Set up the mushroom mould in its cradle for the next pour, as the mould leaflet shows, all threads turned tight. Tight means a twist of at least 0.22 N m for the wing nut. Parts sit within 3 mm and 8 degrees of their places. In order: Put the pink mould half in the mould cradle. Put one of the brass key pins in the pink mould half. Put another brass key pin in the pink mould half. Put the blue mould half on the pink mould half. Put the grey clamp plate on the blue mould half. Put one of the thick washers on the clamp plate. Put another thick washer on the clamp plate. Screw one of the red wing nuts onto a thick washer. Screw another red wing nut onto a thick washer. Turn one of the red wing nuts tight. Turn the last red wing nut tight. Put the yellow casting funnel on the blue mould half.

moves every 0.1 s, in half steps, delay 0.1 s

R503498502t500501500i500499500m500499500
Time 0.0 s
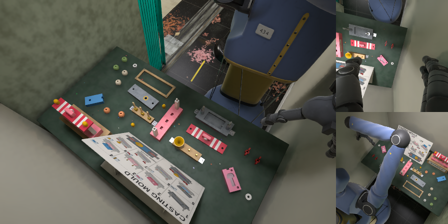C563 R587636299500600500589500454152t500408677i515590678m485590678e502533367

R494508499500486500500t500509500i500491500m500491500e500492507
R479522492500466500500t500512500i500488500m500488500e497492512
R470530487500440500500t500511499i500489499m500489499e492496509
R470530487500420500500t500508499i500490499m500490499e490500508
R474526489499410502500t500506500i500489500m500489500e495494509
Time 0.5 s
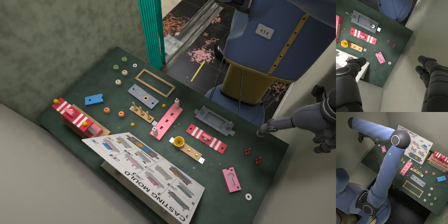C563 R582641297500600501599500485133t500421677i515576678m485576678e502532369

R475524492497406501500t500506500i500488500m500488500e498492511
R477520491497404501500t500506500i500488500m500488500e500490512
R479520492500406500500t500507500i500488500m500488500e501492510
R481520493500406500500t500508500i500488500m500488500e505492507
R479520492499404502500t500509500i500488500m500488500e505490507
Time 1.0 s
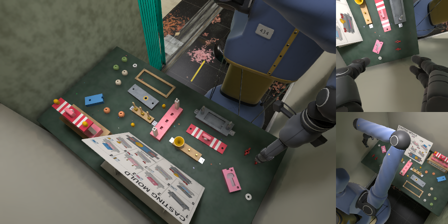C563 R575648295500600501576499565104t500432677i515558678m485558678e502529372

R481520493497404501500t500509500i500488500m500488500e507488509
R481520493500406500500t500509500i500495500m500495500e508488510
R481518493500406500500t500510500i500495500m500495500e509490508
R482518492499406502500t500510500e510490506
R481518493497406501500t500511500i500497500m500497500e511490504
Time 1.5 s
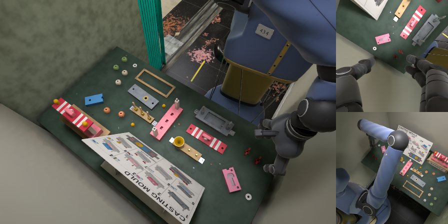C563 R569654293500600501499499600077t500446677i515546678m485546678e505526375

R481520493500406500500t500503500i500496500m500496500e513488505
R481520493500404500500t500510499i500490499m500490499e516488505
R479520492500404500500t500503500i500498500m500498500e517490503
R479520492498404499500t500501500i500503500m500503500e515492502
R477522491497406501500
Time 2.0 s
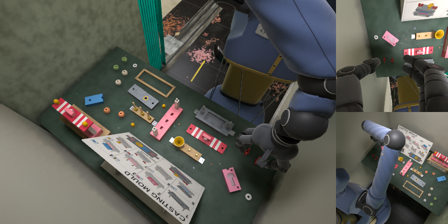C563 R563660290500600501423500563060t500457676i515539678m485539678e509522376

R476524490499406502500i500503500m500503500
R474526489500406500500
R472528488500418500500e500508488
R471528490500442500500e469528482
R478520494499468502500e460534481
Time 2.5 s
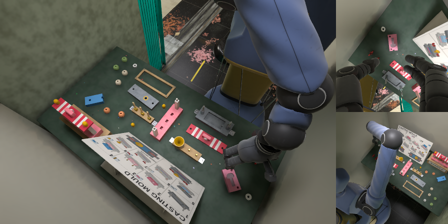C563 R555667288500600501401500488066t500455677i515543678m485543678e513521375

R489510498499486502500
hold
hold
hold
hold
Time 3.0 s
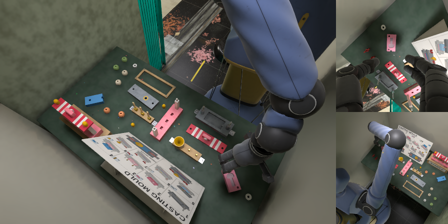C563 R553669287500600500402500478066t500455677i515543678m485543678e508525373

hold
R504496500
hold
hold
hold
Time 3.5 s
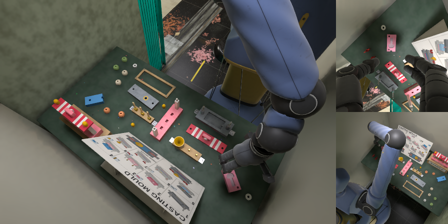C563 R553669287500600500402500478066t500455677i515543678m485543678e509525373

hold
Re468524491
Re445542484
Re438550483
Re444550481
R506498501500500500500e440560479
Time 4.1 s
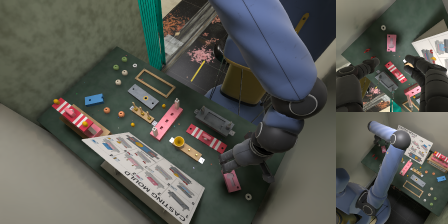C563 R553669287500600500402500479066t500455677i515543678m485543678e501530372

Re425578474
Re436574474
Re456560476
Re459562476
R503498502e460564477
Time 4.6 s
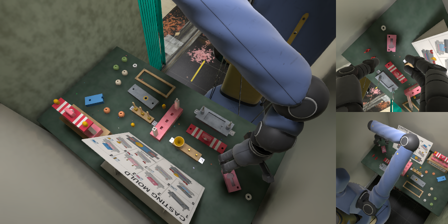C563 R553669287500600500402500478066t500455677i515543678m485543678e487545367

Re463566476
Re465568477
Re474558480
hold
hold
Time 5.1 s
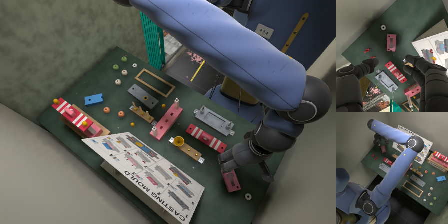C563 R553669287500600500402500479066t500455677i515543678m485543678e477561362

hold
hold
hold
Re496504495
hold
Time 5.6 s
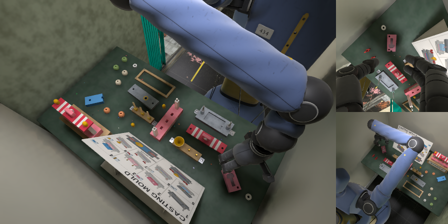C563 R553669287500600500402500478066t500455677i515543678m485543678e477561362

Re496500495
R503500502e497500494
Re495496493
Re495496493
Re495496493
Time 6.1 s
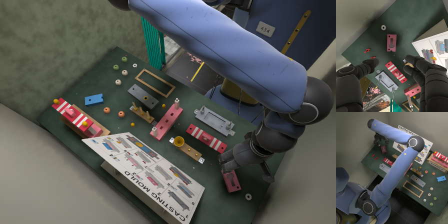C563 R553669287500600500402500479066t500455677i515543678m485543678e477560360

Re495494493
Re495492493
Re496492491
R502500501e494492490
Re494492490
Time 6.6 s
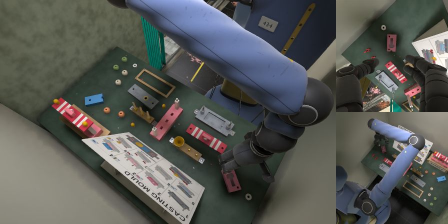C563 R553669287500600500402500478066t500455677i515543678m485543678e476558359

Re494490490
Re495488488
Re495488488
Re495490488
Re495488488
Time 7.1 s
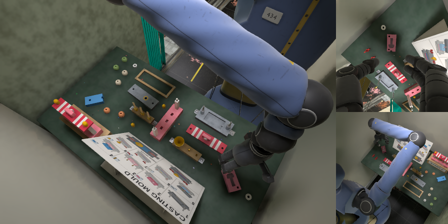C563 R553669287500600500402500478066t500455677i515543678m485543678e475554356

Re495486488
Re495488488
Re495488488
Re497488489
Re497488489
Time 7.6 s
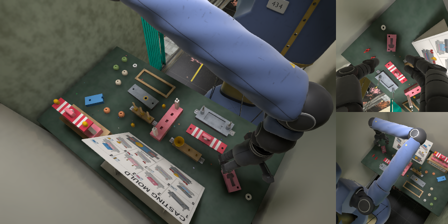C563 R553670287500600500402500478066t500455677i515543678m485543678e475549353

Re497490489
Re497488489
Re497488489
Re497488489
Re497488489
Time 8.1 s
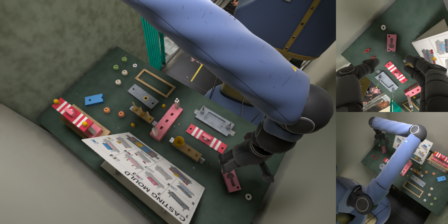C563 R553670287500600500402500478066t500455677i515543678m485543678e475545350

Re499488490
Re498488492
Re498490492
Re499490490
Re501488491
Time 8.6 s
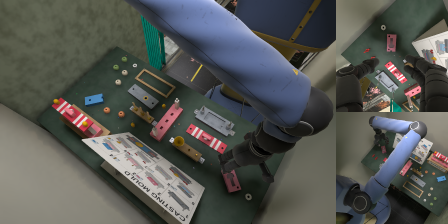C563 R553670287500600500402500478066t500455677i515543678m485543678e475541347

Re501490491
Re500492493
Re500490493
Re500490493
Re501490491
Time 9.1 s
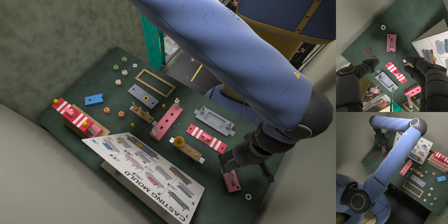C563 R553670287500600500402500478066t500455677i515543678m485543678e475537345

Re502490492
Re501490494
Re501494494
Re501492494
R503496499e500490496
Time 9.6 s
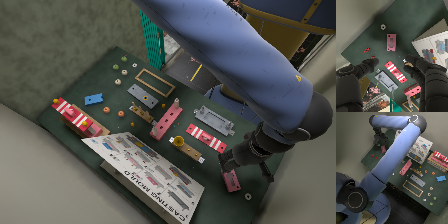C563 R553670287500600500402500478066t500455677i515543678m485543678e476534343

Re500494496
R503496502
Re499494497
hold
Re501494498
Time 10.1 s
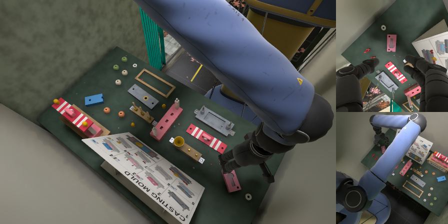C563 R553670287500600500402500478066t500455677i515543678m485543678e476531342

Re501500498
Re501496498
hold
Re497500501
hold
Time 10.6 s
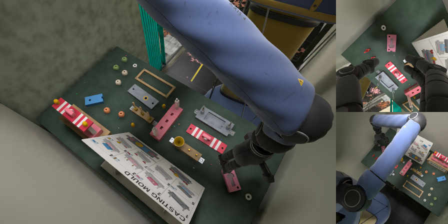C563 R553669287500600500402500478066t500455677i515543678m485543678e477530341

hold
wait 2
R502496501
hold
R497496501500502500500 B499500501
R494498503 B499500503
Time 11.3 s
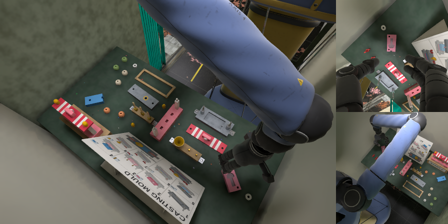C563 R553669287500600500402500478066t500455677i515543678m485543678e477529341

R491498504 B498501505
R486498504500502500500 B498501506
R485496503 B497501506
R479496504500504500500 B497501508
R476498505 B496502509
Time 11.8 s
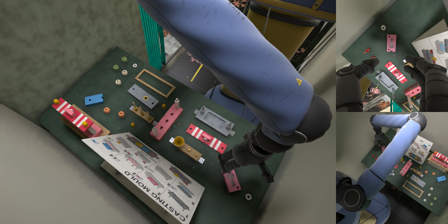C563 R553669287500600500402500479066t500455677i515543678m485543678e477529341

R472498504499504502500 B496502510
R470498503499506502500 B495502511
R466496506500506500500 B495502513
R464496507502506501500 B494502514
R459496506500506500500 B494502515
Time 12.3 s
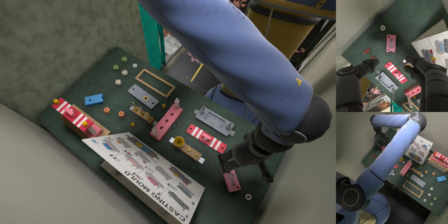C563 R553669287500600500402500479066t500455677i515543678m485543678e477529342

R458498508500506500500 B493502516
R456498509500506500500 B493502517
R452498507500508500500 B492503518
R449498507500508500500 B492503519
R448498509501508503500e469496526 B492503520
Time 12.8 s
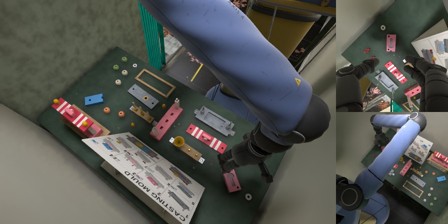C563 R552669287501600500402501479066t500455677i515543678m485543678e477529342

R446496510499508502500e467494529 B491503521
R441496510500508500500 B491503521
R440498511500508500500 B491503522
R438496510500510500500 B490503523
R436498511500510500500 B490504523
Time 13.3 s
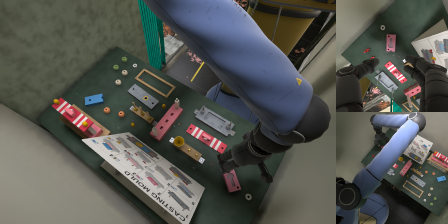C563 R552669287501600500402500479066t500455677i515543678m485543678e478528343

R436496511499510502500 B490504524
R437496509501510503500 B490503524
R434498510502510501500e461496535 B489503525
R430498512500510500500 B489504525
R430496512500510500500 B490504525
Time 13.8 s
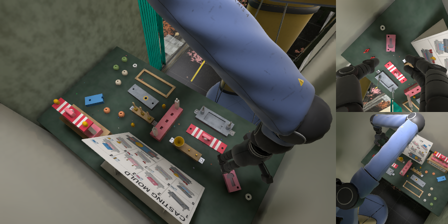C563 R552669287500600500402500479066t500455677i515543678m485543678e480527344

R430498512499510502500 B490504526
R430498512499510502500 B489504526
R430498512500510500500 B489504526
R427496513500510500500 B489504526
R430496512500510500500e462496538 B489503526
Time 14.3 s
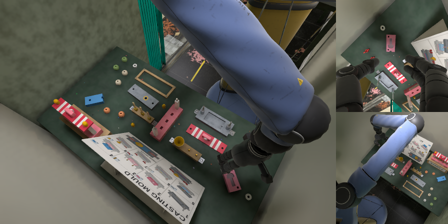C563 R553669287501600500402500479066t500455677i515543678m485543678e481527346

R430498512501510503500e463496536 B489503526
R431496511499510502500e463504536 B489504525
R430498512500510500500e458506540 B489504525
R432496513500512500500 B490504525
R435496513500510500500 B490504525
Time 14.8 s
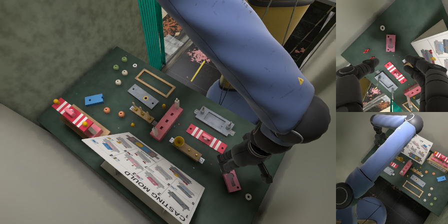C563 R552669287500600500402500479066t500455677i515543678m485543678e483526348

R434498510499510502500 B490503524
R436498511499510502500 B490503523
R436496511500510500500 B490503523
R437496512502508501500 B490504523
R443496511502508501500e471500529 B491503522
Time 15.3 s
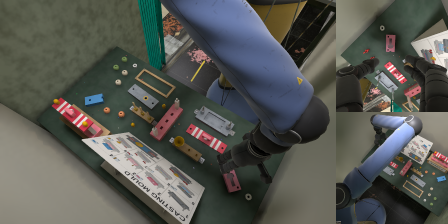C563 R552669287501600500402501479066t500455677i515543678m485543678e484527350

R446496510499508502500e471502529 B491503521
R444496509499508502500e466502534 B492503520
R446498510500508500500e471504529 B492503520
R450498510500508500500 B492503519
R453496509499508502500 B492503518
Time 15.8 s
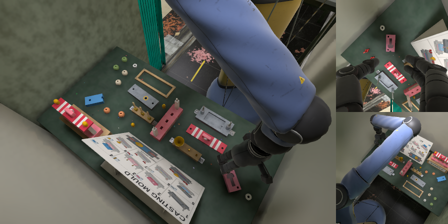C563 R552669286500600500402500479066t500455677i515543678m485543678e486527351

R456496509499506502500 B493502516
R458496508500506500500 B494502515
R461496507500506500500 B494502515
R464496507500506500500 B494502514
R468496507500504500500 B495502512
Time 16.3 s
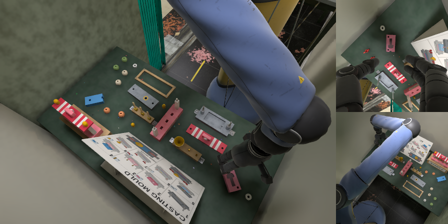C563 R552669286500600500402500479066t500455677i515543678m485543678e487528353

R470498508500504500500 B495502511
R473498507499504502500 B496502510
R478496506499504502500 B496501509
R481496505 B497501508
R484498504500502500500 B497501507
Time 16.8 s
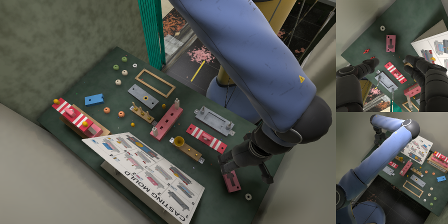C563 R553669286500600500402500479066t500455677i515543678m485543678e488529355

R488498505500502500500 B498501505
R493496505500502500500 B498501503
R495496504 B499500502
R498496503
hold
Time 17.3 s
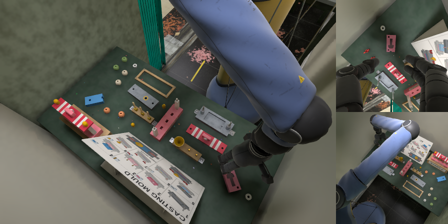C563 R553669286500600500402500479066t500455677i515543678m485543678e488530355

hold
hold
hold
hold
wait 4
R501472503e494508506
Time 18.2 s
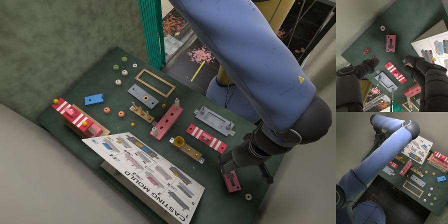C563 R553669286500600500402500479066t500455677i515543678m485543678e488530355

R502458501e488512512
R503490495e497522501
R507542488e512546484
R508586482
R507608481
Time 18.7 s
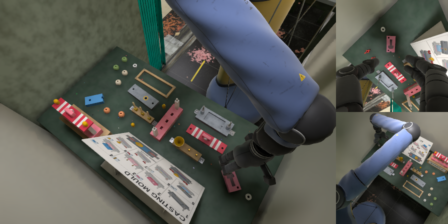C563 R553669285500600500402500479066t500455677i515543678m485543678e487534355

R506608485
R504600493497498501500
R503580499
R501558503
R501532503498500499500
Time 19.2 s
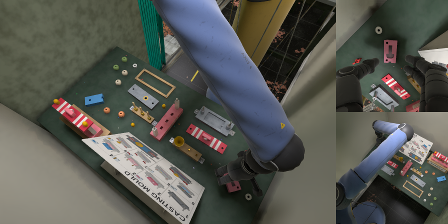C563 R554696281500600501402500478066t500455677i515543678m485543678e496547347

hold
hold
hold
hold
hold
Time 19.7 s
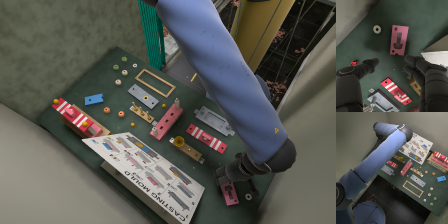C563 R554700281500600500402500478066t500455677i515543678m485543678e496549346

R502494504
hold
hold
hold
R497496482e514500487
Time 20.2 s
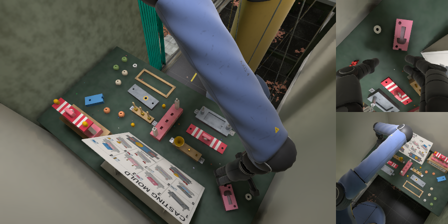C563 R554700281500600500402500478066t500455677i515543678m485543678e496549347

R492498458500502500500e528498477
R490504438500504500500e535510472
R487514435500506500500e543518467
R490534454499506502500e540530470
R496546479497504501500
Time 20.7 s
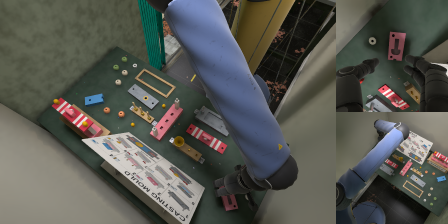C563 R552702270500600501402501481066t500455677i515543678m485543678e503550341

R500548500
R501530503
R500514504
hold
R502498504
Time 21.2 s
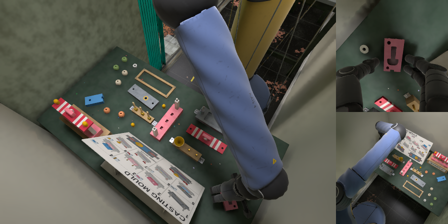C563 R551712267500600500402500482066t500455677i515543678m485543678e507555339

hold
hold
R501496503
Rt500505500i500495500m500495500
hold
Rt500505500i500495500m500495500
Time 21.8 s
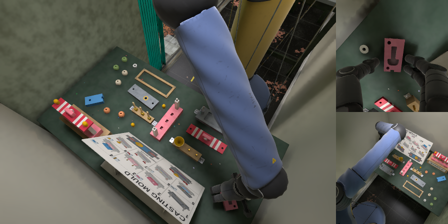C563 R551712267500600500402500482064t500456677i515543678m485543678e507555339

Rt500505500i500495500m500495500
Rt500505500i500495500m500495500
Rt500505500i500495500m500495500
Rt500505500i500495500m500495500
Rt500505500i500495500m500495500
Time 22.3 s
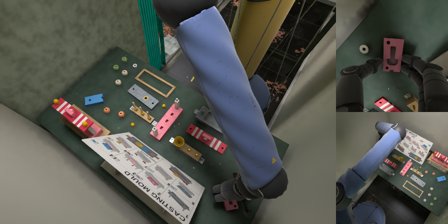C563 R551712267500600500402500482046t500465677i515534678m485534678e507555339

Rt500501500i500499500m500499500
Rt500509497i500494498m500494498
Rt500519494i500487496m500487496
Rt500525491i500481495m500481495
Rm500482495
Rt500524492i500481495m500481495
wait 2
R501474503
R501450503500504500500
R502420501500518500500
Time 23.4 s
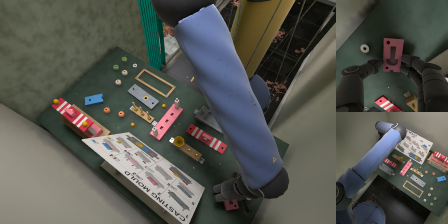C563 R551709267500600500402500482042t500468676i515532678m485532677e506555339

R501400505500534500500
R502386517500552500500
R504388537502566501500e459462534
R505412570503576499500e448474546
R505440603503582499500e440490560
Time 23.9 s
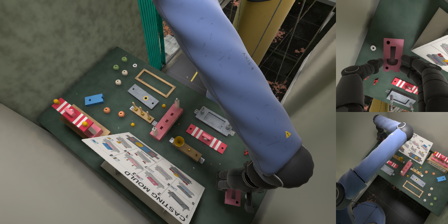C563 R551684272500600499403500525042t500468676i515532678m485532677e496545347

R503472622503584499500e440510562
R505484621500586500500e447502559
R508500625503586499500
R509496619503586499500
R507496622503588499500
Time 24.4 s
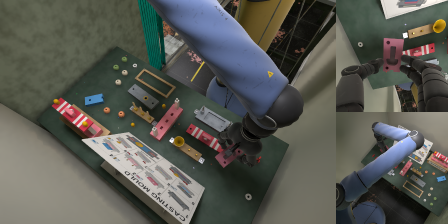C563 R552678302500600499448501585042t500468676i515532678m485532677e480544364

R506498624501588498500
R505498626501584498500
R507498627503582499500e465504556
R507506627503578499500e470502552
R507516622500572500500e472502548
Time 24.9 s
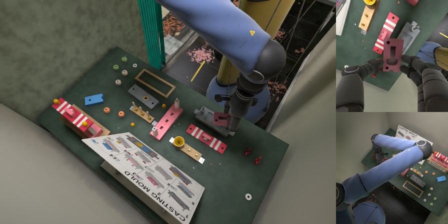C563 R554678335500600499523501597042t500468676i515532678m485532677e469546380

R507542604500558500500e484514532
R504566576503542499500e496522511
R503576543503524499500e504522493
R502566517
R500540504
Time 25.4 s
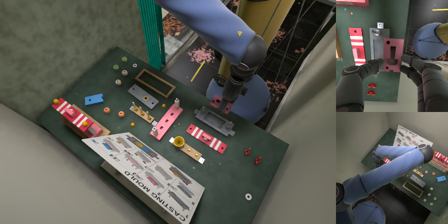C563 R555693354500600500559500581042t500468676i515532678m485532677e467550384

R501516505
R501498503
hold
hold
hold
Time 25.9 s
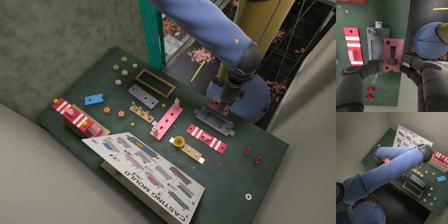C563 R555697355500600500559500581042t500468676i515532678m485532677e468552382

hold
hold
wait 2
R496500491501500498500
R492504479502500497500
R487508467503498495500
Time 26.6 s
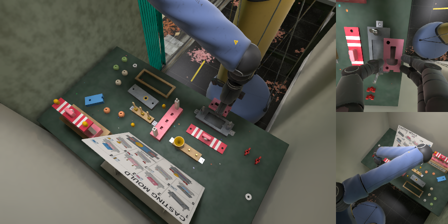C563 R554698353501600501559499581042t500468676i515532678m485532677e468552383

R484512460504496493500
R484514460
R487514467501500498500
R493516480500500500500
R498516492500500500500
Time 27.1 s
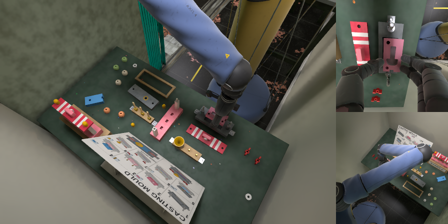C563 R550702343505600503558495582042t500468676i515532678m485532677e468552382

R500512500
R499508502
R501506503
R502504504
R503504502
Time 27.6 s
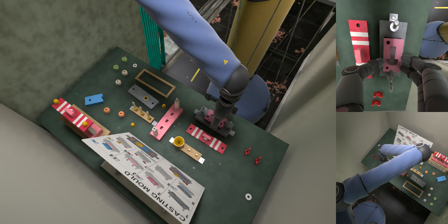C563 R550706343505600503557495582042t500468676i515532678m485532677e469554380

R502504501
R498500503
R495498504
hold
R497496501
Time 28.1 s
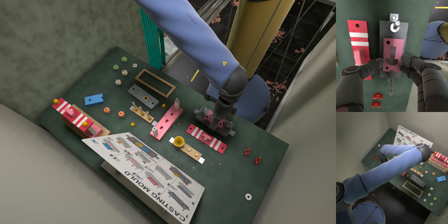C563 R549707343505600503557495582042t500468676i515532678m485532677e470554380

R500498500498500503500
R503502502497500510500e512502479
R505504503497500510500
R505502503496500507500
R504502505
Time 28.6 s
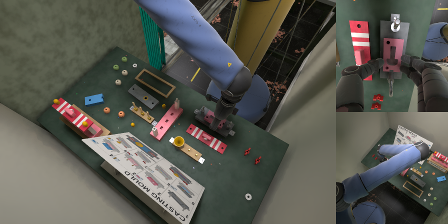C563 R549708343500600502558499582042t500468676i515532678m485532677e471554377

R504502505499500502500
hold
R503498502
hold
hold
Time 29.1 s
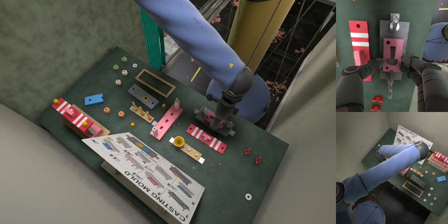C563 R549709343499600501558500582042t500468676i515532678m485532677e472555376

hold
Rt500512497i500490498m500491498
Rt500501500i500499500m500499500
Rt500499500i500501500m500501500
Rt500498500i500503500m500503500
Rt500497500i500504500m500504500
R501498503t500492500i500508500m500508500
Rt500491500i500508500m500508500
hold
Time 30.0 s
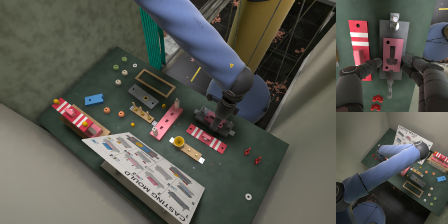C563 R549709343499600501558500582056t500460677i515539678m485538678e472555376

Rm500504500
Ri500502500
R502482501
R502458501
R501440503
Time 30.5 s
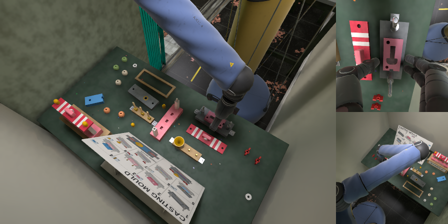C563 R549707343499600501558500582066t500455677i515543678m485543678e472555376

R501438503
R501454503
hold
R502494501
hold
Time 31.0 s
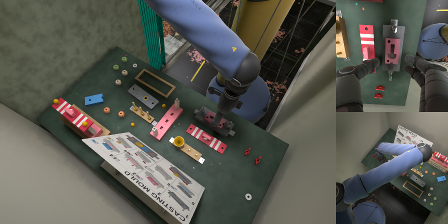C563 R549696343499600500558500582066t500455677i515543678m485543678e469551381

hold
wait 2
Rt500493502i500507502m500507502
Rt500479504i500522504m500521504
Rt500466503i500537502m500537502
Rt500463498i500536498m500536498
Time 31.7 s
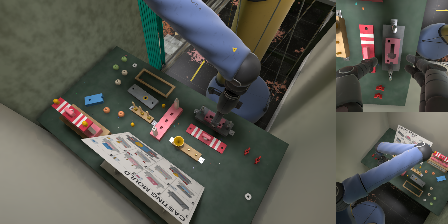C563 R549696343499600501558500582083t500447679i515552680m485552680e469551381

Rt500474496i500521497m500521497
Ri500512497m500512497
Rt500495498
hold
R501492503t500503500i500497500m500496500
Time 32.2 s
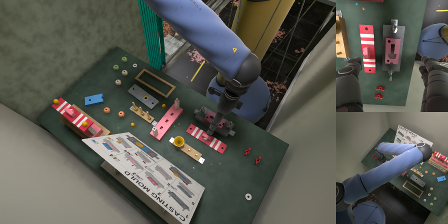C563 R549696343499600501558500582152t500409677i515589679m485589678e469551381

R501470503t500512500i500489500m500488500
R498450496500498500500t500512500i500489500m500489500
R475454471500496500500t500510499i500490499m500490499
R444474444500494500500t500507499i500490499m500490499
R423494422500492500500t500506500i500489500m500489500e490488517
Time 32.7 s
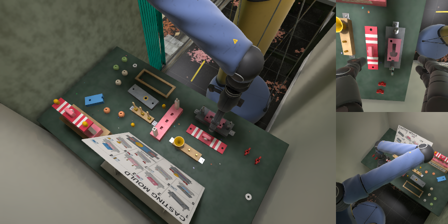C563 R547689340499600500556500583133t500422677i515577679m485577678e466549385

R416506414500492500500t500506500i500488500m500488500e496492507
R414512410498492499500t500507500i500488500m500488500e500496500
R413520415498492499500t500507500i500488500m500488500
R424534423497492501500t500508500i500488500m500488500
R439546439497494501500t500508500i500488500m500488500
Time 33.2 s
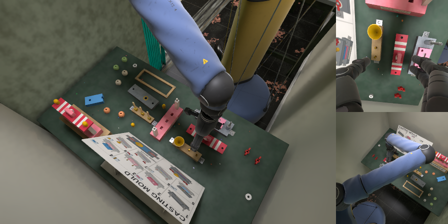C563 R525692318500600501550499587104t500432677i515559678m485558678e466547386

R464556463497496501500t500509500i500488495m500488494
R486554487t500509500i500488490m500488489
R499534502t500510500i500487483m500487483
Rt500510499i500489487m500489488
R502496504t500512492i500490492m500490493
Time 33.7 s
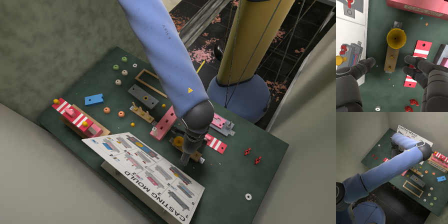C563 R516705309500600501547499588070t500446677i515538667m485537667e469551380

Rt500512487i500490498m500490498
Rt500512484i500488499m500488499
Rt500511489i500494500m500495500
Rt500508495i500495500m500495500
Rt500506499i500497500
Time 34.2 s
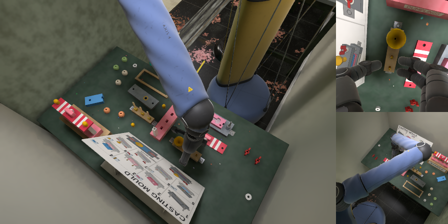C563 R516705309500600500547500588034t500466660i515522660m485522660e469551380

Rt500505500
Rt500505500
Rt500507500
hold
Rt500501500
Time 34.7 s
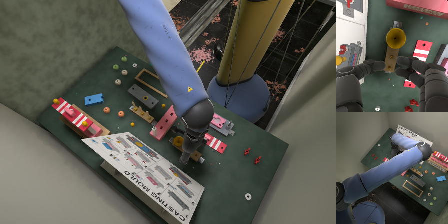C563 R516705309500600500547500588022t500475659i515519660m485519660e469551380

R502504504t500502498i500497499m500497499
R501516503t500501499i500499500m500499500
R501526503t500504499i500498499m500498499
R501530503t500500501i500500501m500500501
R502528504t500501501i500501501m500501501
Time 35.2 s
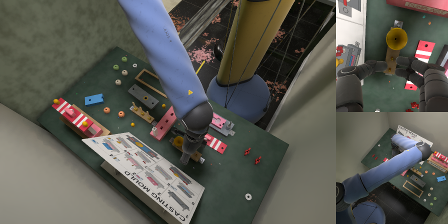C563 R516708309500600500548500588017t500479657i515518659m485518659e470552379

R501520503t500500501
R501512503e511506485
Re507498488
hold
hold
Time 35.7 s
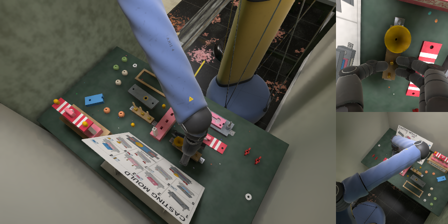C563 R516714309500600500547500588017t500480658i515519660m485518660e472553376

hold
Rt500505500i500495500m500495500
hold
Rt500505500i500495500m500495500
Rt500504500i500495500m500495500
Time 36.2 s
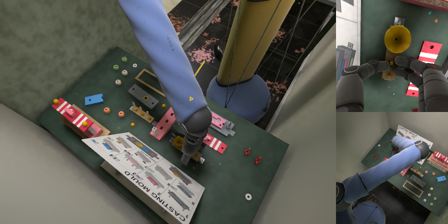C563 R516714309500600500547500588009t500484658i515515660m485515660e472553376

Rt500503500i500495500m500495500
Rt500503500i500495500m500495500
Rt500504500i500495500m500495500
Rt500500499i500499499m500500499
Rt500501498i500498498m500500499
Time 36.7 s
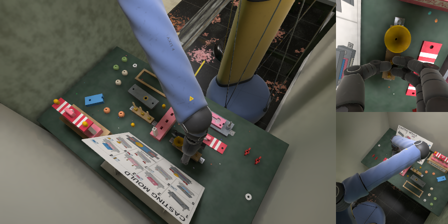C563 R516713309500600500547500588000t500487659i515510661m485508660e472553376

hold
Rt500504498i500496498m500498499
hold
Rt500503499
hold
hold
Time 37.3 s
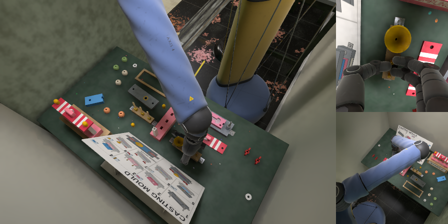C563 R516714309500600500547500588000t500487658i515510660m485507659e472553376

R502480504
R503462506500502500500
R510452518500508500500
R522454538500516500500
R539468564500522500500
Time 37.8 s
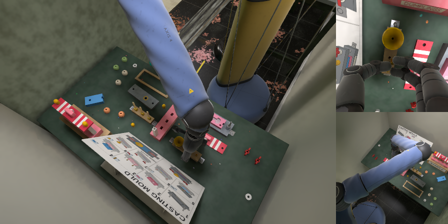C563 R517707311500600500551500586000t500487658i515510660m485507659e470551380

R550482585502528501500
R557494596502530501500
R557496596500530500500
R555498592501526498500
R548498581501520498500
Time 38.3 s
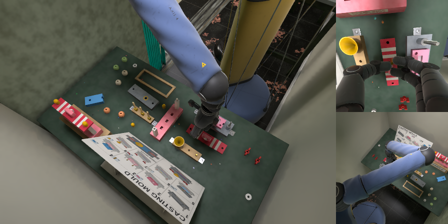C563 R531703333499600499571501570000t500487658i515510660m485507659e465551388

R539498569501512498500
R529498549
R518498529
hold
hold
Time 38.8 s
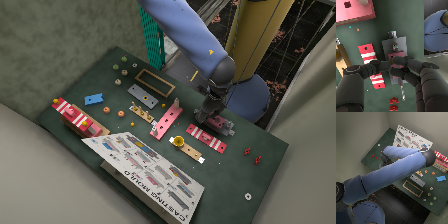C563 R538704346500600500576500565000t500487658i515510660m485507659e464551390

hold
hold
R501496503
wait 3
R502506504
R501514505e507500488
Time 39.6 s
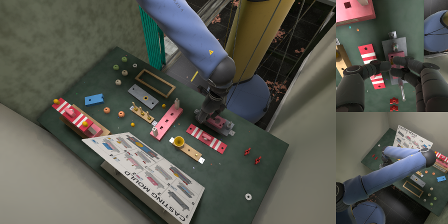C563 R538704346500600500576500565000t500487658i515510660m485507659e464551390

R501514505e507500488
R502508501e504500493
R501506503500502500500e503508499
R501504503e501502498
R501506503e502502497
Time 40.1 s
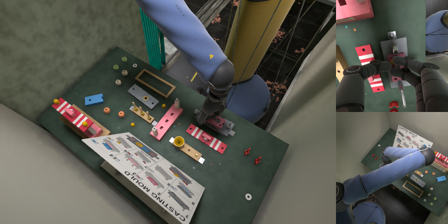C563 R538707347500600500576499565000t500487658i515510660m485507659e465552388

R502504501e504506498
R502502504e500504500
hold
hold
R501498503
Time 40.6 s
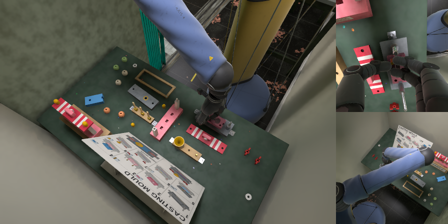C563 R538709347500600500576499565000t500487658i515510660m485507659e465552387

hold
hold
hold
R501500503
R501504503
R502504504
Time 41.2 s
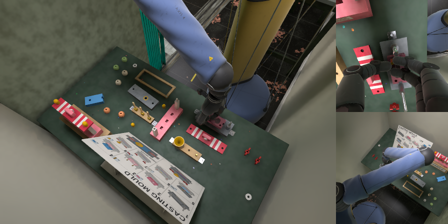C563 R538709347500600500576499565000t500487658i515510660m485507659e465552387

R503502502
hold
R501498503
hold
hold
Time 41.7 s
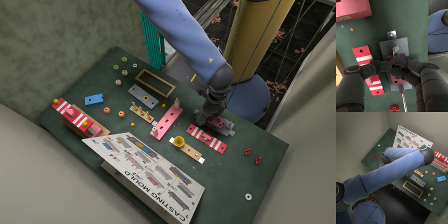C563 R538710347500600500576499565000t500487659i515510660m485507659e466553387

Rt500502499i500497498
Rt500501500i500499500
Rt500499500i500501500m500501500
Rt500498500i500502500m500503500
Rt500496500i500504500m500504500
Rt500495500i500505500m500505500
Rt500494500i500507500m500509501
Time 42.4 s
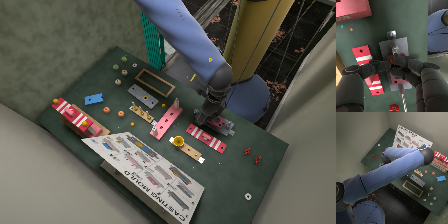C563 R538710347500600500576499565003t500485659i515512661m485509659e466553387

Rm500508501
Rm500506501
hold
hold
hold
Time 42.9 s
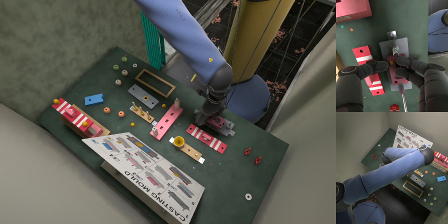C563 R538710347500600500576499565017t500479659i515519661m485518660e466553387

R502476501499498502500
R501456498499496502500
R494452475500494500500
R483464446500490500500
R474482418500484500500
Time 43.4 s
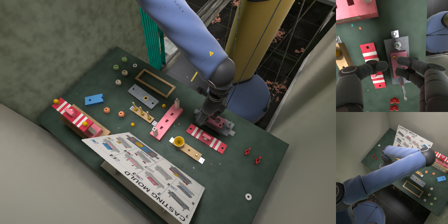C563 R537703343500600500574500567017t500479659i515519661m485518660e464551390

R469496403502482501500
R466504396502482501500
R467506395499482502500e529504450
R469506406497484501500e528498452
R473504415497486501500e529504454
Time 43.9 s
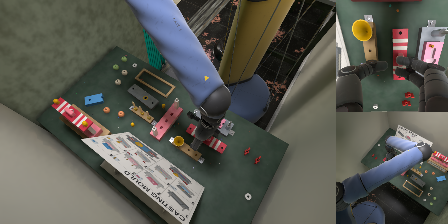C563 R528703317500600501562499578017t500479659i515519661m485518660e469551381

R478502431
R483500450
R492500474
hold
R501496503
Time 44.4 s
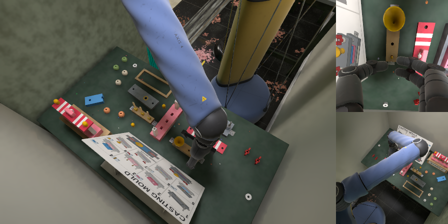C563 R524705303501600500559499581017t500479659i515519661m485518660e474552373

hold
hold
hold
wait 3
R501508503
R502522501
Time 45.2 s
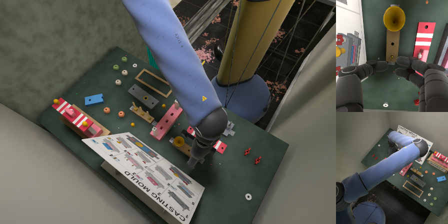C563 R524705303500600500559500581017t500479659i515519661m485518660e474552373

R502530501
R502530501
R501526503
R501518503
hold
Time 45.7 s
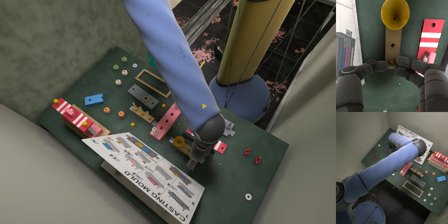C563 R524713303500600500559500581017t500479659i515519661m485518660e476555370

hold
hold
R502498501t500506500i500495500m500496500
Rt500507500m500495500
Ri500495500
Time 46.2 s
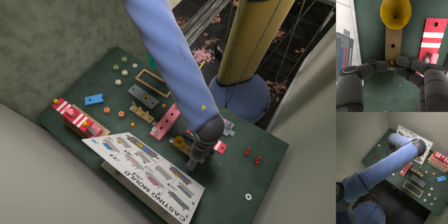C563 R524714303500600500559500581012t500482659i515517660m485517660e476556370

Rt500504500i500495500m500495500
Rt500503500i500495500m500495500
Rt500503500i500495500m500495500
Rt500499500i500499500m500495500
Rt500500499i500499499m500500499
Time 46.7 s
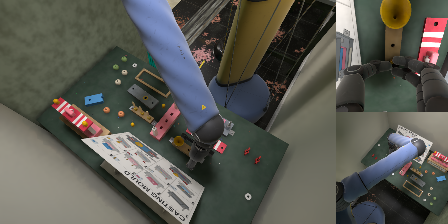C563 R524714303500600500559500581000t500488659i515511660m485509660e476556370

Rt500502498i500498498m500500499
Ri500498499
Rt500503499m500499500
Ri500497499
Rt500502499
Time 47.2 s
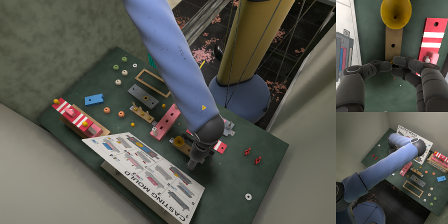C563 R524714303500600500559500581000t500488658i515511660m485508659e476556370

Rt500501499i500498499m500501500
hold
R502494504
R502478504
R504462505500498500500
R512450519500494500500
R528450539500486500500
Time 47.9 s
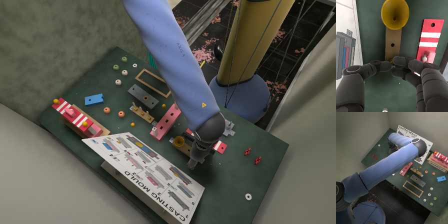C563 R524710303500600500558500581000t500488658i515511660m485509659e475554372

R548466565502462501500e486482515
R563484583502438501500
R571494592502426501500
R570496594500426500500
R569498589500444500500t500502499i500497499m500499500
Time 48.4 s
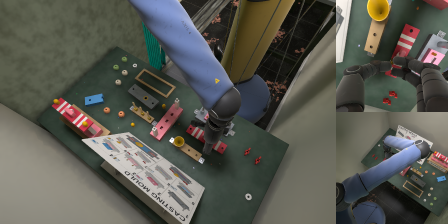C563 R536703320500600500522500598000t500488658i515511660m485509659e472551376

R565498580500466500500
R558498559503484499500e509504484
R547496539e510502483
R530496520e507502488
R510498511t500501500i500498499e501502498
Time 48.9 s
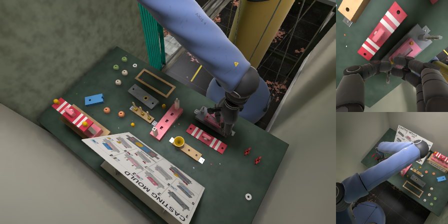C563 R552703337500600500492500600000t500488658i515511660m485508659e473552374

Rm500501500
hold
hold
hold
hold
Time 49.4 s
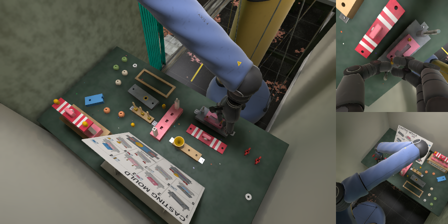C563 R553703338500600501492499600000t500488659i515511660m485509659e473553374

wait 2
R502508501
R502518501
R502518501
R502510504
R502506504
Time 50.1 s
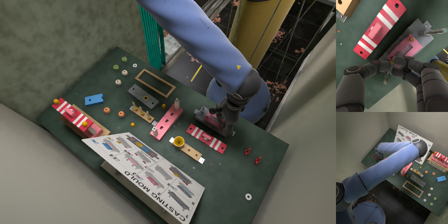C563 R553706338500600501492499600000t500488659i515511660m485509659e475554372

R502504504
R501504503
R502506501
hold
hold
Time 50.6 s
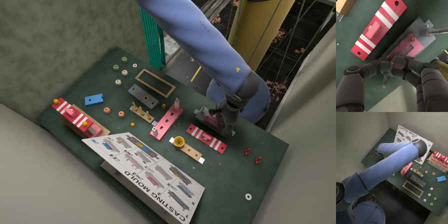C563 R553709338500600501492499600000t500488659i515511660m485509659e475555371

hold
hold
hold
R501502503
R501506503
R501504503
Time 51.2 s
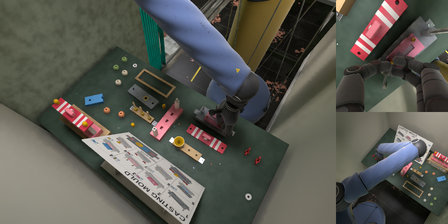C563 R553709338500600501492499600000t500488659i515511660m485509659e475555371

R501500503
hold
hold
hold
Ri500499500
Rt500499500i500499500
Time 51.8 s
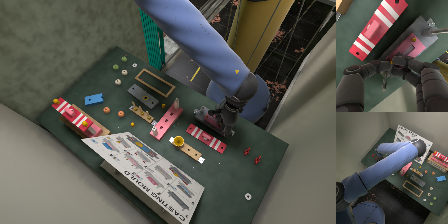C563 R553710338500600501492499600000t500488659i515511660m485509659e476556371

Rt500498500i500502500m500502500
Rt500497500i500503500m500503500
Rt500496500i500505500m500505500
Rt500494500i500507500m500508500
Ri500505500m500507501
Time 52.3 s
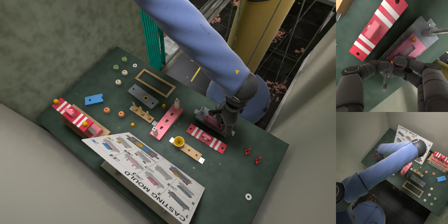C563 R553710338500600501492499600008t500484659i515515660m485513659e476556371

hold
hold
hold
R502486501
R501462503
R501446503
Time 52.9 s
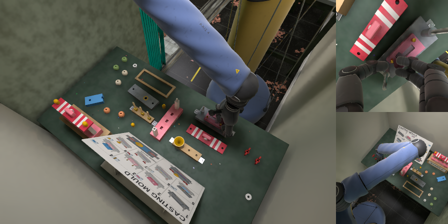C563 R553709338500600501492499600016t500480659i515519660m485519660e475555371

R503444502
R503458502
hold
R502494501500500500500
hold
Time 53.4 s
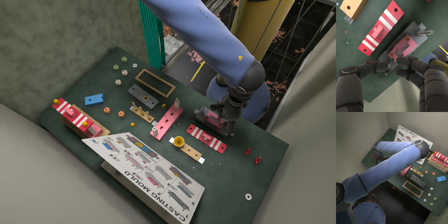C563 R553699338500600500492500600016t500480659i515519660m485519660e472552376

hold
hold
Rt500497503i500503503m500503503
Rt500486512i500518513m500518513
Rt500460520i500544520m500544520
Rt500443516i500558515m500558515
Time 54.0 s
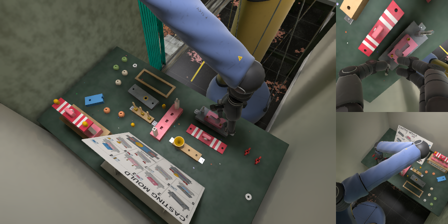C563 R553699338500600500492500600027t500475664i515524666m485524665e472552376

Rt500446505i500550504m500550504
Rt500470498i500528497
Rt500486496i500512497m500513497
Ri500505498
Rt500496499
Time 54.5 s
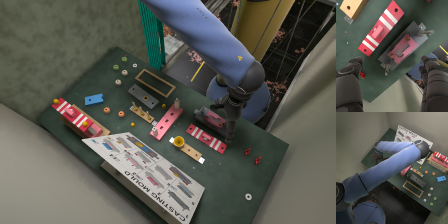C563 R553699338500600500492500600152t500411678i515588679m485588679e472552376

R501482503t500508500i500492500m500492500e498490503
R501456503t500512500i500488500m500488500
R490432508t500511500i500489500m500489500
R468420519t500508499i500490499m500490499
R438428531t500507499i500489499m500490499
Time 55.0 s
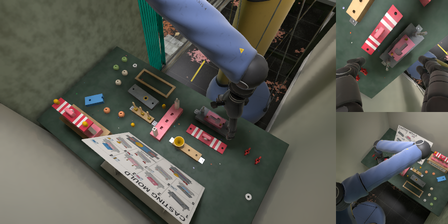C563 R552692339500600500492500600136t500420677i515578679m485579679e470549379

R406456547t500506500i500489500m500489500
R387482554t500506500i500488500m500488500
R381494558t500507500i500488500m500488500
R381496558501498503500t500508500i500488500m500488500
R384496555499496502500t500509500i500488500m500488500
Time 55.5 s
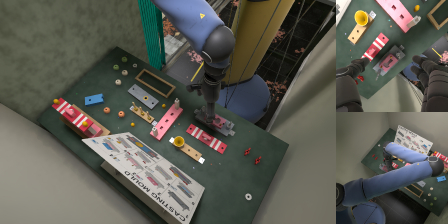C563 R528682350501600500492500600108t500430677i515560678m485561678e455545411

R384498555500494500500t500509500i500488500m500488500
R381498553500494500500t500509500i500495500m500490500
R378496549501496503500t500509500i500495500m500495500e491504622
R376498546501496503500t500509500i500496500m500497500e493508612
R372498536499494502500t500510500m500498500e501506593
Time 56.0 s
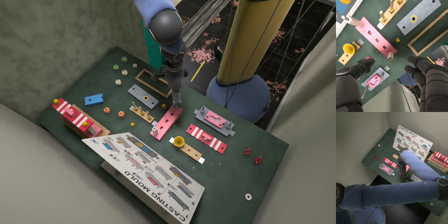C563 R497681363500600500488500599080t500444677i515547678m485545678e450541444

R367498533500494500500t500502500i500497500m500496500e502494575
R376496522499494502500t500509499i500491499m500491499e505492551
R376498518499494502500t500502500i500499500m500499500e501492533
R374496514499494502500t500510499i500495499m500496499e502494524
R370496512t500500501i500504500m500504500e501492510
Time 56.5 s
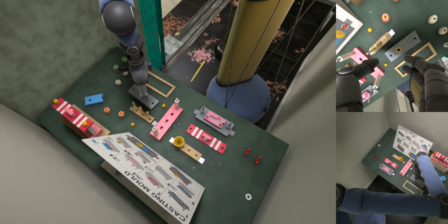C563 R463682371501600500482500598062t500455676i515539678m485539678e450540463

R370496512501496503500t500499500e499496497
R372498513501496503500i500504501e498496487
R372498513501496503500e498502480
R372496513e496498472
R375502512499498502500e498504460
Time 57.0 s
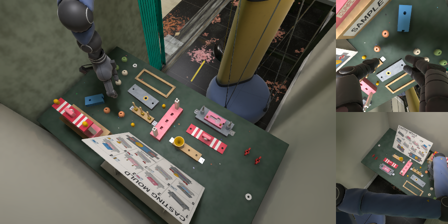C563 R428682374501600500478500598066t500455677i515543678m485543678e450539465

R377514512e496510447
R394536510e495518432
R423564506e498528420
R454576503500500504500e500528421
R482570499e500530433
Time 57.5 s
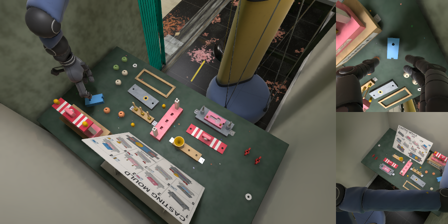C563 R399690377502600500477500597066t500455676i515544678m485543678e450541453

R500546500
R506518501
hold
hold
hold
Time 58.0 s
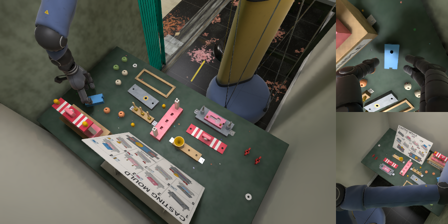C563 R396701377500600500477500597066t500455676i515544678m485543678e450545446

hold
hold
R505498499
R505498499
R504498500
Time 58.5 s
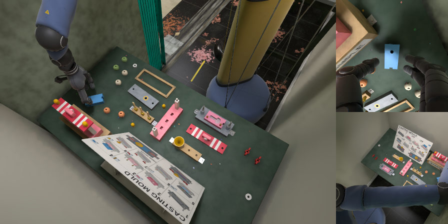C563 R396701377500600500477500597066t500455676i515544678m485543678e450545446

hold
hold
R504512500
R504530500e504506446
R504544500e506502427
R503546502e508504423
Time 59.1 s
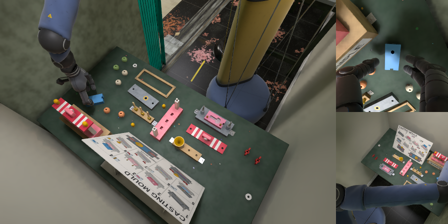C563 R397705376500600500477500597066t500455676i515544678m485543678e450545442

R503538502e509508433
R503524502e508504442
R503510502e507506460
Re504506473
hold
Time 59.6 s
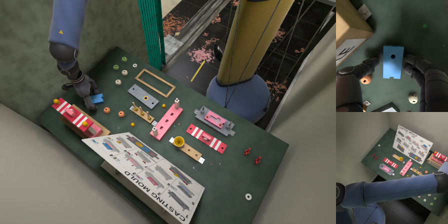C563 R397714377500600501477499597066t500455676i515544678m485543678e451545431

hold
Rt500504500i500496500m500496500
Rt500505500i500495500m500495500
R503496502500498500500t500505500i500495500
Rt500505500i500495500m500495500
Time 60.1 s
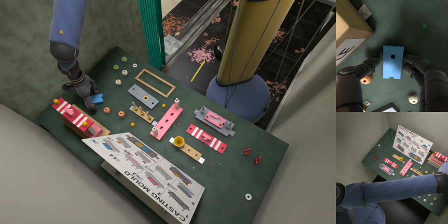C563 R397714377500600500477500597060t500458677i515541678m485540678e451545431

Rt500505500i500495500m500496500
Rt500505500i500494500m500496500
Rt500505500i500494500m500496500
Rt500505500i500494500m500496500
Rt500501500i500499499m500496500
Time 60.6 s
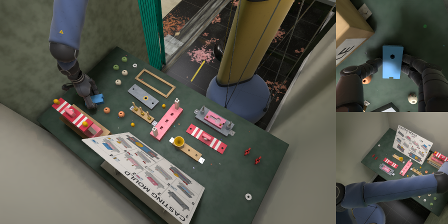C563 R397714377500600500476500597047t500465677i515534679m485534678e451545431

Rt500505499i500495499m500497500
Rt500514496i500488497m500491498
Rt500523492i500482495m500484496
Rt500525491i500480494m500482495
Ri500479494m500481495
hold
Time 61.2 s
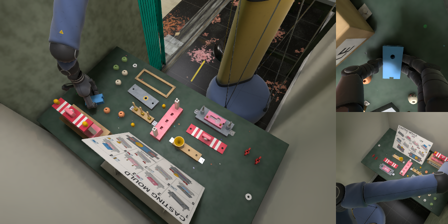C563 R397714377500600500476500597042t500468676i515532678m485532678e451545431

hold
hold
hold
R504492505
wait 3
R502474504
R502448504500502500500e499482513
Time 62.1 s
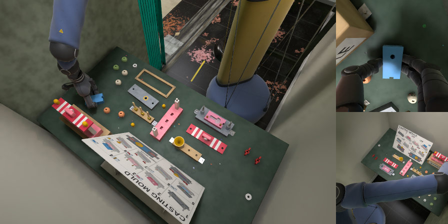C563 R397714377500600500476500597042t500468676i515532678m485532678e451544432

R503418506500504500500e496472535
R507398504500506500500e497470549
R516382500500510500500e497470561
R533384499501512498500e499472557
R567404493501516498500
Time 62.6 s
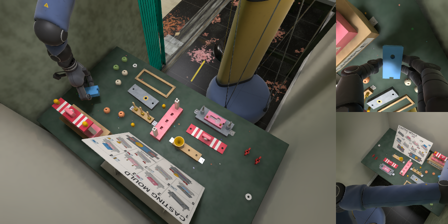C563 R398693377499600500481500598042t500468676i515532678m485532678e450536448

R600434487501518498500
R621466483501518498500e501500526
R628486482501518498500e500510512
R634496481499520497500e500514504
R634498481500520496500e499512495
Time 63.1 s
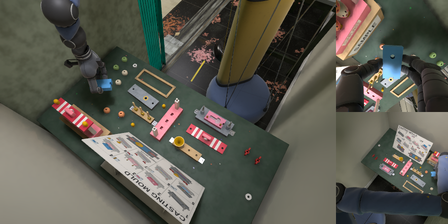C563 R422677374498600500496500600042t500468676i515532678m485532678e450531462

R632498484502522497500e498514487
R633500483501522498500e498516480
R633500483501522498500e497518477
R630496483499522497500e498512468
R630498483499522497500e497512461
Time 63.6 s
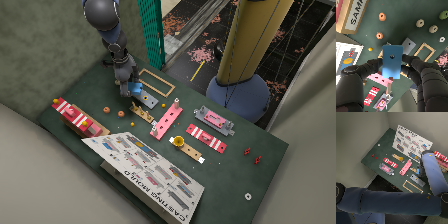C563 R456677369499600500515500599042t500468676i515532678m485532678e450534461

R633498483501522498500e498518448
R633498483501520498500e499518439
R632498484501520498500e500518433
R627496484501520498500e503512428
R632498484499520497500e504516419
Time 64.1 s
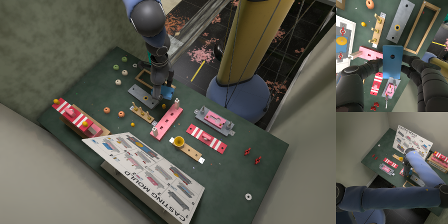C563 R490677364499600500534500594042t500468676i515532678m485532678e450538449

R632498484500520500500e508520407
R630496483500518500500
R631496482501516498500
R632500484501516498500
R631506486501516498500
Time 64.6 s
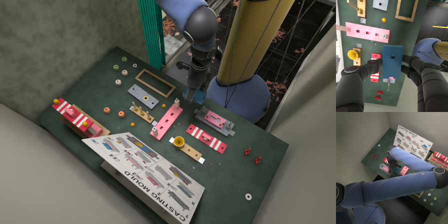C563 R524678359499600500550500587042t500468676i515532678m485532678e453542422

R624518487499514497500
R601544490
R570568495500504500500
R538572499
R512558503e514514471
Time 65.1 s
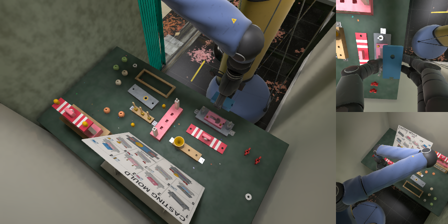C563 R552687355499600500558500581042t500468676i515532678m485532678e464550390

R498532503
hold
hold
hold
hold
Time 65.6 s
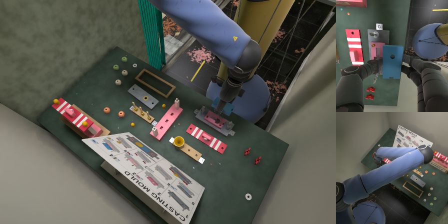C563 R553696355500600500559500581042t500468676i515532678m485532678e467552385

hold
R499498502t500523493m500481494
hold
hold
hold
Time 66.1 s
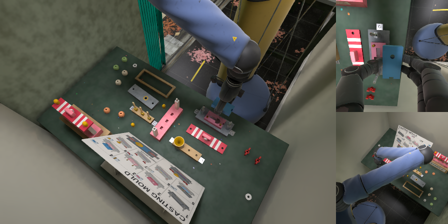C563 R553696355500600500559500581042t500467676i515532678m485532678e467552385

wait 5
R491500488
R481504473501500503500
R473508463
R472512461501502503500
R479516472
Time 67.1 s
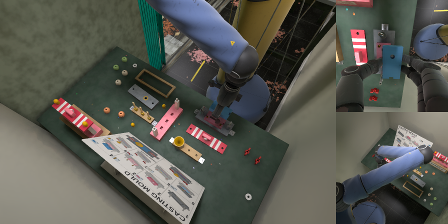C563 R550697350499600501559500581042t500467676i515531678m485532678e467552385

R488518484
R496514495
R500508500
R503504502
R503504502
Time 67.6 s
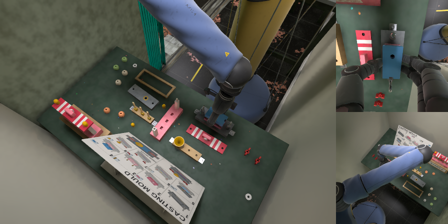C563 R546702346498600501559500580042t500467676i515531678m485532678e468553383

R502506501
R501508503
R501504503
R501500503
hold
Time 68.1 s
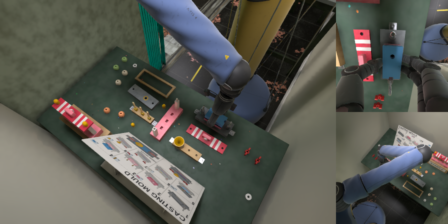C563 R546704345498600501559500581042t500467676i515531678m485532678e468554382

hold
hold
R501500503
R501504503
R501506503
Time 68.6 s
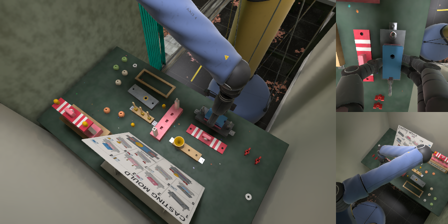C563 R546704345498600501559500580042t500467676i515531678m485532678e468554382

R502504501
hold
hold
Rt500518495i500485496m500486496
Rt500506499i500495499m500495499
Rt500499500i500501500m500501500
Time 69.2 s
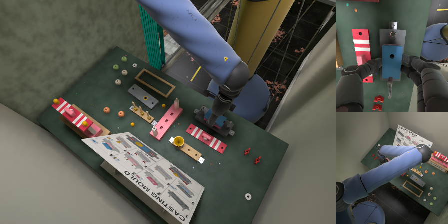C563 R546706345498600501559500580042t500467676i515531678m485532677e469555382

Rt500498500i500502500m500502500
R502500504t500497500i500503500m500503500
Rt500497500i500504500m500504500
Rt500490500i500510500m500509500
hold
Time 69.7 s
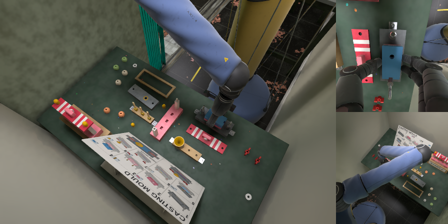C563 R546706346498600501559500580051t500462677i515536678m485536678e469555381

Rt500494500
hold
R502496501
hold
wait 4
Re497510510
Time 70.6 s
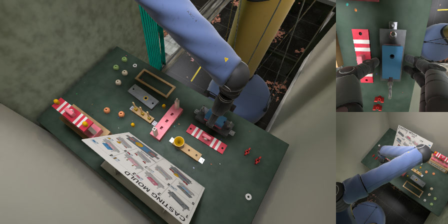C563 R546706345498600501559500580066t500455677i515543678m485543678e469555381

hold
Re494514515
hold
Re494514515
hold
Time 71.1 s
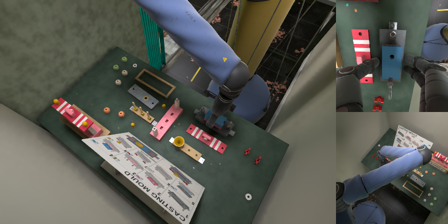C563 R546706345498600501559500581066t500455677i515543678m485543678e468558384

Re496512511
hold
R502498504e496512511
Re495512513
hold
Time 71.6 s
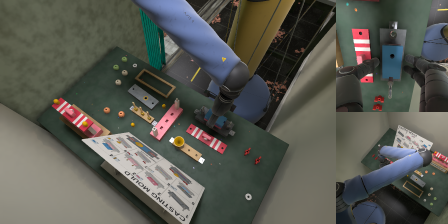C563 R546706345498600501559500581066t500455677i515543678m485543678e467560386

Re496510511
hold
Re496510511
hold
hold
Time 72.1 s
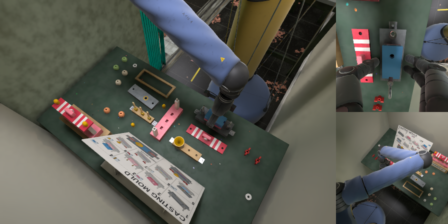C563 R546706345498600501559500581066t500455677i515543678m485543678e467563388

hold
hold
R501472503t500498500i500503500m500503501
R501442503500504500500
R501412503500522500500i500502500
R495396504500546500500m500501500
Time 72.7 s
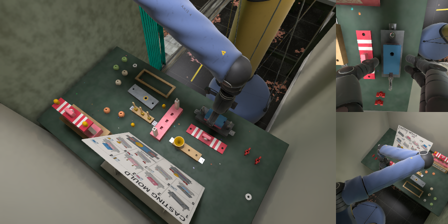C563 R546699346498600501561501579070t500453677i515546678m485545678e465561390

R473394514500566500500
R444408525503578499500
R416438537501584498500
R403466543500588500500
R397486546500590500500
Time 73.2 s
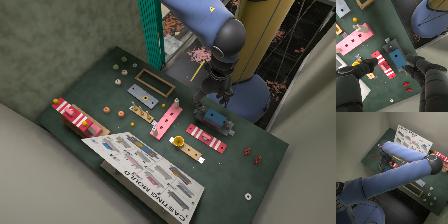C563 R533677351499600501597500526070t500453677i515546678m485546678e457545405

R400492544501590498500
R403496543500588500500e484440583
R407496541500588500500
R407496541498588499500
R406496542500590500500
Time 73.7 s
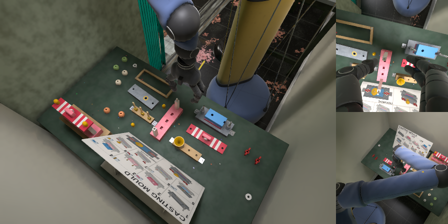C563 R507676362501600501584500446070t500453677i515546678m485546678e452528427

R408496543499588502500e498458563
R409498542499588502500e499464562
R405498544497588501500e501466561
R399498545500588500500e502470559
R397498546500588500500e503476555
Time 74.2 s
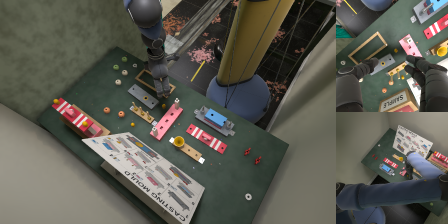C563 R482676373501600500519500402070t500453677i515546678m485546678e452516445

R394508547499588502500e502486548
R399530545499582502500
R410554540499574502500
R438578526499556502500
R471590513499536502500
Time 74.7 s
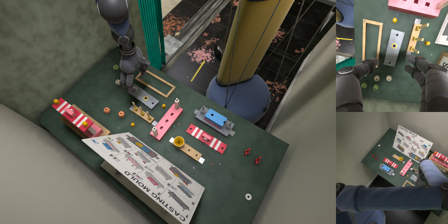C563 R456685384500600500447500415070t500453677i515546678m485546678e452514454

R495582504499518502500
R502562501e496542456
R504532500
hold
hold
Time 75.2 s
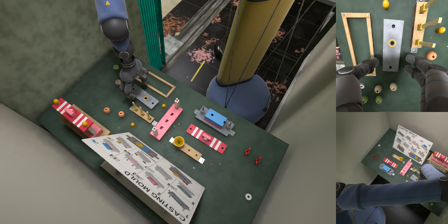C563 R453702385500600500437500422070t500453677i515546678m485546678e451523445

hold
hold
R503498499
hold
hold
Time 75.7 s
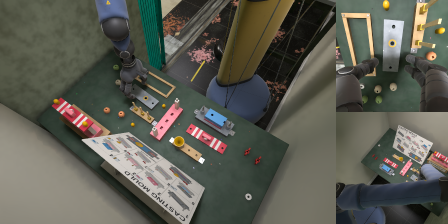C563 R454701384500600500438500422070t500453677i515546678m485546678e451523445

hold
R503514502
R505532503500502500500
R505544503
R503544499500502500500
R502538501
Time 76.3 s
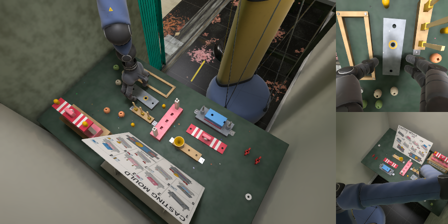C563 R454707385500600500437500422070t500453677i515546678m485546678e451526440

R502526501
R502512504
hold
hold
hold
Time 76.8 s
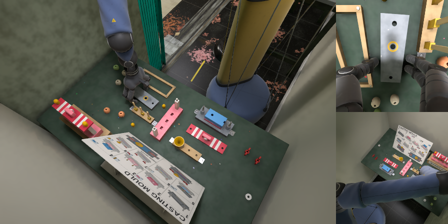C563 R454714385500600500436500423070t500453677i515546678m485546678e451530435

hold
hold
hold
R501496503
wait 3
Rt500505500i500495500m500495500
hold
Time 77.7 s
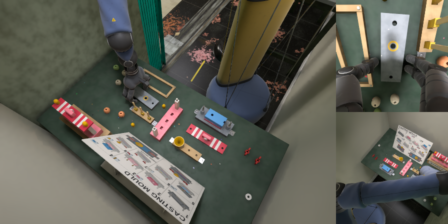C563 R454714385500600500436500423070t500453677i515546678m485546678e451530435

Rt500505500i500495500m500495500
Rt500505500i500495500m500495500
Rt500505500i500495500m500495500
Rt500505500i500495500m500494500
Rt500501500i500499500m500499500
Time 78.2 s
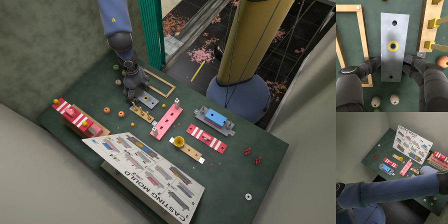C563 R454714385500600500436500423055t500460677i515538678m485538679e451530435

Rt500509498i500493498m500493498
Rt500519495i500486497m500486497
Rt500526492i500480495m500480495
hold
Rt500525492i500480495m500480495
hold
Rt500525493
hold
R502484501
R502462501
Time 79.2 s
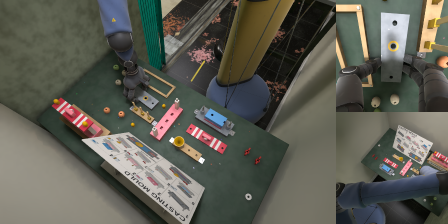C563 R454714385500600500436500423052t500463676i515537678m485537678e451530435

R510438503e498474543
R526418506
R558420508
R597442513
R617468513500490500500
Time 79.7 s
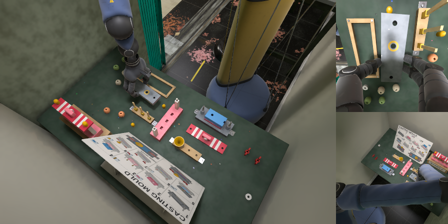C563 R460699385500600500436499423052t500463676i515537678m485537678e451521447

R615484509501470498500e499506486
R597492508501444498500e498512483
R578494509501422498500e501512475
R562494509501410498500e501504475
R555492509500406500500e501504478
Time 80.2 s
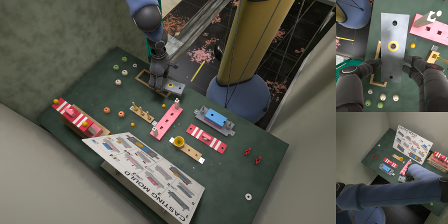C563 R486694388500600500469499405052t500463676i515537678m485537678e451521445

R552492507500406500500e500506479
R550494506501406498500e500508479
R547494507501406498500e501508478
R547494507500406500500e501508478
R545492506500406500500e501508478
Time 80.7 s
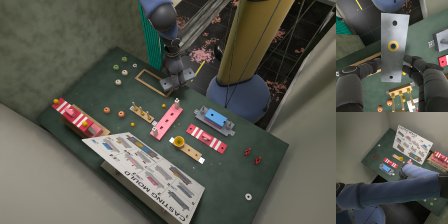C563 R499693390501600500553500415052t500463676i515537678m485537678e451522440

R545494506500404500500e501510478
R545494506500406500500e501512478
R546492504500406500500e501512478
R547492502500404500500e501516478
R550494501500404500500e501522478
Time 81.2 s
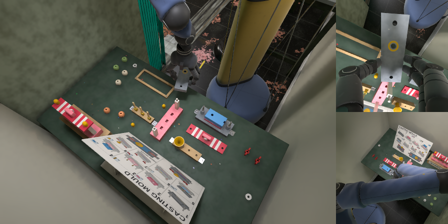C563 R511692390500600500599500485052t500463676i515537678m485537678e452525434

R553492496500406500500
R555492493502406501500
R564490482500412500500
R575488467500426500500
R584484447500450500500
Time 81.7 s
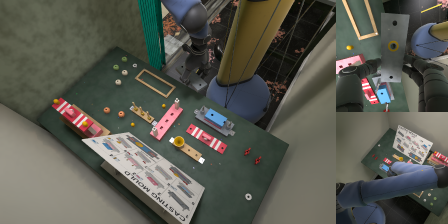C563 R525691388500600500576500565052t500463676i515537678m485537678e452531425

R586482420500478500500
R581482406
R572482401
R560482410
R548484431
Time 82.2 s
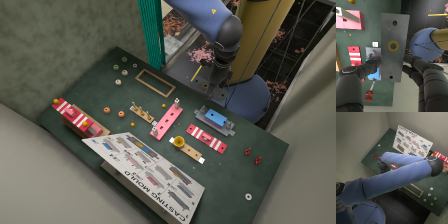C563 R545687368501600500559499581052t500463676i515537678m485537678e458548404

R530490457
R515494483499500502500
hold
hold
R501496503
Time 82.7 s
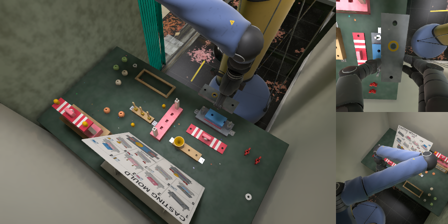C563 R552686357500600500559499581052t500463676i515537678m485537678e462554395

hold
hold
hold
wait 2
R500498488501498503500
R499500474
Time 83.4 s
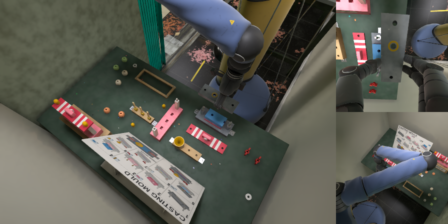C563 R552686357500600500559500581052t500463676i515537678m485537678e462554395

R501500459
R501502454501500503500e512506475
R501502454
R501504459
R502508473
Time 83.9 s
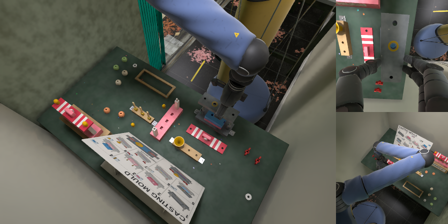C563 R551687345499600501559500581052t500463676i515537678m485537678e465557389

R502510485
R501508494
R501508498
R501506503
R501504503
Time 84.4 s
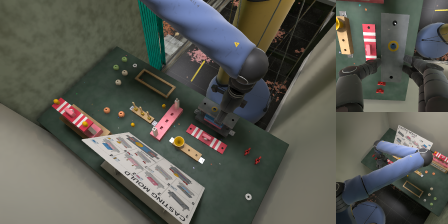C563 R551691341498600501559500581052t500463676i515537678m485537678e467559386

R502504504
R503506502
hold
hold
R501496503
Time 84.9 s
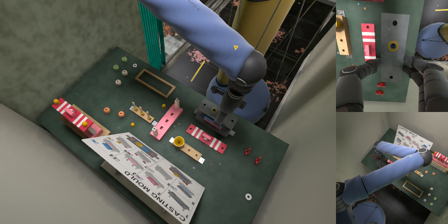C563 R551693341498600501558500581052t500463676i515537678m485537678e467560386

hold
hold
hold
R502496504
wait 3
R502508504
R502518504
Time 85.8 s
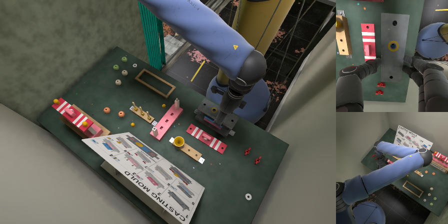C563 R551693342498600501558500581052t500463676i515537678m485537678e467560386

R502524504
R501524503
R501524503
R502522504
R502514504
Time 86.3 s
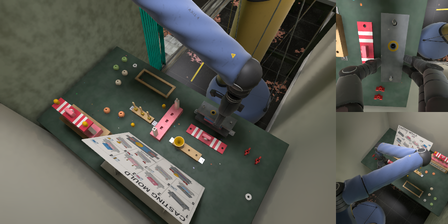C563 R551699342498600501558500581052t500462676i515537678m485537678e468562385

R502506504
hold
hold
R502500504t500513497i500490498m500490498
Rt500501500i500499500m500499500
Rt500499500i500501500m500501500
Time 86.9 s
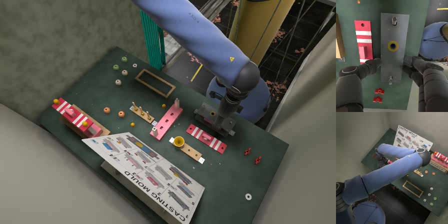C563 R551702342498600501558500581053t500462676i515537678m485537678e469563384

Rt500498500i500503500m500503500
Rt500497500i500504500m500504500
R502498501t500493500i500508500m500508500
Rt500493500
Rt500496500
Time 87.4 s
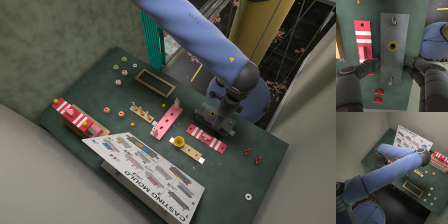C563 R551702342498600501558500581066t500455677i515543678m485543678e469564384

hold
hold
R501482503
R501458503
R502442501
R501440503
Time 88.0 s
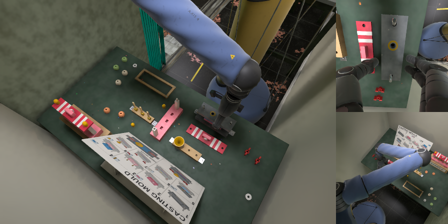C563 R551698342499600501558500581071t500453676i515546678m485546678e468562385

R501454503
R502476501
R502494504502500501500
hold
R501498503
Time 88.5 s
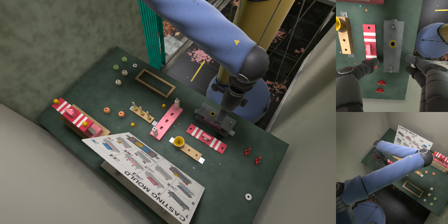C563 R551689342498600501558500581071t500453676i515546678m485546678e467559387

R501496503
hold
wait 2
Rt500497501i500502501m500502501
Rt500488503i500513503m500513503
Rt500474504i500528503m500528503
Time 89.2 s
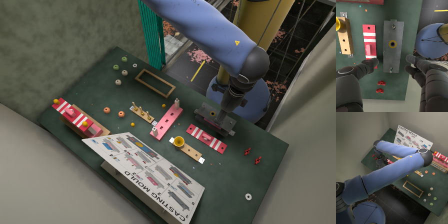C563 R551689342498600501558500581072t500452677i515547678m485547678e467559387

Rt500466501i500532501m500532501
Rt500470497i500530497m500530497
Rt500484497
Rt500491497
Rt500494498i500503499m500503499
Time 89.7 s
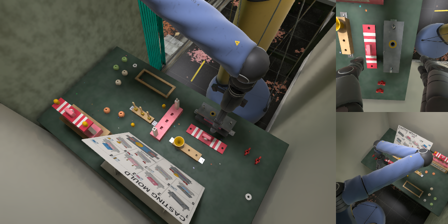C563 R551689342498600501558500581152t500412678i515587679m485587679e467559387

Rt500497499
R502484501t500509500i500492500m500492500
R502460501t500513501i500489500m500489500
R508452482t500511499i500489499m500489499
R517466447t500509499i500490499m500490499e514498471
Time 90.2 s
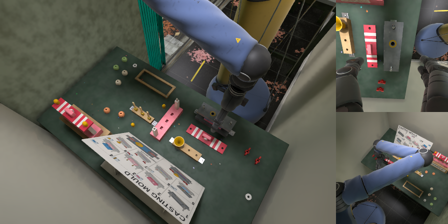C563 R551686342498600501559500581143t500416677i515582679m485582679e466558387

R525492413t500507500i500489500m500489500
R530510390500500500500t500506500i500488500m500488500
R532522386t500506500i500488500m500488500
R532522386498500499500t500507500i500489500m500489500
R533522387t500508500i500488500m500488500e555528433
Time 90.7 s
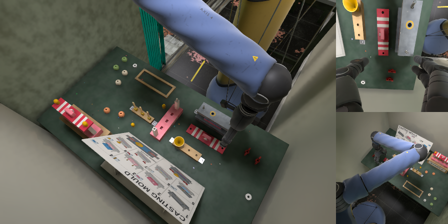C563 R557685319499600502558499581114t500428677i515564678m485564678e475563374

R532522389t500508500i500488500m500488500
R533524387t500509500i500488499m500488499
R531524388496500500500t500509500i500488493m500488493
R531526388t500509500i500488487m500488487
R530530390t500509500i500488484m500488484e574526437
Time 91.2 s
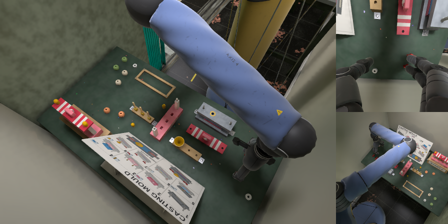C563 R565692288500600502558499581082t500441677i515545676m485545676e491571356

R530540397t500509498i500489489m500489489
R524552412t500512491i500491495m500491495
R516558440t500512486i500498499m500498499
R508558475t500512485i500497500m500497500
R502544497t500510490
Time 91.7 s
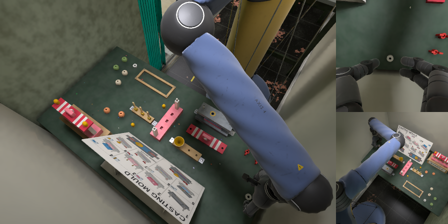C563 R571705264500600502558498581048t500459668i515529660m485529660e510578342

R499520506t500508496
R500500504t500498504i500498499m500498499
Rt500500503i500494498m500494498
Rt500499499i500500499m500500499
Rt500502497i500502501m500502501
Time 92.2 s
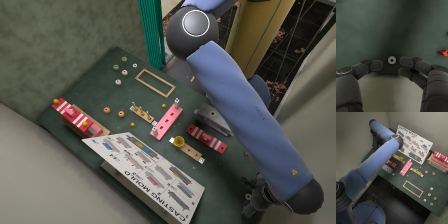C563 R571711263500600500558500581037t500466662i515526660m485526660e512581342

Rt500504497i500503501m500503501
hold
hold
hold
R502508501
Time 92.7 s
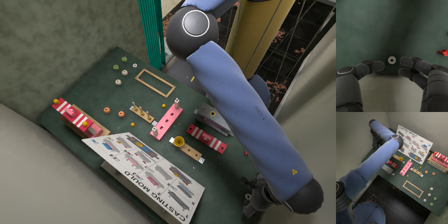C563 R571711263500600500558500581034t500471658i515527660m485527660e511581342

R502520501
R502530501
R500530500
R501524503
R501516503
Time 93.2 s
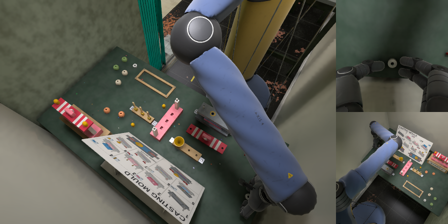C563 R571718262500600501558500581034t500471658i515527660m485527660e514584341

hold
hold
hold
Rt500504500i500496500m500496500
Rt500505500i500495500m500495500
Ri500495500m500495500
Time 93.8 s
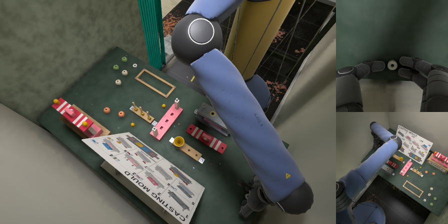C563 R571719262500600500558500581030t500473658i515526660m485526660e514586341

Rt500503500i500495500m500495500
Rt500502500i500495500m500495500
Rt500503500i500495500m500495500
Rt500503500i500495500m500495500
Rt500504500i500495500m500495500
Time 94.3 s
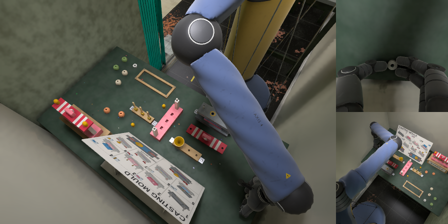C563 R571719262500600500558500581018t500478658i515518660m485518660e514586341

Rt500504500i500495500m500495500
Rt500499500i500500501m500495500
Rt500500499i500499499m500500499
Rt500502498i500498498m500499498
Rm500500499
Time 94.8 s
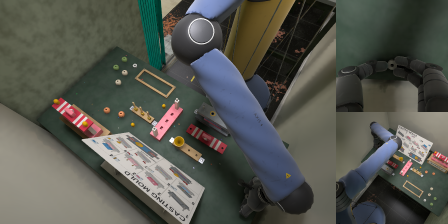C563 R571719262500600500558500581013t500479658i515515660m485514660e514586341

Rt500503499i500498499m500499500
hold
Rm500498500
hold
R501494503m500498499
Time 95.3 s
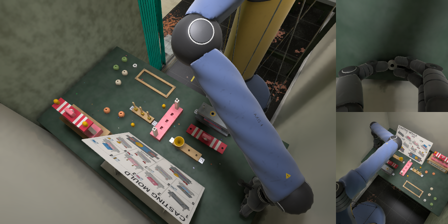C563 R571719262500600500558500581012t500480658i515515660m485514660e514586341

R501476503i500497499
R501450505
R497424517
R492412537e459458515
R484428574m500498499e438460535
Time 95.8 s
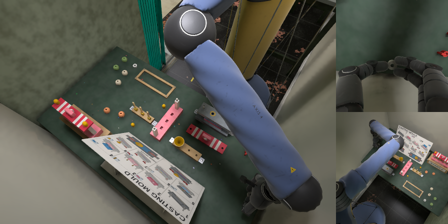C563 R571708264500600500558501581012t500480658i515515660m485514660e510581343

R477448607t500503499e425470553
R472470627t500504499i500496498m500497498e420478565
R472478632e423478568
R473482633e426478570
R473482633e431474571
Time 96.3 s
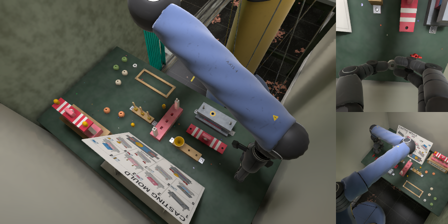C563 R564698294499600499558501581011t500481658i515515660m485514660e491572357

R473482630e436472569
R471484633e440472571
R472484627e442468571
R474484619
R479486599
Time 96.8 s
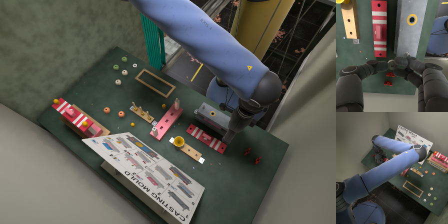C563 R557694327499600499558501581011t500481658i515515660m485514660e474565376

R485488573
R493494540
R501498514
R501498503
hold
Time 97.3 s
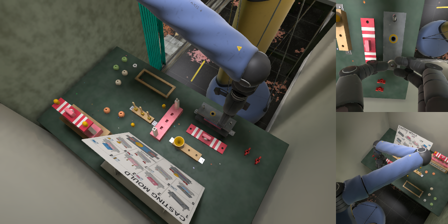C563 R554692339500600500558500581011t500481658i515515660m485514660e468561384

hold
hold
hold
hold
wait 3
R516500493
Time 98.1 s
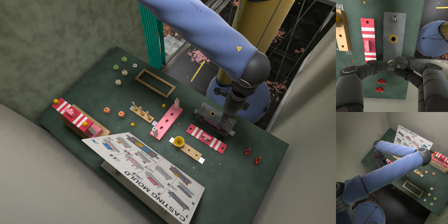C563 R554692339500600500558500581011t500481658i515515660m485514660e468561384

R526502483
R530506480
R525508485
R514508492
R504508500
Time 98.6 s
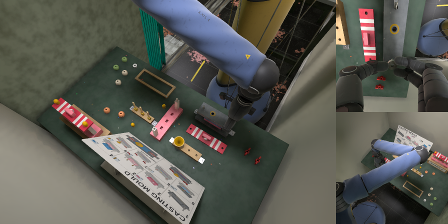C563 R559694335500600500558500581011t500481658i515515660m485514660e472564379

R500506504
R501504503
R502504501
R503506502
R502504504
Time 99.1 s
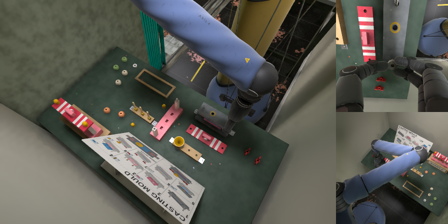C563 R559697335500600500558500581011t500481658i515515660m485514660e472565378

hold
hold
Rt500502500
hold
R502504501
R502512501
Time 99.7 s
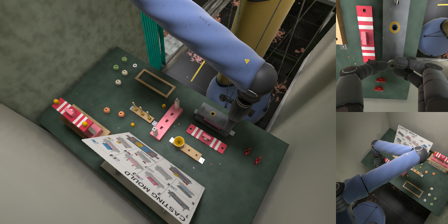C563 R559697335500600500558500581012t500480659i515515660m485514660e472566378

R501518503
R501516503
R501510503
R503504502
R503502502
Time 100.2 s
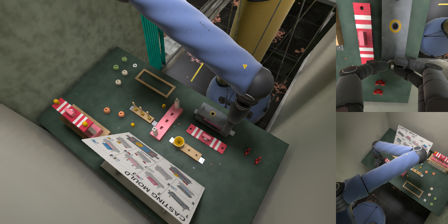C563 R559701335500600500558500581012t500480659i515515660m485514660e473568378

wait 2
R501496503
Ri500497498m500498499
Rt500501500i500499500m500499500
Rt500499500i500501500m500501500
Rt500498500i500502500m500502500
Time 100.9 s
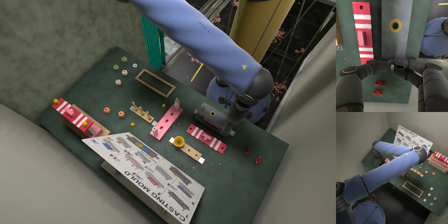C563 R559702335500600500558500581012t500480659i515515660m485514660e473568378

Rt500496500i500504500m500504500
Rt500495500i500505500m500505500
Rt500492500i500511500m500511500
Rt500494500
hold
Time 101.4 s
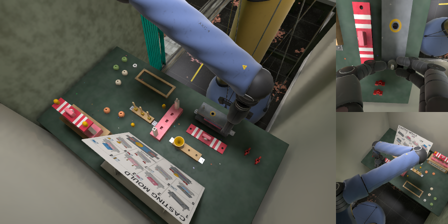C563 R559702335500600500558500581025t500474659i515521660m485521660e473568378

hold
Rt500500499
hold
Rt500501500
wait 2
R502468504
R498444511
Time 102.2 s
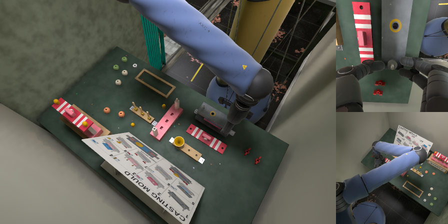C563 R559702335500600500558500581034t500471659i515528660m485527660e473568378

R483446545
R466468586
R452488613
R449498623
R448502625
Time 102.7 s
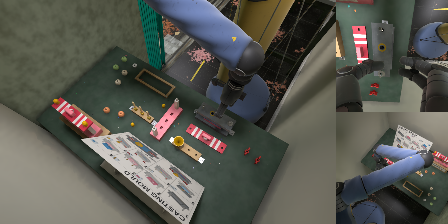C563 R552693353499600500558500581034t500471659i515528660m485527660e465559389

R449502623501500498500
R449504623501496498500
R446504624501490498500
R441504621500482500500e473424586
R431502615500476500500e477420591
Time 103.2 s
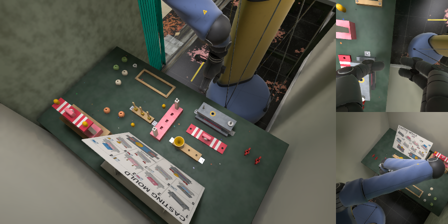C563 R538694385500600500554500584034t500471659i515528660m485527660e456544410

R419502603501470498500
R404502592501468498500
R391502575501468498500
R382502563500468500500
R377502551500470500500e503432562
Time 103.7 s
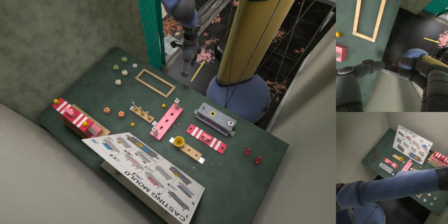C563 R513696409500600501529499596034t500471659i515528660m485527660e452523431

R376502546500472500500e504442556
R376502541498480499500e507452543
R375502543500486500500e507460532
R374500542e506468525
R376502541e504478516
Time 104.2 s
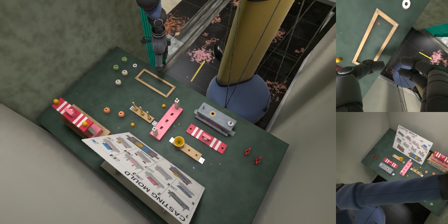C563 R480697421500600501510499599034t500471659i515528660m485527660e454508445

R376504541e502490513
R379510540
R388526537
R406542533
R446552517
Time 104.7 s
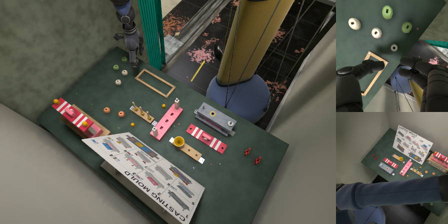C563 R449702431501600500510499599034t500471659i515528660m485527660e454505447

R480552507e490560466
R500534500
hold
hold
hold
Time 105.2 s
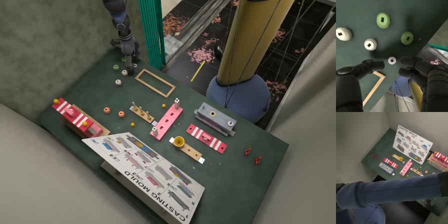C563 R444711433500600500511500599034t500471659i515528660m485527660e452514441

hold
hold
R501500498
hold
hold
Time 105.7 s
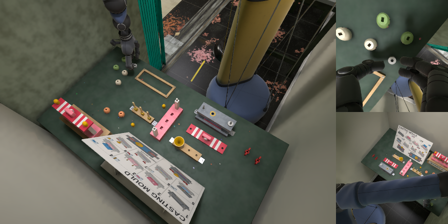C563 R444711432500600500511500599034t500471659i515528660m485527660e452514441

R503496499
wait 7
R503510499
R503522499
R503530499
R503528499
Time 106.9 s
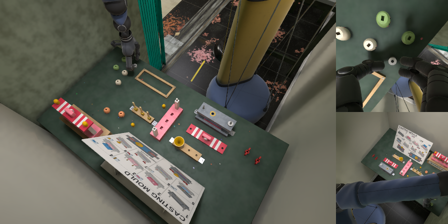C563 R444713432500600501510499599034t500471659i515528660m485527660e452517439

R502524501
R503516502
R503508499
hold
hold
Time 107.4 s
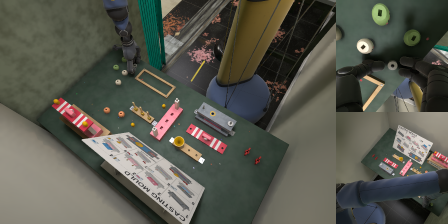C563 R444719432500600501511499599034t500471659i515528660m485527660e452522435

Rt500505500i500495500m500495500
hold
Ri500495500
Rt500503500i500495500m500496500
Ri500496500m500496500
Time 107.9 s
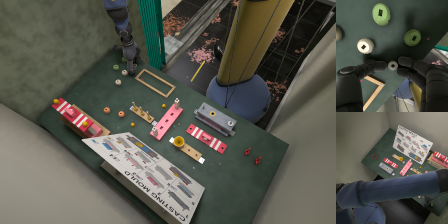C563 R444719432500600500511500599025t500476658i515523660m485523660e452523435

Rt500502500i500496500m500496500
R503498502t500503501i500496501m500496501
Rt500503501i500496501m500496501
Rt500504500i500495500m500496500
Rt500504500i500495500m500495500
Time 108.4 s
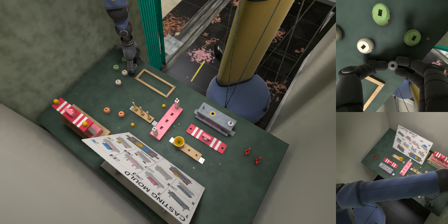C563 R444719432500600500511500599015t500479659i515517660m485517660e452522435

Rt500499500i500495500m500499500
Rt500500499i500499499
Rt500502498i500499498m500498498
Rt500504498i500499498
hold
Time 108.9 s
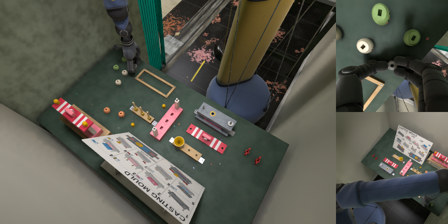C563 R444719432500600501511499599012t500480658i515514660m485515660e452523435

Rt500504499i500497499m500497499
hold
hold
R502476501
R504452500
R515426495
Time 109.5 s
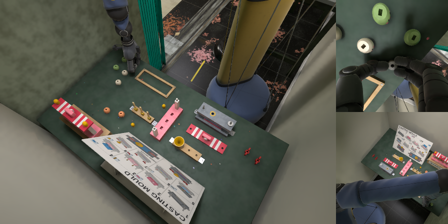C563 R444718432500600501510499599011t500481658i515514660m485516660e452521436

R534414485
R568430468500502500500
R600458452500504500500
R619478440501508498500
R620486438501510498500e495518493
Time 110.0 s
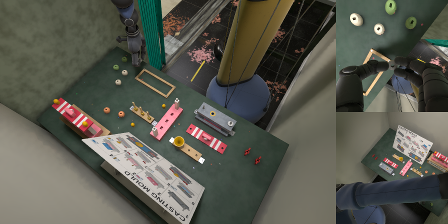C563 R457701426499600500512500599011t500481658i515514660m485516660e454506444

R620490438500514500500
R619490440500516500500
R619488435500516500500
R615486430500516500500
R608488422499518497500
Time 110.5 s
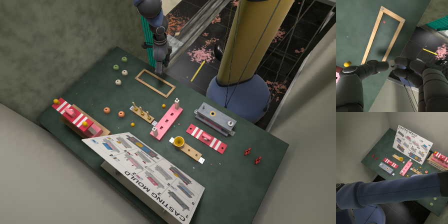C563 R488698409499600500524500597011t500481658i515514660m485516660e453512440

R600488412501518498500e495562458
R589488404500516500500
R584488396500512500500
R578488395500510500500
R575486388
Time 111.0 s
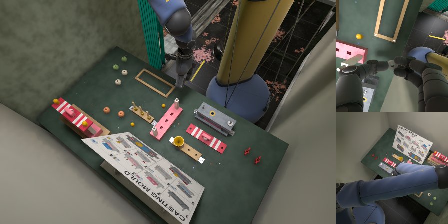C563 R513695386500600500538500593011t500481658i515514660m485516660e452527427

R569486394
R563486400
R551490421
R541492443
R522494471
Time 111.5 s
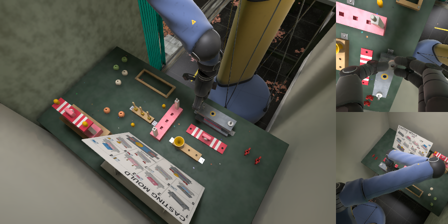C563 R529693359501600500540499592011t500481658i515514660m485516660e456544409

hold
R502496501
hold
hold
R502498501500502500500
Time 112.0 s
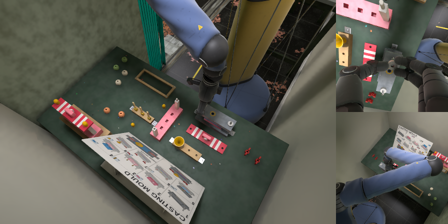C563 R532692355500600500540500592011t500481658i515514660m485516660e457547406

hold
Rt500502500m500496498
R502496504
hold
hold
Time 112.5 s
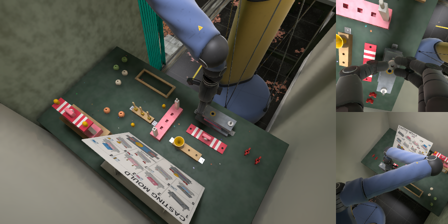C563 R532692354500600500541500591012t500481659i515514660m485515660e457547406

R501504505
R500510507
R500510507
R500508504
R501506503
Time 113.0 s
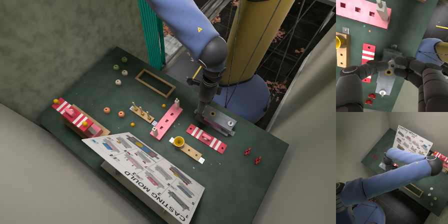C563 R532694355500600500541500591012t500481659i515514660m485515660e457547406

R502506501
R502506501
R502506504
R502502504
hold
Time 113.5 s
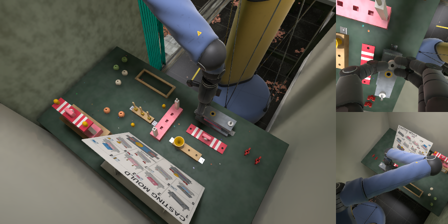C563 R532697355500600500541500591012t500481659i515514660m485515660e458548405

hold
hold
hold
R501496505
hold
hold
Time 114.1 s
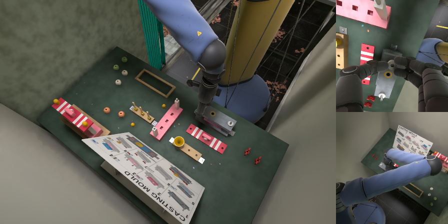C563 R532697355500600500541500591011t500481659i515513660m485515660e458548405

hold
R502504504
R502512504
R502518504
R501518505
R501512505
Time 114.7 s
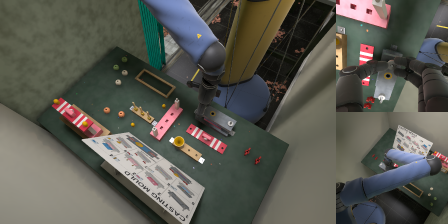C563 R532699355500600500541500591011t500480659i515513659m485515660e458550404

R501506505
hold
R501500503
hold
hold
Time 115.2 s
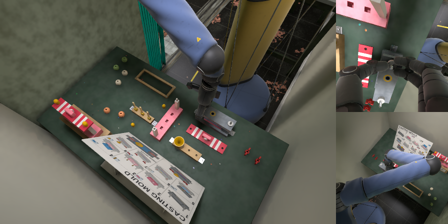C563 R532701355500600500541500591011t500480659i515513659m485515660e458551403

Ri500499500m500498499
Rt500501500m500499500
Rt500499500i500501500m500501500
R501498505t500498500i500502500m500502500
Rt500496500i500504500m500504500
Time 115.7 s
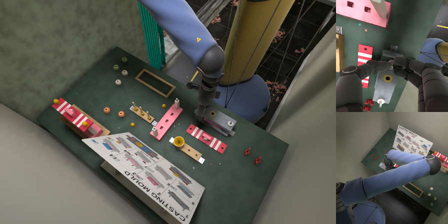C563 R532701355500600500541500591012t500480659i515513660m485515660e458551403

Rt500496500i500505500m500505500
Rt500490501i500512500m500511500
Rt500494500
Rt500497499
hold
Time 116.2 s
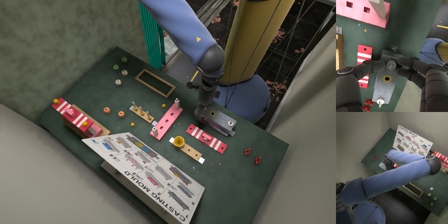C563 R532701356500600500541500591032t500470660i515524660m485525660e458551403

hold
Ri500501500
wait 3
R502470501500494500500i500501500m500501500
R506444497500486500500
R532440473499462502500
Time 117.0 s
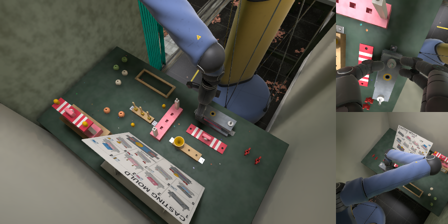C563 R532698355500600500538500592035t500471659i515528660m485528660e458550404

R560456445499438502500
R578476423502420501500e531548428
R583488417502410501500e543554414
R582494418500406500500e548548414
R580496426499406502500
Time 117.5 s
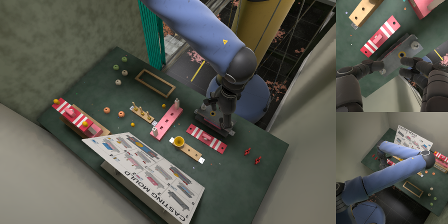C563 R548690339500600500475500597035t500471659i515528660m485528660e464557392

R577496427499406502500
R578498425499406502500
R580504422500408500500
R581516420500408500500
R572540429497416501500
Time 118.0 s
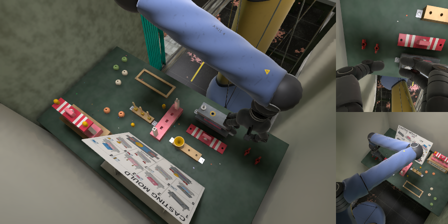C563 R568691318500600501410500544035t500471659i515528660m485528660e479568370

R556564447497432501500e559540447
R530570476497462501500e538532471
R509560496
R497536505498498499500
R499510506498500499500
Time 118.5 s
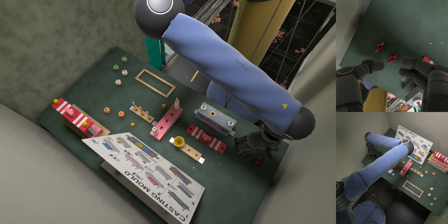C563 R578707308500600501400500504035t500471659i515528660m485528660e493578357

hold
hold
hold
hold
hold
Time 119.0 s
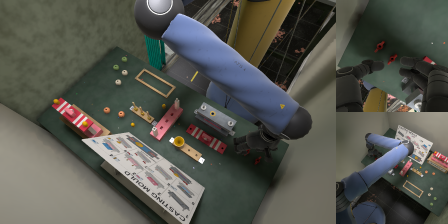C563 R578708308500600500400500504035t500471659i515528660m485528660e493579357

hold
hold
R502512501500504500500
R503528502500508500500
R502540504500508500500
R502540504500506500500
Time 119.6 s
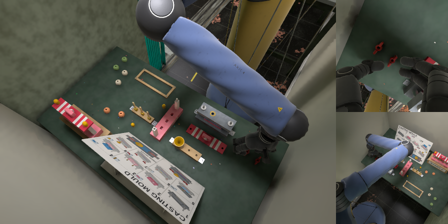C563 R578712308500600501400500508035t500471659i515528660m485528660e493580357

R501532503
R501522503
R500510504
R501502503
hold
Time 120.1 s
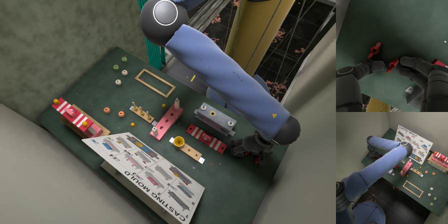C563 R578719308500600501400500510035t500471659i515528660m485528660e495584357

hold
Rt500505500i500496500m500496500
Ri500495500m500495500
Ri500495500m500495500
Rt500503500i500495500m500495500
Ri500495500m500495500
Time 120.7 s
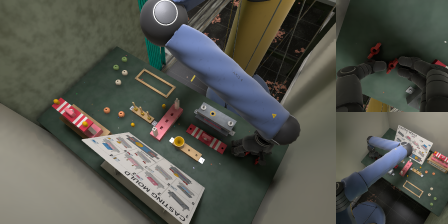C563 R578719308500600501400500510026t500475659i515523660m485523660e495584357

Rt500503500i500495500m500495500
Rt500503500i500495500m500495500
Rt500504500i500495500m500495500
Rt500504500i500495500m500495500
Rt500504500i500495500m500495500
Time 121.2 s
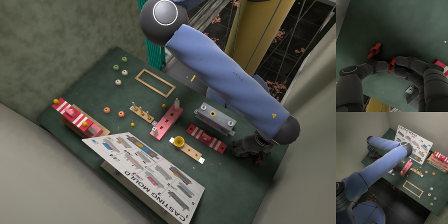C563 R578719308500600501400500510014t500480659i515516660m485516660e495584357

Rt500504500i500495500m500495500
Rt500499500i500500499m500495500
Rt500500499i500499499m500499499
Rt500506496i500495497m500496497
Rt500512493i500491496m500494496
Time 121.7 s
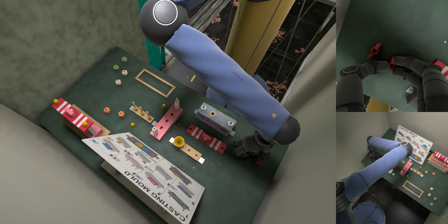C563 R578719308500600501400500510009t500481659i515514660m485511660e495584357

hold
Rt500510495i500491496m500493497
Ri500490496
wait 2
R502474501500508500500
R502450501500520500500
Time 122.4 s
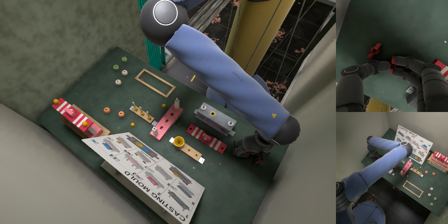C563 R578719308500600501400500510005t500484658i515513660m485510659e495584357

R501424503499546502500i500490494m500493496
R499414509500572500500
R491418520500586500500t500512494i500488494m500492496
R475434534500590500500t500514492i500487492m500490494e463468527
R466452547502594501500e458472536
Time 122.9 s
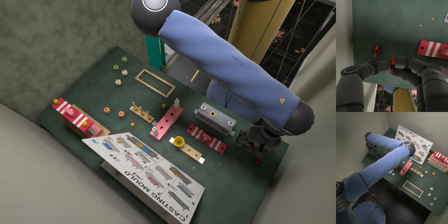C563 R577701310500600500416501555005t500484658i515513660m485510659e490578360

R459464555503596499500e455474545
R455476562503596499500e451474552
R453482565500596500500e452472555
R448486574500594500500e450470561
R444486576500590500500e449466567
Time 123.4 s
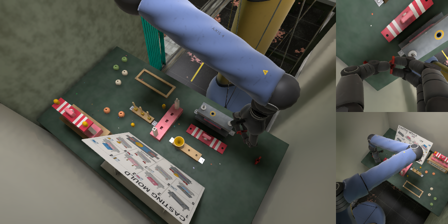C563 R566693324500600500488500599005t500484658i515513660m485510659e478570372

R448488569503564499500e455464562
R458490559503532499500
R477494535500510500500
R493496512500502500500
hold
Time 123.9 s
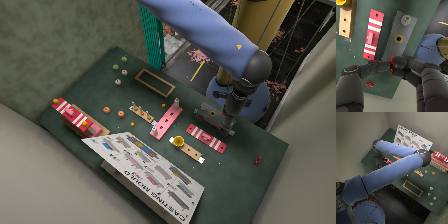C563 R554691339500600499535501594005t500484658i515513660m485510659e468562386

hold
hold
hold
hold
hold
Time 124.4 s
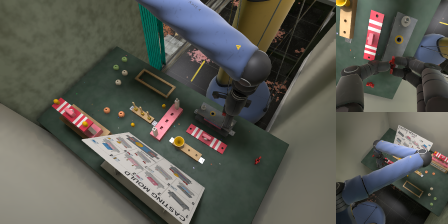C563 R554691339500600500535500594005t500484658i515513660m485510659e467562386

hold
R517500491
R531504483
R532508481
R524512486
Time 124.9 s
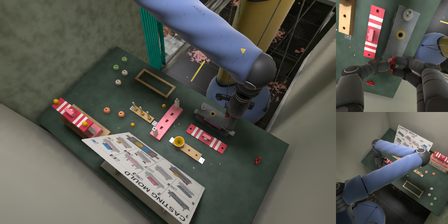C563 R558692336500600500535500594005t500484658i515513660m485510659e469564383

R515510495
R506508501
R501506503
R501504503
R502504501
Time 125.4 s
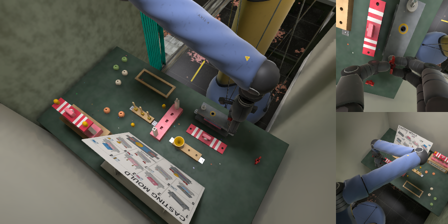C563 R560695335500600500535500594005t500484658i515513660m485510659e472568380

R502506501t500513493i500486492m500490495
R501510503
R502512504
R502510504
R501506503500506500500
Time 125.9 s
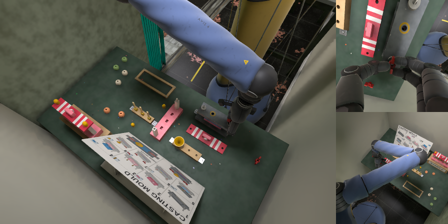C563 R560698335500600500535500594005t500484658i515513660m485510660e472569380

R501502503500526500500
R502498501500550500500
R502498501500576500500
R500498500498590499500e498498503
R499500502498588499500
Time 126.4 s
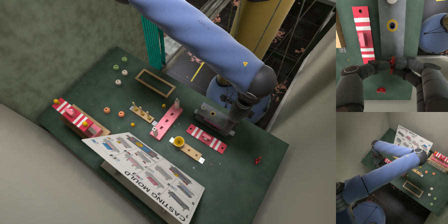C563 R560699335500600500570500571005t500484658i515513660m485510660e473570380

R499500502500576500500
R501500503500548500500
hold
hold
hold
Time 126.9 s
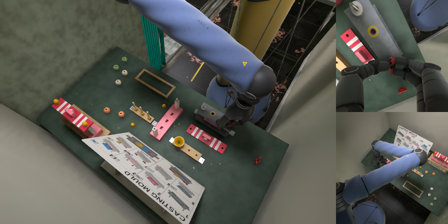C563 R560699334500600500594500533006t500483658i515513660m485510660e472570380

hold
Rt500507496i500492495m500495497
Rt500501500i500499500m500499500
Rt500499500i500501500m500501500
Rt500498500i500503500m500503500
Rt500497500i500504500m500504500
Rt500493500i500508500m500510500
Rt500486501i500511500m500514500
Rt500492500
Rt500497500
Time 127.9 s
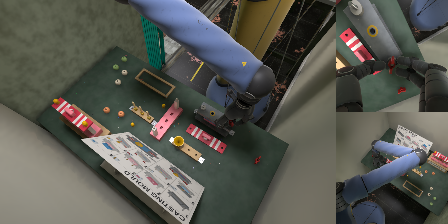C563 R560699335500600500594500533028t500472659i515523660m485522660e472570380

hold
Rt500501500
hold
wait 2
R501470503t500499500i500502500m500502500
R505446496500502500500
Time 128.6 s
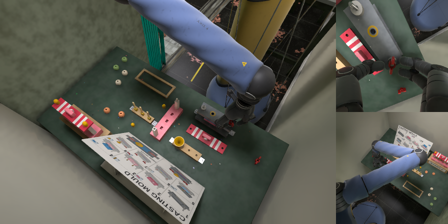C563 R560699335500600500594500533032t500472659i515526660m485526660e472570380

R529450466500516500500
R555474433500534500500t500499500
R568496415502560501500e559540428
R570506411502582501500e566542427
R570512411500592500500e567542433
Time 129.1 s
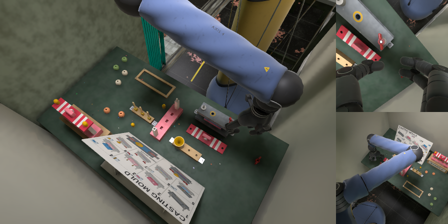C563 R570692320500600500600500502035t500470659i515528660m485528660e479573372

R569518418500590500500e570542436
R564534422499570502500e572528433
R558548429497546501500e569526441
R537556457497522501500e547528467
R514556487
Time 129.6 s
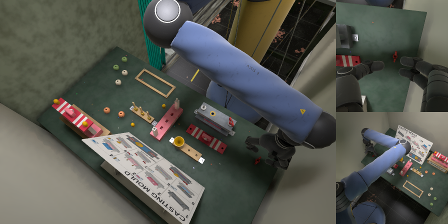C563 R586701299500600501582501443036t500470659i515528660m485528660e498582354

R501534503
R498510503
hold
R501498503
hold
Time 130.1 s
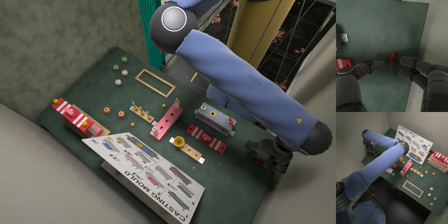C563 R587707298500600500582500442036t500470659i515528660m485528660e501586352

hold
hold
hold
hold
R501512505500508500500
R501526505500514500500
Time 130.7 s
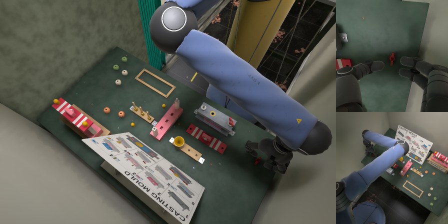C563 R587708298500600500581500442036t500470659i515528660m485528660e501586352

R501536505499512502500
R503536502497508501500
R503532502
R501522503500502500500
R501510503
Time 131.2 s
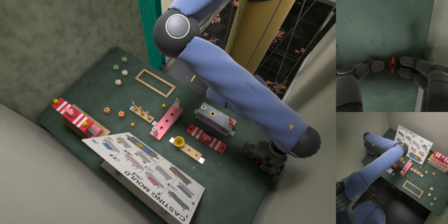C563 R587717299500600500576500435036t500470659i515528660m485528660e503591353

hold
hold
hold
Rt500506500i500495500m500495500
hold
Ri500495500m500495500
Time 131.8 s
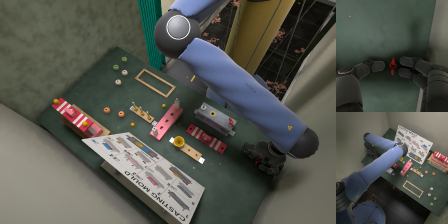C563 R587718299500600500576500435030t500473659i515526660m485526660e503592353

Rt500502500i500495500m500495500
Rt500502500i500495500m500495500
Rt500502500i500495500m500495500
Rt500503500i500495500m500495500
Rt500504500i500495500m500495500
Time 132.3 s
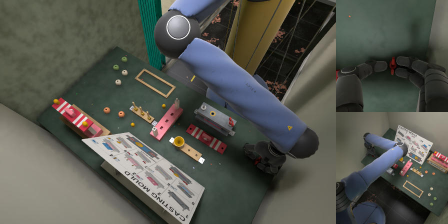C563 R587718299500600500576500435019t500478659i515518660m485519660e503592353

Rt500504500i500495500m500495500
Rt500504500i500495500m500495500
Rt500504500i500495500m500495500
Rt500500499i500498500m500498500
Rt500505497i500497498m500497498
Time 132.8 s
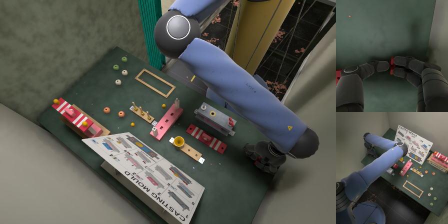C563 R587718299500600500576500435008t500482659i515512661m485512661e503592353

Rt500510493i500493495m500493495
Rt500515491i500489493m500489493
Rt500513492i500490494
Rt500514493i500488494m500488494
Rt500513493
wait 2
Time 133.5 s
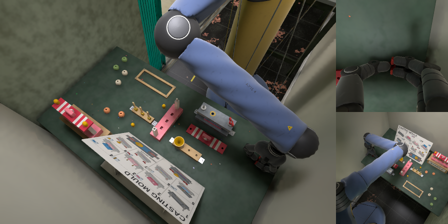C563 R587718299500600500576500435005t500484658i515512660m485512660e503592353

R501476503
R501452503500496500500
R502420501500484500500
R500402504500468500500e480450495
R483392520500452500500
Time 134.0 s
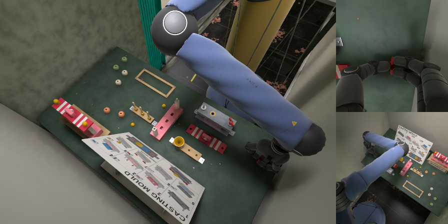C563 R587710299500600500579500439005t500484658i515511660m485511660e501588353

R462400541502440501500
R437430568502432501500
R421460584502428501500
R408482594502424501500
R409492593502424501500
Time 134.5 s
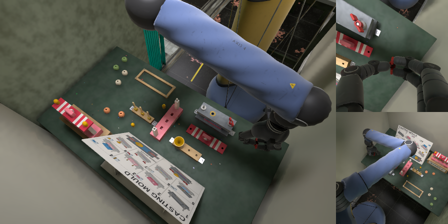C563 R575689311500600499599500489005t500484658i515511660m485511660e486573363

R409498593502424501500
R411498594502426501500
R411498594503432499500
R412498595503438499500
R413498593500448500500
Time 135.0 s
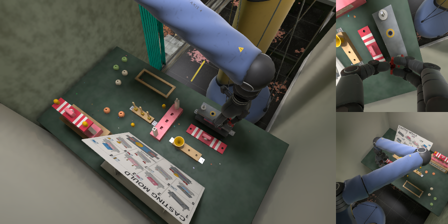C563 R551688335500600500585500553005t500484658i515511660m485511660e467560387

R421500584500460500500
R437506565500478500500
R458510545
R480506523
hold
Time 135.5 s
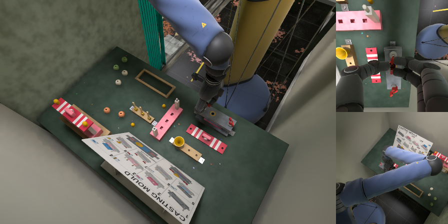C563 R533690354500600500565500576005t500484658i515511660m485511660e457546406

R501498503
hold
hold
hold
Rt500512494i500487493m500487493
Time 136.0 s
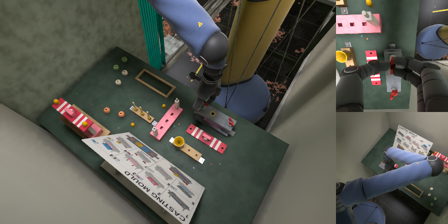C563 R531690355500600500565500576005t500484658i515511660m485511660e457546407

hold
hold
R505506503
R507516504
R505516503
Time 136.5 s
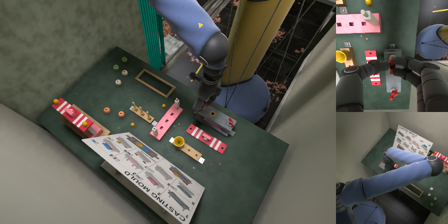C563 R532692355500600500565500576005t500484658i515511660m485511660e457546406

R502510504
R502506504
R502504504
R501504503
R501506503
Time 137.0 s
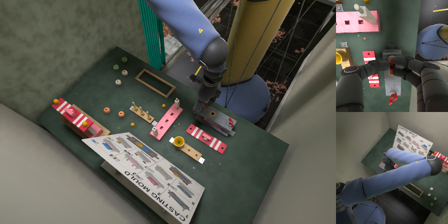C563 R532695355500600500565500576005t500484658i515511660m485511660e458548405

R502510501
R502516501
R502518501
R502518501500504500500t500514493i500489494m500489494
R499518502501524498500
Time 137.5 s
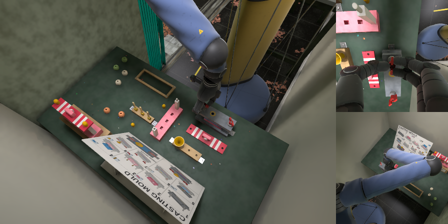C563 R532696355500600500566501575005t500483657i515511659m485511659e458548404

R499518502501550498500
R501516503501576498500
R503500502500590500500
R505500503500588500500
R503500502500578500500
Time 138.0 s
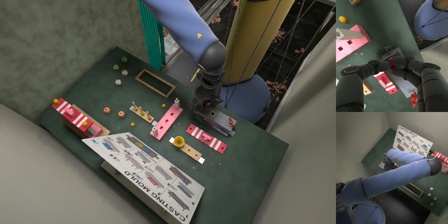C563 R532698355500600500596500528005t500484657i515511660m485512660e458549404

R503500502500548500500
hold
R503500502501504498500
hold
hold
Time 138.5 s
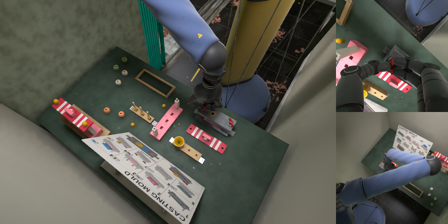C563 R532698355499600500600501499005t500484657i515511660m485512660e458550404

Rt500507496i500493496m500493496
Rt500501500i500499500m500499500
Rt500499500i500501500m500501500
Rt500497500i500503500m500503500
Rt500496500i500504500m500504500
Rt500493501i500509500m500509500
Rt500487502i500512500m500512500
Rt500492501
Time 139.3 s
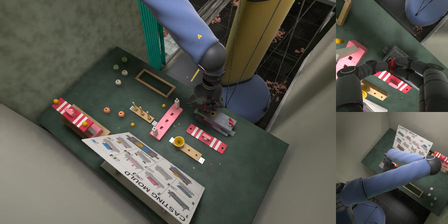C563 R532699355500600500600500499019t500477658i515519660m485519660e458550404

Rt500497500
Rt500501500
hold
R502498501
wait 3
R502476504
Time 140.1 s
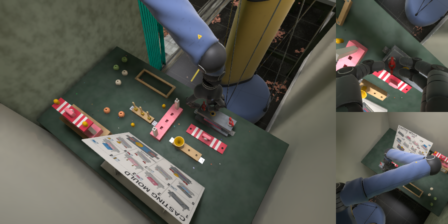C563 R532699355500600500600500499032t500472658i515526660m485526660e458550404

R501456503
R501444503
R501448503
R502466501
R502486501
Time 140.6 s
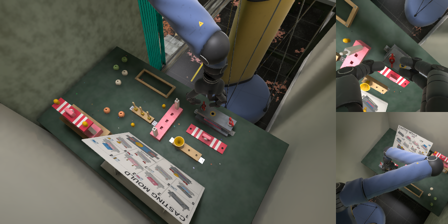C563 R532689355500600500600500499032t500472658i515526660m485526660e457545407

hold
hold
hold
Rt500493507i500508507m500508507
Rt500475518i500528518m500527518
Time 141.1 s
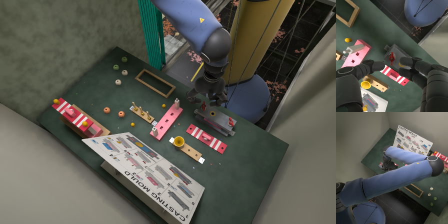C563 R532688355500600500600500499032t500472658i515526660m485526660e457545407

Rt500452519i500549518m500549518
Rt500451510i500553509m500552509
Rm500535500
Rt500481497i500516498m500517498
hold
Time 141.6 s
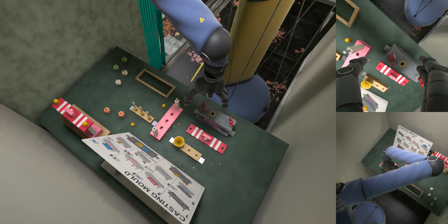C563 R532688355500600500600500499146t500417679i515586679m485585679e457545407

hold
R501470503t500504500i500496500m500495500
R501452503500502500500t500512500i500488500m500487500
R501484503500504500500t500512500
R501536503500506500500t500510499i500490499m500490499
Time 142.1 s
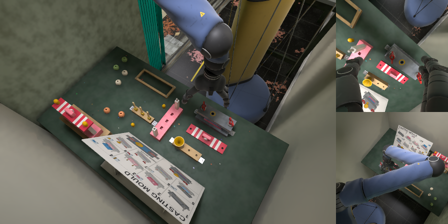C563 R532683355500600500600500498148t500414677i515584679m485584679e456542409

R499560502t500507499i500490499m500490499
R499554502t500506500i500489500m500489500
R501532503497502501500t500506500i500488500m500489500
Rt500507500i500488500m500488500
Rt500507500i500488500m500489500
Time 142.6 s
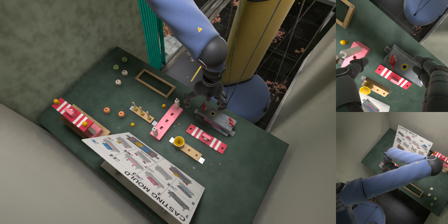C563 R532694355500600500600500495117t500428677i515566678m485567678e457547406

R503494502500500500500t500508500i500488500m500488500
Rt500508500i500488500m500488500
R502498501t500509500i500488500m500488500
Rt500509500i500488500m500488500
Rt500510500i500488500m500488500
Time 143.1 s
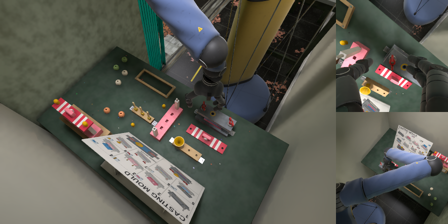C563 R532694355500600500600500495086t500440677i515548678m485548678e457547406

Rt500509500i500489500m500489500
Rt500511500i500495500m500495500
Rt500512500i500496500m500496500
Rt500512500
Rt500502499i500497499m500496499
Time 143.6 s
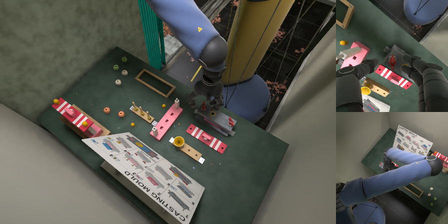C563 R532694355500600500600500495057t500456677i515535678m485536678e457547406

Rt500508498i500492498m500491498
Rt500503500i500499500m500498500
Rt500509499i500495500m500496500
Rt500499501i500503501m500503501
Rt500499501i500504501m500504501
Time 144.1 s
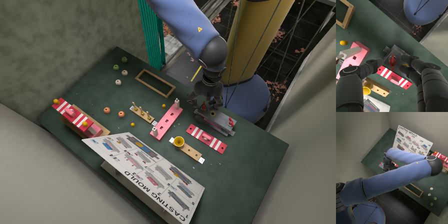C563 R532694355500600500600500495042t500466676i515530677m485530678e457547406

Rt500498501
Ri500502500m500502500
hold
R513496505
R525494512
R530494520
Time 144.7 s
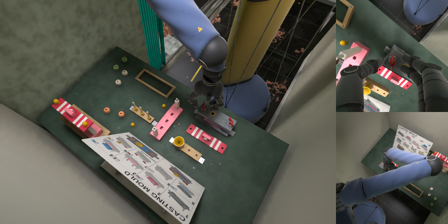C563 R532694355500600500600500495046t500465677i515533678m485533678e457548405

R528494523
R536496521500494500500
R549498515500486500500
R549500496500482500500
R538498474500482500500t500503499
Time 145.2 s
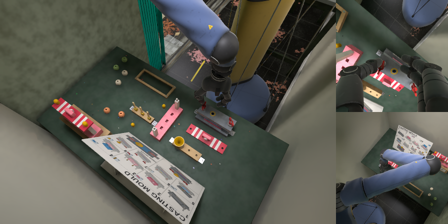C563 R541693360500600500600500499048t500462677i515533678m485533678e459551402

R515496458500482500500t500504499
R491498453500480500500
R465500473500480500500
R450498499500480500500t500497501
R453498526498482499500
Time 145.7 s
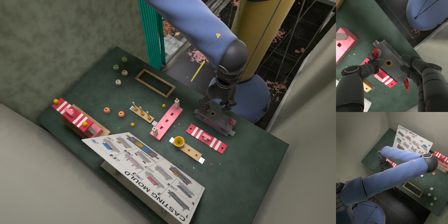C563 R543694352500600501599500516042t500469675i515533678m485533678e461555398

R466498547498482499500t500495501
R493498559500482500500t500495501
R519498555500482500500t500497501
R538498534500482500500
R548498509500482500500t500502500
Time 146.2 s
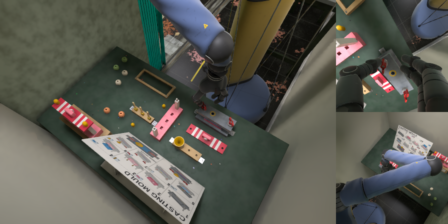C563 R537694362500600500595500532049t500461677i515533678m485533678e458548405

R541498485500482500500t500504499
R529498462500482500500t500506499
R501498450498480499500t500504499
R475500460500480500500
R454498484500482500500t500498501
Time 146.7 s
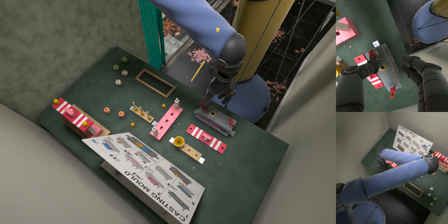C563 R544694358500600500589500546043t500468676i515533678m485533678e460555400

R447498511500482500500t500496501
R457498538500482500500t500495501
R472498556500482500500t500495501
R503500555500482500500t500498501
R527498546500482500500
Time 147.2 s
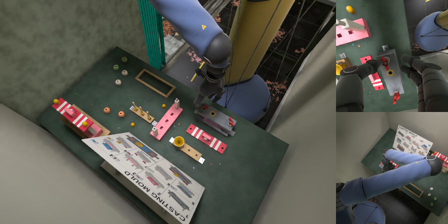C563 R535694360500600500580500561048t500463677i515533678m485533678e457547406

R544498519500482500500
R547498495500482500500t500504499
R534498469500482500500t500504499
R513498454500480500500
R483500458500480500500
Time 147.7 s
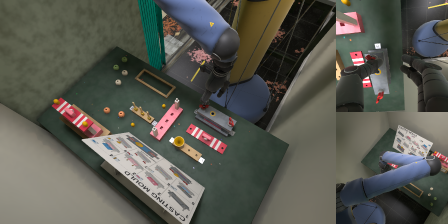C563 R542694364500600500569500572044t500466676i515533678m485533678e459552403

R462500471500482500500t500497501
R448498498500482500500t500496501
R447498523500482500500t500495501
R464498546500482500500t500496501
R488498556500482500500
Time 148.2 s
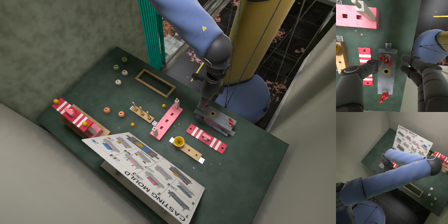C563 R534694359500600500556500583046t500464677i515533678m485533678e457547406

R516498549500482500500
R535498532500484500500t500503499
R545498506500482500500t500505499
R543498479500480500500t500504499
R524498459500480500500
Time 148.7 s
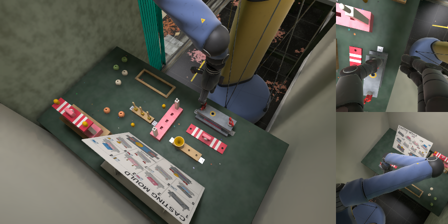C563 R537694368500600500542500591047t500464677i515533678m485533678e457547407

R498498452500482500500
R468498463500482500500
R451498481500482500500t500496501
R449498500500484500500t500495501
R458498517500488500500t500495501
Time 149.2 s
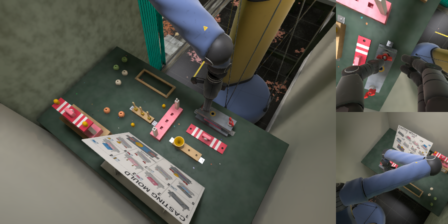C563 R535694359500600500526500596043t500468676i515533678m485533678e458548405

R473498522500492500500
R484498519499494502500
R494498503t500502500
R498498487
R513498470t500503500
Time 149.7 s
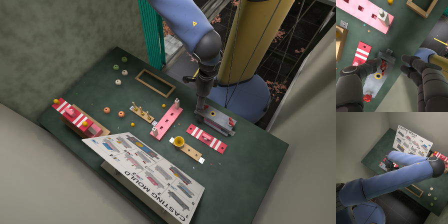C563 R528695362500600500519500598049t500462677i515533678m485533678e456543409

R527500462
R525500473500500500500
hold
hold
hold
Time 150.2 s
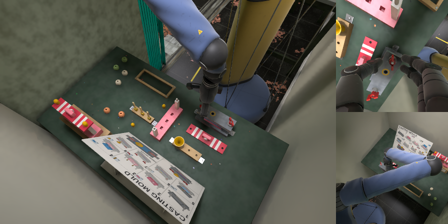C563 R532695355500600500519500598046t500465677i515533678m485533678e458549405

R501498503
hold
hold
hold
Rt500504500i500497500m500497500
Rt500506500i500495500m500495500
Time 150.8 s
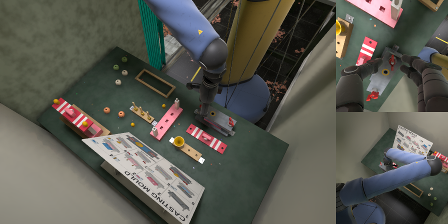C563 R532695355500600500519500598046t500465677i515533678m485533678e458549405

Rt500506500m500495500
Rt500506500i500495500m500495500
Rt500506500i500495500m500495500
Rt500506500i500495500m500495500
Rt500506500i500495500m500495500
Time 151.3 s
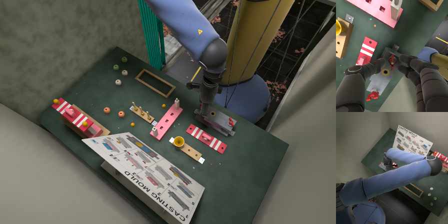C563 R532695355500600500519500598030t500474677i515526678m485526678e458548405

Rt500506500i500495500m500495500
Rt500506500i500495500m500495500
Rt500506500i500495500m500495500
Rt500506499i500495500m500495500
Rt500500499i500495500m500495500
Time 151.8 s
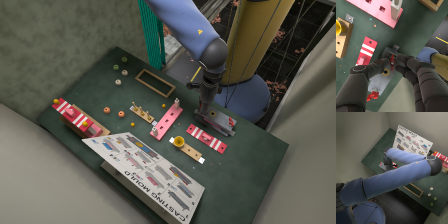C563 R532695355500600500519500598014t500482677i515519678m485519678e458548405

Ri500495500m500495500
Ri500495500m500495500
Ri500495500m500499500
Ri500495500m500501500
Rt500508497i500495498m500494497
Rt500517493i500489495m500486495
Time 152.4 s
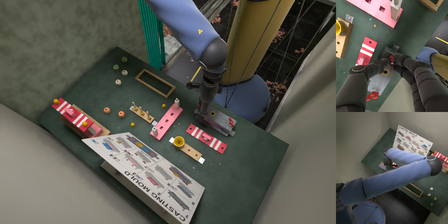C563 R532695355500600500519500598009t500482677i515512679m485514678e458548405

R502496501500504500500t500524489i500483491m500481492
R502496501500526500500
R501496503500556500500i500482491m500481491
R501496503498580499500
R501496503500592500500m500481492
R501496503500598500500
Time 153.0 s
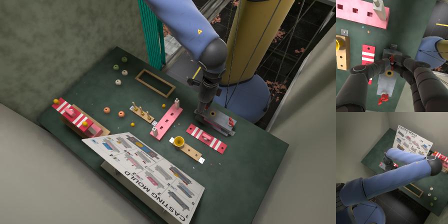C563 R532695355500600500552500586005t500484676i515511678m485513678e458548405

R501496503500600500500
R501496503500602500500
R501496503500602500500
R501496503500600500500
R501496503500600500500
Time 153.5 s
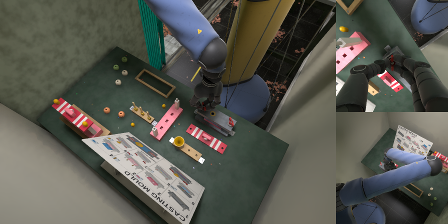C563 R532695355500600500599500511005t500484676i515511678m485513678e458548405

R501496503500598500500
R501496503500592500500m500479491
R501496503500584500500
R501496503500576500500i500485493m500478490
R501498503500568500500
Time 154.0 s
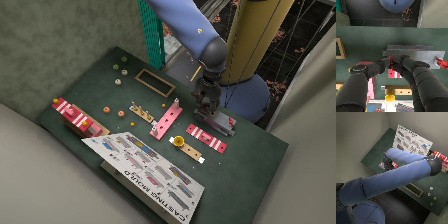C563 R532695355500600500575500433005t500484676i515508677m485514679e458548405

R499498502501558498500i500488494m500476489
R498498503501550498500
R498498503500540500500
R498498503500528500500i500490495m500474488
R498500503500514500500
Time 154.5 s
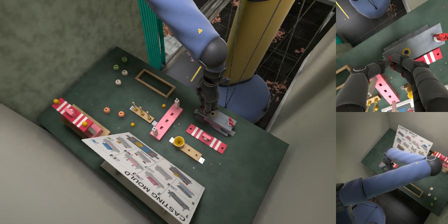C563 R532695355500600500534500406004t500485676i515506676m485516679e458548405

R498500503
hold
Ri500492496m500472487
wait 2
Rt500510496i500496498m500485494
Rt500501500i500499500m500499500
Rt500499500i500501500m500501500
Rt500498500i500503500m500502500
Rt500497500i500504500m500503500
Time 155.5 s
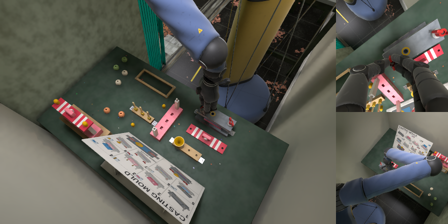C563 R532695355500600500528500404007t500484676i515507677m485519680e457548405

Rt500491500i500514501m500506499
Rt500481500i500524501m500514498
Rt500486501i500524501
Ri500513500m500507499
Ri500504501
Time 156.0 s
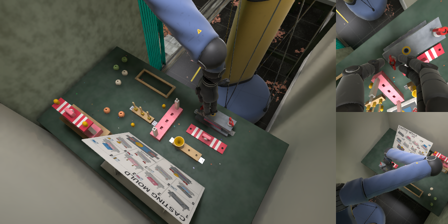C563 R532695355500600500528500404040t500467676i515528677m485531678e457548406

hold
Rm500499500
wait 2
R501474503500492500500i500501500m500501500
R504452500500480500500m500501500
R523444488499456502500
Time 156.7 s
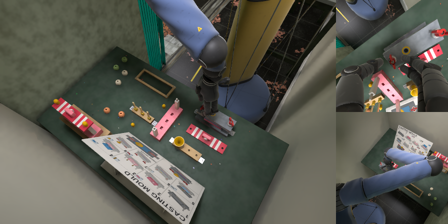C563 R532692355500600500532500405045t500466677i515533678m485533678e457547406

R545454471499434502500
R557468462500420500500
R562482457502416501500
R562488457502416501500
R561490459499418502500
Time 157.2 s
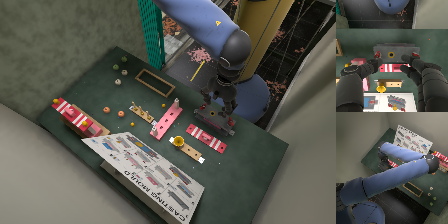C563 R544684347500600500582500443045t500466677i515533678m485533678e460553400

R561492459499418502500
R562500462499418502500t500499500
R552522466500422500500e532546454
R536544477500432500500
R518550490499456502500
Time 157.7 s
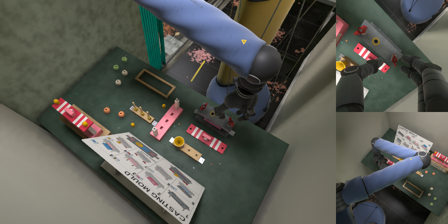C563 R558686336501600500599499513046t500465677i515534678m485533678e468567387

R504542500499482502500
R502524504
hold
hold
hold
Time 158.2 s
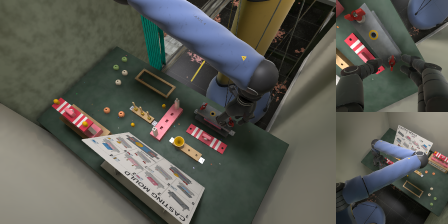C563 R559694335500600500596500527046t500465677i515534678m485533678e471573384

R510494511
R519492523
R522492529
R523496532
R533498531500494500500
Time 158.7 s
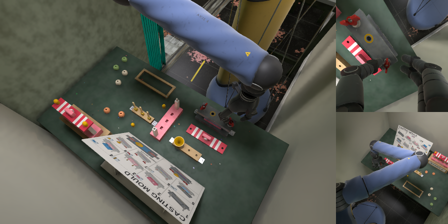C563 R563693339500600500596500527046t500465677i515534678m485533678e471574384

R545498526500486500500
R548498505500482500500
R541498482500484500500t500504499
R522498462500484500500t500504499
R497498454500482500500
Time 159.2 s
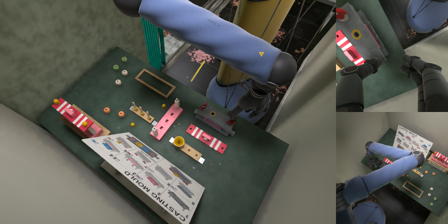C563 R572693341500600500593500538046t500465676i515534678m485533678e476579379

R471498467500480500500
R453498486500482500500t500497501
R450498515498482499500t500495501
R457498538498482499500t500494502
R479498555500482500500t500493502
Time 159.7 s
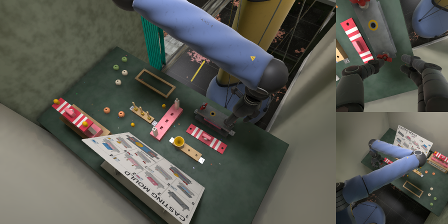C563 R564693336500600500585500552043t500468676i515534678m485533678e473576381

R506500557500484500500
R531500541500484500500
R544498519502484501500t500503499
R544498491502484501500t500505499
R535498467500482500500t500505499
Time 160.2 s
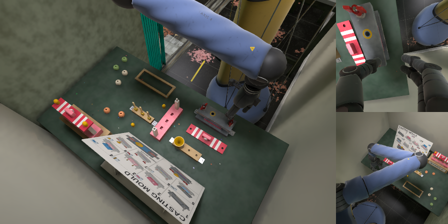C563 R567694346500600500577500564050t500461677i515534678m485533678e472576384

R508498454500480500500
R483498458500482500500
R457498475500482500500
R445498498500482500500t500496501
R452498527498482499500t500495501
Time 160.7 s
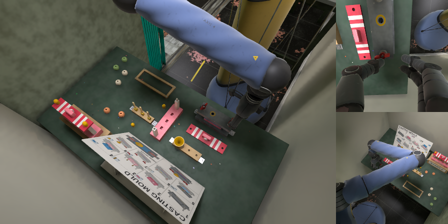C563 R565694337500600500565500576042t500469676i515534678m485533678e474577381

R465498549500484500500t500495501
R493498556500484500500e482476522
R519498546500484500500e495492504
R539498525500482500500t500503500
R546498504500482500500t500505499
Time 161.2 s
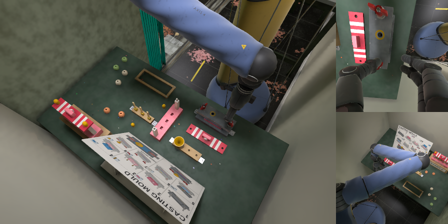C563 R562694347500600500553500585051t500460677i515534678m485533678e469571387

R542498476500482500500t500504499
R522500458500482500500
R494500455501482498500
R467498465500482500500t500497501
R450498487500482500500t500496501
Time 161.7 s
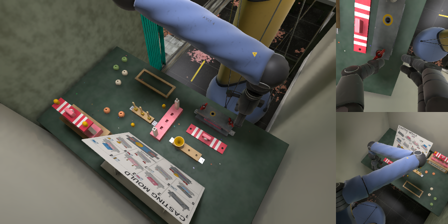C563 R566694340500600500539500592042t500469675i515534678m485533678e473576382

R445498512500482500500t500496501
R455498537500484500500t500496501
R478498550500484500500
R507498548500484500500
R530498536500484500500t500504500
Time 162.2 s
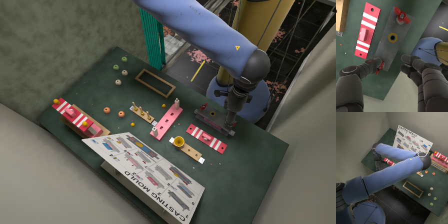C563 R557694346500600500524500597051t500461677i515534678m485533678e467569389

R545498515500482500500
R549498487500482500500t500505500
R533498464500480500500
R507498453500482500500
R476498458500482500500t500497500
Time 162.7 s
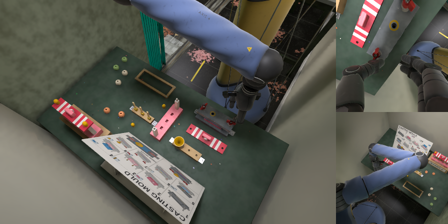C563 R565694344500600500509500600042t500469677i515534678m485533678e471574384

R457498470500482500500t500496500
R452498491500486500500t500495500
R458498505500490500500
R470498515500492500500t500498500
R483498513
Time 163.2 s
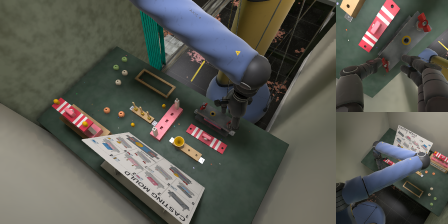C563 R556695340501600500496500600048t500463677i515534678m485533678e468570387

R493498500499498502500t500501500
R504498486t500502500
R522500474t500503500
R538502471
R529500482t500501500
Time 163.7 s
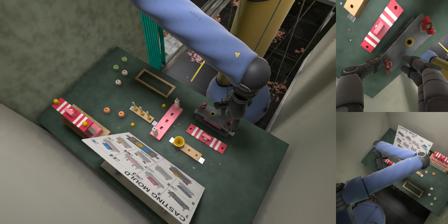C563 R557695337500600500494500600047t500465677i515534678m485533678e469570387

R512498495
R501496503500500500500
hold
hold
hold
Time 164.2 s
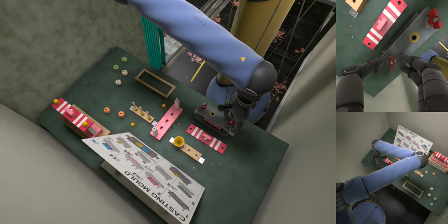C563 R559695335500600500494500600046t500465677i515534678m485533678e471573384

hold
hold
Rt500505500i500494500m500495500
hold
Rt500505500i500494500m500495500
Rt500505500i500494500m500495500
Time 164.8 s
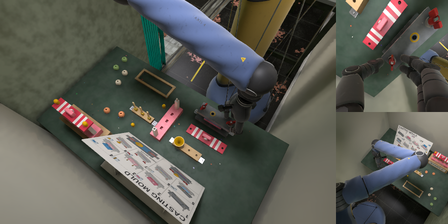C563 R559695335500600500494500600039t500469677i515530678m485530678e471573384

Rt500505500i500494500m500495500
Rt500505500i500494500m500495500
Rt500505500i500494500m500495500
Rt500505500i500494500m500495500
Rt500505500i500494500m500495500
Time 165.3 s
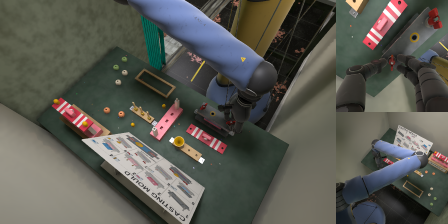C563 R559695335500600500494500600024t500476677i515521678m485523678e471573384

Rt500505500i500494500m500495500
Rt500505500i500494500m500495500
Rt500501500i500494500m500495500
Ri500494500m500495500
Ri500499499m500495500
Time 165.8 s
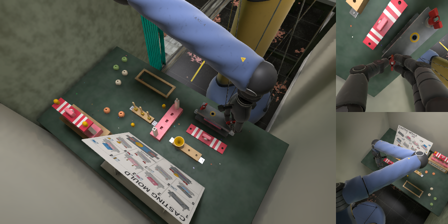C563 R559695335500600500494500600010t500482677i515513679m485516678e471573384

Rm500495500
Rt500502499i500497499m500499500
Rt500510496i500490497m500494497
Rt500519492i500484494m500487494
Rt500525488i500480490m500482491
Ri500480491
R502496501500516500500t500523489
R502496501500544500500e497494501
R501496503500570500500
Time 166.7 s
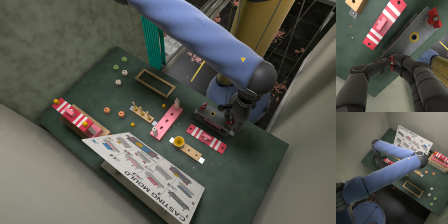C563 R559695335500600500499500600005t500483676i515510678m485512678e471573384

R501496503500588500500
R501496503500598500500
R501496503500600500500
R501496503500602500500
R501496503500600500500
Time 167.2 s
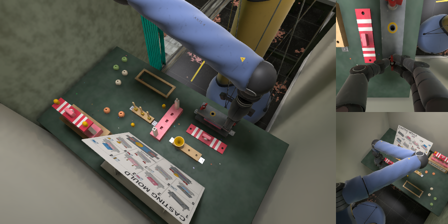C563 R559695335500600500570500572005t500483676i515510678m485512678e471574384

R501496503500600500500e499496502
R500496504500598500500m500480491
R500496504500598500500
R500498504500594500500
R501498503500588500500
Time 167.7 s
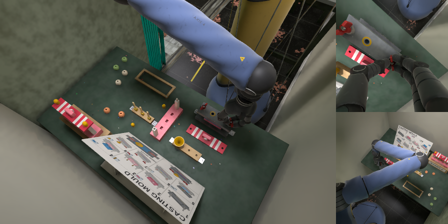C563 R559695335500600500599500489005t500484676i515508678m485514678e471574385

R500496504500580500500t500521490i500484492m500477490
R500498504500572500500
R500498504502562501500
R500498504502554501500i500486493m500474488
R498498503500544500500
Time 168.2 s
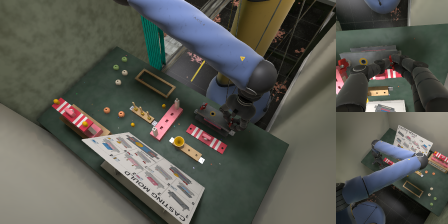C563 R560695335500600500570500429004t500484676i515506677m485516679e471575385

R498500503500534500500i500488494m500472487
R498500503500520500500
hold
Ri500490495m500474488
hold
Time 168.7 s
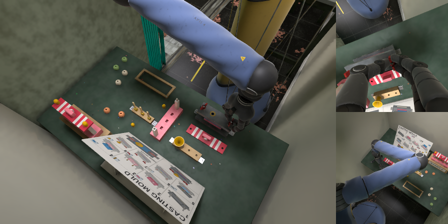C563 R560695335500600500551500414005t500484675i515505677m485518679e471576385

Rt500520491m500471486
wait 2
Rt500514494i500493497m500479491
Rt500504498i500498499m500494498
Rt500499500i500501500m500501500
Rt500498500i500502500m500502500
Rt500497500i500503500m500502500
Rt500496500i500505500m500503499
Rt500486501i500516500m500510499
Rt500484501i500527500m500515498
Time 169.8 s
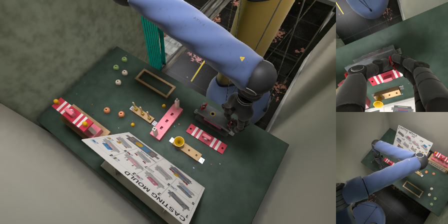C563 R559695336500600500550500414014t500479676i515509677m485523679e471576386

Rt500489500i500525500m500511498
Rt500496500i500513501m500504499
Ri500503501m500499500
hold
Ri500498500
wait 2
R501470503500494500500t500494500i500505500m500505500
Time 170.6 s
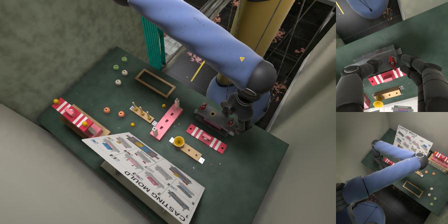C563 R559695336500600500550500414044t500466676i515533678m485533678e471576386

R497446501500482500500t500492500i500508500m500508500
R468442491500458500500t500493500
R437454482500434500500
R422472475500422500500
R424486476500422500500
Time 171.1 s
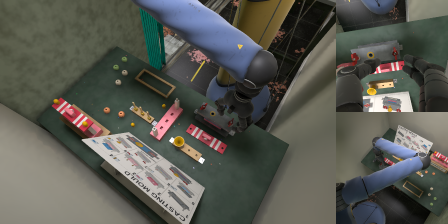C563 R553686333500600500573500431059t500459676i515540678m485540678e467567389

R426496475500422500500
R427496478499422502500
R430496477499422502500
R429494479499422502500
R427496478499420502500
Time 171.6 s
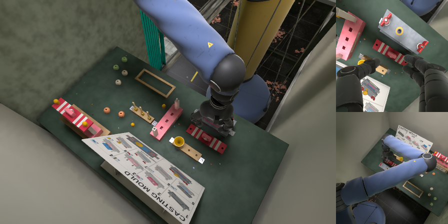C563 R533684327500600500600500496060t500458676i515540678m485541678e462557396

R424498479499420502500
R424502476500420500500
R417510475500424500500
R414522473499426502500
R433536479497444501500
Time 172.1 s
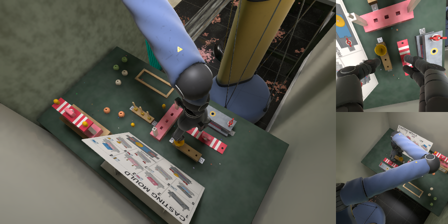C563 R512685320500600501577499564060t500458676i515540678m485541678e459551401

R467546492497472501500
R493538500
R502516501
hold
hold
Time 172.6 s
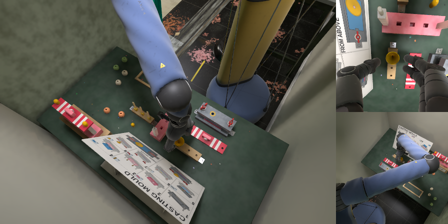C563 R503695317500600500558500581060t500458676i515540678m485541678e460554400

R502498504
R502510501
R503524499
R503534499
R502534501e508520486
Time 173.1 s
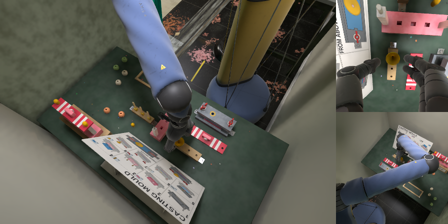C563 R503697317500600500558500581060t500458676i515541678m485541678e460555400

R502528504e507516488
R501518503e505512491
R501508505
hold
R501496503
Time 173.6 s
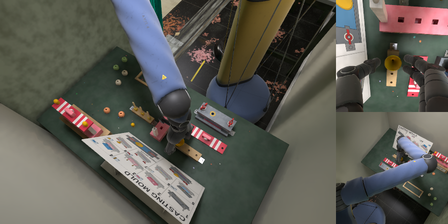C563 R503705317500600500559500581060t500458676i515540678m485541678e461558398

hold
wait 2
Rt500505500i500495500m500495500
hold
Rt500505500i500495500
Rt500505500i500495500m500495500
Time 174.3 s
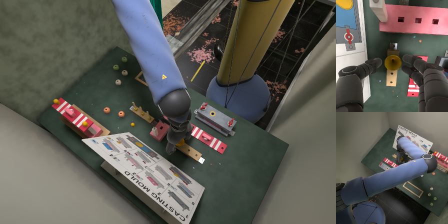C563 R503705317500600500559500581052t500462676i515537678m485537678e461558398

Rt500505500i500495500m500495500
Rt500505500i500495500
Rt500505500i500495500m500496500
Rt500505500i500495500m500496500
Rt500505500i500495500m500496500
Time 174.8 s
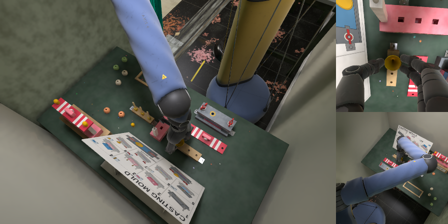C563 R503705317500600500559500581038t500470677i515530678m485531678e461558398

Rt500501500i500499500m500499500
Rt500503499i500498499m500498499
Rt500506498i500496499m500496499
hold
Rt500506498i500495499m500496499
hold
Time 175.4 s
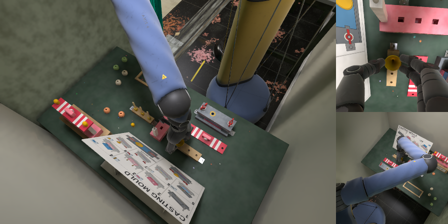C563 R503705317500600500559500581036t500471676i515529678m485530678e461558398

hold
R502478501
R502456501
R501428503
R509416508
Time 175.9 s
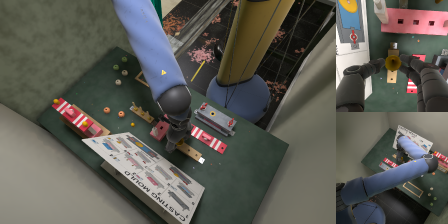C563 R503699317500600499559501581036t500471676i515528678m485530678e461556399

R535424532
R567444555
R585466573
R592482577
R594492581
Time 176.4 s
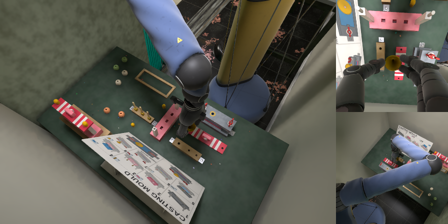C563 R516684328500600499559501581036t500471676i515528678m485530678e458547404

R592494580
R587496577
R581496571
R566496557
R549494543
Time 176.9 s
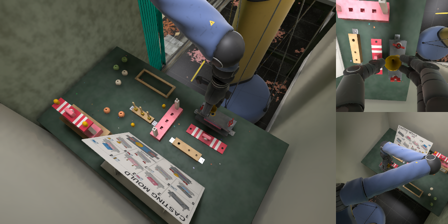C563 R539683347500600499559501581036t500471676i515528678m485530678e459550402

R528496523
R511498509
hold
hold
hold
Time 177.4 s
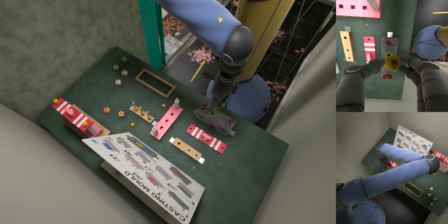C563 R543683351500600500559500581036t500471676i515528678m485530678e459553401

hold
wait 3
R496500495497500498500
R490502489495500497500
R488504488
R492506490497500498500
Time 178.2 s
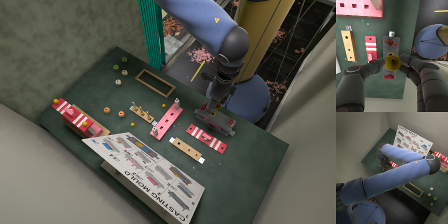C563 R542684349501600498558501581036t500471676i515528678m485530678e459551402

R496508495
R500506500
R502504504
R502504504
R501508503
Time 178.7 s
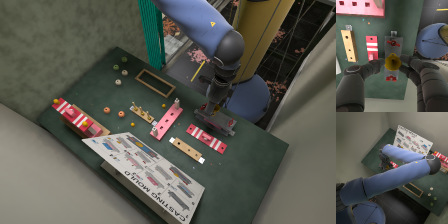C563 R541686348502600497558502581036t500471676i515528678m485530678e459551403

R502510501
hold
hold
hold
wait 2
R501504503
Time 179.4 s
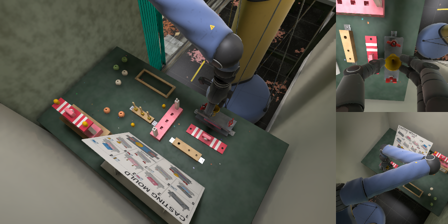C563 R541688348502600497558502581036t500471676i515528678m485530678e459552402

R501510503
R502514504
R502514504
R502512504
R502506501
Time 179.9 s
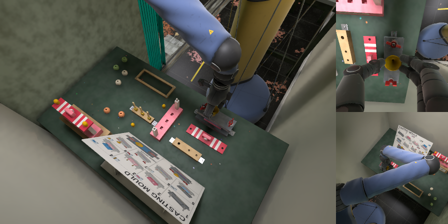C563 R541692348502600497559502581036t500471676i515528678m485530678e459553402

R502502501
hold
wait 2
Rt500503499i500497499m500498499
Rt500499500i500499500m500499500
Rt500499500i500502500m500502500
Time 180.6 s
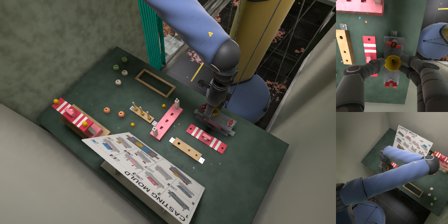C563 R541693348502600497558502581036t500471676i515528678m485530678e459554401

Rt500498500i500503500m500503500
Rt500497500i500505500m500504500
Rt500492500i500508500m500508500
Rt500487500i500512500m500511500
hold
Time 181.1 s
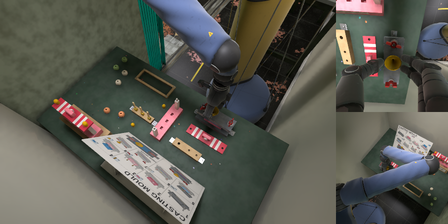C563 R541693348502600497559502581046t500466676i515534678m485535678e459554401

hold
hold
hold
hold
R502482504
R502458504
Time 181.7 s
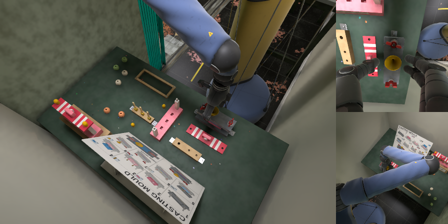C563 R541693348502600497559502581065t500456676i515543678m485543678e459554401

R502432501
R502412501
R501412503
R502428504
R501452503
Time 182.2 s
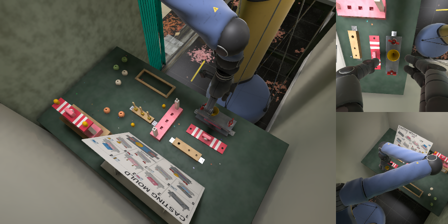C563 R541676348502600496559502581065t500456676i515543678m485543678e457546405

hold
R502494501
hold
hold
hold
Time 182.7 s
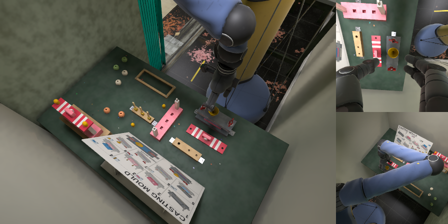C563 R541670348502600497559502581065t500456676i515543678m485543678e457543406

hold
hold
hold
hold
hold
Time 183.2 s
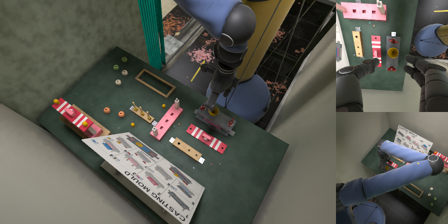C563 R541670348502600497559502581065t500456676i515543678m485543678e457543406

hold
hold
hold
hold
hold
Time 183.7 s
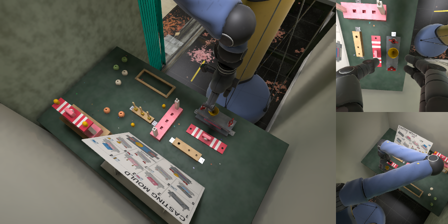C563 R541670348502600497559502581065t500456676i515543678m485543678e457543406

done
